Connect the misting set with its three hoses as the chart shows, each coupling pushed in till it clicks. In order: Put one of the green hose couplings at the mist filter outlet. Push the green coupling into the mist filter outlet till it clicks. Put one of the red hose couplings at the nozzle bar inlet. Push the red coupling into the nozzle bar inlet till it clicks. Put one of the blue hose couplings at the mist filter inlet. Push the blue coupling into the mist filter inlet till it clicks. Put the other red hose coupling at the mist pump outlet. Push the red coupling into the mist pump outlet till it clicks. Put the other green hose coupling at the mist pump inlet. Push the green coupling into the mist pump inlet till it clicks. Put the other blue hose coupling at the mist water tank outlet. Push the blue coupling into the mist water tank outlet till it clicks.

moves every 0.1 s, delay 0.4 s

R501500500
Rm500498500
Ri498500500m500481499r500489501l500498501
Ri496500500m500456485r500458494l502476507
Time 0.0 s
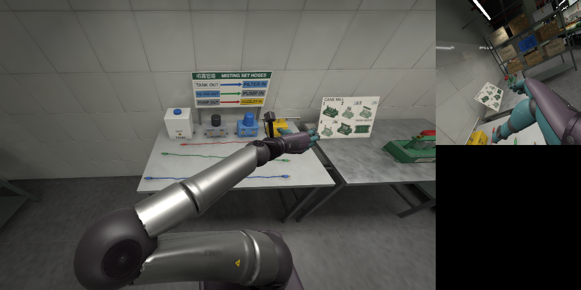C545 R575586356538533586592479467096t515488623i521606624m504606625r487607622l472604602e467563260

Ri495500500m502445462r502437467l506446496
Rm502459456r503450448l507439468
Ri498500500m502483469l505462455
R502500499l501489465
Rm500499494l500500486
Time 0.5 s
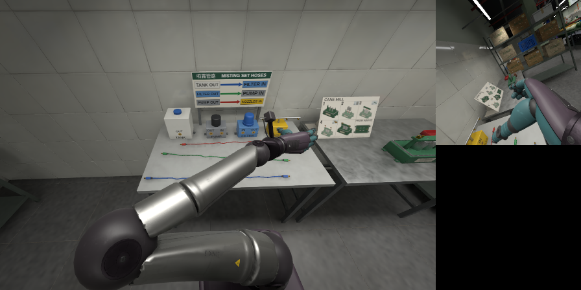C545 R575586356538533586592479467080t515488623i517606624m504561609r488562613l474576609e467563260

Rm500500496r500500495l501500495
Rl501501497 B501497499
Rr500501497l500501497 B503489497
Rl500501499 B505478494
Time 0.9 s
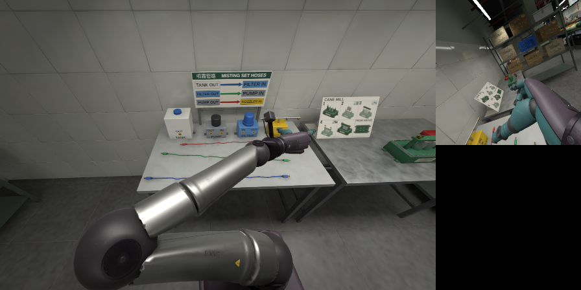C545 R575586356538533586592479467072t515488623i515605624m506544577r490540571l478538563e467563261

B508466491
B511456488
B513448486
B514442485
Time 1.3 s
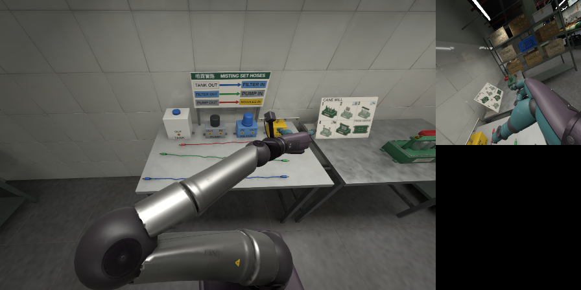C545 R576586356538533586592479467072t515488623i515605624m506544575r490540566l479539560e468563261

B514438484
B515436483
B515436482
B515438483
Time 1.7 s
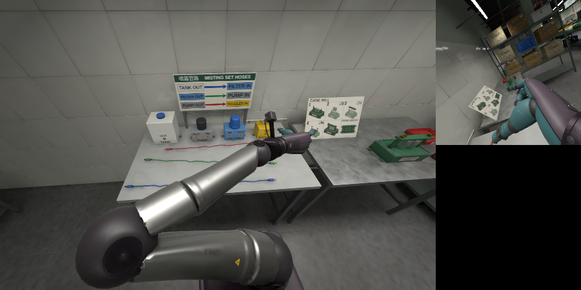C545 R576586356538533586592479467072t515488623i515605624m506544575r490541566l479539560e468563261

B513442484
B512447486
B511455488
B509464490
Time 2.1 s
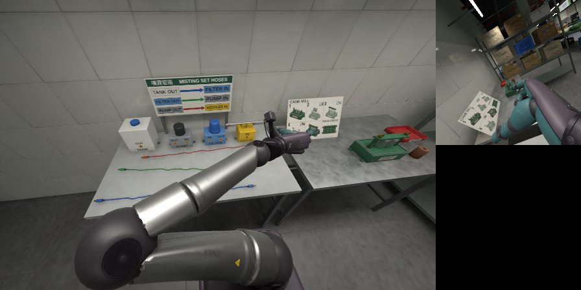C545 R575587356538533586592479467072t515488623i515605624m506544575r490541566l479539560e467563260

B506475493
B503486496
hold
hold
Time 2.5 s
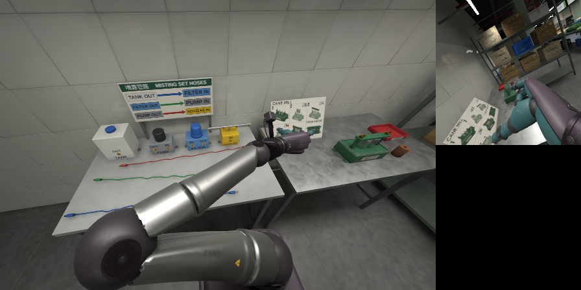C545 R575587356538533586592480467072t515488623i515606624m506544575r490541566l479539560e466563260

hold
hold
hold
R499504501497498499500t500504501i500496501
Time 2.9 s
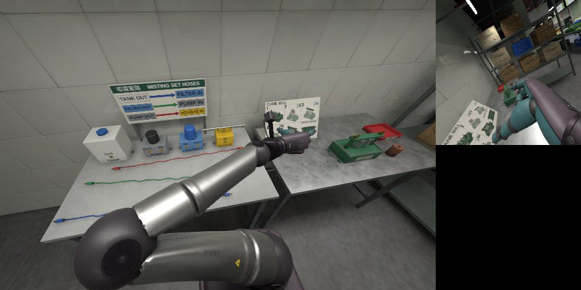C545 R575587356538533586592479467072t515488623i515606624m506544575r490541566l479539560e467563261

R496508501494496497500t500512501i500489501
R491513503490493494500t500512501i500487501
R488517504487491491500t500513500i500487500
R486520505485489490500t500512500i500487500
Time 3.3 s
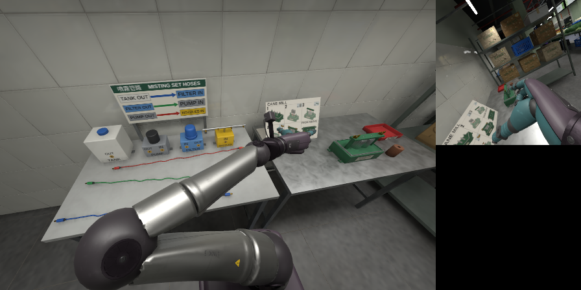C545 R575587356538533586592479467072t515488623i515605624m506544575r490541567l479539560e467563261

R484522506483489489500t500513500i500487500
R484523506482488489500t500503500i500497500
R483524506482488489500t500513499i500488499m500500498r500500498l500500499
R483524506482488489500t500503500i500496500m500500499r500500499
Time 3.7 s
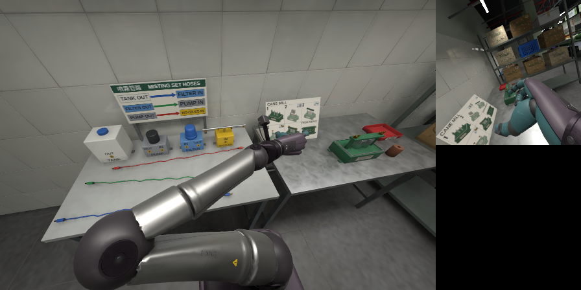C545 R571592357534541585592468479045t515505624i516587625m506544575r490541566l479539560e464568261

R483524506482488489500t500503500
R483523506482488489500t500506500i500493500
R483523506482488489500t501522496i502478495m500500498r500500498l500500498e488527505
R483524506482488490500t500505499i500496499m500500501r500500501l500500501e490524505
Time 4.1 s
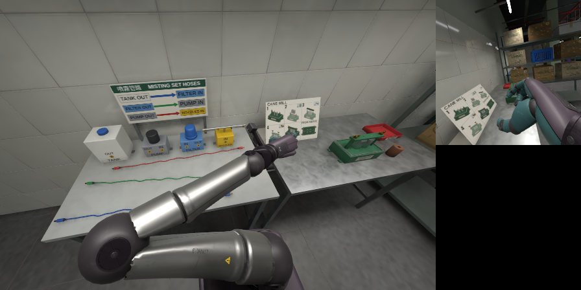C545 R565600359529554579589454499027t515517624i515575625m506544573r490540565l479539559e459576263

R484524507483488490500t500494501i499509501l500500501e491522505
R483524507483488489500e493520503
R483523507482488489500i499508501e494519502
R482523507482488489500e495516501
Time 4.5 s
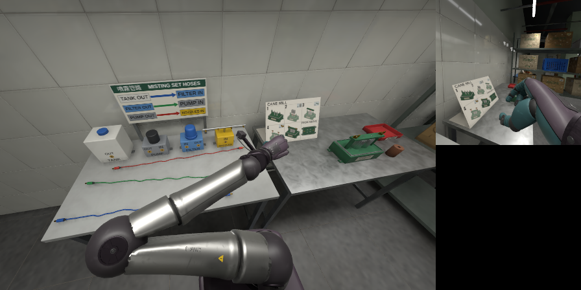C545 R560607361527564572582446518009t516529623i517562623m506544572r490540565l479539558e455583265

R482523507482488489500e496514501
R482524507482487489500e497512501
R482524507482487489500
R482524507482488489500
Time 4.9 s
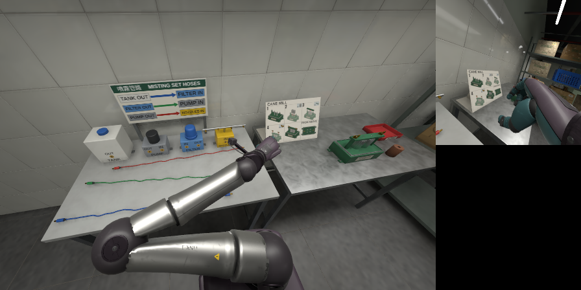C545 R553616363527575560569442542027t515518625i515576625m506544574r490540566l479539560e452592266

R482523507483488489500
R482524507483488490500
R482524507483488490500
R482524507482488489500
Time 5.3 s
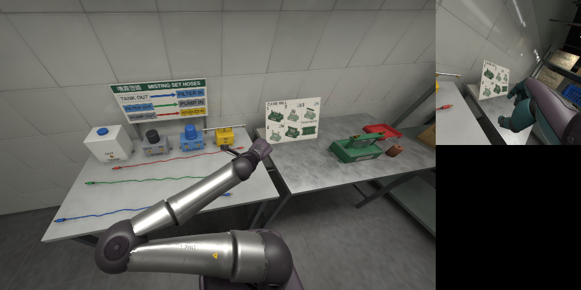C545 R547624365529583548555444562027t515518625i515576625m506544574r490540566l479539560e451596266

R482524507482488489500
R481524507482488489500
R481525507482488489500
R481525507483488489500
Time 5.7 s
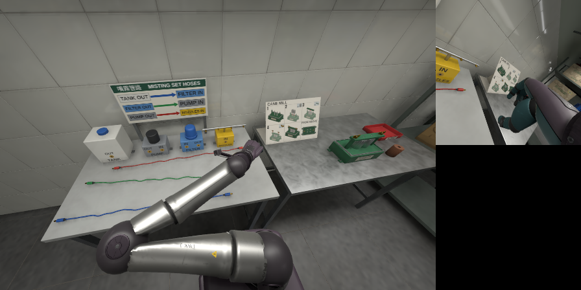C545 R541632367534587536539452579027t515518625i515576625m506544574r490540566l479539560e450597266

R481526507483488489500e499508504
R480528508483488490500e498510505
R478532508483488490500e497513504
R475539509484489490500e497519504
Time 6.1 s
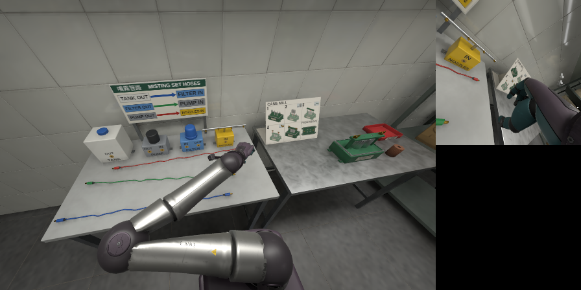C545 R535641369542588523522466591027t515518625i515576625m506544574r490540566l479539560e450598267

R472544509485490491500e496524502
R471548509487491492500e497526502
R472548509489493494500e497529502
R476542507492494496500
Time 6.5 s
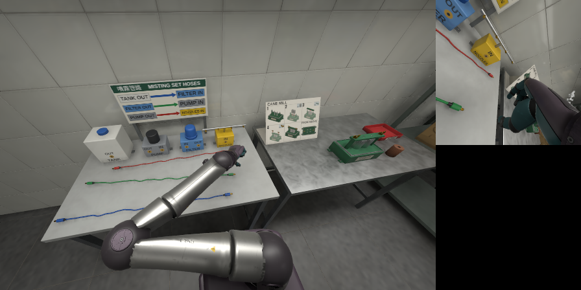C545 R528651371550586512506482598027t515518625i515576625m506544574r490540566l479539560e449603268

R481534506494496497500
R489521503
hold
hold
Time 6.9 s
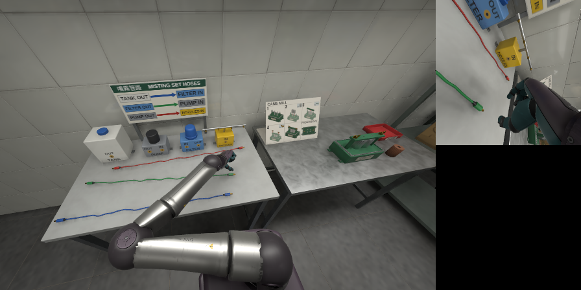C545 R519666374556583506496495600027t515518625i515576625m506544574r490540566l479539560e449612269

hold
hold
hold
hold
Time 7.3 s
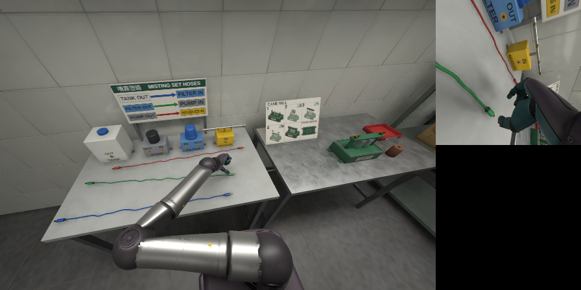C545 R516672375557582504494499600027t515518625i515576625m506544574r490540566l479539560e448615269

hold
hold
R501499499
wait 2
R504508497t500506499i500495500
R507517494
R510526492500499500500t500506500e499513500
R510530492i500496500
R508528494t500503500i500496500
R505524496t500504500i500496500
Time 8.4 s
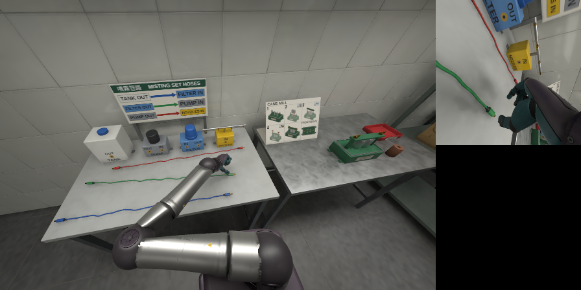C545 R516673375557582504494499600023t515520624i515574625m506544574r490540566l479539560e448614269

R502515498t500504500i500496500
Rt500504500i500496500
R501502499501500500500t500504500i500496500
R501501499t500504500i500495500
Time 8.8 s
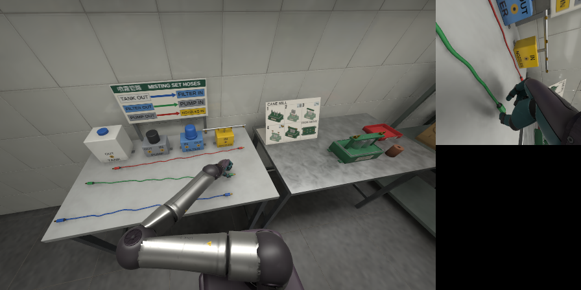C545 R519683373557582505494499600015t516526624i515569625m506544574r490540566l479539560e448620270

Rt501504500i500495500
Rt501505500i500495500
Rt501505500i500495500
R501499499t501505500i500494500
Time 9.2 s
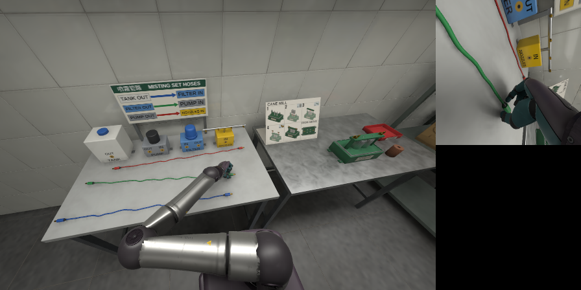C545 R519685373557582505494498600009t514530624i516564625m506544574r490540566l479539560e448621270

R501494499t502505498i501494498
R501488499t503516494i503484493m500500497r500500497l500500498
R501479500t503525490i504476489l501500497
R501473499t502517494i503485494m500500497r500500497
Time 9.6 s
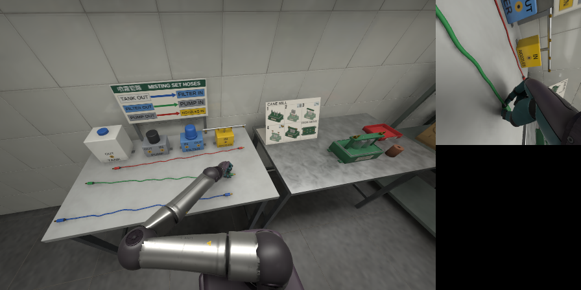C545 R519685373557582506494498600004t514533625i515561626m506544574r490540566l479539560e448621270

R502473499t501512496i500489496m500500497r500500497l501501497e500486497
R502476499t504511497i497488496m500500497e501489498
R502485499m500500497r500500497l500500498
R501492499i501488496m500500497r500500497l500500498
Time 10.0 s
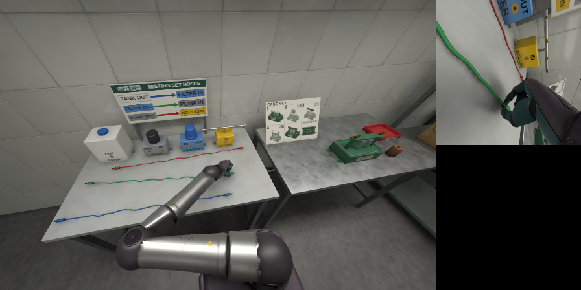C545 R519680373557582505493498600001t513535624i521559625m506544571r490540563l479539557e448617269

hold
Rm500500497r500501497l500501498
hold
Rt501513496m500500497l500501498
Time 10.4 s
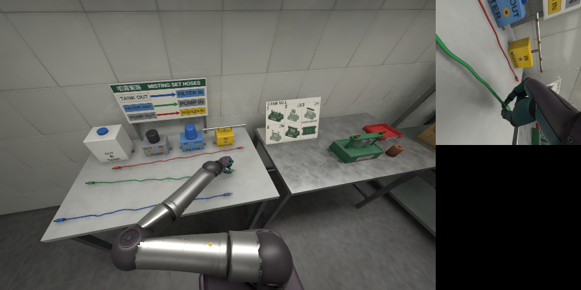C545 R519673372557582505494498600003t515534624i516559625m506544568r491540560l479540555e448614269

Rm500501498r499501499
R500499501500498500500
R499497503499494500500
R498495507499489500500m500500499r500501499
R497492510499484501500e501493510
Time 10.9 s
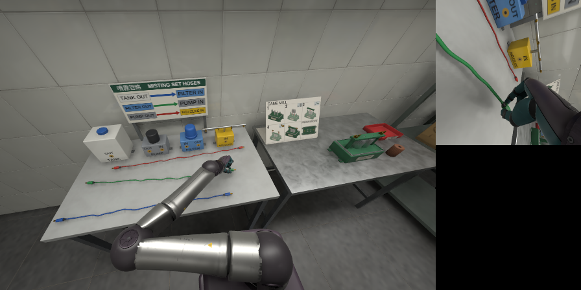C545 R519673372557582505494498600003t515533624i516559625m506544565r491541557l479541552e448613269

R496491513500479501500e500502511
R495489515500477501500e501511515
R494489516500475500500t502516495i502486495
R494488517500475500500t503518493i503483493
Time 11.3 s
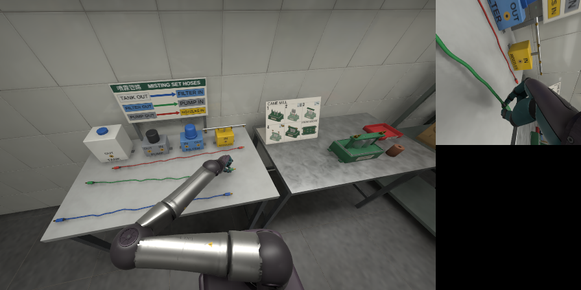C545 R518672374557582509486499599003t515534624i516559625m506545563r490542556l478541551e449610270

R494488516500474500500t503521492i504480492
R493489516500474501500t503523491i504478490
R492490515500475501500t503525490i503475488
R489492513500475501500t504526489i502474487
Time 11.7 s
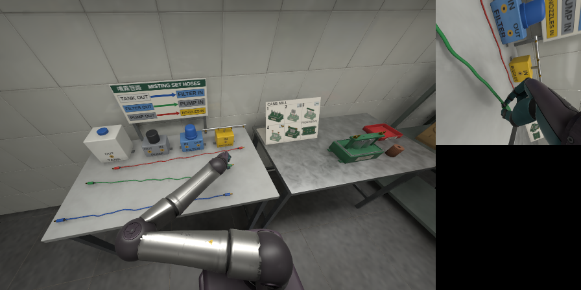C545 R516669379552582522462500592003t515534624i516559625m506545563r490542556l478541551e449615276

R486494510499476500500
R482497508499476500500t504520493i504481492r500501499l500501500
R477499506499476501500t503517494i503484494
R474501504499476501500t502512496i501489496
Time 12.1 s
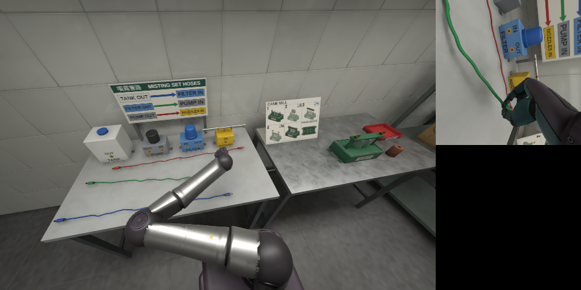C545 R513666385544583535437500578002t514534624i516559625m506545562r490542556l478541551e450617284

R471503502499477501500e502505509
R469505501499478501500
R467506500499478501500t503511497
R467506500499478501500
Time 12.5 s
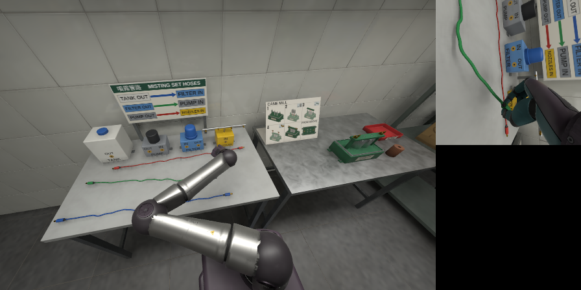C545 R507665388535583544421501561002t514534624i518559625m506545562r490543556l478542551e452616289

R467505500500477501500
R467505500500477501500
R467505500499477501500t501514495i502487495e502504507
R466506500499477501500t501512496i502488496e502505507
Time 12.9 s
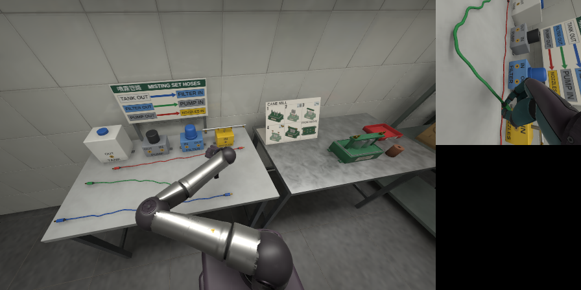C545 R495667389520584551407501536003t515534624i516559625m506545562r490543555l478542551e452618292

R467506500499478501500e502506510
R468506501499478501500t501514496i502487496
R471505501499480500500
R475504500499483500500t501512496i502488496
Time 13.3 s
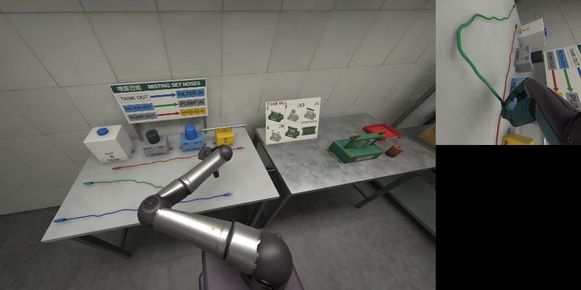C545 R483670389506584554401500511003t515534624i516559625m506545562r490543555l478542551e453619294

R483503499500488500500t502513496i503486495
R491501499500493501500t501512496i502487495
hold
hold
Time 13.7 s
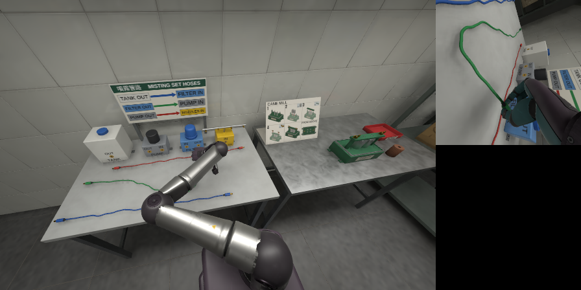C545 R472671390493585553401500487003t515534624i516560626m506545562r490543555l478542551e454620297

Rt502512496i502488496
hold
R501499501
R502500509
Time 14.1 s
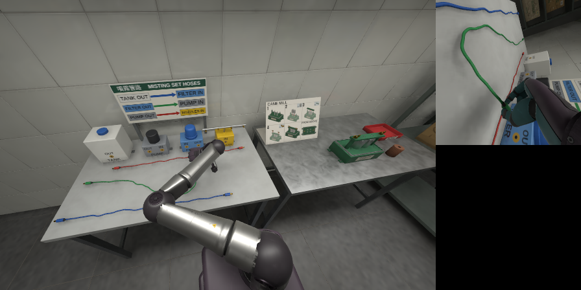C545 R468672390489585552402500479003t514534624i516559625m506545562r490543555l478542551e455620298

R504500518
R505501527e511503523
R506502533e514506527
R506502535
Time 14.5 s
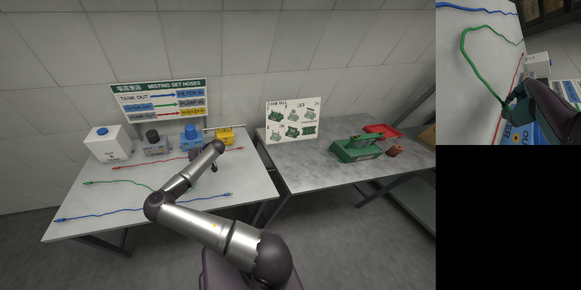C545 R468672390489585552402500479003t515534624i516559625m506545562r490543555l478542551e455620298

R507502536
R507502533
R506502529
R504501519
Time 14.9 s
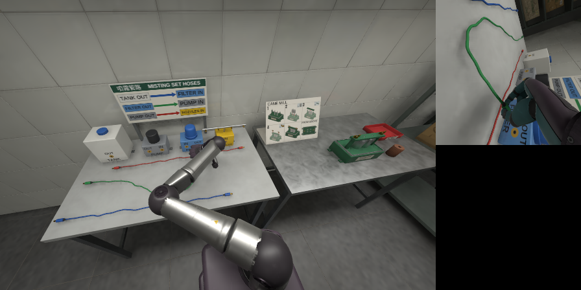C545 R469673399489585552402500479003t515534624i516559625m506545562r490543555l478542551e459621307

hold
hold
Rt501512497
hold
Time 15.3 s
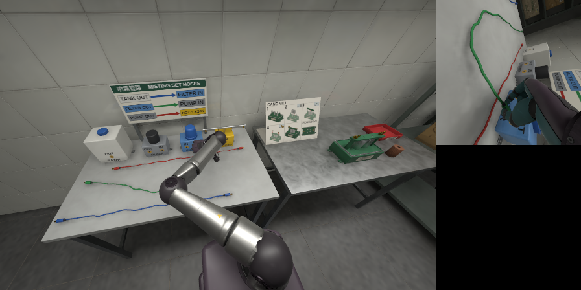C545 R471674409489585552402500479003t515534624i516559625m506545562r490543555l478542551e464621314

hold
hold
hold
hold
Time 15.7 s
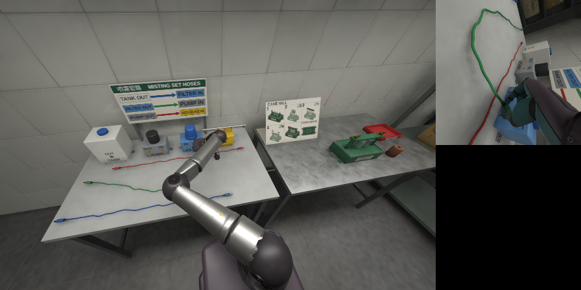C545 R471674411489585552402500479003t515534624i516559625m506545562r490543555l478542551e465621315

R500498502499500499500
R500498505498500499500
R500497508497500499500
R499498508e506501508
R499498508e505502506
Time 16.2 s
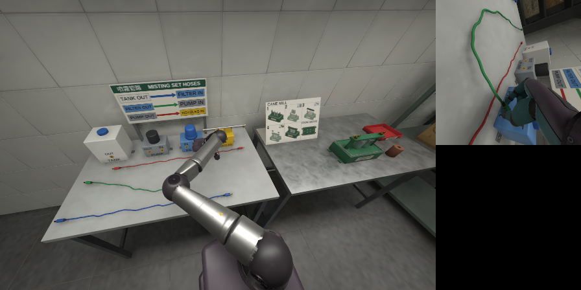C545 R471674411489585552402500479003t515534624i516559625m506545562r490543555l478542551e465621315

R499499507e505503506
hold
hold
hold
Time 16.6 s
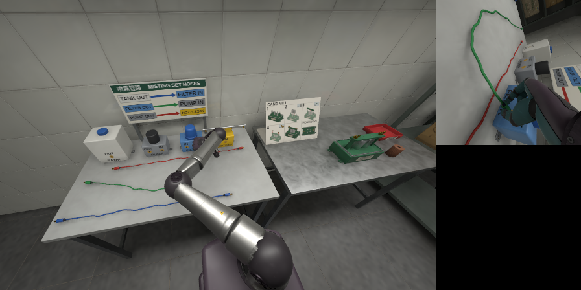C545 R471674413490586550402500479003t515534624i516559625m506545562r490543555l478542551e466620317

R501499500
hold
Rt500512496
R501499501
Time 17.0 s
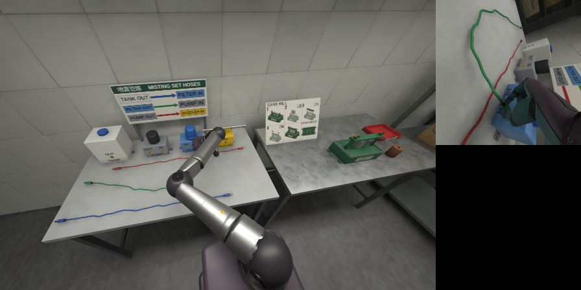C545 R470675415490586549402500479003t515534624i516559625m506545562r490543555l478542551e467622319

R500499503
R500499504t500513495i502486495
R500499505t501516494i503484494
R501499506t501519493i504481492
R501500506t501521492i504478491
R501500506t500524490i503476489
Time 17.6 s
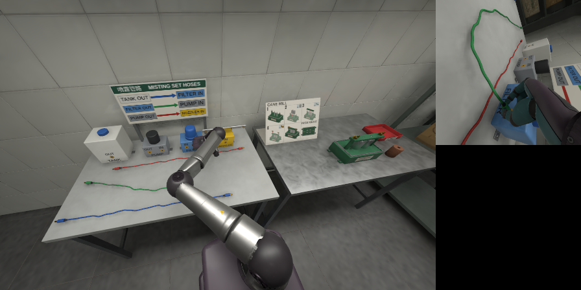C545 R470675416490586549402500479003t515534624i516559625m506545562r490543555l478542551e468622319

Rt501526489i502474488
hold
Ri504474488
hold
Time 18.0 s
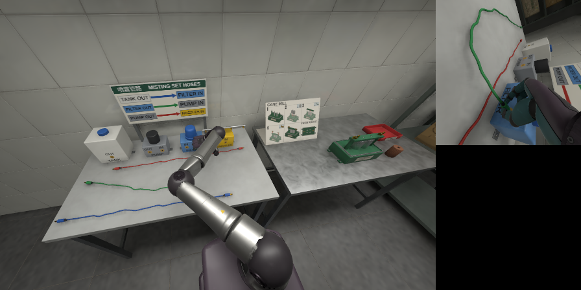C545 R470675417490586549402500479002t516534624i519559625m506545562r490543555l478542551e468622320

hold
R502500498502501500500t500513496i502486495
R502500493t499500500i499500500
R503501488503501501500t500498500i499502500
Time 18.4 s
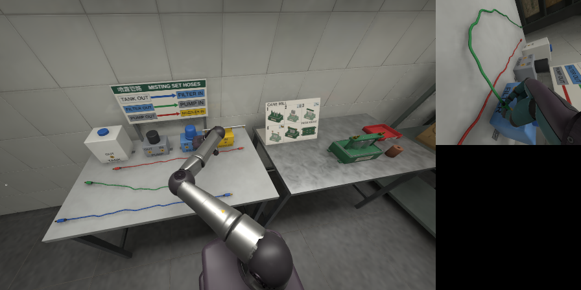C545 R470675417489586549402500479002t516535624i516559625m506545562r490543555l478542551e469622321

R503502486503501501500t501497500i499503500
R502501486
R502501489502501500500
Rt500499500i500501500m500499504r500498504l501498502
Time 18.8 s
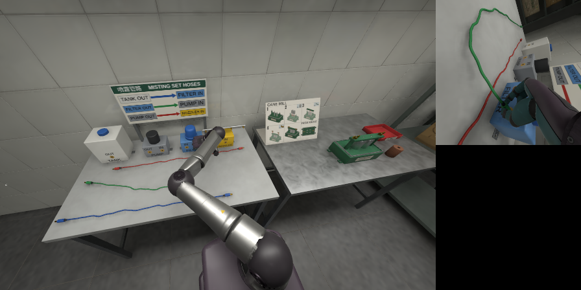C545 R470675416490586551402500480004t514533624i516560626m506545562r490543555l478542551e467622318

R502500496501500500500t499498500l500499503
Ri499501500m500499508r500498507l501498505
Rr500500504l500499503
Rr500500503
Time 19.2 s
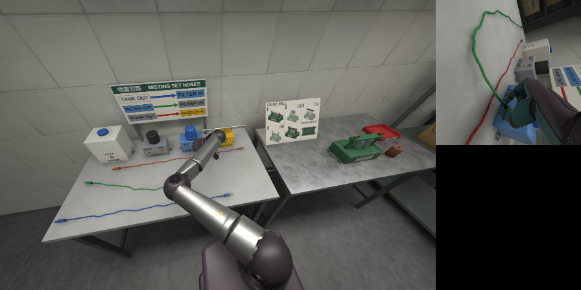C545 R471676413490584553402500481007t516531624i516562625m506545562r490543555l478542551e465622316

Rm500500502r500500502l500500502
Rt500504500i501495500m500500504r500499504l501499504
R501499500
R501499501i501494500
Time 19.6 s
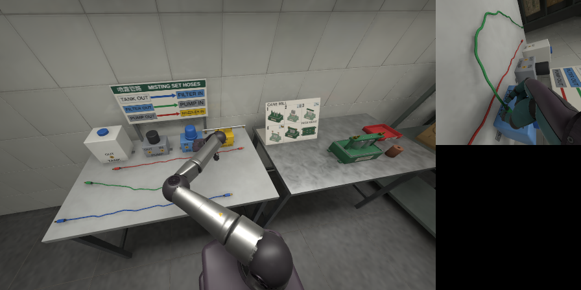C545 R471676412490584553402500481009t515529624i515564626m506543570r490541562l478540556e464622315

Rt500503500i500494500
R501499501t500503500i500495500
R500499501t500503501i501494500
R500498502t500503500i500499499
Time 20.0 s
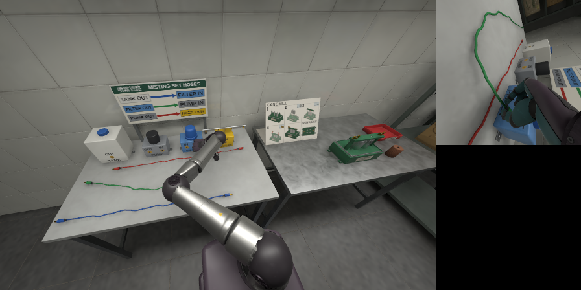C545 R471676412490584553402500480003t515533624i516559626m506543575r490540566l479539560e465622315

R501497504t500503499i501494498m500500499e503503504
R501497506t501514496i503483494m500500497r500500497l500501498
R501497507t501522492i504477490l500500497
R502498508t501525491i504476489m500500497r500500497l501500497
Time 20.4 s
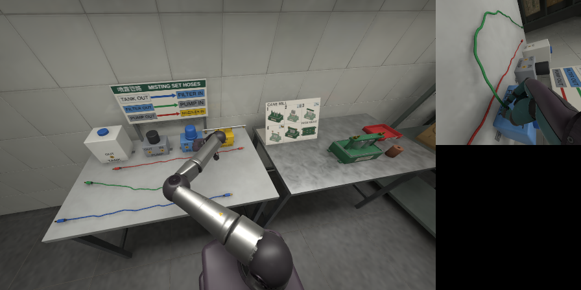C545 R471676413490584553402500481000t515535625i516556627m506543575r490540566l479539560e465622315

R502498509m500500497r500500497l501500497
R501498510m500500497r500500497
R501498511m500500497r500500497l500500498
R501498511m500500497r500500497l500500498
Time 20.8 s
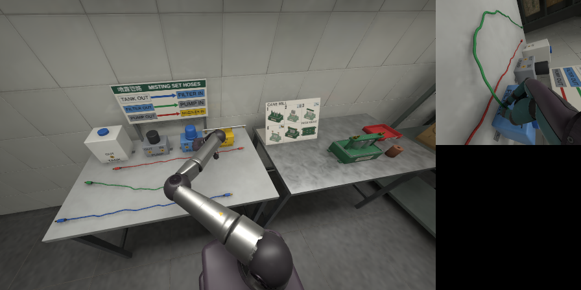C545 R471675414490584553402500480000t518535625i517553626m506543572r490540563l479539557e465623317

hold
Rm500500497r500501497l500501498
hold
hold
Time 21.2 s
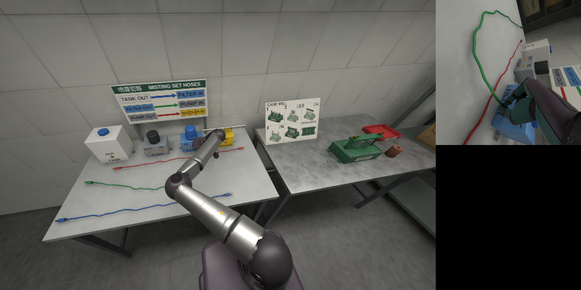C545 R470675415489585552402500480000t519535625i517553626m506543568r491540560l479539554e466622318

R502500504m500501498r499501499l500501499
R502500501
R502499498
R502499497m500501499r500501499l500501499
R502499497
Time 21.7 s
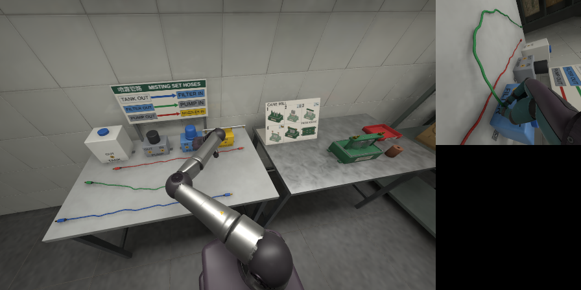C545 R470675416489584552402500480000t519536625i517553626m506544564r490541557l479540552e466622318

hold
hold
hold
R502498498t500520492i504479491m500500501r500501501l500500501
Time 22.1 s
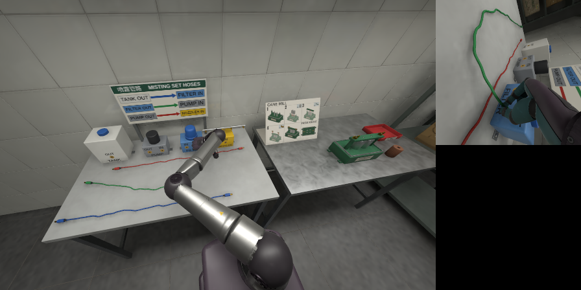C545 R470675415489584553402500480000t518536625i516553626m506545563r490542556l478542551e466622316

R502497496t499508496i502493496m500499505r500499504l500500503
R503490490t498494499i499510499m500498510r500498508l500499505
R504482483t498488500i498517500m500500508r500499506l501498504e492495489
R508473474500502500500t499487501i498517500m500500502r500500503l500499503
R512469471500506500500t500492501i499509500m500500502r500500502
R519474476500512500500t500498500i500501500m500500502r500500502l500500502
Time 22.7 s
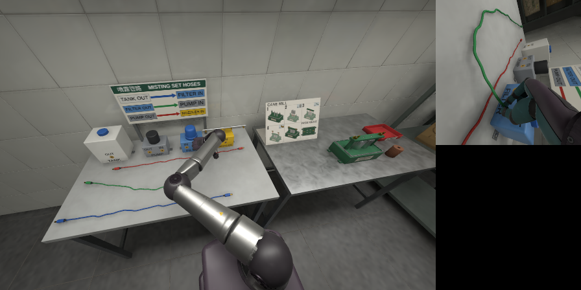C545 R470674414490584554402500481000t516536624i516555626m506544566r490542559l478542553e465622315

R525482484500517500500i500499500m500500503
R529491492500521500500r500500502e492498486
R531495497501523500500l500500501e493502488
R531497499501524500500
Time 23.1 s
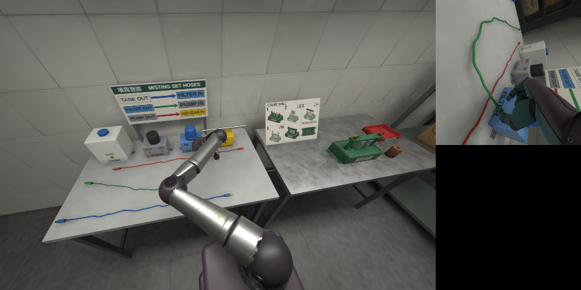C545 R473667407492584554401500484018t515524625i515570625m507544572r490541564l478540557e461618309

R531498499501524500500
R531498499501524500500l501499501
R531499500501524500500
R531498500501524500500e495505490
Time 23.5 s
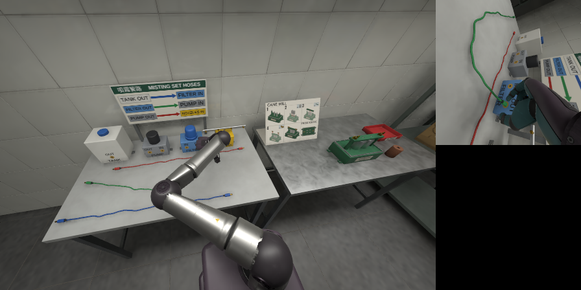C545 R482664404504584555400500507017t515524624i515570626m507544574r490541566l478540558e458617305

R531498500501524500500
R532498500501525499500
R531498501501524499500
R531498501501524499500
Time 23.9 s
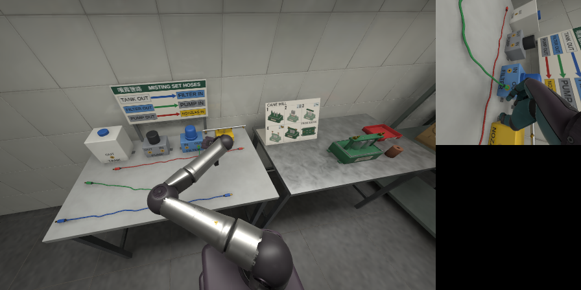C545 R493664404518583552406500533017t515524624i515570626m507544574r490541566l479539559e456617302

R531498501501524500500
R531498501501524500500
R532498500501524500500e498501498
R531498501501524500500e499502499
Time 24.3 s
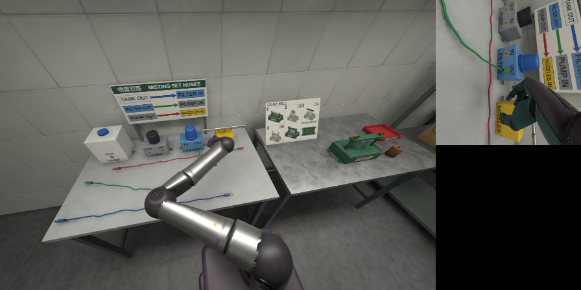C545 R503663405532583546418500558017t515524624i515570626m507544574r490541566l479539559e455618299

R532498502501524499500e500502502
R533502506501524499500e503503507
R534506511501523499500e506505513
R535514521501521500500
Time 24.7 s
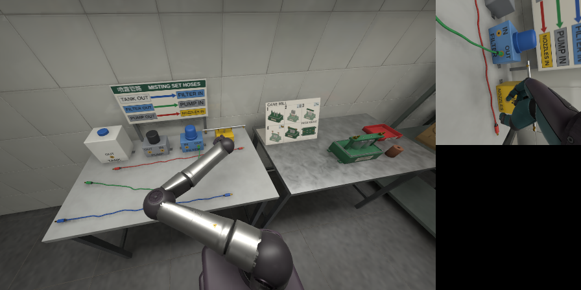C545 R513662405543582536437499577017t515524624i515570626m507544574r490541566l479539559e455618299

R534521529501519500500
R532528535501515500500
R528529537501511500500
R522527533501508500500e522517531
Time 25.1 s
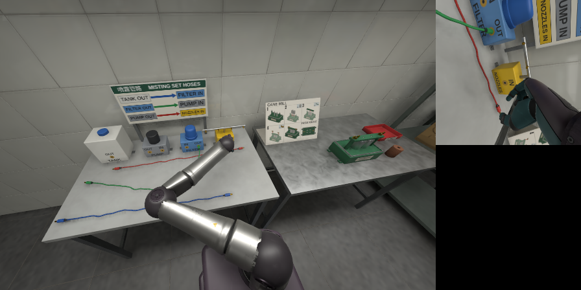C545 R524663407552582524459499591017t515524624i515570626m507544574r490541566l479539559e457619303

R518521527501505500500e519515525
R511514517e513512516
hold
hold
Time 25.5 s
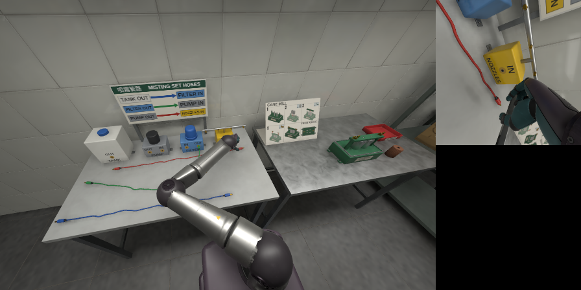C545 R534672418555582515475499597017t515524624i515570626m507544574r490541566l479539559e464623314

hold
hold
R503502501503500501500
R505505503507501501500
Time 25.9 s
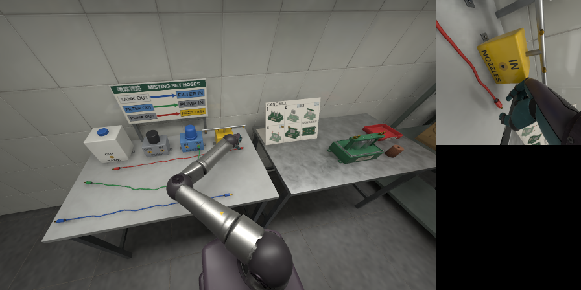C545 R537677423556582514479498598017t515524624i515570626m507544574r490541566l479539559e467625318

R507508504510501502500
R508509504511501502500
R507512504510501502500
R506515504507501502500
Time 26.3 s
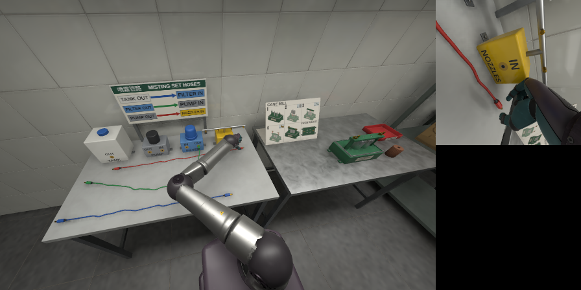C545 R538677424555582516479495598017t515524624i515570626m507544574r490541566l479539559e467626318

R504515503
R503513501500500500500
R502509499498500499500
R501505498496500499500
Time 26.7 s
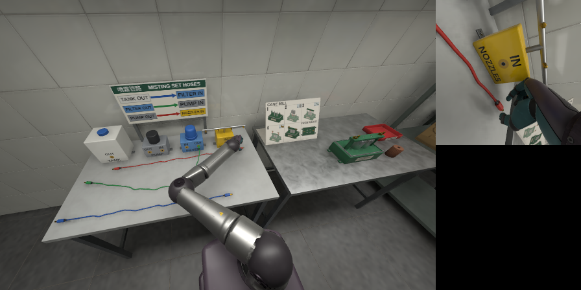C545 R540681426554581524480484597017t515524624i515570626m507544574r490541566l479539559e467633317

R501502497495500499500
R501500497494500499500
R501500496494500499500
R501500496494500499500
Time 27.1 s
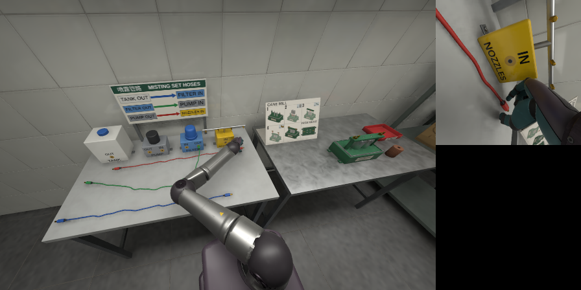C545 R540685426554581524480485597017t515524624i515570626m507544574r490541566l479539559e468634317

R502500496495500499500
R502500497495500499500
R501502501496500499500
R500502504497500500500
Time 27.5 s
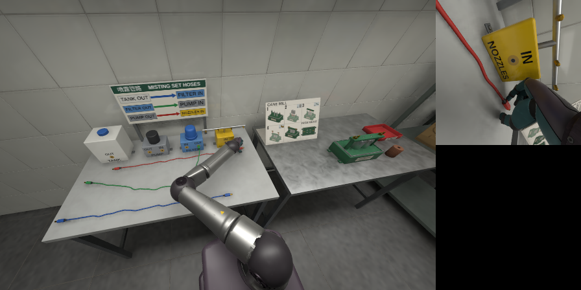C545 R540685425555581518480492598017t515525624i515570626m507544574r490541566l479539559e468631319

R500502504
hold
R500500501
Rt502501500
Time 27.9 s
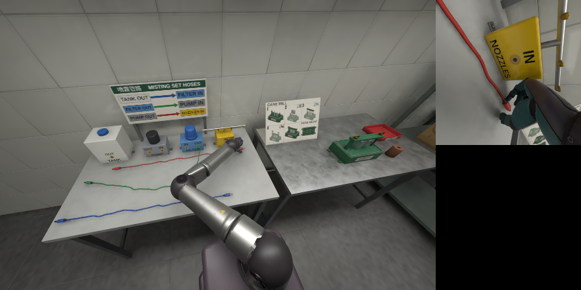C545 R540686425556581514480497598017t515524624i515570626m507544574r490541566l479539559e469629320

hold
hold
Rt502506500i500494500
hold
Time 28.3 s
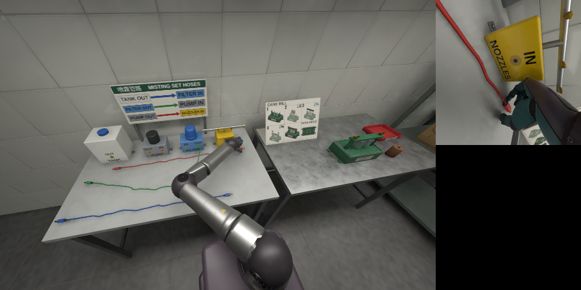C545 R540686426556582513480498598018t514524624i515570626m507544574r490541566l479539559e470629321

Rt501505500i500494500
Rt501505500i500494500
Rt501505500i501494500
Rt501505500i501494500
Rt501505500i501493500
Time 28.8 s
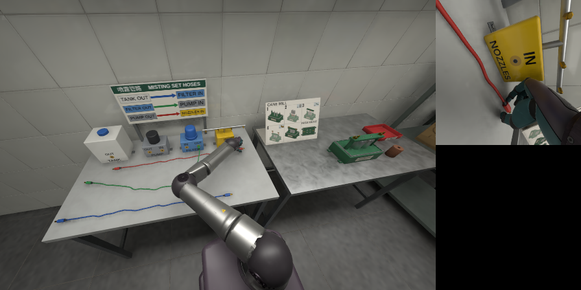C545 R540686426556582513480498598011t514528624i515564626m507544574r490541566l479539559e470629321

Rt501505499i501493498
Rt502516495i503483493m500500498r500500497l500500498
Rt504526489i505475487m500500497
R502497499t504529488i505473487m500500497r500500497l501500497
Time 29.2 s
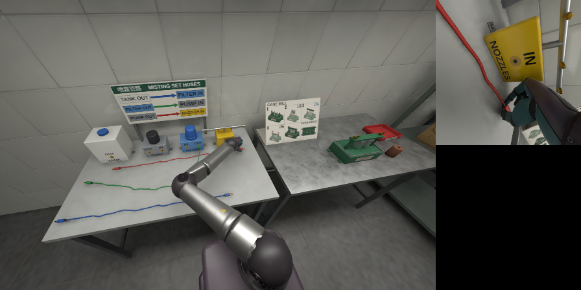C545 R540686426556582513480498598005t514532625i516560627m507544574r490541566l479539559e470629321

R501490498t504529488i505473487m500500497r500500497
R502482495t503521492i504479491m500500497r500500497l501501498
R502474490t502513496i501487496m500500497r500500497l500500498e495489496
R503473486t503513496m500500497r500500497l500500498
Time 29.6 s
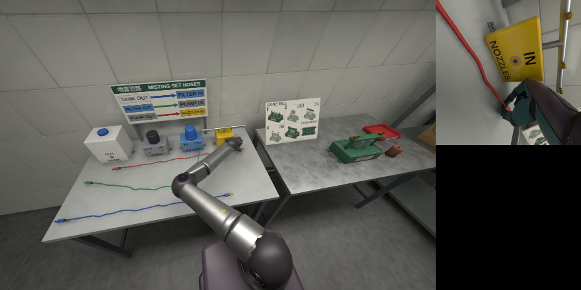C545 R540686426556582513480498598002t514533624i516558625m507544571r490541564l479539557e470629321

R504475486m500500497l500500498
R504481489m500500497r500501497l500501498
hold
Ri503486495m500500497l500501498
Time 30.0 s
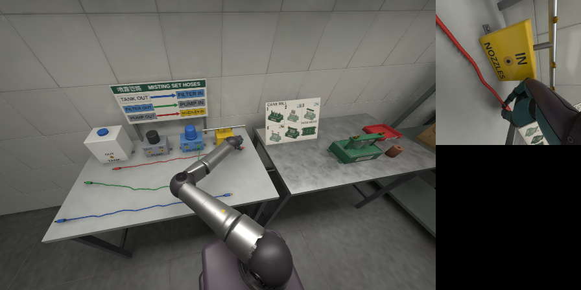C545 R540680424556582513480498598003t514533624i516558626m507544568r490540561l479540555e469626320

Rr499501498
hold
R501499499
hold
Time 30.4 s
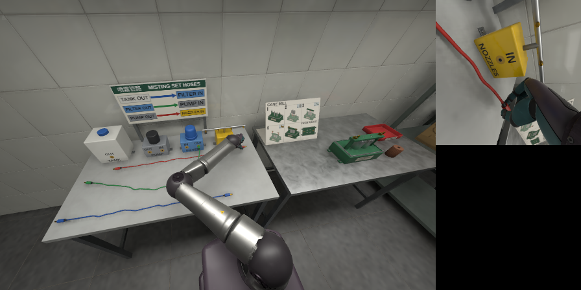C545 R541675421556582513480498598003t515533624i516558626m507544565r491541557l479541552e467623318

hold
hold
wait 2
R502499495499496500500
R502497490499492500500
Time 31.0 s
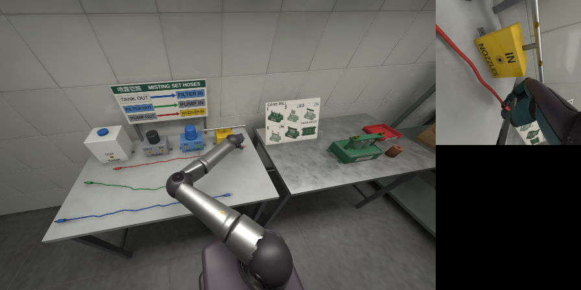C545 R541675421556582513480498598003t515533624i517558626m507544563r490542556l478541551e467622318

R503496483499486500500
R503494478500482500500
R504493475500479500500
R503493474500477500500t502515495i501484494m500501499r500501500l500501500e500509499
R504493473500476500500t503518494i502482492
R503493473500475500500t503521493i503479491
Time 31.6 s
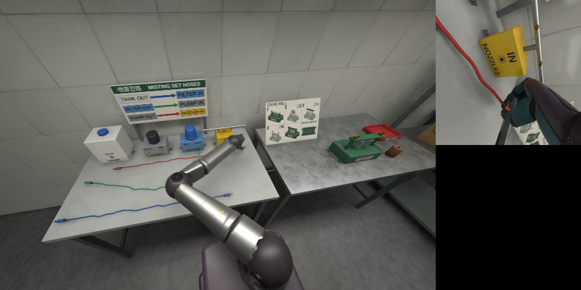C545 R541674419555582516473499596003t515533624i517558626m507544563r490542556l478541551e466622317

R503493474500475500500t503523491i504477490
R502493475500476501500t503526489i504475488
R499495477499476501500t504528488i504472486
R496496479499476501500
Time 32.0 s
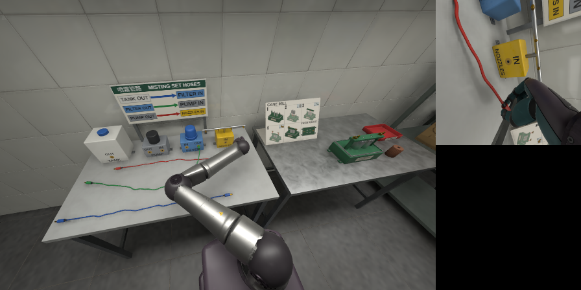C545 R542672410549582531448499585003t515533624i516558626m507545562r490543556l478542551e466625317

R491498482499475500500e511503512
R488499485499476500500
R484501488499476500500
R482502490499476501500
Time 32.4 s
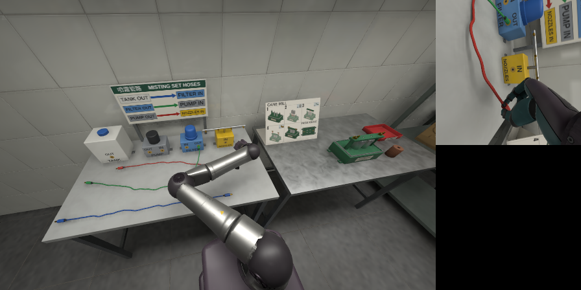C545 R542670404540581542429499570003t515534624i517558626m507545562r490543556l478542551e468624319

R479502492499476501500
R478502493499475501500e508496509
R478502494499476500500e507489508
R478502496499476500500t504524490i504475488
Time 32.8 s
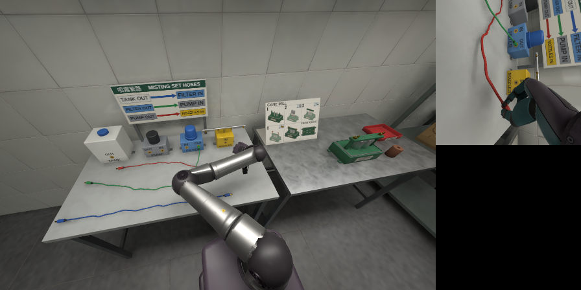C545 R536670399526582551411500546003t515534624i517558626m507545562r490543556l478542551e471625323

R478503502499477500500t503516495i502483494r500501499
R480504511499477501500t503513496i502486495e513492513
R483506525499480501500t502513496e519488518
R486506537500482501500
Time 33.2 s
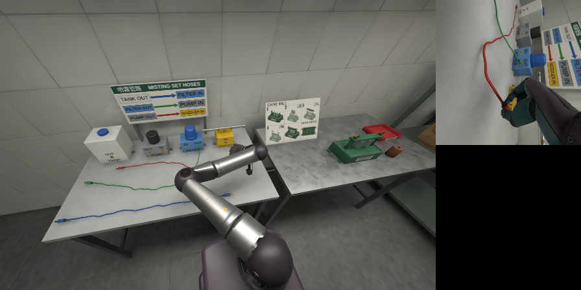C545 R528671397512582556402500520003t515534624i517558626m507545562r490543556l478542551e473623325

R489506543500486500500
R492505544500490500500t501516495i502483494
R494505540500493500500t502519494i503480492
R497504534501495500500t502522492i503478490e523505516
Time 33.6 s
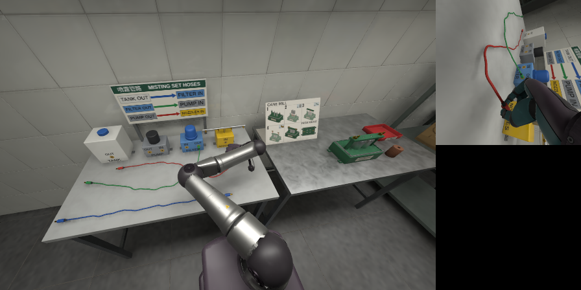C545 R521672401497583556400500495004t516533624i517558626m507545562r490543556l478542551e478620330

R498502522t503525491i504475489
R500501511t503527489i501473486
Rt506525490i499475488
Rt506517494i502483493
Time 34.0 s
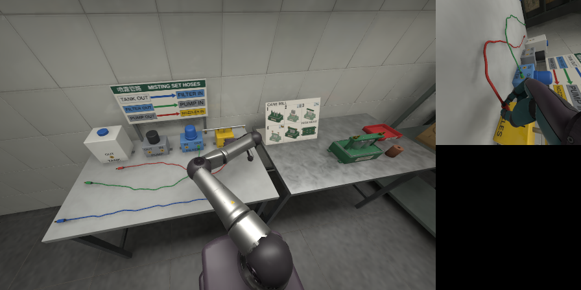C545 R518675415491583555401500483003t516533624i518558626m507545562r490543556l478542551e486620336

Rt505513496i502487495
Rt504514496
Rt502514496
hold
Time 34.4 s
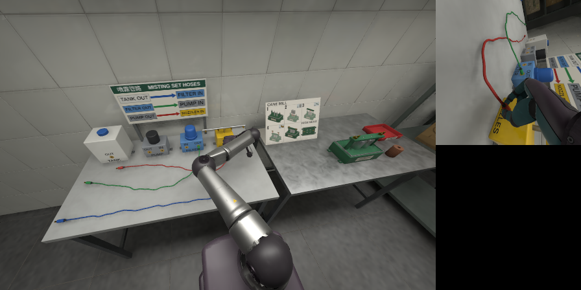C545 R517675419490583555402500482003t514533624i516557626m507545562r490543556l478542551e488621337

hold
R500499501499498500500
R500499502499497500500
R500498503499495500500
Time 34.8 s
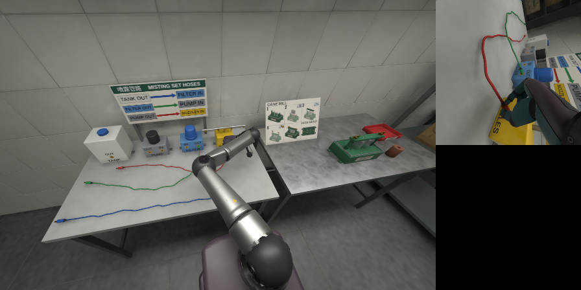C545 R517675420490582556402500482004t517532625i516558626m507545562r490543556l478542551e488621337

R500498504499495500500
R500498504499495500500t500515495
R500499504499496500500
R500499505499496500500
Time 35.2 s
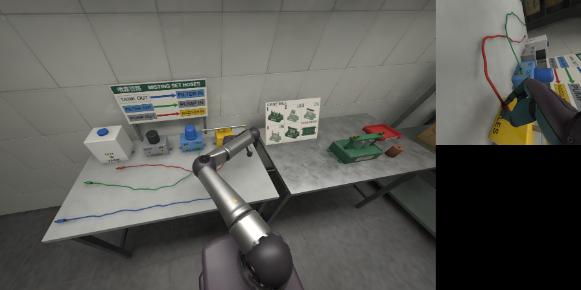C545 R517675420489583555402500480004t516532625i516558626m507545562r490543556l478542551e489621338

R500499506
R499499507
R499499507
hold
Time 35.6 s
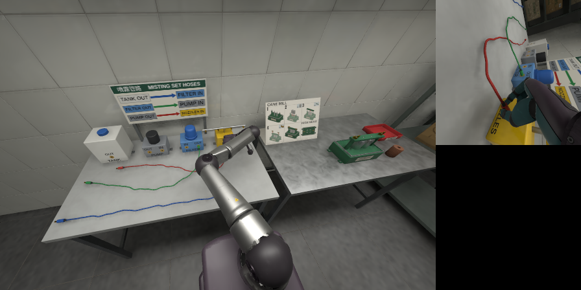C545 R517675421486584553403500475004t516533624i516558626m507545562r490543556l478542551e491621339

hold
Rt499514496
Rt500515495i503485494
Rt500518494i503482493
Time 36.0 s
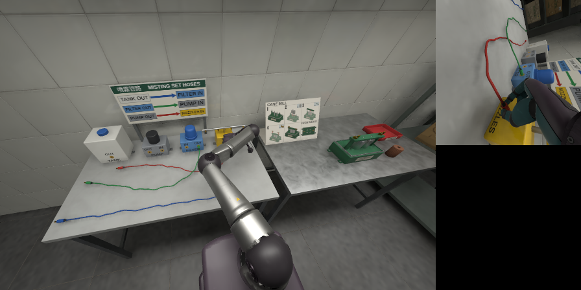C545 R516675424485584552404500472004t516533624i516558626m507545562r490543556l478542551e494621341

Rt500521493i503479492
R500499501t500519493i503481492
R500500503t500522492i504478491
R500500505t501525490i505475489
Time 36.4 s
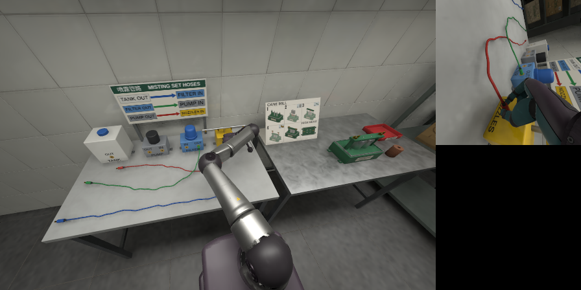C545 R516675424485584552404500473004t516533624i516558625m507545562r490543556l478542551e494621341

R500500506t501527489i505473487
R499500506t501528488i504472486
R499500506
R500499505
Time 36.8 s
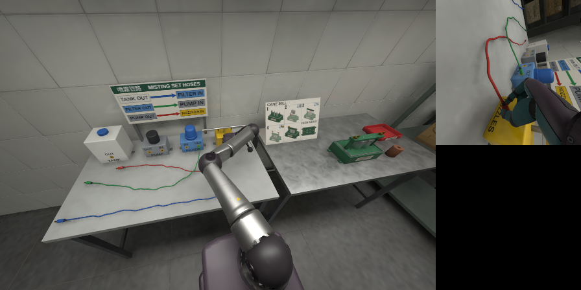C545 R516675425485584552404500473003t516533624i517558626m507545562r490543556l478542551e494621341

R500499504
hold
hold
R501500498501501500500t499514495i502485494
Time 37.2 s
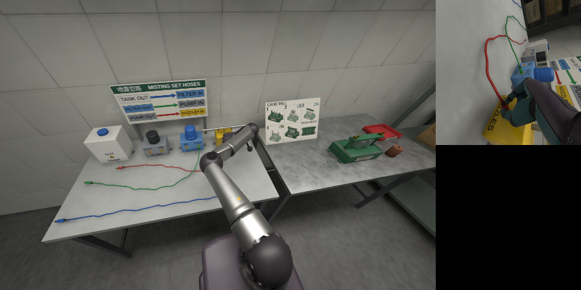C545 R516675426485584552404500473003t516534624i517558626m507545562r490543556l478542551e495621342

R501501494501503500500t499500500i500499500e492503496
R502502490501504500500t500498500i500502500e489505494
R503502487501504500500t501496500i500504500
R503501486t501496500i500504500
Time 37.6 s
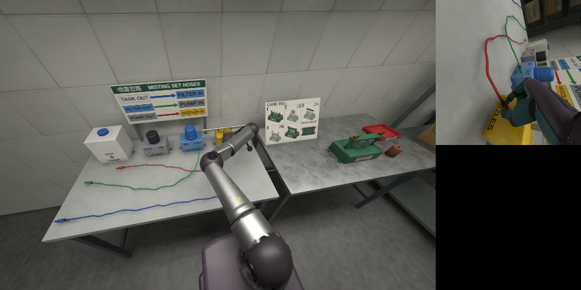C545 R516675426485584552404500473003t517534624i517558626m507545562r490543556l478542551e495620342

R503501489500502501500t501497500
R502500493500502501500t499500500i499502500m500499503r500498502l500499502
Ri499501499m500498507r500499504l500499503
R501499498m500499508r500498507l501498505
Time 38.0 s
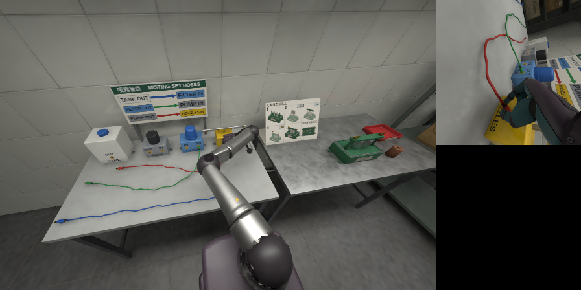C545 R517676423487583554403500477009t517529624i517562626m507545562r490543556l478542551e492622340

Rt499500500i499500500m499500507l500499503
Rt499500500i499500500m499500505r500500504l501498503
Rm500500502r500500502l501499503
Rt499505500i500494500m500500502r500499503l501499504
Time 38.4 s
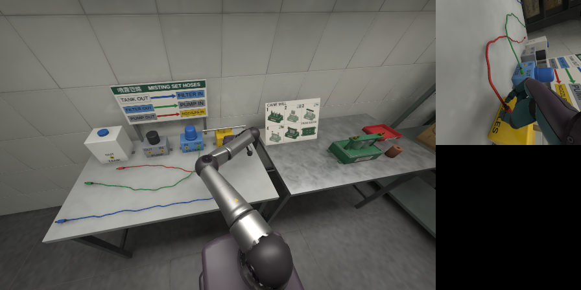C545 R517677421488583554402500479009t516529624i516564625m507543568r490542560l478541554e491622339

R500500500t500505500
Rt500505500i501494500l500500501
R500500501t500504500i501494500m500500501
Rt500504500i501494500
Rt500504500i501494500
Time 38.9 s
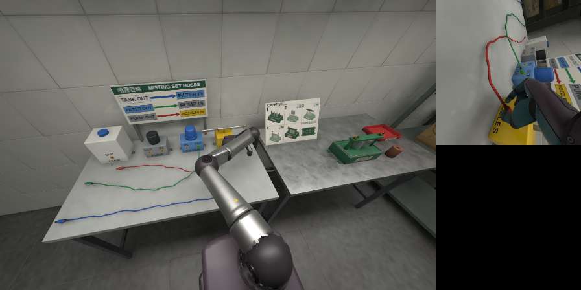C545 R517677421488583554402500479006t515531624i515562626m506543573r490540565l479539559e491622339

R501498501t500504499i501494498
R501497503t501514495i502484494m500500497r500500498l500501498
R501497505t502523492i504476490r500500497l501500497
R501497506t502524491i505475489m500500497r500500497l501500497
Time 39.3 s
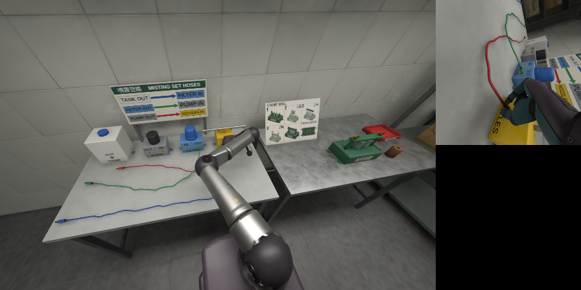C545 R517677422488583554402499479000t515535625i516556626m506543574r490540566l479539560e491622339

R500497508m500500497r500500497l501501497
R499498509m500500497r500500497l501500497
R499498509m500500497r500500497l500500498
R499498510m500500497r500500497l500500498
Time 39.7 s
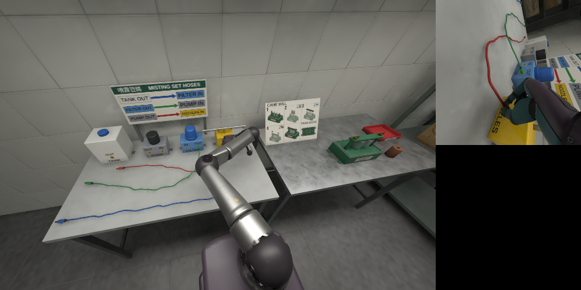C545 R517677422488584553402499479000t516536625i516555626m506544572r490540564l479539558e491622340

R499498510
Rm500500497r500501498l500501498
hold
Rm500500497r500501498
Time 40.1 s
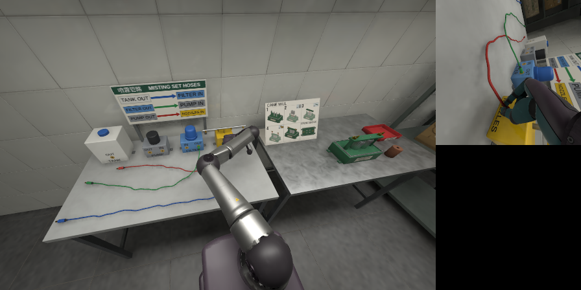C545 R517676424488584553402499478000t517537625i516554626m506544568r490540560l479539554e492621341

hold
Rm500501498r499501499l500501499
hold
R501499504
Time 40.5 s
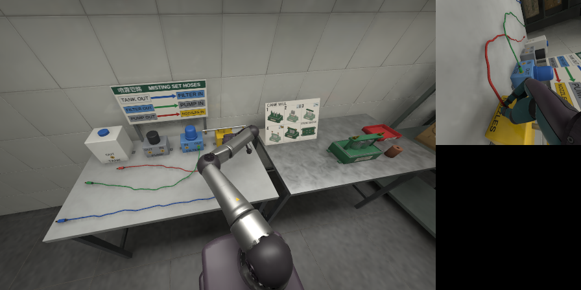C545 R516676425488584553402499478000t518537625i516554626m506544565r490541558l479540552e493621341

R501499501r500502499
R501499499
R501499497
R501499497
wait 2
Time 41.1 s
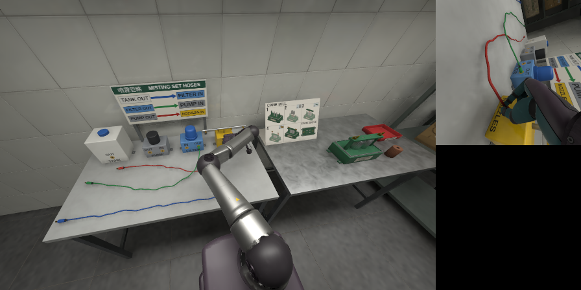C545 R516676424488584553402499478000t518537625i516554626m506545563r490543556l478541551e492621340

hold
hold
R501498498t501523491i505476490
R501497497t500513494i503487494m500500502r500499502l500500501
R502490490t499495499i500506499m500499507r500499503l500499503
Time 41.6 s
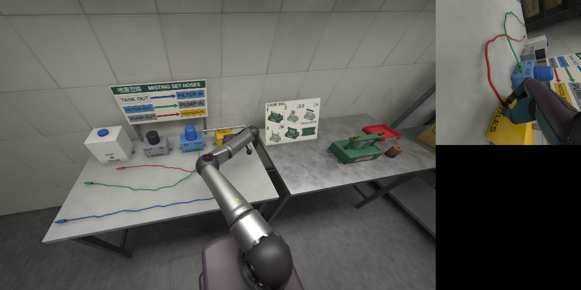C545 R516676423488583554402499479000t517537625i516554626m506545563r490543556l478541551e492621339

R504481482t499482500i499522500r500498508l501498507e491496495
R505472471500502500500t499480500i498523499m500499508r500499505
R505468465500504500500t500485500i499516499
R502471460500510500500t500494500r500500502l500500502
R499476458500516500500t500499500m500500502e461486470
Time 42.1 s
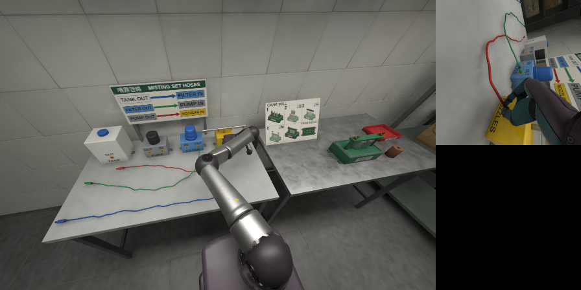C545 R517674421488583554402499479006t516531624i516561626m506544569r490542560l478540554e490620339

R496483457500521500500i500500501r500500502e457491464
R494488459500524500500r500500502
R494491461500524500500
R494493463500525500500i500499500r500499501
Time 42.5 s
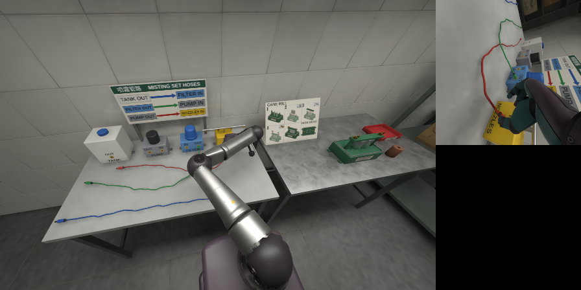C545 R518664409493583555401500488028t515517624i515577625m506543574r490541564l478539559e481615332

R494494464500525500500
R494496465500525500500e465498449
R495498467500525500500e470502449
R495500469500524500500
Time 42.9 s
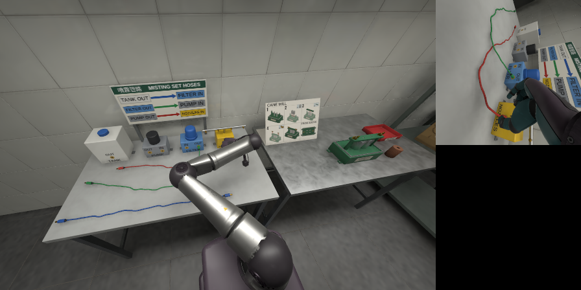C545 R517661398506583556401500511028t515517624i515577626m506543574r490541566l478539559e471613323

R495501470500524500500
R495501471500525500500
R496501471501525500500
R496502471501525500500
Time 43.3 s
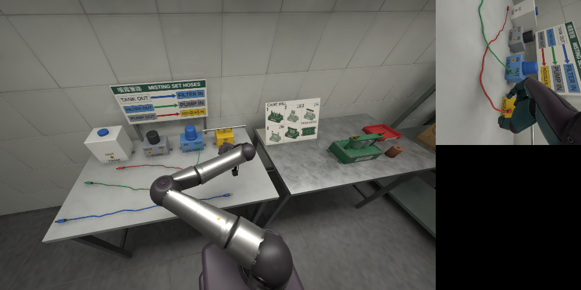C545 R515659386523583551409500541028t515517624i515576626m506543574r490540566l478539559e457611303

R496502471501525499500
R495502472500525499500
R495502472500525499500
R495502472500524500500
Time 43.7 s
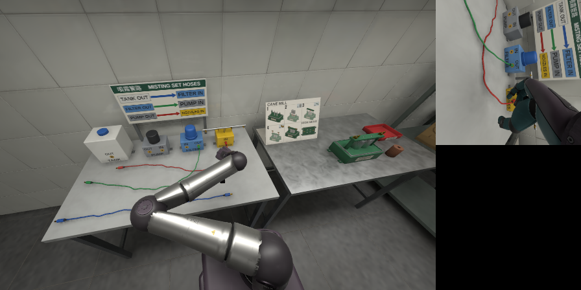C545 R514660377536583543424499565028t515517624i515576626m506543574r490540566l478539559e451612284

R496504471501524500500
R496507469501524500500
R495514464501523499500e509490444
R495520459501522499500e512493444
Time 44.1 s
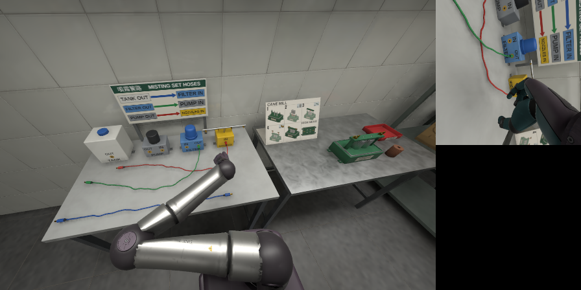C545 R513661367547583531445500583028t515517624i515576626m506543574r490540566l478539559e448611264

R495527456501518499500e513501443
R496531457501515500500e514508449
R497530462501511500500
R499526470500508500500
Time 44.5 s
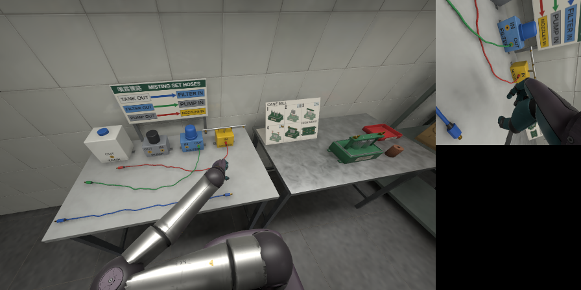C545 R511664358553582520466499594028t515517624i515576626m506543574r490540566l478539559e450608251

R500517481
hold
hold
hold
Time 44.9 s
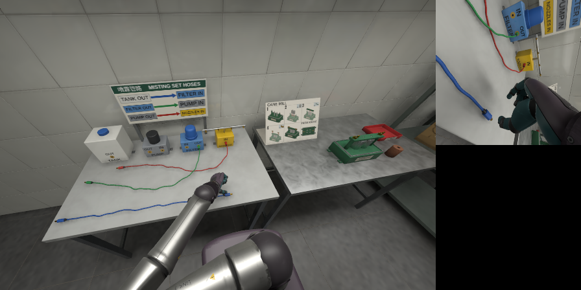C545 R510674343556582512482498598028t515517624i515576626m506543574r490540566l478539559e455611231

hold
hold
hold
R500500500
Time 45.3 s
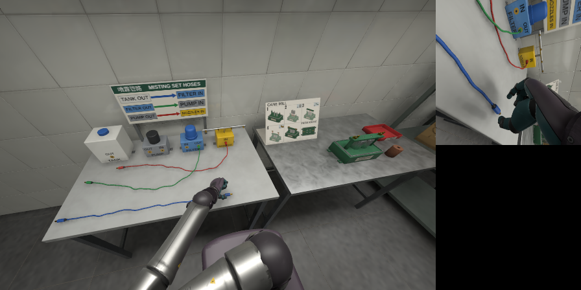C545 R510677341556582510484499599028t515517624i515576626m506543574r490540566l478539559e456612229

R500501500
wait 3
R505506500t500505500i500495500
R508512501500501500500
R510517501t500505500i500495500
R509520501t500504500i500494500e496517506
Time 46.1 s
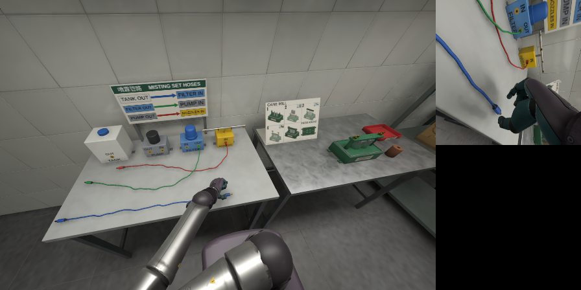C545 R510677341556582510484499599028t515517624i515576626m506543574r490540566l478539559e456612229

R507519501t500504500
R505517500t500504500i500494500
R503511500t500504500i500494500
Rt500504500i500494500
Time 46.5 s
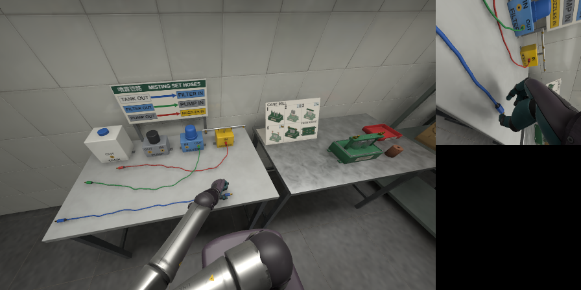C545 R512682341557582510485499599019t515522624i515570626m506543574r490540566l478539559e455615231

Rt501505500i500494500
Rt501505500i501493500
Rt501505500i501492499
Rt501505500i501491499
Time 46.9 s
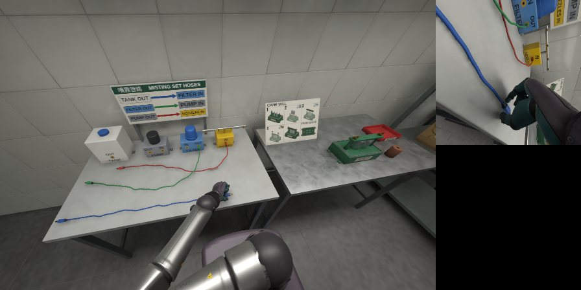C545 R513686341557582510485498599012t514526624i515564626m506543574r490540566l478539559e454619232

Rt501505500i502490499
R501501499t501505499i501492498
R501496499t502515495i503482493m500500498r500500498l500500499
R501490499t503525490i505472487m500500497r500500497l501500497
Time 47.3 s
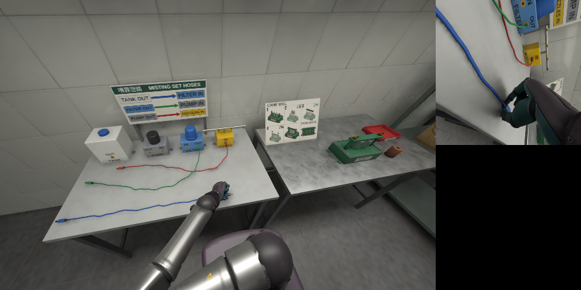C545 R513686341557582510485498599005t514531625i515560627m506543574r490540566l478539559e454619232

R502480499t504529488i506471485m500500497r500500497
R502473500t503522492i504479491m500500497r500500497l501501497
R501473500t502513496i502487495m500500497r500500497
R501477500m500500497r500500497l500500498e503486497
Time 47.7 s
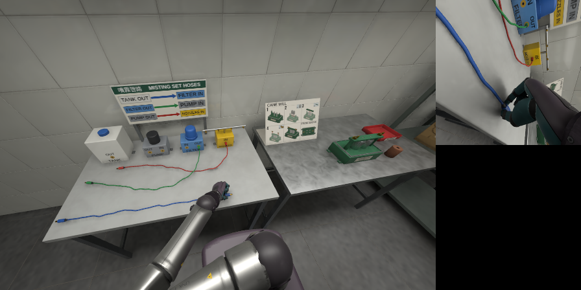C545 R513685341557582510485498599003t515532625i516557626m506543573r490540564l479539558e454618232

R501485500m500500497r500500497l500500498e502492496
Rm500500497l500500498
Rm500500497r500501497l500501498
hold
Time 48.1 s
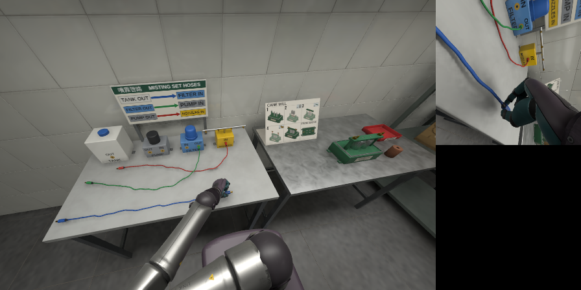C545 R513677341556582510485499599003t515532625i516557626m506543569r490540561l479540555e455611232

Rm500500497l500501498
Rm500501498r500501499
hold
R499499504500498500500
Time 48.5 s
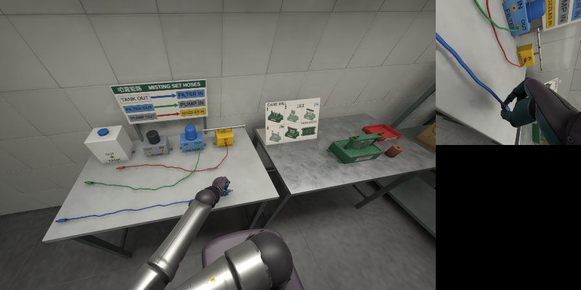C545 R513675341556582510485499599003t515532624i517558626m507543565r490541557l478541552e455610231

R496497510500495500500m500501499r499501499
R491495519500490500500e494502512
R485493528500484500500e492510519
R481492536500480500500e490521526
R478490541500477500500
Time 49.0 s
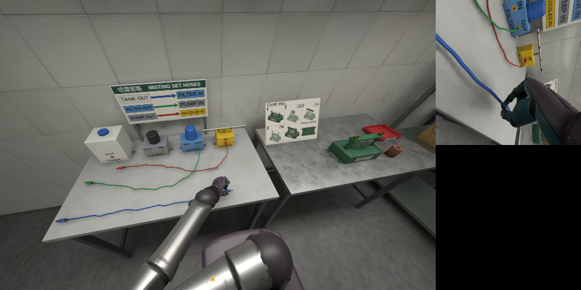C545 R512675342556582511483499599004t515532624i517558626m507545563r490542556l478541551e455610232

R477489543500476501500t502516494i502483493r500501500
R477488544500475501500t503519493i503480492
R477489544500475501500t503522492i504478491
R477489543500475500500t503525490i504476489
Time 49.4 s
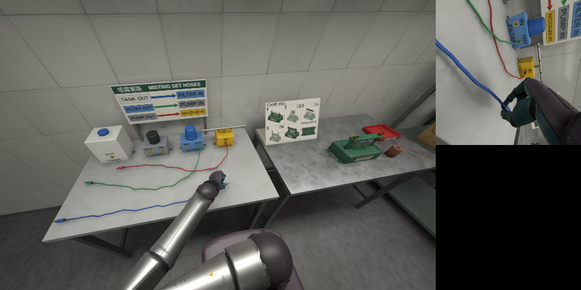C545 R506672353554582521464499593004t515532624i517558626m507545563r490542556l478541551e452615240

R477489542500475500500t504527489i505473487
R476488540500475501500t504528488i506472486
R475487537500475501500
R473486533500475501500
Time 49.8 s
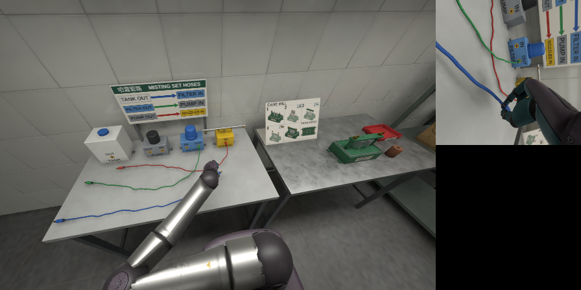C545 R498669367546582534440500580003t515533624i516557626m507545563r490543556l478541551e449621254

R471484528500475501500e502497536
R469483523500475501500
R467482518500476501500
R466482515500476500500
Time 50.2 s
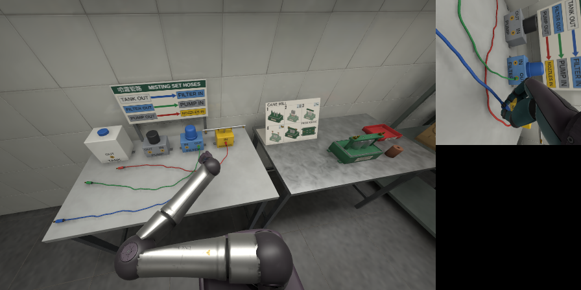C545 R490666379536582544423500563003t515533624i516557626m507545563r490543556l478541551e448622265

R465481512500476500500
R464480511499475500500
R464481511499475501500t503525490i505474488
R464483512499476501500t504527489i506472486e506489524
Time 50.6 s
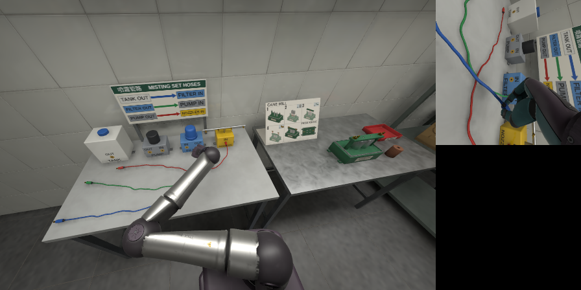C545 R478660387521583552407500537003t515533624i516557626m507545563r490543556l478541551e449619278

R466492515500478501500e507497526
R469506520500480500500
R475521523500484500500
R482532524500488501500
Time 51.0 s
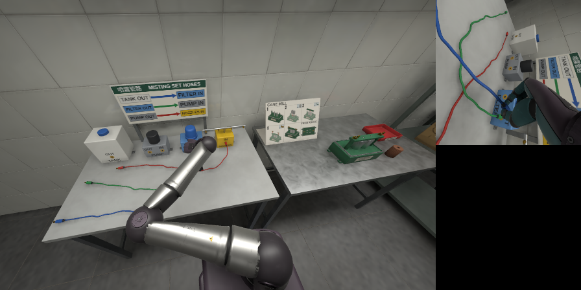C545 R465654391506583555401500510003t515533624i516557626m507545563r490543556l478541551e451614285

R487536523500492501500
R491538523500495501500e510520524
R493537521500496501500e510520522
R495533519e509519518
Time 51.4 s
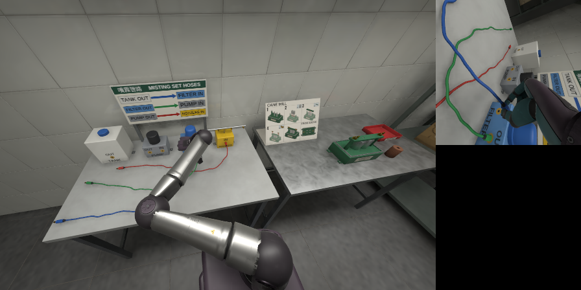C545 R455659398495583555400501490003t515533624i516557626m507545563r490543556l478541551e453617294

R496525514500498500500e507513513
Rt503524490i505475488e505510509
Rt502516494i503483493
Rt501513496i502487495
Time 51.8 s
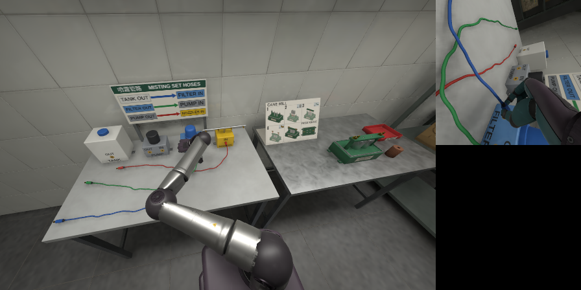C545 R452671405492583554401500485003t515533624i516557626m507545563r490543556l478541551e457622301

hold
hold
hold
hold
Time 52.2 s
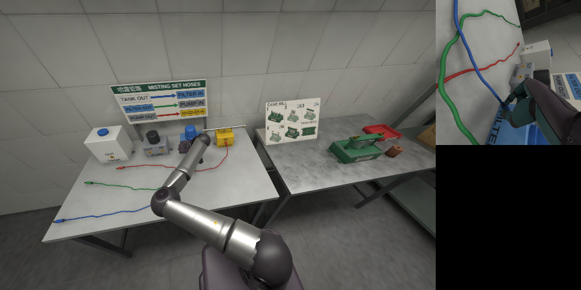C545 R451675407492584554401500484004t515532624i516557626m507545563r490543556l478541551e458624303

hold
R501498498
hold
hold
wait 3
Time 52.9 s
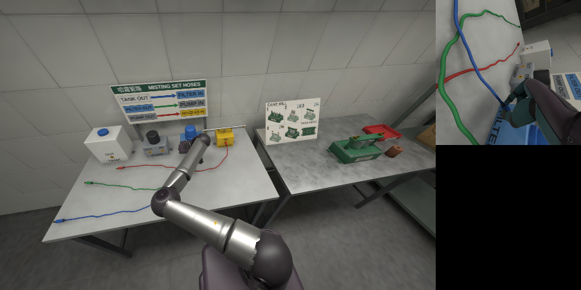C545 R451675407492583554401500484004t515532624i516557626m507545563r490543556l478541551e457624303

hold
R501500503499498500500
R501500506
R500500508498497500500
R500500509
R499500508
R500499508
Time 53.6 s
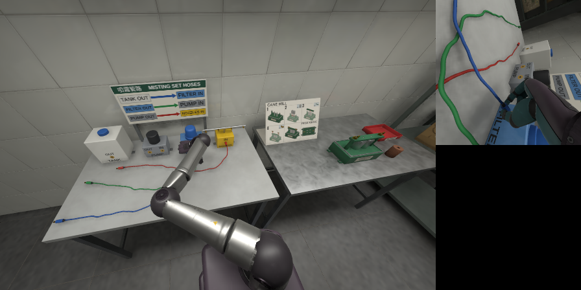C545 R451675408491584554401500483004t515532624i516557626m507545563r490543556l478541551e458624304

R500499505
hold
hold
Rt501515496i502485495
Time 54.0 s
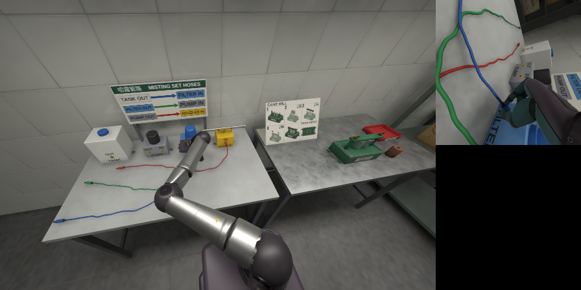C545 R451675411490585552402500481004t515532624i516557626m507545563r490543556l478541551e460624308

Rt501518494i503482493
Rt502521493i504480492
R501499501t503524491i505475489
R501499503t502522492i503477490
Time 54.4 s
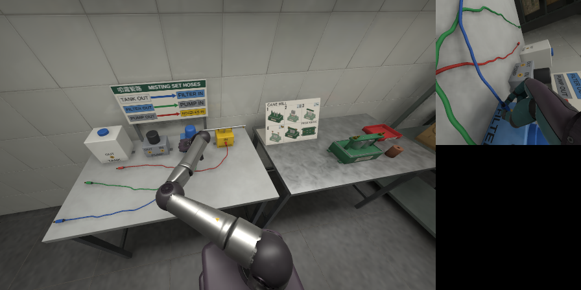C545 R450675412490585552402500481004t515532624i516557626m507545563r490543556l478541551e460624308

R500499504t501524491i501475489
R501499506t502527489i504473487
R502499507t502528488i505472486
R502499507
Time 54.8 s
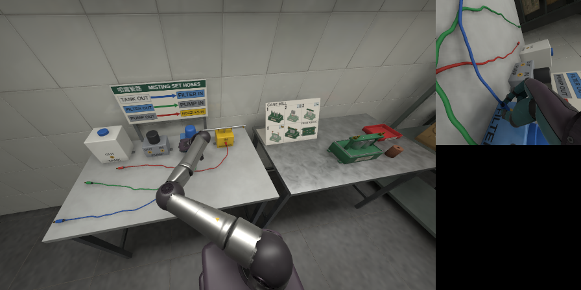C545 R450675412490585553402500482003t516533624i520557626m507545563r490543556l478541551e460624308

R502499505
R502499504
hold
hold
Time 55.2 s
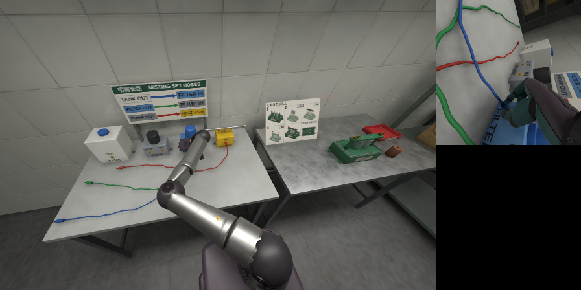C545 R450675413490585552402500481003t516533624i517557626m507545563r490543556l478541551e461624310

R503500499t501520492i503478490
R503501494502500500500t500507498i501492497
R504501490t500499500i500501500
R504501486502500501500t500497500i499503500
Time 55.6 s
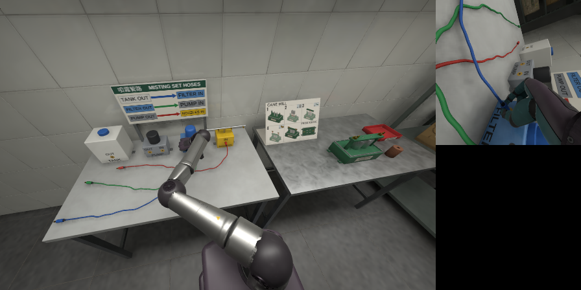C545 R450675414490585552402500481003t516534624i517557626m507545563r490543556l478541551e461624311

R504501486t502495500i500504500
R503500488t501494500i499505499m500499505r500498503l500500503e495504491
R502500493t500498500m500499504r500498506l500499503
Rt499501500i499502499m500499507r500500505l501498506
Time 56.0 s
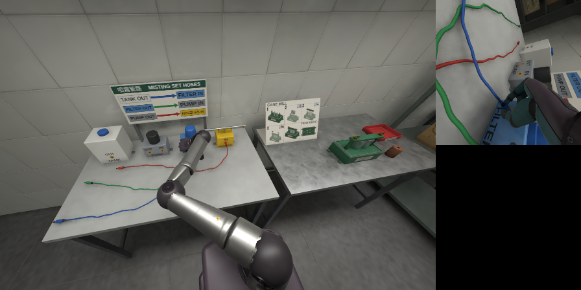C545 R451676412490584553402500481005t515532624i517560626m507545563r490543556l478541551e460624308

Ri499500500m500500504r500500503l500499504
Rm500501504r500500502l500500503
Rm500500502r500500502l500500502
Ri500499500m500500502r500500502
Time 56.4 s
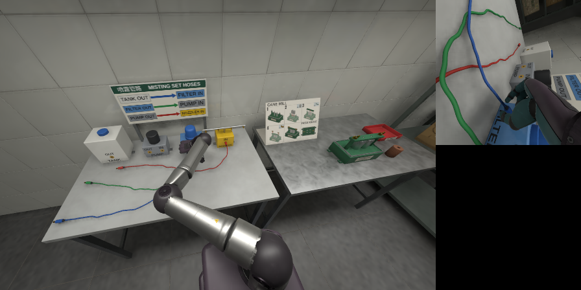C545 R451676409489583554402500481012t516528624i516565626m507544567r490541560l478541554e459624305

Rt500503501i501494500m499499503r500499503l501499502
R500499500
Rt499504500i500494500m500500502
R500499501t499506500i500494500
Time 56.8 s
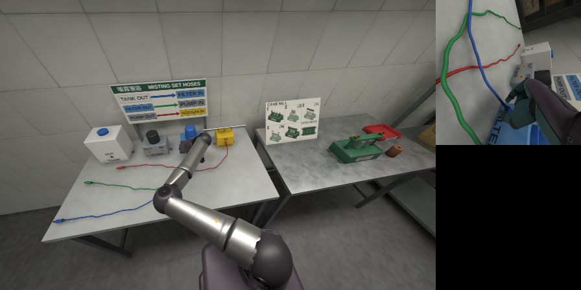C545 R451676409489584554402500481010t515529624i515565626m507544571r490541564l478540558e459624305

Rt500506500i501494500
R501499501t500505500i501493500
R501498502t501504498i501494498
R501497504t501514495i502485494m500500498r500500498l500500498
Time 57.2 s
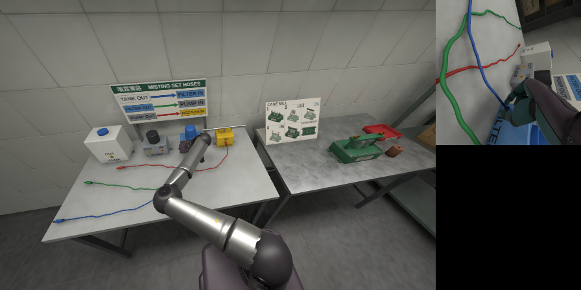C545 R451676409489584554402500481003t515533625i516559626m506544574r490540566l479539559e459624305

R501497506t502522492i504478491m500500497r500500497
R501496507t502524491i505476490m500500497l501500497
R502497508m500500497r500500497
R502497509m500500497r500500497l501501497
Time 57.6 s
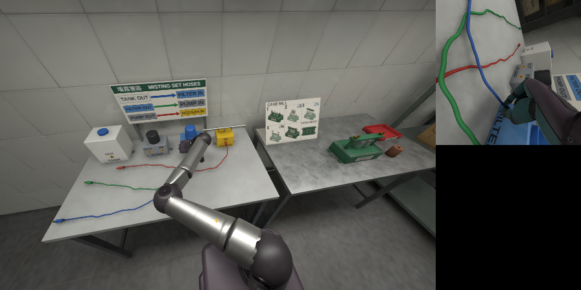C545 R451676409489584554402500481000t516536625i516555626m506544574r490540565l479539559e459624306

R502498510m500500497
R502498511m500500497r500500497l500500498
Rm500500497l500500498
R502499508m500500497r500501497l500500498
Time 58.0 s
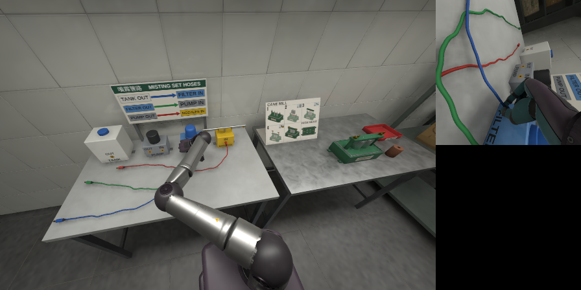C545 R451675411489584553402499481000t517536625i516554626m507544570r490540562l479539556e460623308

hold
Rm500500497l500501499
hold
Rm500501498r500501499l500501499
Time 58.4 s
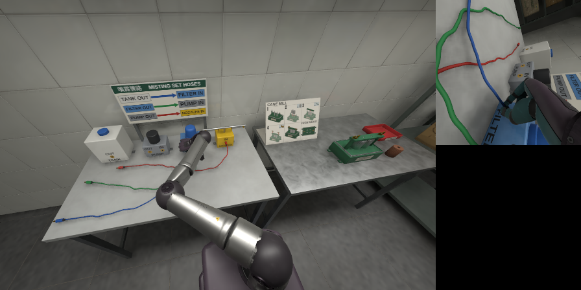C545 R451675412489584553402499480000t518536625i516554626m507544565r490541558l479540553e460623309

hold
R503499504
R503499502r499501499l500501499
R502499499
R502499497
R502499497
hold
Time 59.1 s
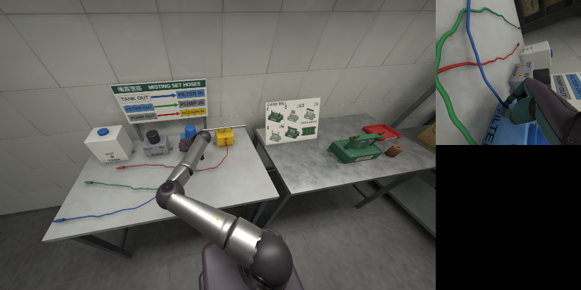C545 R451675412489584553402499480000t518536625i516554626m507545563r490542557l478541551e460623309

hold
hold
R502498498t501520492i504479491m500500501r500500501l500500501
R502497497t500507497i502493496m500501503r500500503l501499504
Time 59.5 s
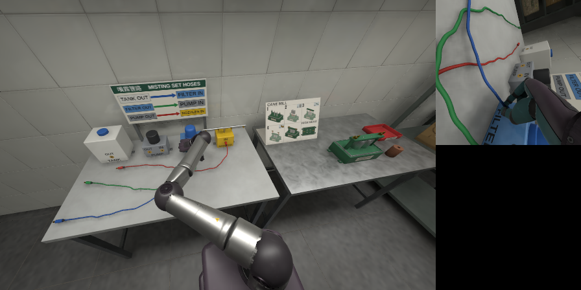C545 R451675411489584554402499481000t517537625i516555626m507545563r490542556l478542551e460623307

R503490490t499493499i500509499m500499508r500498508l501498506e496498493
R504481482t499488500i499514499m500498509r500499506e492496485
R506471471500501500500t499486500i498515499m500499507
R507466464500504500500t500492500i499509500m500499504r500500502l500500502
R508465458500509500500t500497500i500502500m500500502r500500502
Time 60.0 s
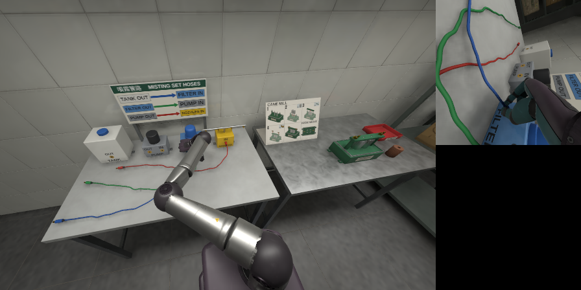C545 R451674410489584554402500481000t516536624i517557625m507545566r490542560l478541554e459623306

R508467455500514500500l500500502e480484446
R507474459500516500500r500500502e483490447
R506481467500514500500t500501500e488494456
R504489480r500499501l501499501e493497472
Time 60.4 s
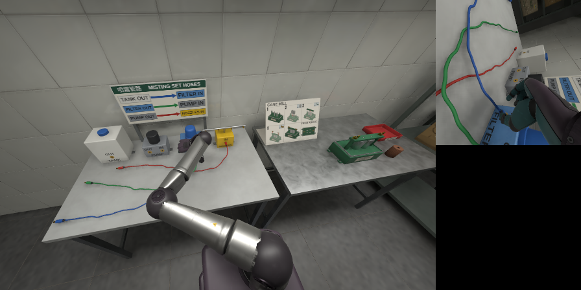C545 R453665400491583555401500485018t515524624i515570625m507543574r490541564l478540558e454619297

R503495490499505500500e497500487
R502497496e499499495
hold
R501499499500500500500
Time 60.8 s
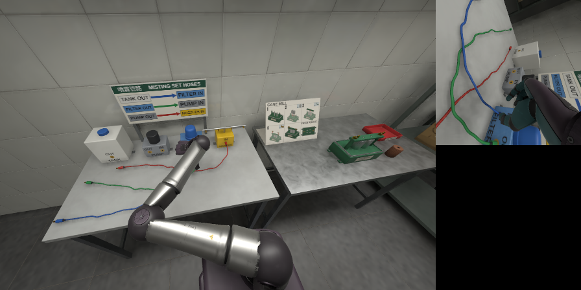C545 R455658389500583556400499500017t515524624i515570625m507543574r490541566l478540559e450615282

hold
B500502500
B500507500
B500515500
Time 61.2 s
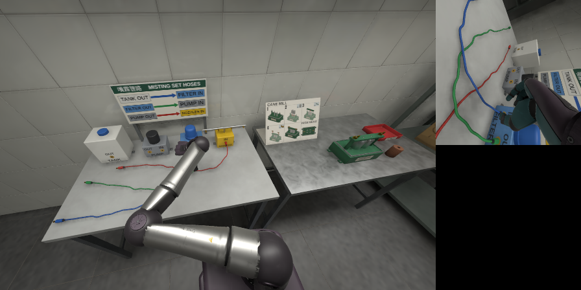C545 R455657388501584555400500502017t515524624i515570625m507543574r490540566l479539560e450615281

B499523500
B499530500
B499537501
B499543501
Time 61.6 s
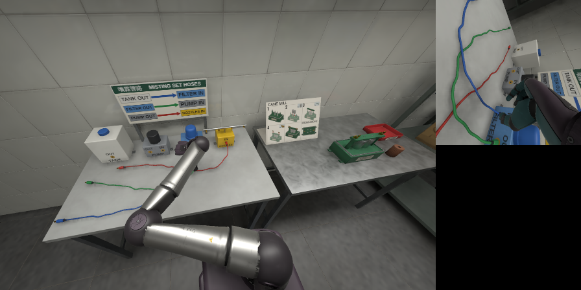C545 R455657388501583555400499502017t515524624i515570625m507543574r490540566l479539560e449615281

B499549501
B499554500
B498559500
R501499499 B498563501
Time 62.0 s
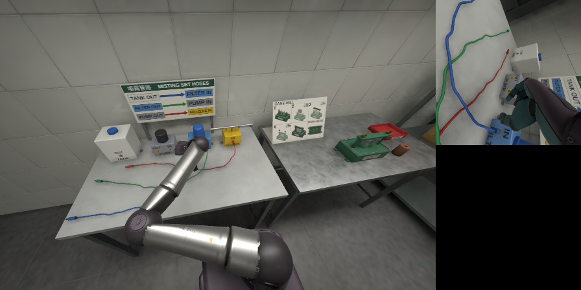C545 R455657388501583555400500502017t515524624i515570625m507543574r490540566l479539560e449615281

B498565501
B498567501
B498569500
B498569501
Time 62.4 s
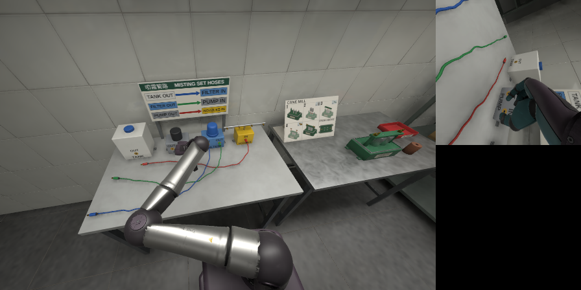C545 R455657388501583555400500502017t515524624i515570625m507543574r490540566l479539560e453615282

B498568501
B498567501
B499565500
B499562500
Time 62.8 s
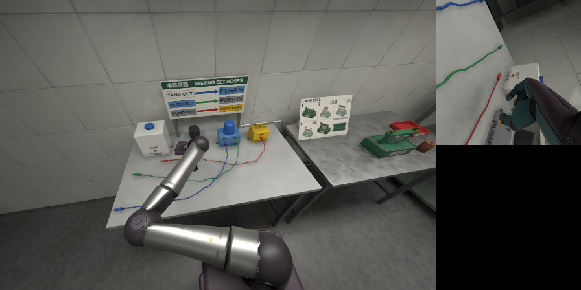C545 R455657388501583555400500502017t515524624i515570625m507543574r490540566l479539560e453615282

B499557501
B498553501
B499547501
B499541500
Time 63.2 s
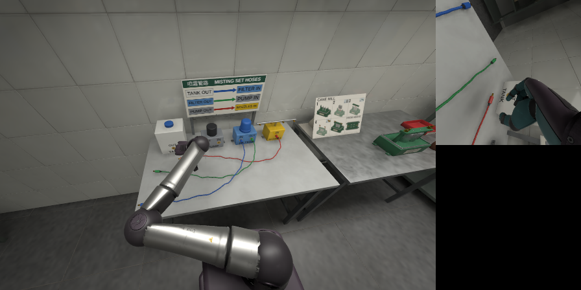C545 R455657388501583555400500502017t515524624i515570625m507543574r490540566l479539560e450615281

B499535500
B499528500
B500520500
B500512500
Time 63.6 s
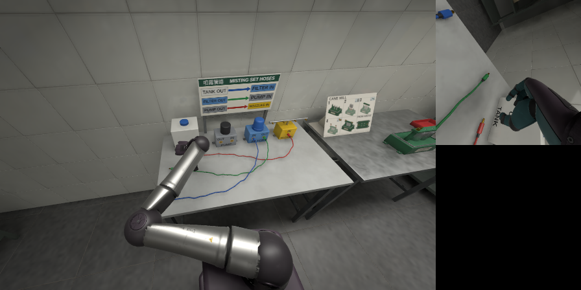C545 R456657388501583555400500502017t515524624i515570625m507543574r490540566l479539560e450615281

hold
hold
hold
R502500500498503502500t500493500i500507500
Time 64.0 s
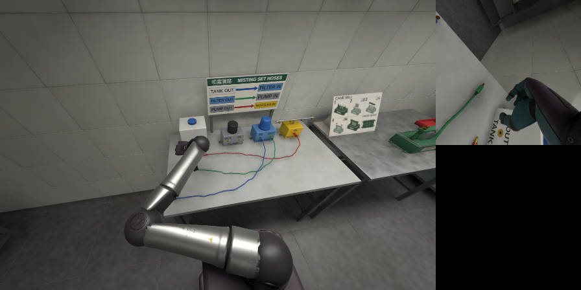C545 R456657388501583555400500502017t515524624i515570625m507543574r490540566l479539560e451615281

R505500501496506504500
R509500502493510507500
R513500503490514509500
R515500504488516510500
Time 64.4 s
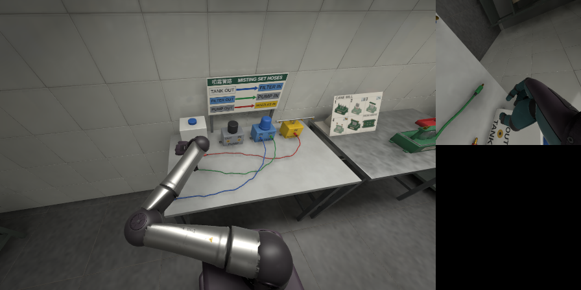C545 R455657388501584555400499502019t515523624i515571625m507543574r490540566l479539560e450615281

R516501504487517511500
R516501505487518511500e505489514
R516501504487518511500
R516501504487518511500
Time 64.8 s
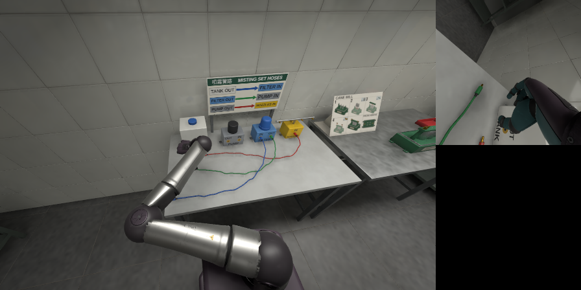C545 R458658389500589546402492516027t515518624i515576625m507543574r490540566l479539560e451611284

R516501504487518511500
R516501505487518512500
R517501505487518512500
R517501504487518512500
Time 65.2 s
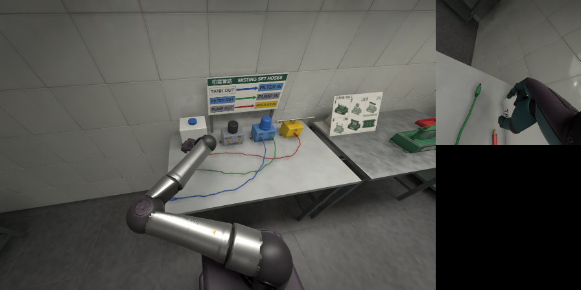C545 R463658390497594534408485535027t515518624i515576625m507543574r490540566l479539560e452608287

R517501504487518511500e507491514
R517502504487518511500
R517502504487518511500
R517502504487518511500
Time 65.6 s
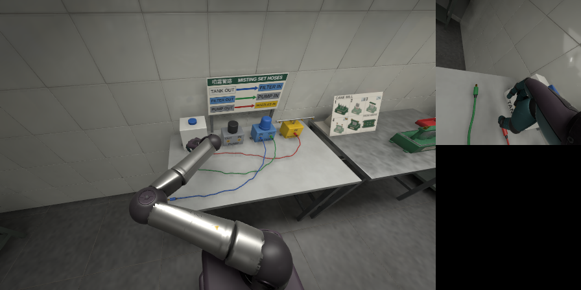C545 R468659391489597520421480558027t515518624i515576625m507543574r490540566l479539560e454602293

R517502504486518511500
R517502504487518511500
R518503504487518512500
R518504506487517512500e510494517
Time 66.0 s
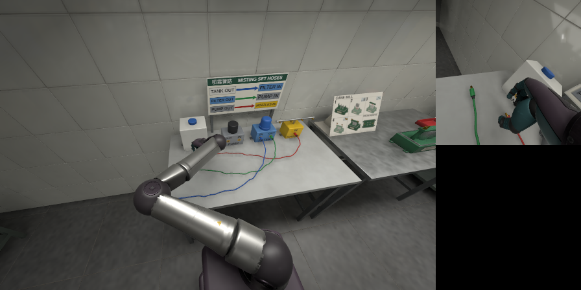C545 R473660392480598508437481575027t515518624i515576625m507543574r490540566l479539560e457599297

R518507510487517511500
R517515520488516510500
R517523530489515510500
R516529538491513508500e521518539
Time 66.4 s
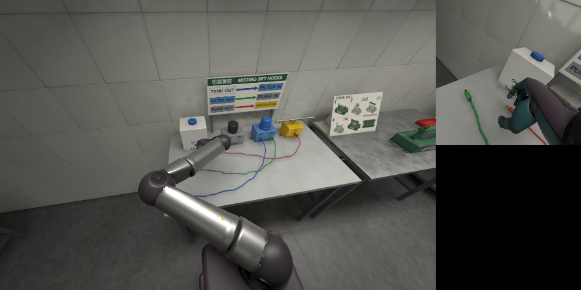C545 R477661394468595499456486589027t515518624i515576625m507543574r490540566l479539560e460595302

R514532541493511507500e522523539
R510529538495508505500e520523533
R508524531497505503500e517520526
R505515520498503502500
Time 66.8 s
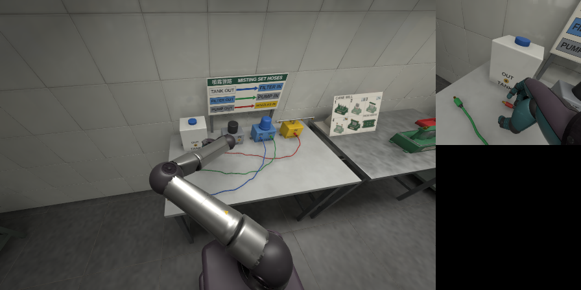C545 R482668402457590493473495596027t515518624i515576625m507543574r490540566l479539560e466597312

hold
hold
hold
hold
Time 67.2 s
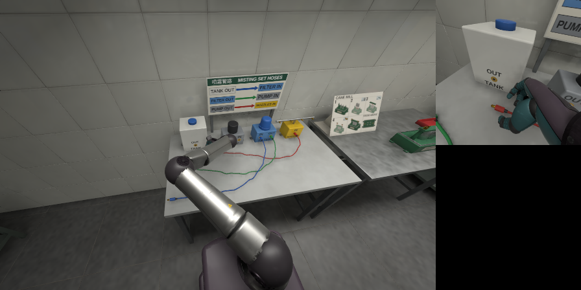C545 R484676412453588491479499598027t515518624i515576625m507543574r490540566l479539560e470602320

R497505498t500505500i500496500
R494511497500499499500
R492518496t500505500i500496500
R493520496501498499500t500504500i500496500
R496519497501499500500t500503500
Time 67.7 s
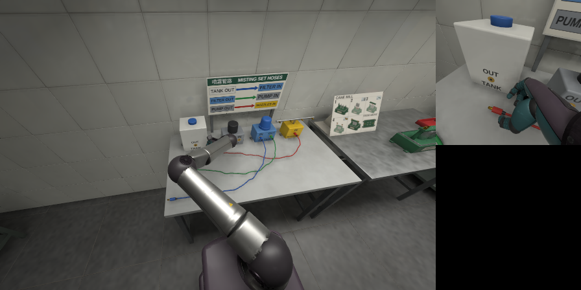C545 R485677414452587491480499598027t515518624i515576625m507543574r490540566l479539560e472604322

R498516498t500503500i500496500e499511501
R500510499t500503500i500497500e500510502
Rt500503500i500496500
Rt499503500i499496500
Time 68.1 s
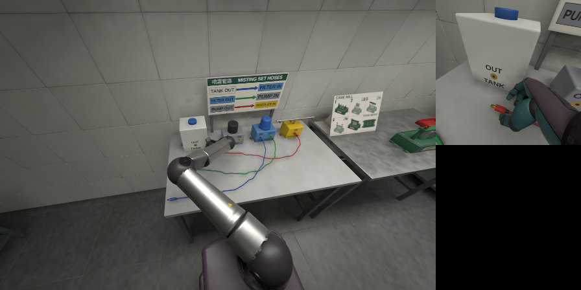C545 R482682413453588491479499598018t515524624i516571625m507543574r490540566l479539560e471607322

Rt499504500
Ri500496500
Rt498505500i500496500
Rt498499500i500496500
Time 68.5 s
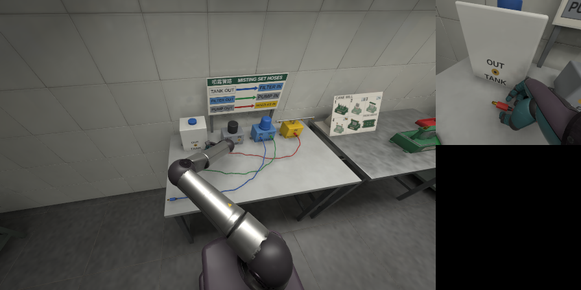C545 R482685413453588491479499598014t516526624i516567625m507543574r490540566l479539560e471609323

R500501499i501496500
R500496499i501495500
R500488497
R501479492i500495500
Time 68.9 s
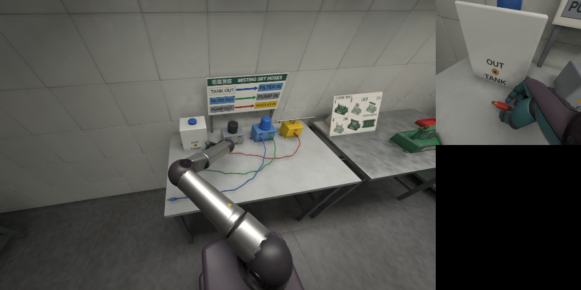C545 R482685413453588491479499598010t517528625i515562625m507543574r490540566l479539560e471609323

R503472487i500495500
R504472485i501495500e494483489
R504477487t500503500i500497500e495488491
R502485491t501514497i502489496m500500499r500500498l500500499
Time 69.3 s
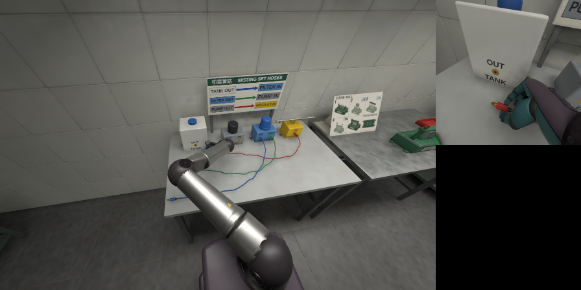C545 R481684412453588491479499598009t515527624i516557625m507543574r490540566l479539560e470607321

Rt500506500i500498500m499500500r501500500l500500499
Rt500504500r500500501l500501500
Rt499502501m500500501r500500501l500500501
Rt500504500
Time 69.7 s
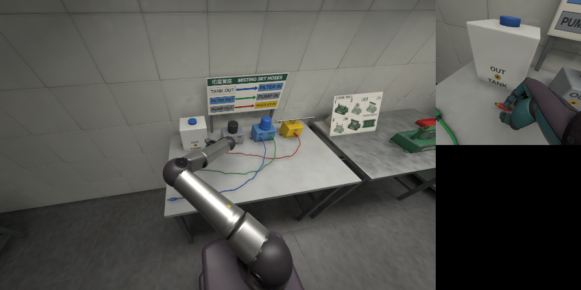C545 R482676408453588491479498598005t515528624i517552626m507543574r490540566l479539560e468602318

Rt500505500
Rt500492500i498518501
R501498499t500488500i498520500
hold
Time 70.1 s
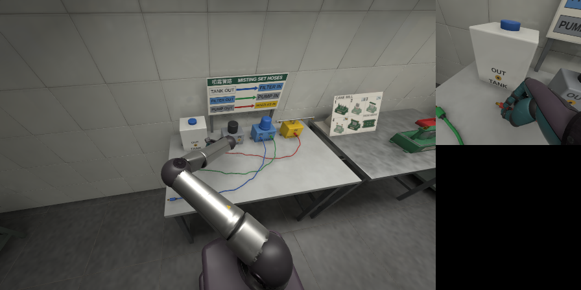C545 R482675407453588491479499598000t515535624i517550625m506543574r490540566l479539560e468602318

hold
R502494498i500502500
R502486496t500499500
R503476491
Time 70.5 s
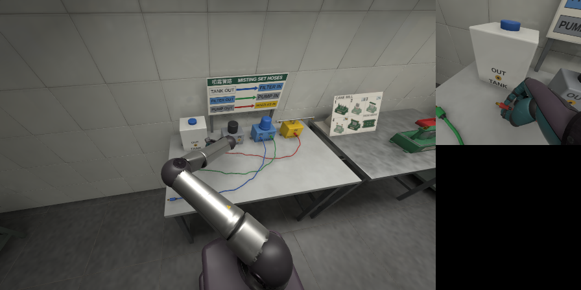C545 R482675407453588491479499598011t515528624i515565626m506543575r490540566l478539560e468601318

R503467485e496480487
R505463478e494477482
R506463471e493476478
R508465465e493475475
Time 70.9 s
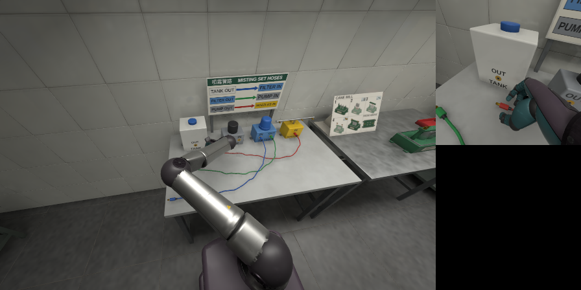C545 R482672407453588491479499598017t515525624i515569625m506543575r490540566l478539560e468599316

R508468461e493475473
R508472462e494477474
R507478468e495481478
R505484477e497487484
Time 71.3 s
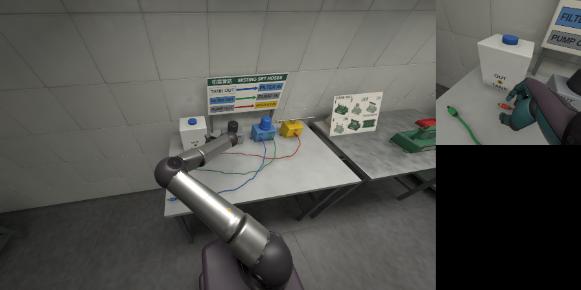C545 R484661400453588491479498598017t515525624i515569625m506543575r490540566l478539560e466591310

hold
R502496494
hold
hold
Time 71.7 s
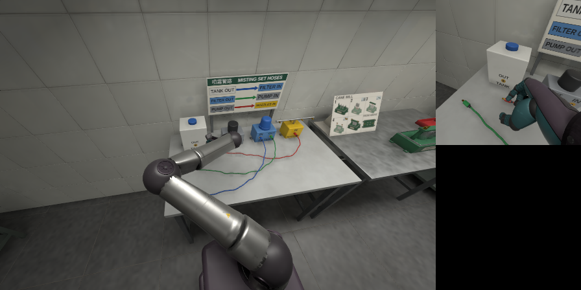C545 R486652389453588492479498598017t515525624i515569625m506543575r490540566l478539560e464584302

R501506506
R500515515
R499525525
R499532532e506525528
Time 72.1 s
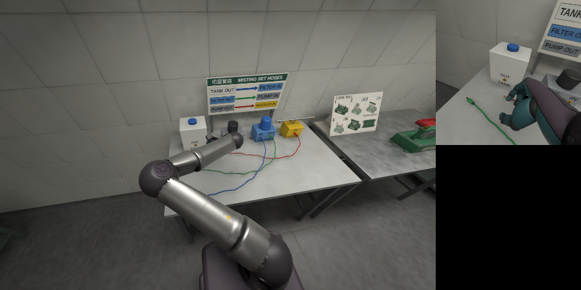C545 R486651386453588491479499598017t515525624i515569625m506543575r490540566l478539560e464583301

R499535536499501500500e507530530
R499537538
R499538538
R499537537500501501500
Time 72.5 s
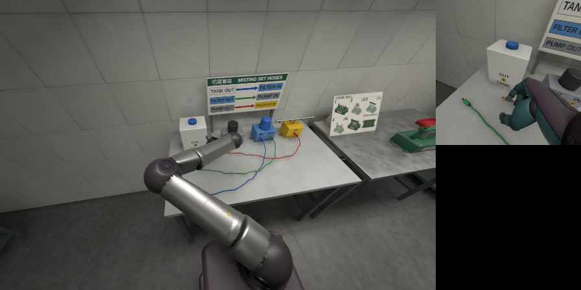C545 R486656392453588491479499598017t515525624i515569625m506543575r490540566l478539560e465586305

R499533532e512527524
R499526526e510524519
R499516517501501500500
R500508508
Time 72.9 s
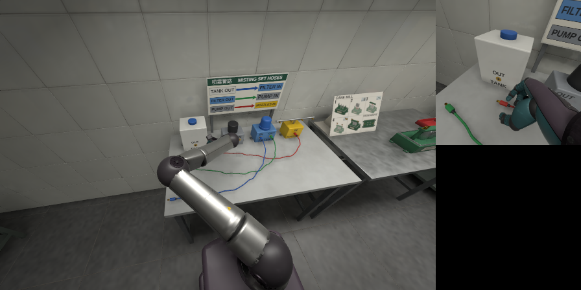C545 R485670406453588490479500598017t515525624i515569625m506543575r490540566l478539560e469598317

hold
hold
hold
R497506499
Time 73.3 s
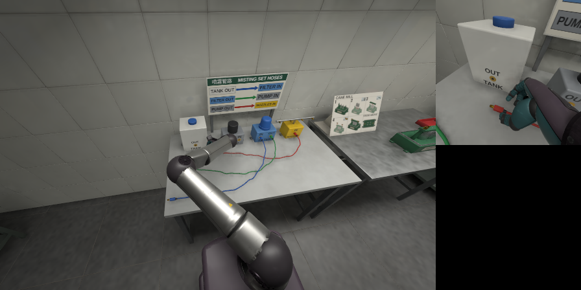C545 R484676412452587490480500598017t515525624i515569625m506543575r490540566l478539560e471603321

R493512498
R491518497
R493519498
R496518498501500500500
R499515499
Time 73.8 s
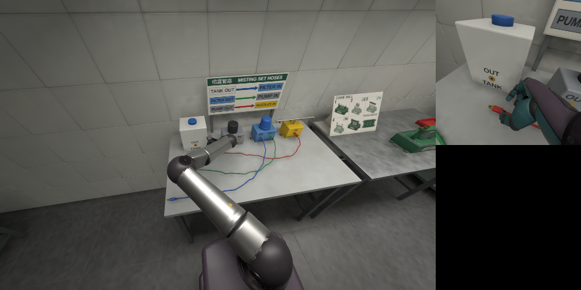C545 R484678413452587491480500598017t515525624i515569625m506543575r490540566l478539560e471604322

R501509499
hold
hold
hold
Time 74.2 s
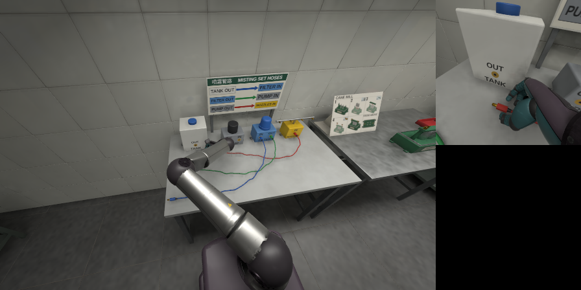C545 R481684412452588491480499598017t515525624i515569625m506543575r490540566l478539560e471607322

Rt499505500i500495500
hold
R500502499i500495500
Rt498505500i500495500
Rt498505500i500495500
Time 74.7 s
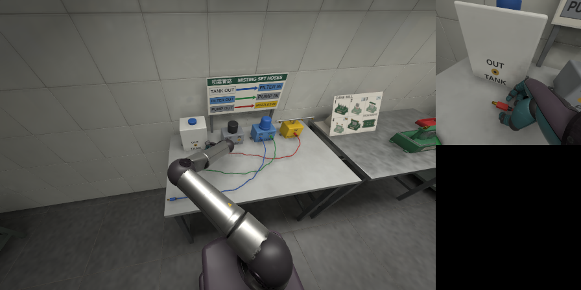C545 R481685412452588491480499598017t517525624i515569625m506543575r490540566l478539560e471608322

Rt498505500i500495500
Rt498507499i501495500
Rt498507499i501495500
Rt497505499i500498500
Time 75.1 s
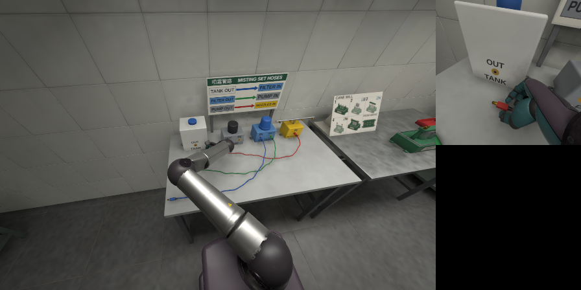C545 R481685412452588491480499598010t517528625i515563626m506543575r490540566l478539560e471608322

Rt498512496i501490496m500500498r500500499l500500499
Rt500522492i504480491m500500497r500500497l501500497
Rt501529488i505473486m500500497
R501500499m500500497r500500497l501501497
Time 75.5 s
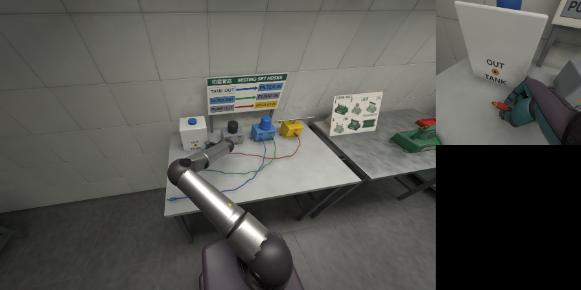C545 R481685412452587491480499598005t518531625i516558626m506543575r490540566l478539560e471608322

R501495499m500500497r500500497l501501497e498501498
R501487497t502528488i503474487m500500497r500500497e497496496
R502478492t502525490i503477489m500500497r500500497l500500498e496488493
R503471487t503517494i502485494m500500497r500500497l500500498e495484491
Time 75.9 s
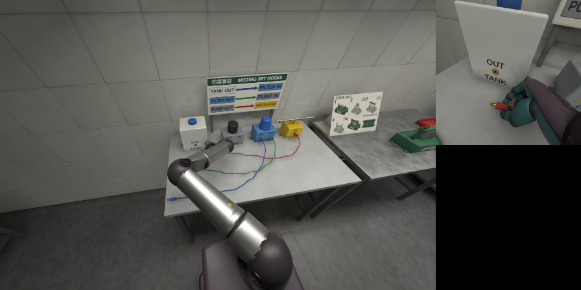C545 R481685412452587491480499598002t517532624i519557625m506544572r490540564l479539557e471608322

R504473485t502513496i502489496m500500497l500500498
R503478487m500500497r500501497l500501498
R503485492m500500497
Ri502487496m500501498l500501499
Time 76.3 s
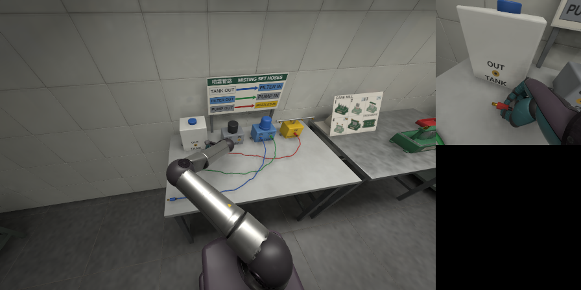C545 R482681411452588492480499598003t516532624i516557625m507544568r490540560l479540554e469605320

hold
Rm500501499r499501499l500501499
R501499499
hold
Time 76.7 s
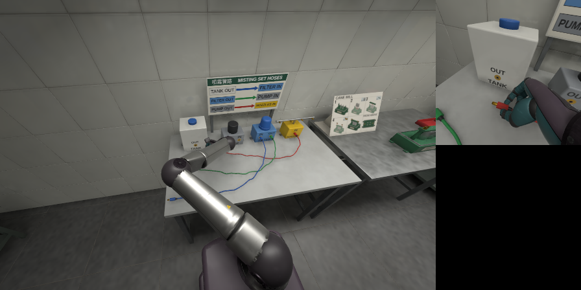C545 R482675408452588492480499598003t517532624i516557625m507544564r490541557l479541552e468601317

Rt502513496r500502499
hold
R501499497500501500500
R503497494500505500500
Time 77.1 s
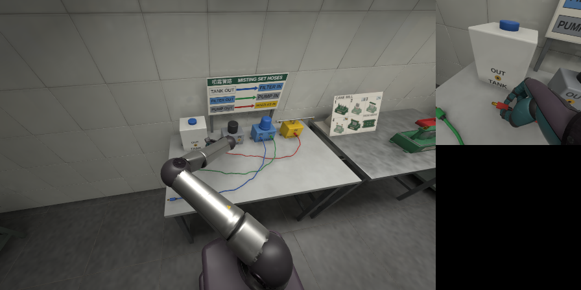C545 R482675407452588491480499598004t517532624i517558626m507545563r490542556l478542551e468601317

R505494489500510500500
R507491483500516500500
R508489479499520500500e481488467
R509487476499523500500
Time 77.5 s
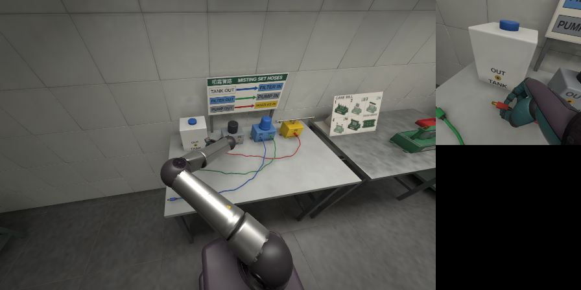C545 R482674407452588492482499598004t518532624i517558626m507545563r490543555l478542551e468600316

R510487475499524500500
R511487475500525500500t502516495i502484493
R511487475500525500500t502519494i502481492
R513488476500525499500t502516495i502484494
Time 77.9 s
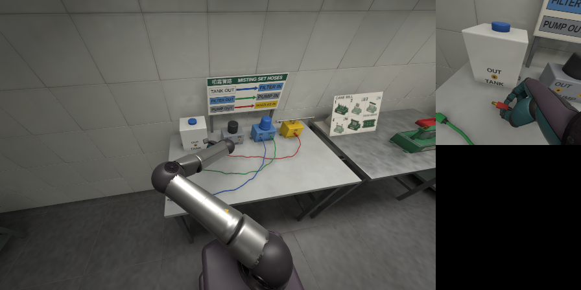C545 R485671401452588501502500600004t518532624i517558626m507545563r490543555l478542551e463596307

R515489479499524499500t502519494i503483493
R519491484499524499500t502522492i504480491e496485471
R524494489499524500500t502524491i505477489
R529496494500525500500t501523491i504478490
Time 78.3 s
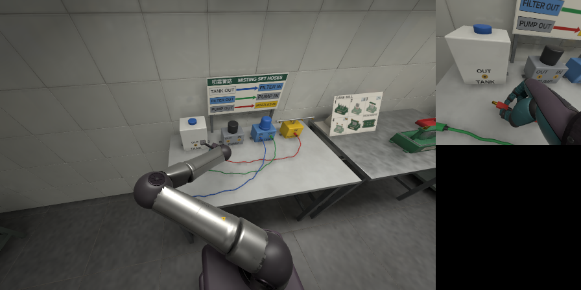C545 R487668395453587513526500597003t518532624i516557625m507545563r490543555l478542551e459592297

R534499499500525500500t501520493i503481492
R539501503499525499500t500513496i502488496
R543503507499525499500
R544504509499525499500
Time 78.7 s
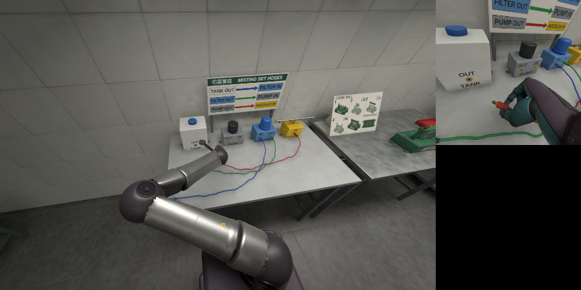C545 R494665391459588524551500586003t518533624i516557625m507545563r490543555l478542551e457586287

R545504510500525499500i502487495e516487524
R544504511500524500500e509500523
R541505514500524500500e497525521
R536506520500523500500e487549521
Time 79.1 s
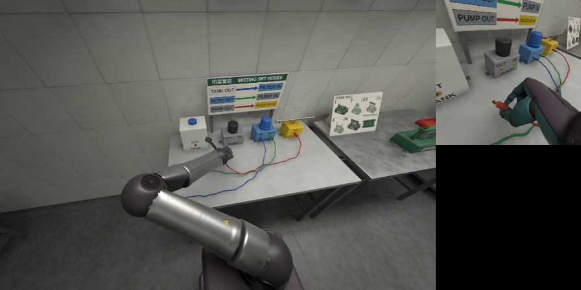C545 R508666393469588535576501565004t518533624i516558626m507545563r490543555l478542551e461580291

R528508529500522499500
R517510538500520499500
R507512544500517499500t500515495i503484494
R498513546500513499500t500518494i503482492
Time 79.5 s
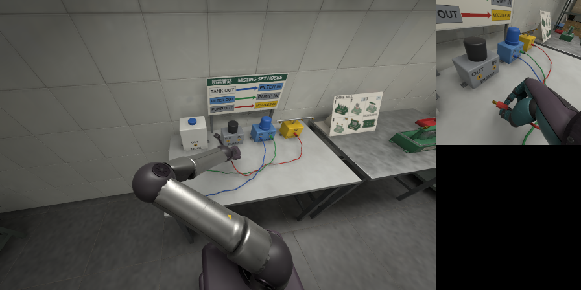C545 R522668398479589541590501543004t518532624i516557625m507545563r490543555l478542551e462584298

R493512543500510500500t501521493i504479491
R491510537500507500500t501524491i505477489
R493507528500505500500t501526490i505475488
R496505516t501528489i505474487e505517512
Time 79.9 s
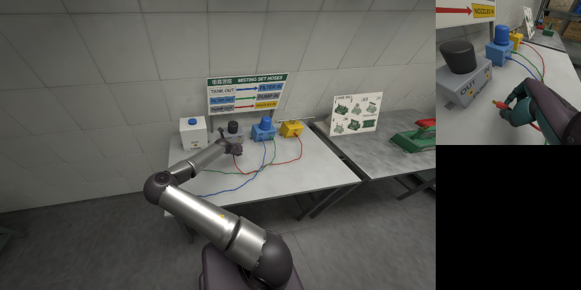C545 R525672411489589544597500525003t518533624i516557625m507545563r490543555l478542551e460606306

R499502507t501525490i505476489e503509505
Rt500517494i503483493e500504503
Rt499512496i502488495
hold
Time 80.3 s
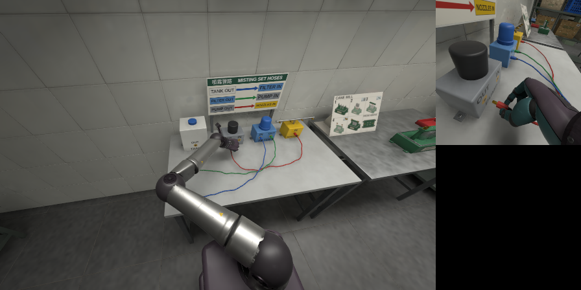C545 R523675422492589545598500518003t518533625i516557625m507545563r490543555l478542551e462616312

hold
R501499501500498501500
R501498502500497500500
R501498504499495500500
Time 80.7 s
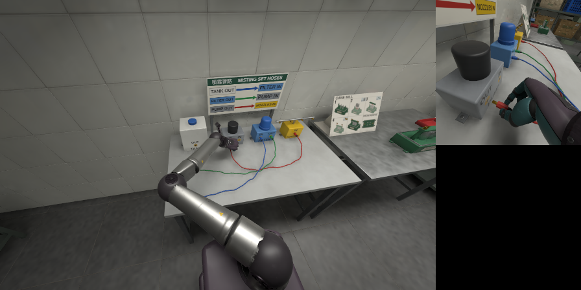C545 R523675422492589545598500518004t518532624i516557625m507545563r490543555l478542551e463617312

R501498504499495500500
R501498505499495500500
R501498506499496500500
R500499507
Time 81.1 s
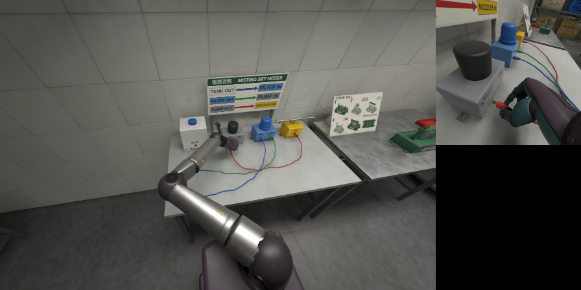C545 R523675423491589544598500520004t518532624i516557625m507545563r490543555l478542551e463615313

R500500508
R500500506
hold
hold
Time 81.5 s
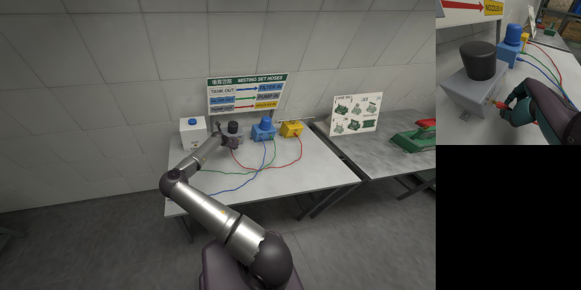C545 R522675425489590543597500525004t518532624i516557625m507545563r490543555l478542551e464613315

Rt501515495i503484494
Rt501518494i503481493
Rt501521492i504479491
R500499501t502525490i505475488
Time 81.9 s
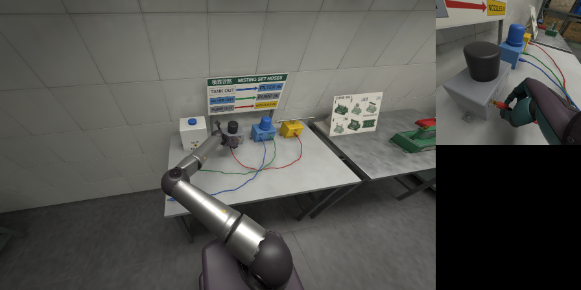C545 R522675427489590542597500525004t517532624i516558625m507545563r490543555l478542551e465614316

R498499502t502527489i505473487
R497499504
R496499505
R495499506
R495499507
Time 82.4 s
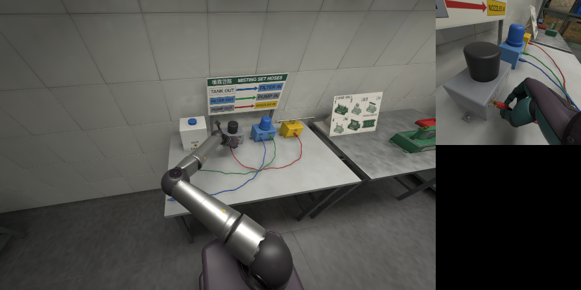C545 R522675427489590542597500525003t517533624i516557625m507545563r490543555l478542551e465614316

hold
R496499505
R496499504
hold
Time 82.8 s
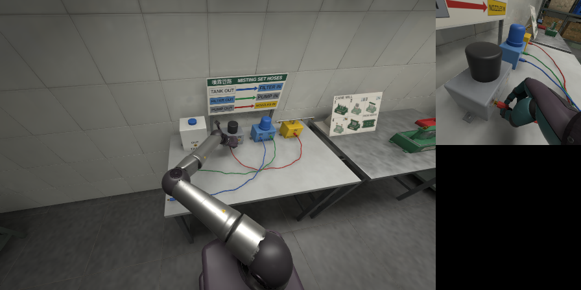C545 R521675428489590542597500525003t518533624i516557625m507545563r490543555l478542551e466615317

hold
R498499499502500501500t502515495i503484494
R500500495502501501500t500501500i500498500e496504495
R501501491502503501500t500498500i500502500
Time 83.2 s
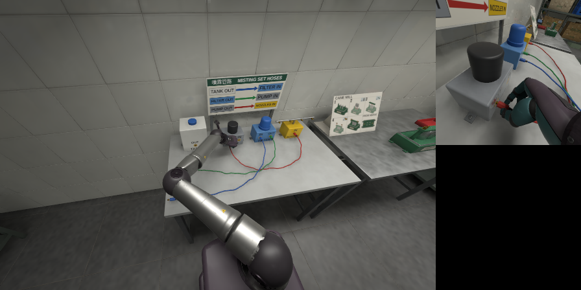C545 R521675429489590542597500525002t517534624i516558625m507545563r490543555l478542551e466615318

R502502488502503501500t499496500i499503500
R504502487501503501500t499496500i500503499
R504501489501502500500
Rt500499500
Rt499500500i499502500m500498503r500498504l500498504
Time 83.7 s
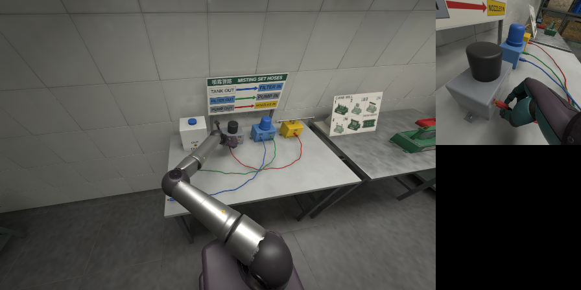C545 R521675427489589544597500523006t518532624i516561626m507545563r490543555l478542551e464616315

Rt498500500m500497505l500499503
Rm500499508r500498507l501498506
Rr500500504l500500503
Rm500500504r500500502l500500503
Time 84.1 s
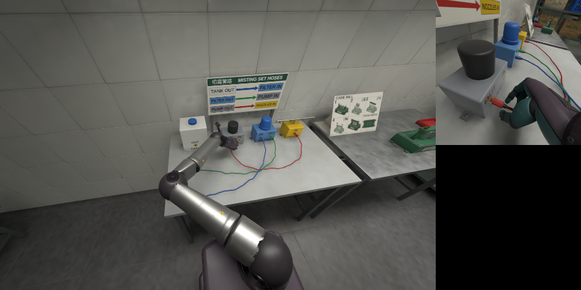C545 R522676424490589545598500521010t517529624i516563625m507545563r490543555l478542551e463616313

Rt499505500i500495500m499501504r500499504l501499503
R501500500l501499503
Rt500505500i501495500r500500503
R501500501t500504500i501495500m500500501
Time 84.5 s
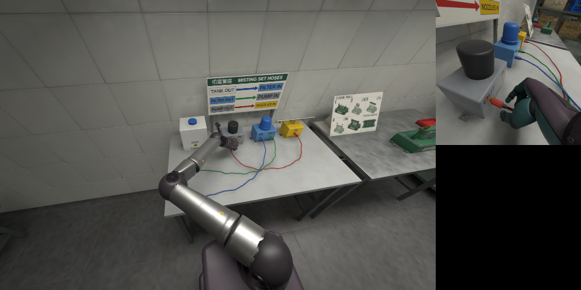C545 R522676424490589545598500521010t515529624i515565625m507543571r490541562l478540557e463616313

Rt500504500i500495500
Rt500504500i500495500
R500499501t500501500i500498500
R499497503t501510497i502490496m500500499r500500499l500500499
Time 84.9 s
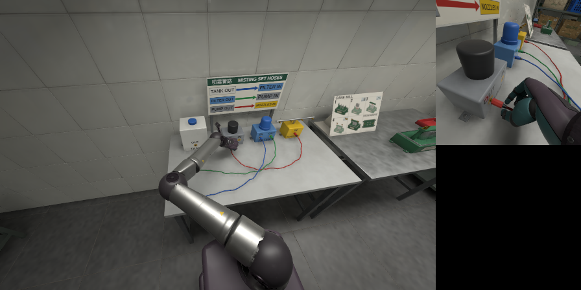C545 R522676424490589545598500521002t515534624i516559626m506544574r490540566l479539560e463616314

R497496505t502518494i503481493m500500497r500500497l500500497
R496496506t503523491i504477490l501500497
R494497506m500500497r500500497
R493497507501500501500m500500497r500500497l501501497
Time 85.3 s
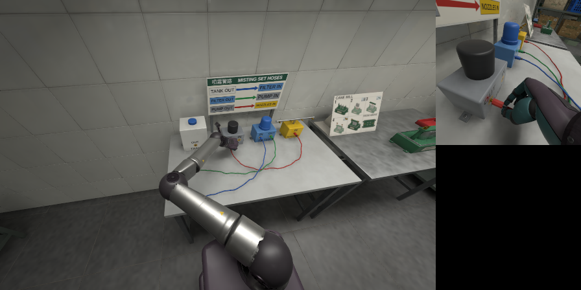C545 R522676425490589545598500521000t515536625i516557626m506544574r490540566l479539560e463616314

R493498509m500500497
R493498510m500500497r500500497l500500498
R493498510m500500497r500500497l500500498
hold
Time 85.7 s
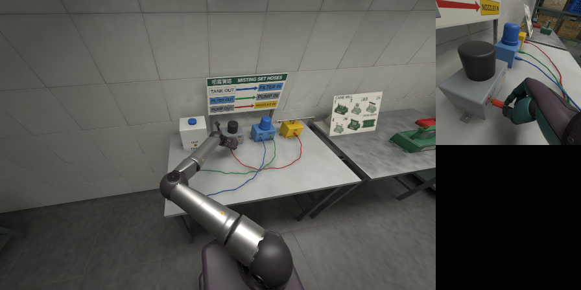C545 R521675426491589544598500520000t513538624i517556626m506544571r490540563l479539557e464617315

R494497507m500500497r500501497l500501498
hold
Rm500500497l500501499
hold
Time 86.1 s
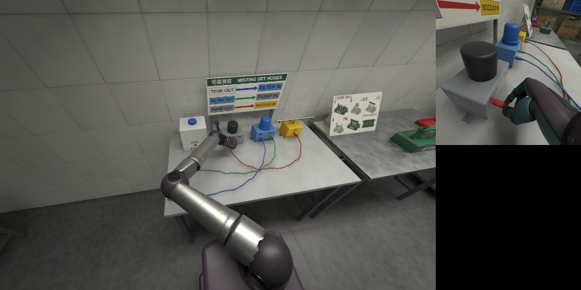C545 R521675427491589544598500519000t513538624i517557626m506544567r490540559l479540553e464617316

R494498506i504476489m500501498r499501499l500501499
R496498504
R498499501
R500499499
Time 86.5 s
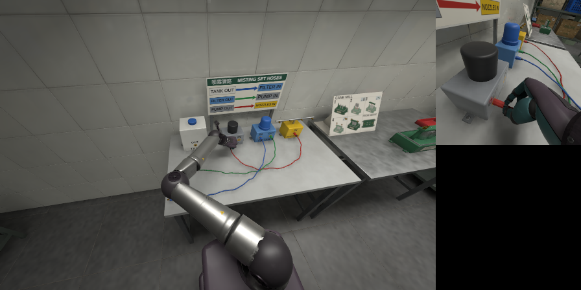C545 R521675427491589544598500518000t513539624i516557626m506544563r490541557l478541552e464617316

R501499497
R501499497
hold
hold
hold
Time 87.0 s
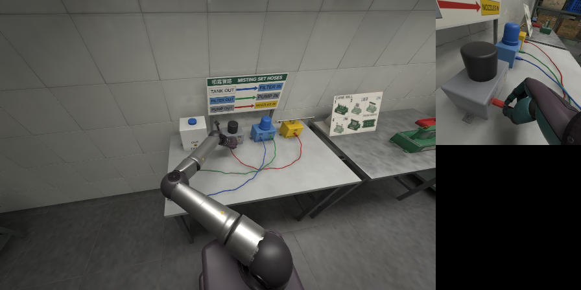C545 R521675426491589545598500519000t513539624i516557626m506545563r490542556l478542551e464617315

R500498498t503518493i504479491m500500501r500501500l500500501
R500496496t502505497i501492496m500500502r500500503
R502490490t501491500i499507499m500499506r500498508l500499504
R503482482t501486501i499513500m500499510l501498505
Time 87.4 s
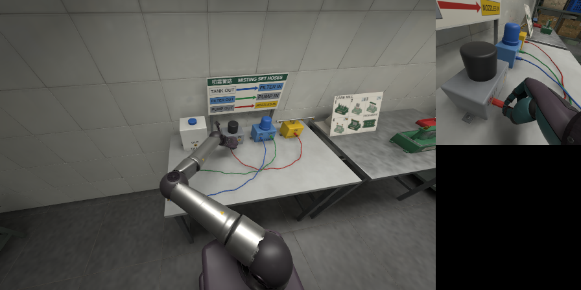C545 R521675426490589545598500520000t514539624i516556626m506545563r490542556l478542551e464616314

R502473473500498500500t500485501i499514500m500499508e489479481
R499468467500496500500t500492500i500508500m500500505r500500502
R487470464500490500500t500498500i500502500r500500502l500500502
R476475462500484500500
R466482464500480500500l500500502
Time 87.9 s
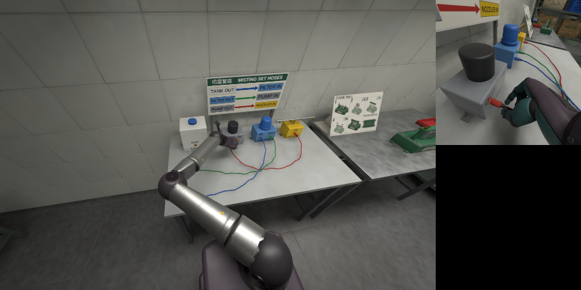C545 R522672422490589545598501520010t515529624i515565625m506544571r490540563l478540556e462612311

R462487467500477500500e497450461
R460491472501476500500e504449467
R460493476501476500500
R461495480501476501500l501499501
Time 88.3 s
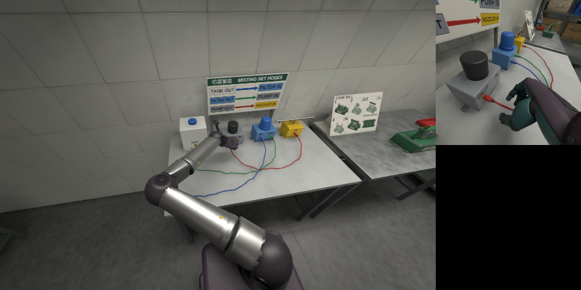C545 R517662411485589544595501532018t515524625i515570625m506544574r490540566l478540558e458598299

R462498484500476501500e529441492
R463500488500476501500e536444501
R463501490500476500500e531458504
R463501492501476500500e516479501
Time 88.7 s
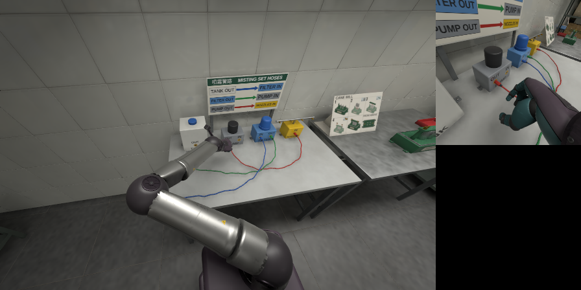C545 R503660402474588539583500556017t515524625i515570625m506544574r490540566l478540559e461581290

R463501493501475500500
R463502494501475500500
R463502494502475500500
R461504493502476501500
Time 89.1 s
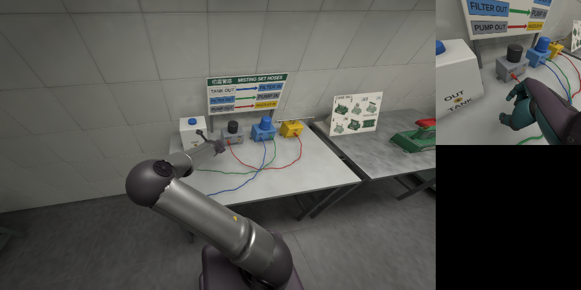C545 R490660398463588530565501576017t515524625i515570625m506544574r490540566l479539560e470566290

R460507491501476501500
R457514488501477501500
R455521485501479501500
R456528482501483500500
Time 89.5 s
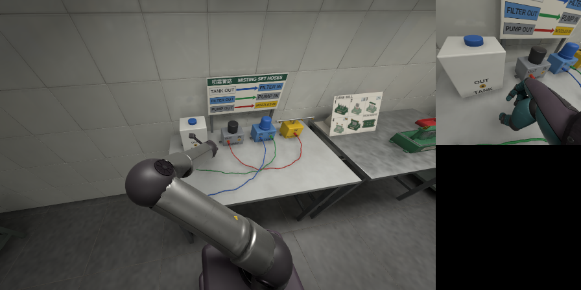C545 R477661396457588520542500591017t515524625i515570625m506544574r490540566l479539560e466570288

R459531481500487500500
R466530482500491501500
R474525485500494501500e486524491
R485516491
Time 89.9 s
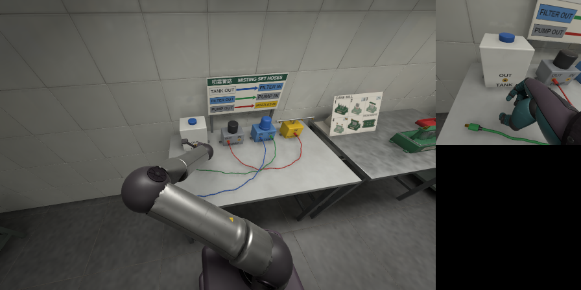C545 R463666392452587510518499598017t515524625i515570625m506544574r490540566l479539560e462576287

R492508495
hold
hold
hold
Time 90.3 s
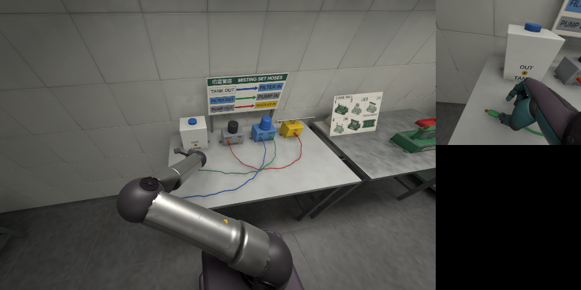C545 R452675386451587505508499600017t515524625i515570625m506544574r490540566l479539560e458584285

R498506499
R496513498500500499500
R495519498
R496520499500501499500
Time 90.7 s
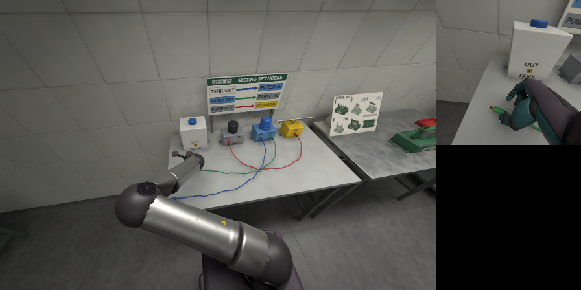C545 R451677386451587504507499600017t515524625i515570625m506544574r490540566l479539560e457585284

R498518499
R499514499
R500509499
R501504499
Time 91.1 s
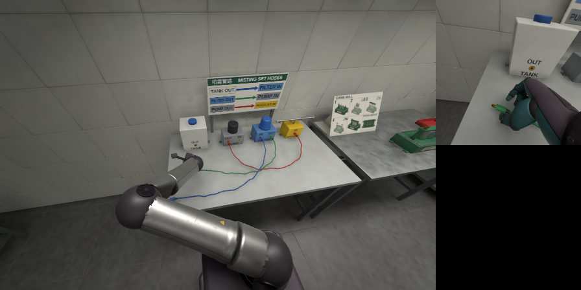C545 R449682385452588504507499600017t515524625i515570625m506544574r490540566l479539560e456589285

hold
hold
hold
Rt499505500i500495500
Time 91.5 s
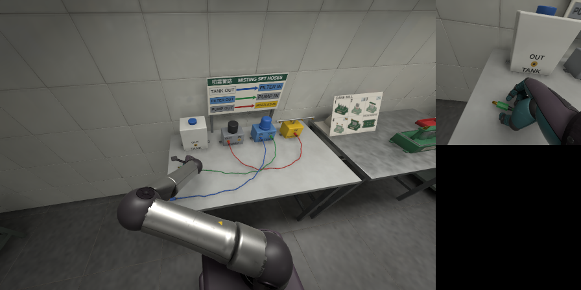C545 R449685385452588505508499600017t516524625i515570625m506544574r490540566l479539560e455592285

hold
Rt499505500i500495500
Rt498506500i500495500
Ri500495500
Rt498506499i500494500
R501502500t498507499i501494500
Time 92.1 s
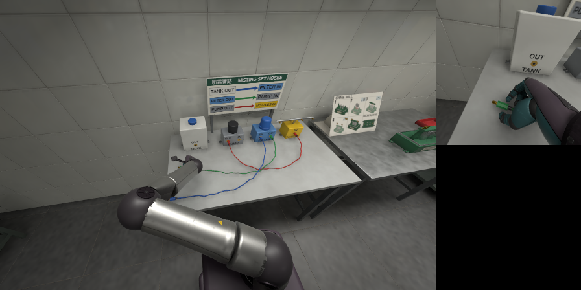C545 R448685385452588504508499600014t517526625i515566626m506544574r490540566l479539560e455592285

Rt498507499i501494500
Rt499506498i501494498
Rt500516495i503485494m500500498r500501498l500501498
Rt501526489i505476488m500500497r500500497l501500497
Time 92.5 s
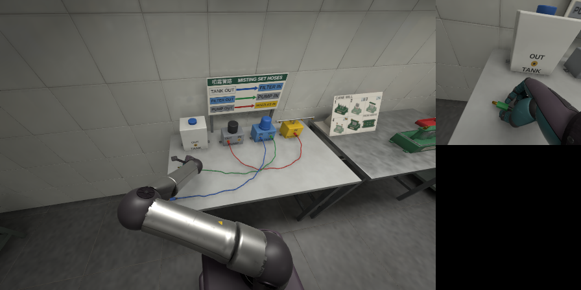C545 R448685385452588504508500600006t517530625i516560626m506544574r490540566l479539560e455592285

Rt501529488i504474487m500500497l501500497
R501498499t501529488i505474487m500500497r500500497l501500497
R501491499m500500497r500500497
R502483495m500500497l500500498
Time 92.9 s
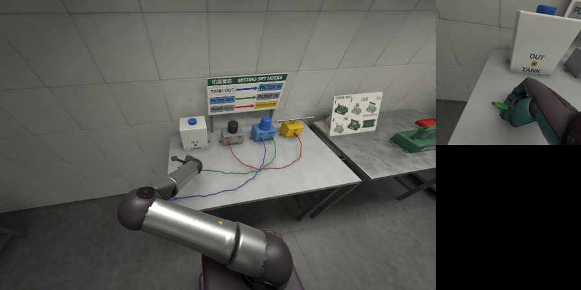C545 R448685385452588505508499600004t517532625i517557625m506544573r490540565l479539559e455592285

R503474490t501521492i503481492m500500497r500500497l500500498
R504472486t501514496i502489496m500500497l500500498
R503474486m500500497r500501497l500501498
R503481489i502488496m500500497l500501498
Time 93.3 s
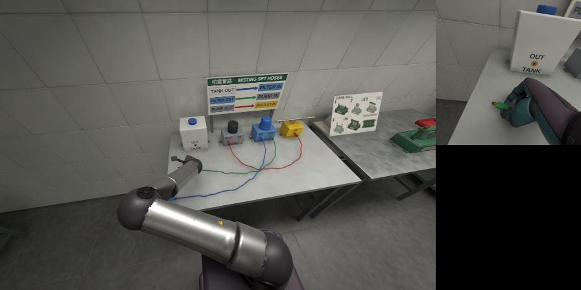C545 R448685385452588504508499600003t516533624i516557625m506544570r490540562l479540555e455591285

R502489493m500500497r500501498
hold
Rm500501499r500501499l500501499
hold
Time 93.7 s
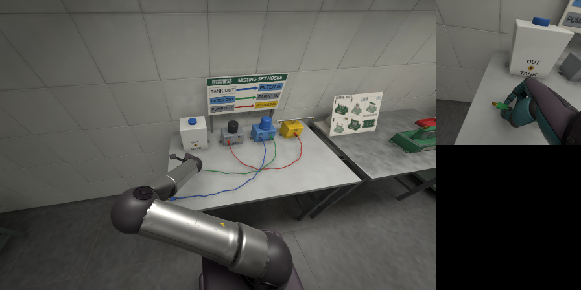C545 R449676381452588505508499600004t516532625i516557625m507544565r490540558l479540553e457582280

hold
R504495498500503500500t502514496r500502499
R506491497500507500500
R510486495500513500500
R512482493500518500500
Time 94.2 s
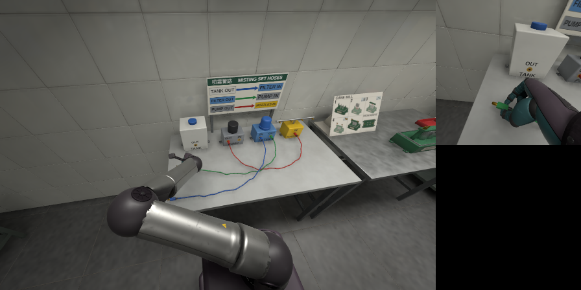C545 R449674380452588505508499600004t516532625i516558626m507545563r490541556l478541551e458581279

R514480492500521500500
R516478492500523500500
R518478493500524500500
R521478494500524500500t502516494i503484494
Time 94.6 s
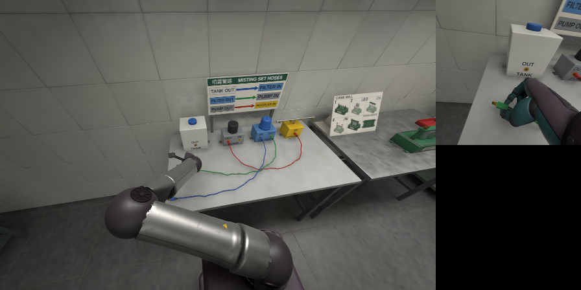C545 R451672380453588509517499599004t517532625i516558626m507545563r490543556l478542551e460576276

R529479497500524500500t502519493i503482492
R538482501500523500500t503522492i504479491
R550487506499522500500t502520493i503481492
R560493510499520500500t502517494i503484494m500500499
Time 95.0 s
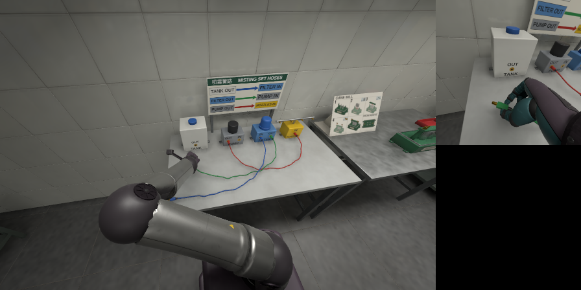C545 R456665378457588520542500591004t517532625i516558626m507545563r490543556l478542551e470562275

R566498514499517500500t501514496i502488496
R568502516500515500500e503502518
R568504517500514499500e500506520
R569504518500513499500t500513496e499508522
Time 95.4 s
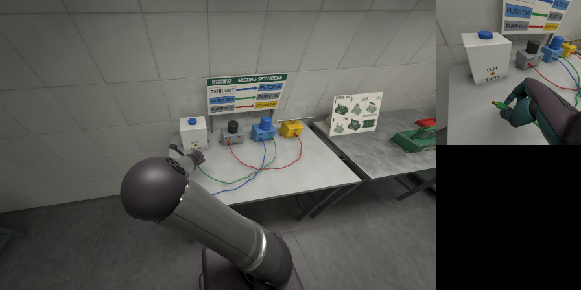C545 R469660379463588531564500577003t517533624i516557625m507545563r490543556l478542551e481551281

R568504518500513500500e502508526
R569504518500513500500e505508529
R569504517500513500500e509508532
R568504517500513500500e513507534
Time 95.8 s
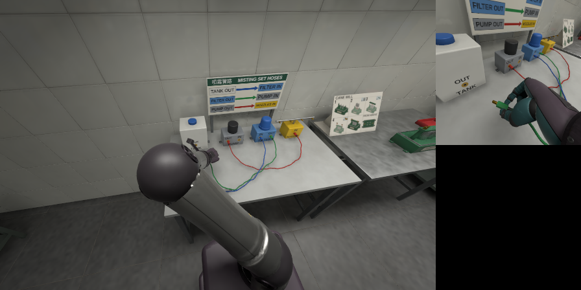C545 R491661385469588536576500565004t518533625i516558626m507545562r490543556l478542551e482553287

R568504518500513500500e517506536
R568504518500513500500e522506537
R567505519500513500500e527505539
R565505521500513499500e533505539
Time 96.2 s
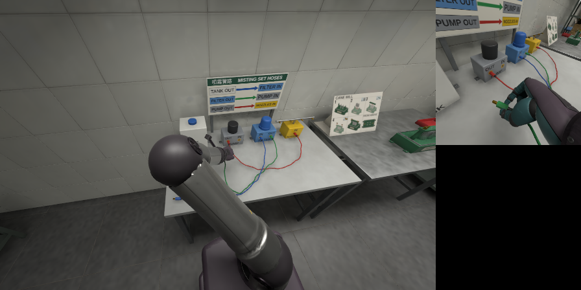C545 R510662391474588540584500555004t518533625i516558626m507545562r490543556l478542551e483555294

R556508528500513499500e538506541
R543512535500513500500e540510541
R525515541500511500500t499515495i502485494e536514539
R509516543500509500500e529518535
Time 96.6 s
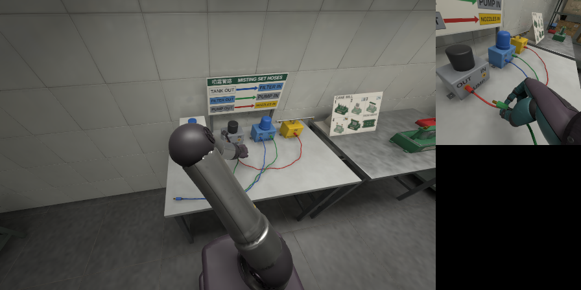C545 R534664398481588543591500540004t518533625i516558626m507545562r490543556l478542551e492557309

R496516543500508500500t500517494i503483493e520522531
R488516540500506500500t500520493i504481492e513524527
R486514535500505500500t500523491i504478490e509523523
R487512529500504500500t501526490i504476489e506521519
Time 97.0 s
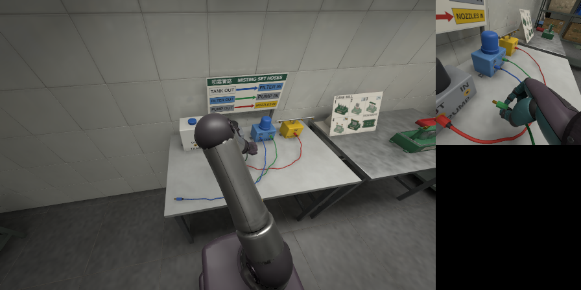C545 R547667408486588545596500529004t518533625i516558626m507545562r490543556l478542551e502559319

R492507519t502528488i502473486e503515513
Ri504473487
Ri505474487
Rt502521492i504480492
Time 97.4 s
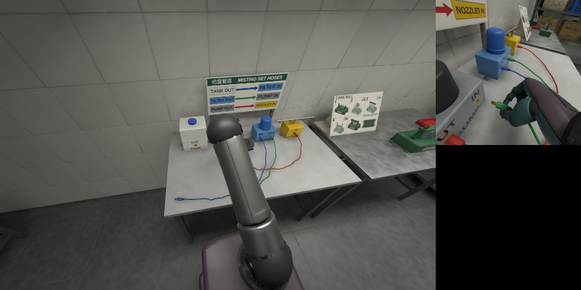C545 R544673423490589546598500521003t517533624i519557625m507545562r490543556l478542551e508568330

Rt501513496i502488496
Ri500487495
Rt502512496i497486494
Ri500486495
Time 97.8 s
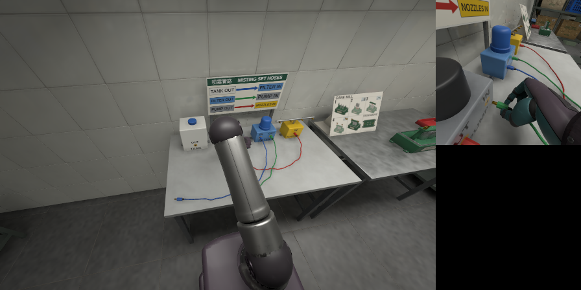C545 R542675426491589546598500519003t517533624i516557625m507545562r490543556l478542551e508570332

hold
Rt501514496i502488496
hold
hold
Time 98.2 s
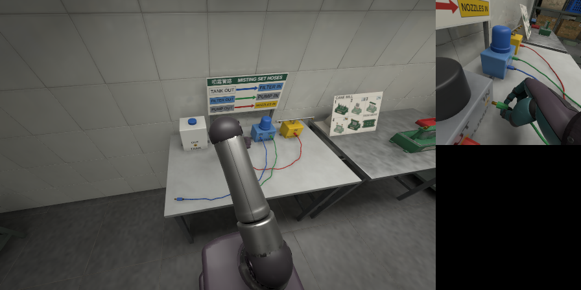C545 R542675426491588546598500519004t517532625i516557625m507545562r490543556l478542551e508570332

hold
hold
hold
hold
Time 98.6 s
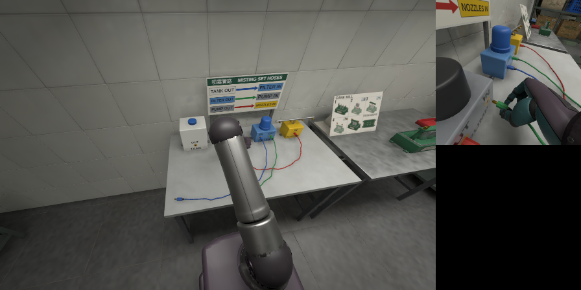C545 R542675426491588546598500519004t518532625i516558626m507545562r490543556l478542551e508570332

hold
hold
hold
hold
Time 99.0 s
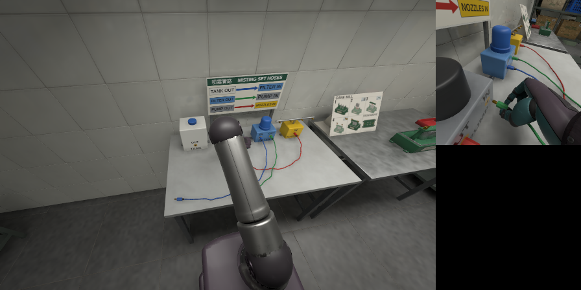C545 R542675426491588546598500519004t518533625i516558626m507545562r490543556l478542551e508570332

hold
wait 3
Rt499513496i502487495
hold
hold
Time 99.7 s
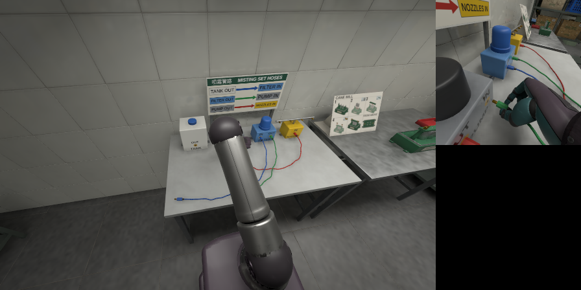C545 R542675426491588546598500519004t518533625i516558626m507545562r490543556l478542551e508570332

hold
R500499500499499500500
R500499501499497500500
R500499502498496500500
R500499503498496500500
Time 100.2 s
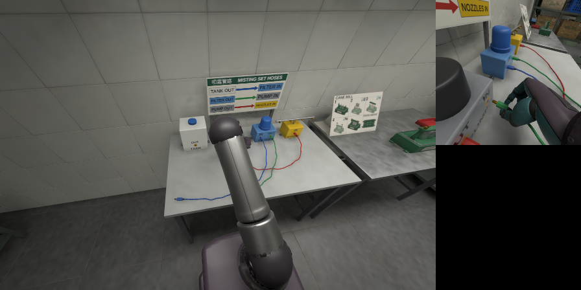C545 R542675426491588546598500519004t518533625i516558625m507545562r490543556l478542551e508570332

R500499503498496500500
R499498503498496500500
R499499504498496500500
R499499505
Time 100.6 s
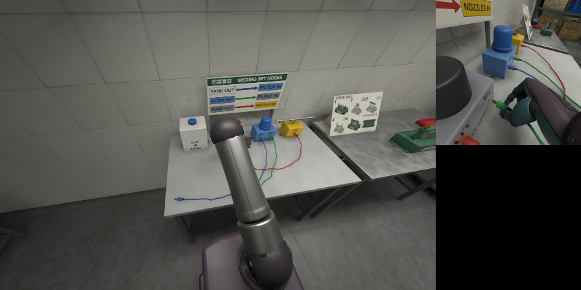C545 R542675427490589544598500522004t518533625i516558625m507545562r490543556l478542551e510569332

R499499506499498500500
R499499506
R500499505
hold
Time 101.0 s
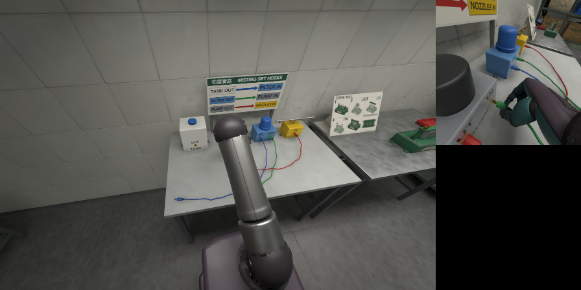C545 R542675428488590541596500526004t518533625i516558625m507545562r490543556l478542551e512569333

hold
Rt500514496i503486495
Rt500517494i503483493m500500501
Rt501520493i504480492
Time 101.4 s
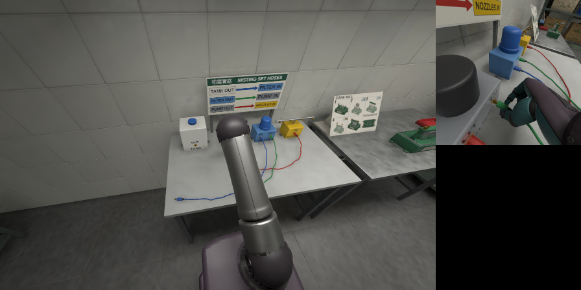C545 R541675430488591541596501527004t517533624i516558625m507545562r490543556l478542551e514570334

R499499501t501524490i504476489
R497499503t501526489i503474487
R495499505t501527489i500472486
R495499505t503526489
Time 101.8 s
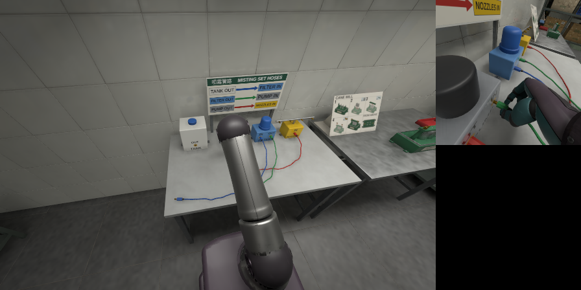C545 R541675430488591541596501527004t517533625i516558625m507545562r490543556l478542551e514570334

R495499505t504527489i505473487
R495500506
hold
R497499504
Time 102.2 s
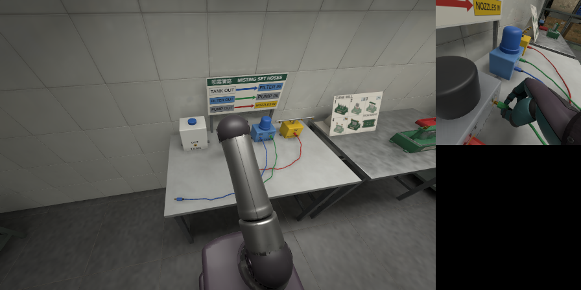C545 R541675431488591541596500527002t516534624i516557625m507545563r490543556l478542551e514570334

hold
hold
hold
R498500499502501501500t503520492i504479491
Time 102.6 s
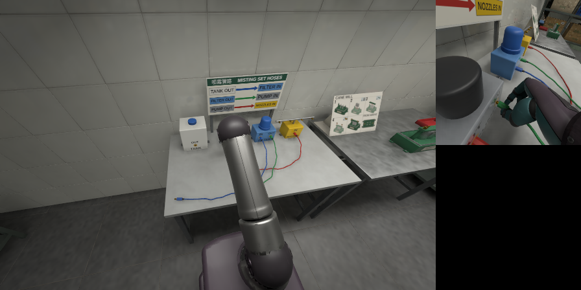C545 R540675432488591540596500527002t516534624i516557625m507545563r490543556l478542551e514571335

R500501494502502501500t501507498i501493498
R501502490503504501500t500499500i500501500
R503503486502504500500t500497500i500503500
R504503486502504500500t499495500i500504500
R504502488501503500500
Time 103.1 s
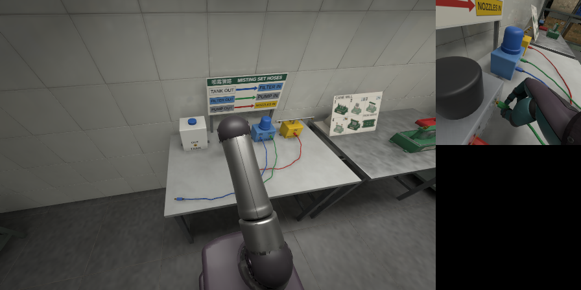C545 R540675432488590541597501526002t516534624i516558625m507545563r490543556l478542551e513571335

Rt499498500i499503500m500500502r500499501l500499501
Rt499500500m500501504r500499502
Rm500500505r500498506l501498505
Rm500498507r500499504l501499504
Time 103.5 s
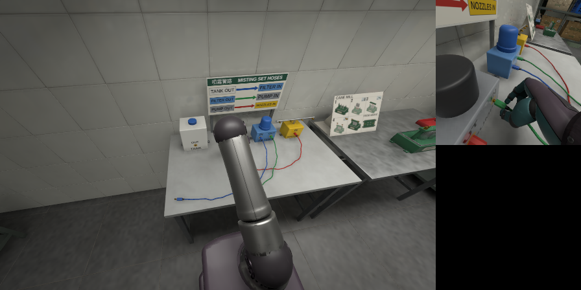C545 R541676428490589544598500522009t517530624i516562626m507545563r490543556l478542551e510570333

hold
Rr500498503l500500502
Rt500505500i501494500m499500503r500499505l500499504
R499499499
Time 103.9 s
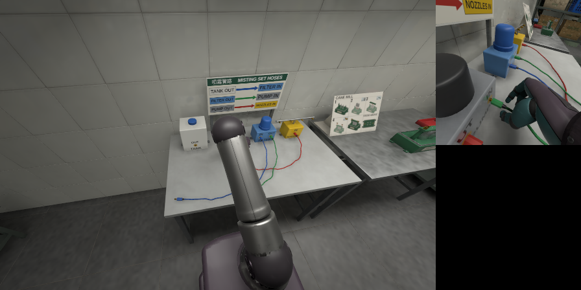C545 R541676427490589544598500521011t516529624i515564626m507545567r490541560l478540554e510570333

R499499500i501493500
Rt499504500i500493500e496503500
Rt499504500i500494500
R500500500t500504500i501494499
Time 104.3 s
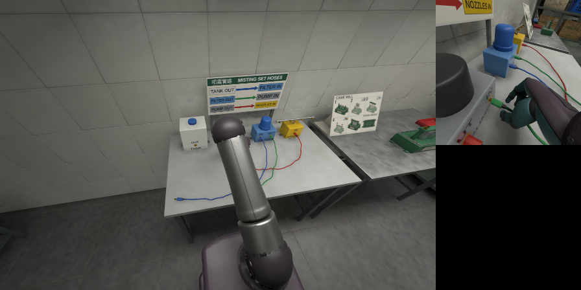C545 R541676427490589544598500521006t516531624i515562626m506543573r491540564l478539558e510570333

R500499502t500504498i501493497
R499497504t501514495i503483494m500500498r500501498l501501498
R498496506t502522492i504476490m500500497r500500497
R496496507t503523492i505475490l501501497
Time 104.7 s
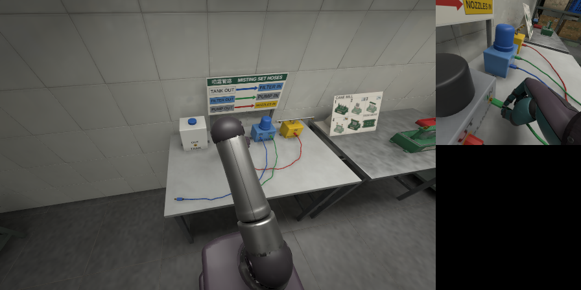C545 R541676427490589544598500521000t515535625i516556627m506543574r490540566l478539559e509570332

R494496508i504476489m500500497r500500497
R492496509m501500497r500500497l500500498
R492497510t504523491i505475489m501500497l500500498
R492497512m500500497r499500497l500500498
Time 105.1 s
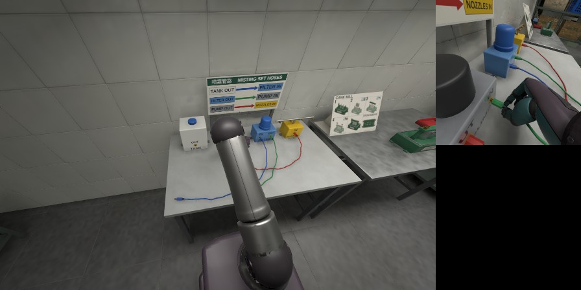C545 R541675428491590544598500521000t514536624i517554626m506543571r491540563l479540557e510570333

R493497512502499501500
R493497512m500500497r500501497l500501498
hold
hold
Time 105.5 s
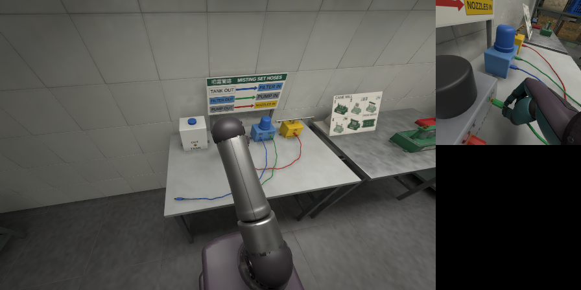C545 R540675429491590543598500520000t513537624i516555626m507544568r491540561l479540555e510571334

Rm500501498r499501499l500501498
hold
R493498507
R495498504m500501499r500501499
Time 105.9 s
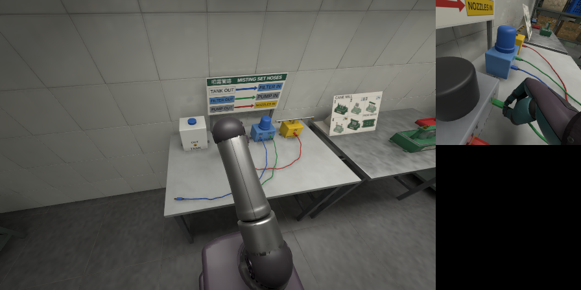C545 R540675431492590543598500519000t513538624i516556627m507544565r490541557l479541552e510572335

R497498501
R499499498
R501499496
hold
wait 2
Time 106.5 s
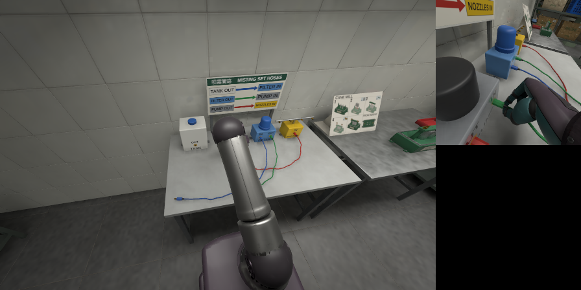C545 R540675430491590544598500520000t513538624i516556627m507545563r490542556l478542551e510571334

hold
R500498497t503518493i504477490m500499501l500500501
R500496496t502506497i502491496m500499505r500499502l501499503
R501490490t501492500i499508499m500498510r500498505l501498507
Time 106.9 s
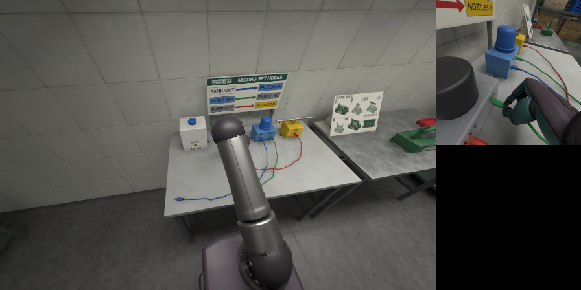C545 R541675429491589544598500520000t514537624i516555627m507545563r490542556l478542551e510570333

R502482483t500487500i498514499m500500508r500498509l500498504
R501473472500498500500t499486501i498515499m500500503l500499502
R497469465500496501500t500492501i499509500m500500502l500500502
R487471458500491501500t500498500r500500502e490465463
R475476454500486500500i500499500
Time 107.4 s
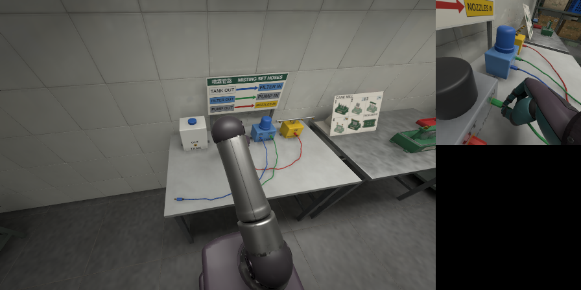C545 R541673427491589544598500521001t516534624i516558625m507543570r490541560l479540555e510568331

R463482451500482500500i500499500m500500502l500500502
R456487450500479500500
R453491450500478501500
R453494451500477501500
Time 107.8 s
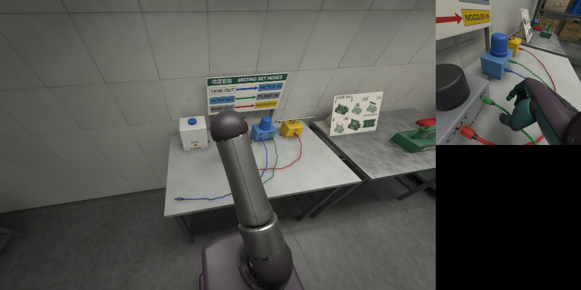C545 R539664417487589544596501527018t515524624i515570625m507543573r490540566l478540558e507556320

R453497452500477501500l501500500e430516444
R453498452500476501500e422529441
R453498453501476501500e429533441
R453497455502475501500e447529444
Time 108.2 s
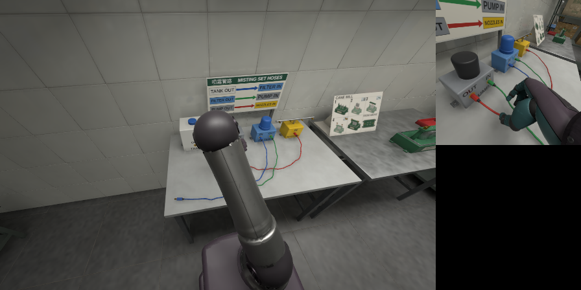C545 R524660401478589540588500548017t515524624i515570625m507543574r490540566l478539559e496551304

R454498456502475501500e461524448
R454500457501475501500
R454501456501476501500
R454502456501476501500
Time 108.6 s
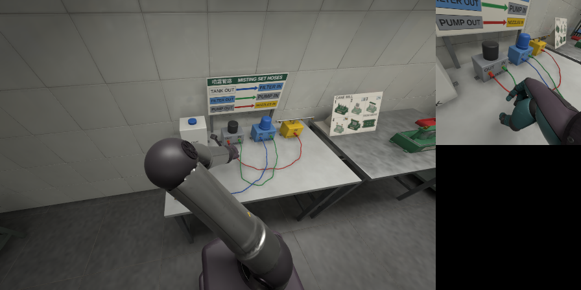C545 R509660385467589533572501569017t515524624i515570625m507543574r490540566l479539559e474560285

R454503456501475501500
R454504456501475501500
R454506456500476501500
R455510456500477501500
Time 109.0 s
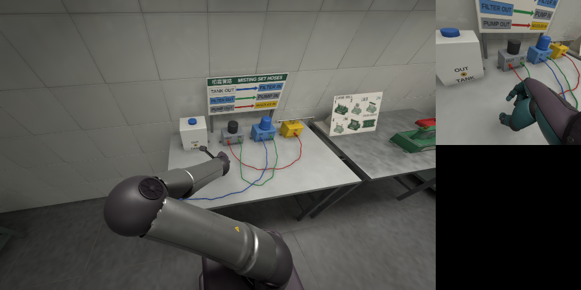C545 R493660371459588524550500586017t515524624i515570625m507543574r490540566l479539559e466565270

R457516456500480501500
R459521458500482500500
R463526461500486500500
R467529464500489500500
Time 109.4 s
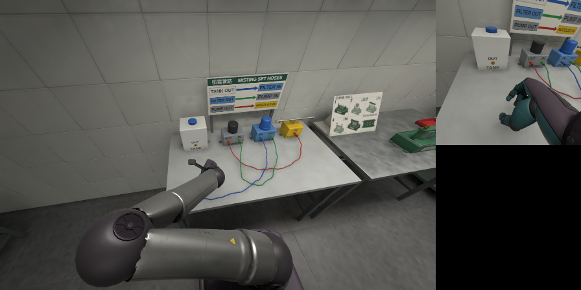C545 R478661356453588512525500597017t515524624i515570625m507543574r490540566l479539559e464568257

R473529469500492501500
R479525475500494501500
R487516484
R494508492
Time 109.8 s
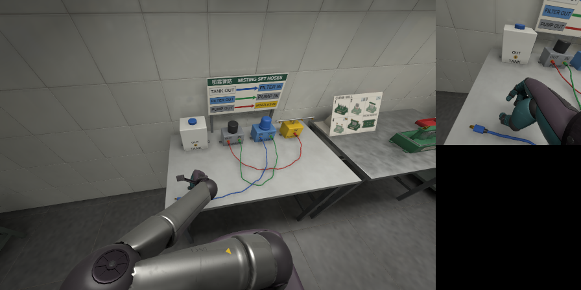C545 R464668343452588503506500600017t515524624i515570625m507543574r490540566l479539559e461576246

R499503497500499500500
hold
hold
hold
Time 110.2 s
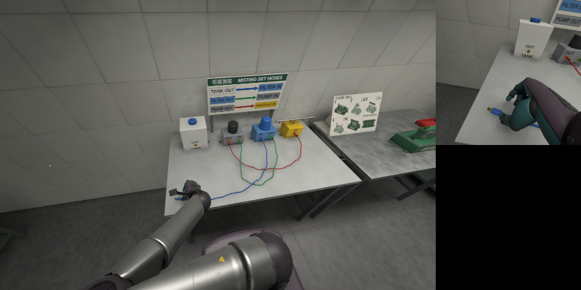C545 R457676335451587500500499600017t515524624i515570625m507543574r490540566l479539559e459583240

hold
hold
R500500501
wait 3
R498506500
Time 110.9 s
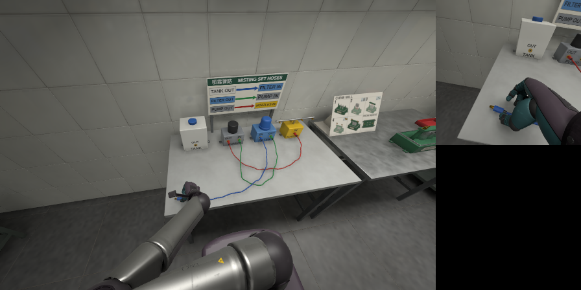C545 R457677335451587500499499600017t515524624i515570625m507543574r490540566l479539559e459584240

R495514500
R494519500
R495521500
R497518500
R499515500
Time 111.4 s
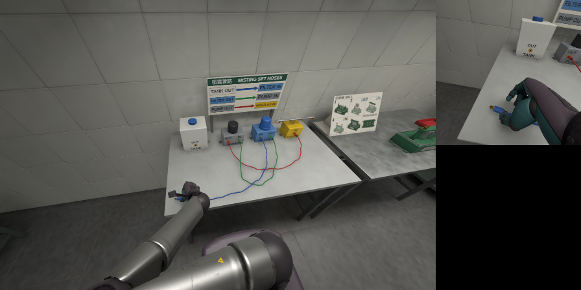C545 R457678335451587500499499600017t515524624i515570625m507543574r490540566l479539559e458585240

R500509500
hold
hold
hold
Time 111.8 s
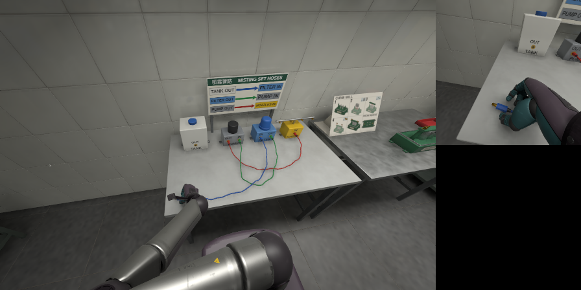C545 R455683335451587500499499600017t515524624i515570625m507543574r490540566l479539559e456591240

Rt499504500i500495500
hold
Ri500494500
Rt499504500i500494500
Rt498504500i500494500
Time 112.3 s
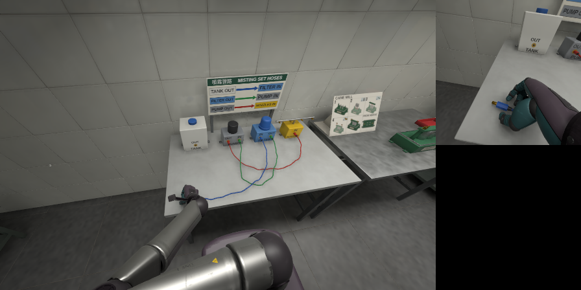C545 R455685335451587500499499600017t516524624i515569626m507543574r490540566l479539559e455593240

R500503499500500500500t499504500i501493499
Rt499504500i501492499
Rt499504500i501494500
Rt499500500i499500500
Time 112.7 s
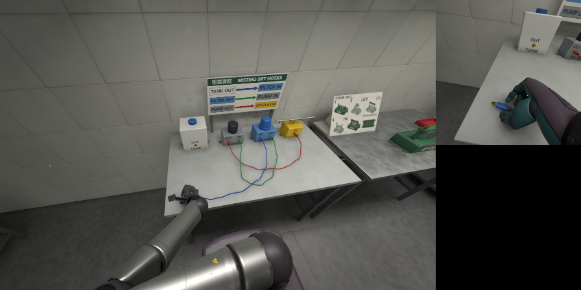C545 R455685335451587501499499600010t516529624i515564626m507543575r490540566l479539559e455594240

Rt499511497i501490496m500500498r500500498l500500499
Rt500521492i503481491m500500497r500500497l500500497
R500502499t501528488i505475487m500500497
R500501500t501527489i505476488m500500497r500500497l501500498
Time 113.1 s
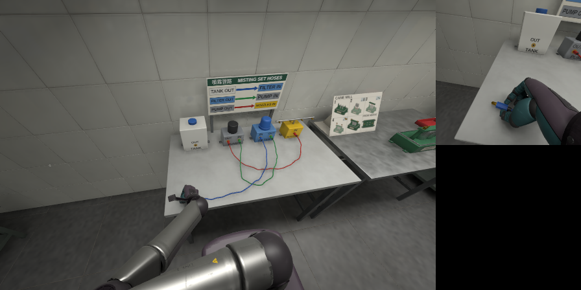C545 R455685335451587500500499600005t517530625i516558626m507543575r490540566l479539559e455594240

R500495500t501527489i505475488m500500497r500500497l501501498
R501488500m500500497l501501498
R501479500t501523491i504478490m500500497r500500497l500500498
R502473500t500515495i502485494m500500497l500500498
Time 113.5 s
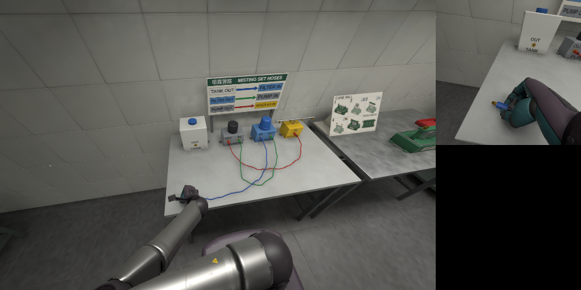C545 R455685335451587500499499600002t517533624i516557625m507544571r490540563l479540556e455594240

R501473500t500511497i502489496m500500497r500501497l500500498
R501477499m500500497l500501498
R501485499m500500497r500501498l500501498
Rr500501498
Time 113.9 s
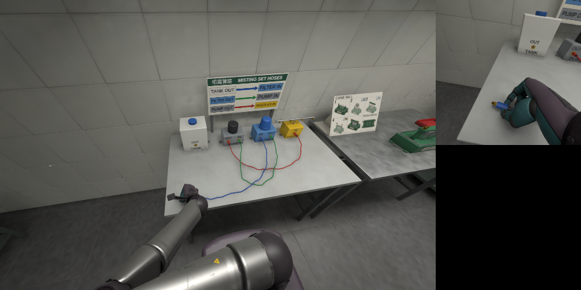C545 R455680335451587500499499600003t516533624i516557625m507544567r490540560l479540554e458588239

Rm500501498l500501499
hold
Rt501513496r499502499
hold
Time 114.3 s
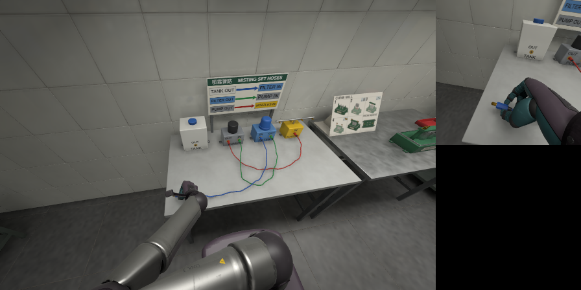C545 R455675335451587500499499600004t516532624i517557625m507544564r490541557l478541551e461581239

R501499503500502500500
R500497507500506500500
R500496513500511500500
R499494518500516500500
R499493523500520499500
R498492526500523499500
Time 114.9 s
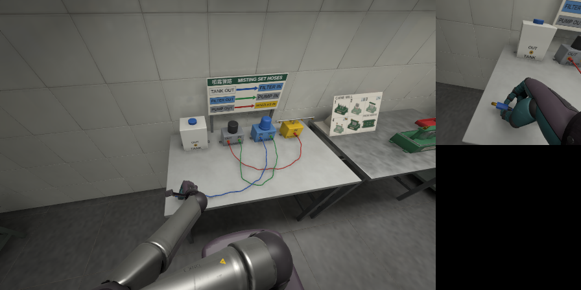C545 R455674335451587501500499600004t516532624i517557625m507545563r490543556l478542551e461580239

R499491528499524499500
R500491529499525500500t502514496i501487496
R501491529500525500500
R503492530500525499500t502512497i501489496
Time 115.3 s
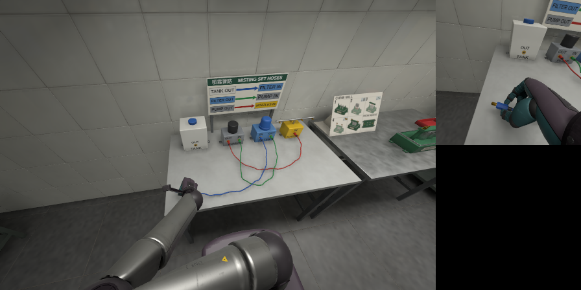C545 R454673342453588509518499598004t516532624i517557625m507545563r490543556l478542551e463574241

R506493531500525499500i502488495e511478542
R509494533500525500500e510481546
R513496534500524500500e509487548
R517498535500524500500e508492549
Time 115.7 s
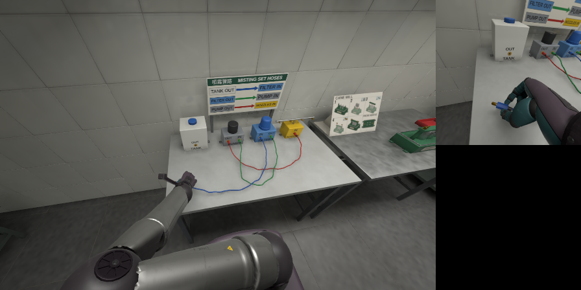C545 R454671350456588520541500591004t516533624i516558626m507545563r490543556l478542551e466567249

R521501536499524499500e508496550
R523501537499525499500e508499551
R524502538499525500500e508503551
R524502539500525500500e508506551
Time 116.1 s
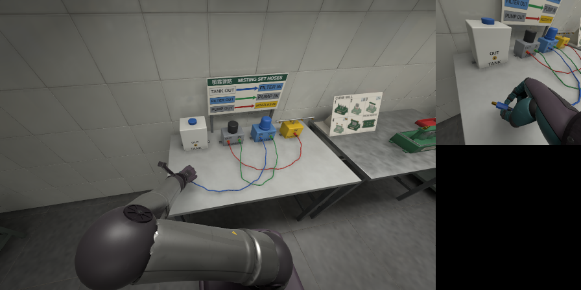C545 R457669363465588532567500574004t516532624i516557625m507545563r490543556l478542551e470560266

R522503542500524500500e509510553
R518504546500522500500e511514557
R512505550499520500500e512519559
R506506552499517500500e511525557
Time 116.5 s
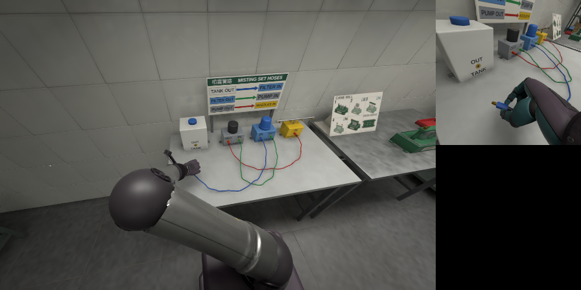C545 R464670375476589539585500553004t516532624i516557625m507545563r490543556l478542551e472560283

R500507551500513500500e512529554
R495507549500510500500
R493506545500507500500i502489496
R493505539500506500500
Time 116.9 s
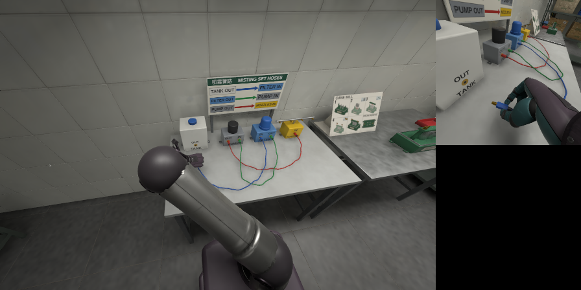C545 R470671390486589544595500530004t516532624i516557625m507545563r490543556l478542551e476566301

R495503528
R497502516
R499500507501501501500t502512496
hold
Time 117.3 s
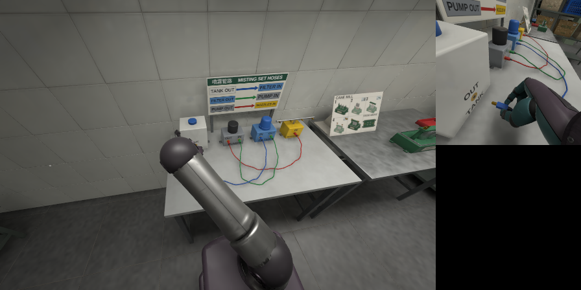C545 R468674406492589545598499519004t516532624i516557625m507545563r490543556l478542551e478576315

hold
hold
R500499503499500500500
R498499506
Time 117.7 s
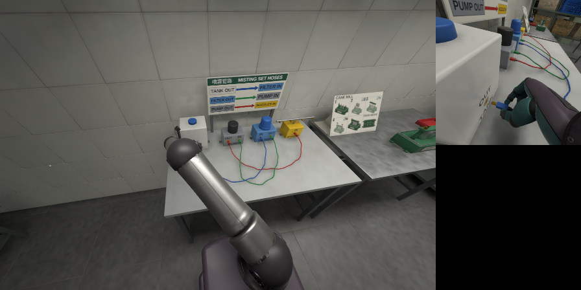C545 R467674412493589545599500516004t516532624i516557625m507545563r490543556l478542551e478579318

R498499508
R498499507
R499499507500499500500
R500499506
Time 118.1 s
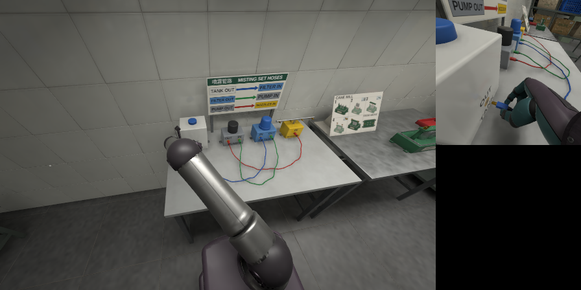C545 R467674413493589545599500516004t517532624i516558625m507545563r490543556l478542551e479580319

R500499504
hold
Rt502513496i502487496
Rt502516495i503484494
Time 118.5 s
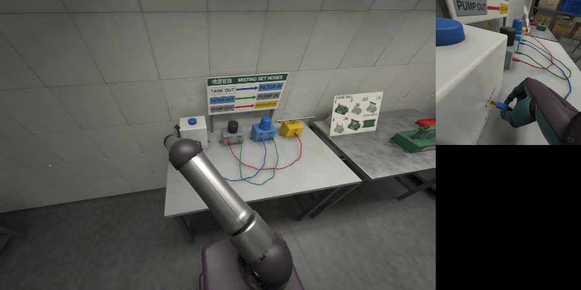C545 R466675415493589544599500516004t517532624i516558625m507545563r490543556l478542551e479582320

Rt502519493i503481492
Rt503521492i504479490
R501499501t503525490i505475488
R500499503t503526489i505474488e504503507
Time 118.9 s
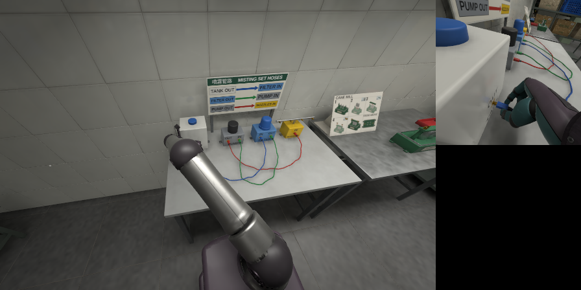C545 R465674416493589544599500517004t517533624i516558625m507545563r490543556l478542551e479583321

R499499505e506505509
R498498506e507505510
R498498507t504525490i505473487e505506508
R498498507e503506507
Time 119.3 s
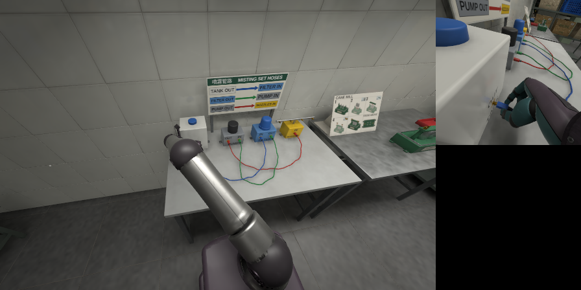C545 R465675416493589544599500517003t516533624i516557625m507545563r490543556l478542551e479583321

hold
R498498504
hold
hold
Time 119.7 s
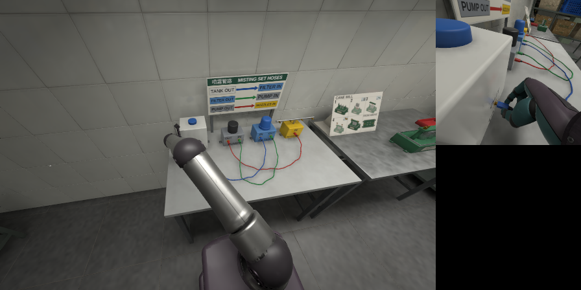C545 R465675418493590544599499516002t515534623i516558625m507545563r490543556l478542551e481584324

R500500499t504518493i504479491
R501501494t501506498i501492497
R502501491t500499500i500501500
R502502488502499500500t499497500i499503500
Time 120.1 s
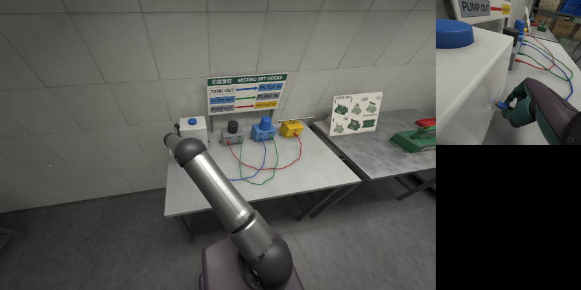C545 R465675418493590544599500516002t515534623i516558625m507545563r490543556l478542551e481584325

R503501487t499496500i499504500
R503500489501499500500t499497500
R503500493t499499500i499502500m500500501
Rm500500502r500499502l500500503
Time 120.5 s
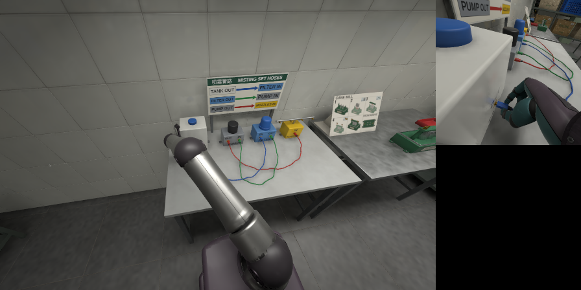C545 R465675417493589544599500516005t516533624i516560626m507545563r490543556l478542551e481582323

Rm500499507r500498506l501498505
Rt500500501m499499505r500499504l501497506
Rm499499507r501497504l500499503
Rm499500505r500498504l500500502
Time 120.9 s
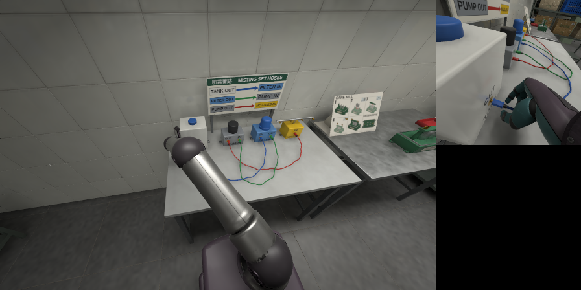C545 R466676414493589545598499517009t515530624i515564626m507545563r490543556l478542551e481580321

Rm500500505l500500502
Rr500500502
Rr500501501
Rr500501501l501500501
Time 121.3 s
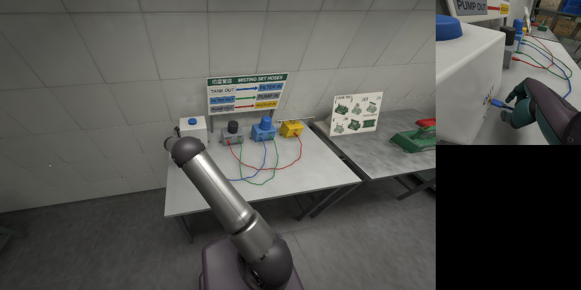C545 R466676413493589545598499517009t515530624i515564626m506543570r490540562l478540557e481580321

Rr500501501
hold
Rr500500501l500499501
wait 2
Rt501506500i501494500
R501499500
Rt500506500i501493500
R501500501t500505500i501494500
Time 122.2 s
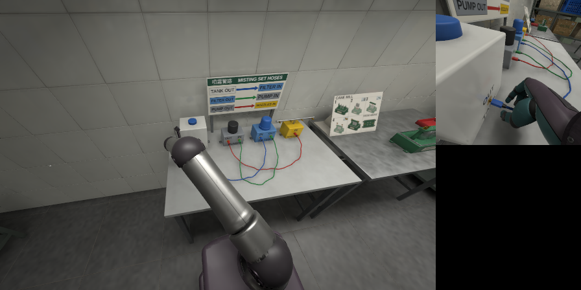C545 R466676413493589545598499517009t515530625i515564626m506543574r490540566l479539560e481580321

Rt500505500i501494500
R500499501t500504498i500495498
R499497503t501514495i502484494m500500498r500501498l500501498
R498496505t502523491i504476490m500500497r500500497l501500497
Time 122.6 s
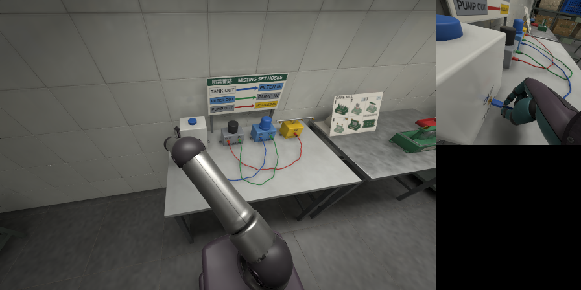C545 R466676414493589545598499517000t515536625i516557626m506543574r490540566l479539560e481581321

R497495506t503525491i505474489m500500497r500500497l501500497
R497495507t504524491m500500497r500500497l501501497
R496496508m500500497r500500497l501500497
R496496509m500500497r500500497l500500498
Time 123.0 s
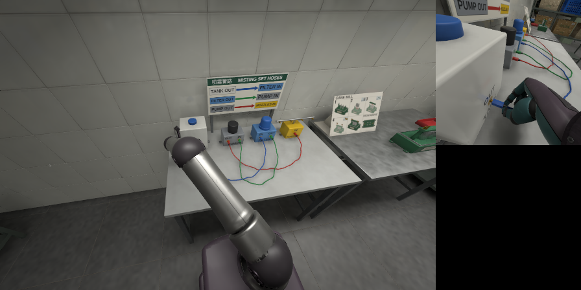C545 R465676414493589545598499517000t514537624i516556626m506543573r490540565l478539559e481581322

R496497510m500500497r500500497l500500498
R496497511
R497498510m500500497r500501497l500501498
hold
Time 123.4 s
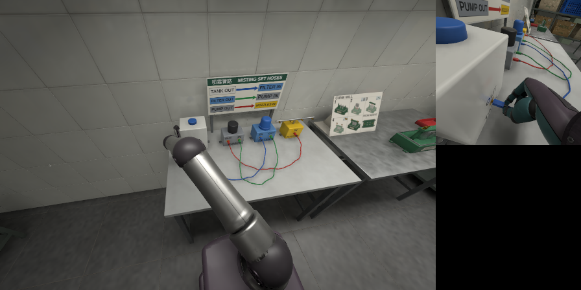C545 R464675416493589544599499517000t512539624i516557627m506544569r490540561l479539555e481582323

Rm500500497l500501498
Rm500501498r499501499
hold
hold
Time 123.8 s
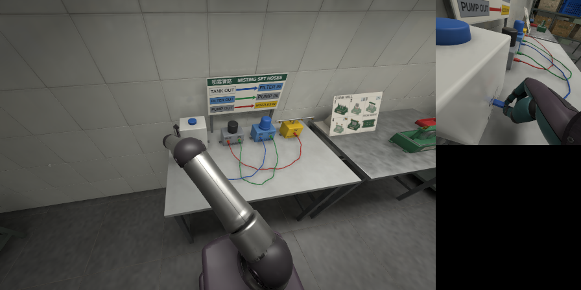C545 R464675417494589544599499516000t512540624i516557627m506544565r490541557l479540552e481584324

R498498504m500501499r500502499l500501499
R500498501
R501498498
R502498496
R502498496
hold
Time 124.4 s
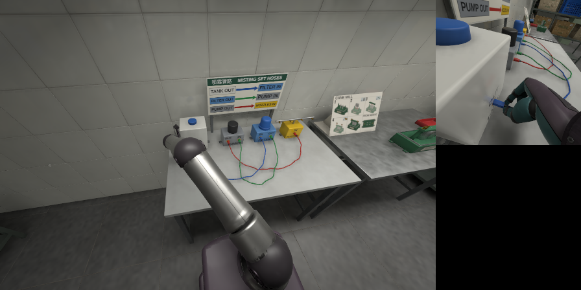C545 R464675416494589545599499516000t512540624i516557627m506545563r490543556l478542551e481583324

hold
hold
Rt504522491
R501496496t503514494i503483493m500500502r500499502l500499501
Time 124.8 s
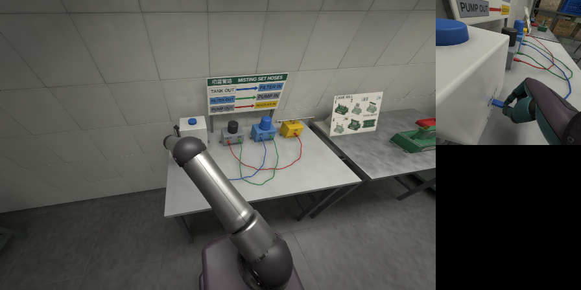C545 R465675415493589545599499517000t513539624i516556627m506546563r490543556l478542551e481582322

R502489489t502498499i501500498m500498507r500499504l501498505
R503481481t501487500i499512499m500499507r500497507l501498508
R505471471500498500500t500486500i499514499m500499508r500498508e503466477
R507466465500497500500r500499505l500499504e506459471
R509462458500492500500t500495500i499505500m500499504r500500502e512450463
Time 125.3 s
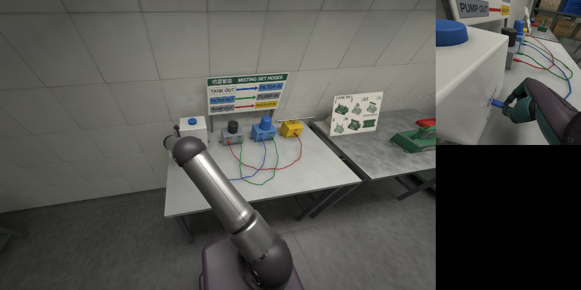C545 R465674414493589545598499517000t515537624i516556626m506545565r490542558l478541552e482580321

R511460452500488500500i500501500r500500501e520444457
R513458446500483500500r500500501e528441452
R513458442500480500500e535442448
R513459442499478500500e541447448
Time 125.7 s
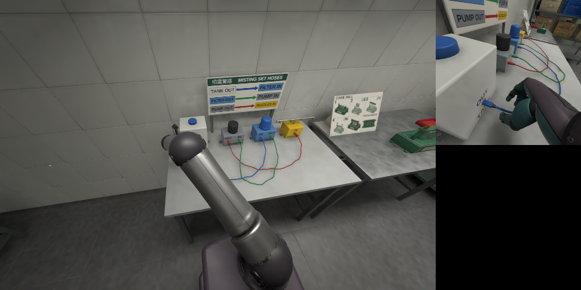C545 R466664404491589545598499521017t515524624i515570625m507544573r490540565l478539559e483567313

R513461444499479500500e544454450
R511467453499482500500
R509475464500486500500
R506485478500491500500
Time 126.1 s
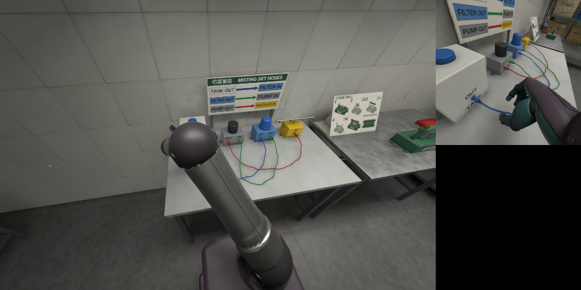C545 R469652389483588543593499538017t515524624i515570625m507543574r490540566l478539559e490553301

hold
hold
R501499498
hold
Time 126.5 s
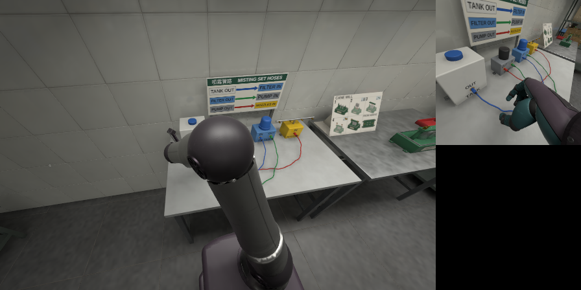C545 R472642375475589539583500555017t515524624i515570625m507543574r490540566l478539559e504539287

hold
hold
hold
hold
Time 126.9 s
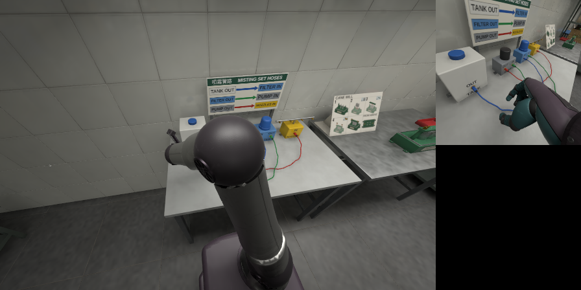C545 R472641373474589538582500558017t515524624i515570625m507543574r490540566l478539559e507538284

hold
hold
hold
hold
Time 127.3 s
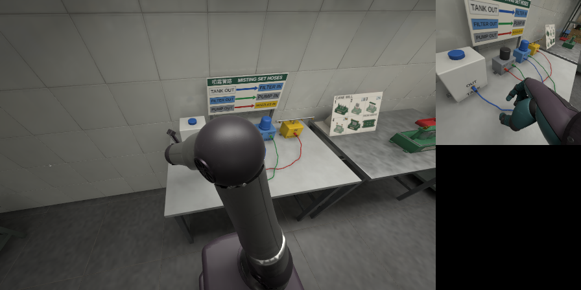C545 R472641373474589538582500558017t515524624i515570625m507543574r490540566l478539559e507538284

hold
hold
hold
hold
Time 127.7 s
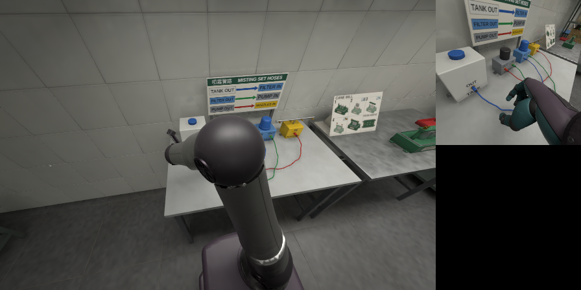C545 R472641373474589538582500558017t515524624i515570625m507543574r490540566l478539559e507538284

done
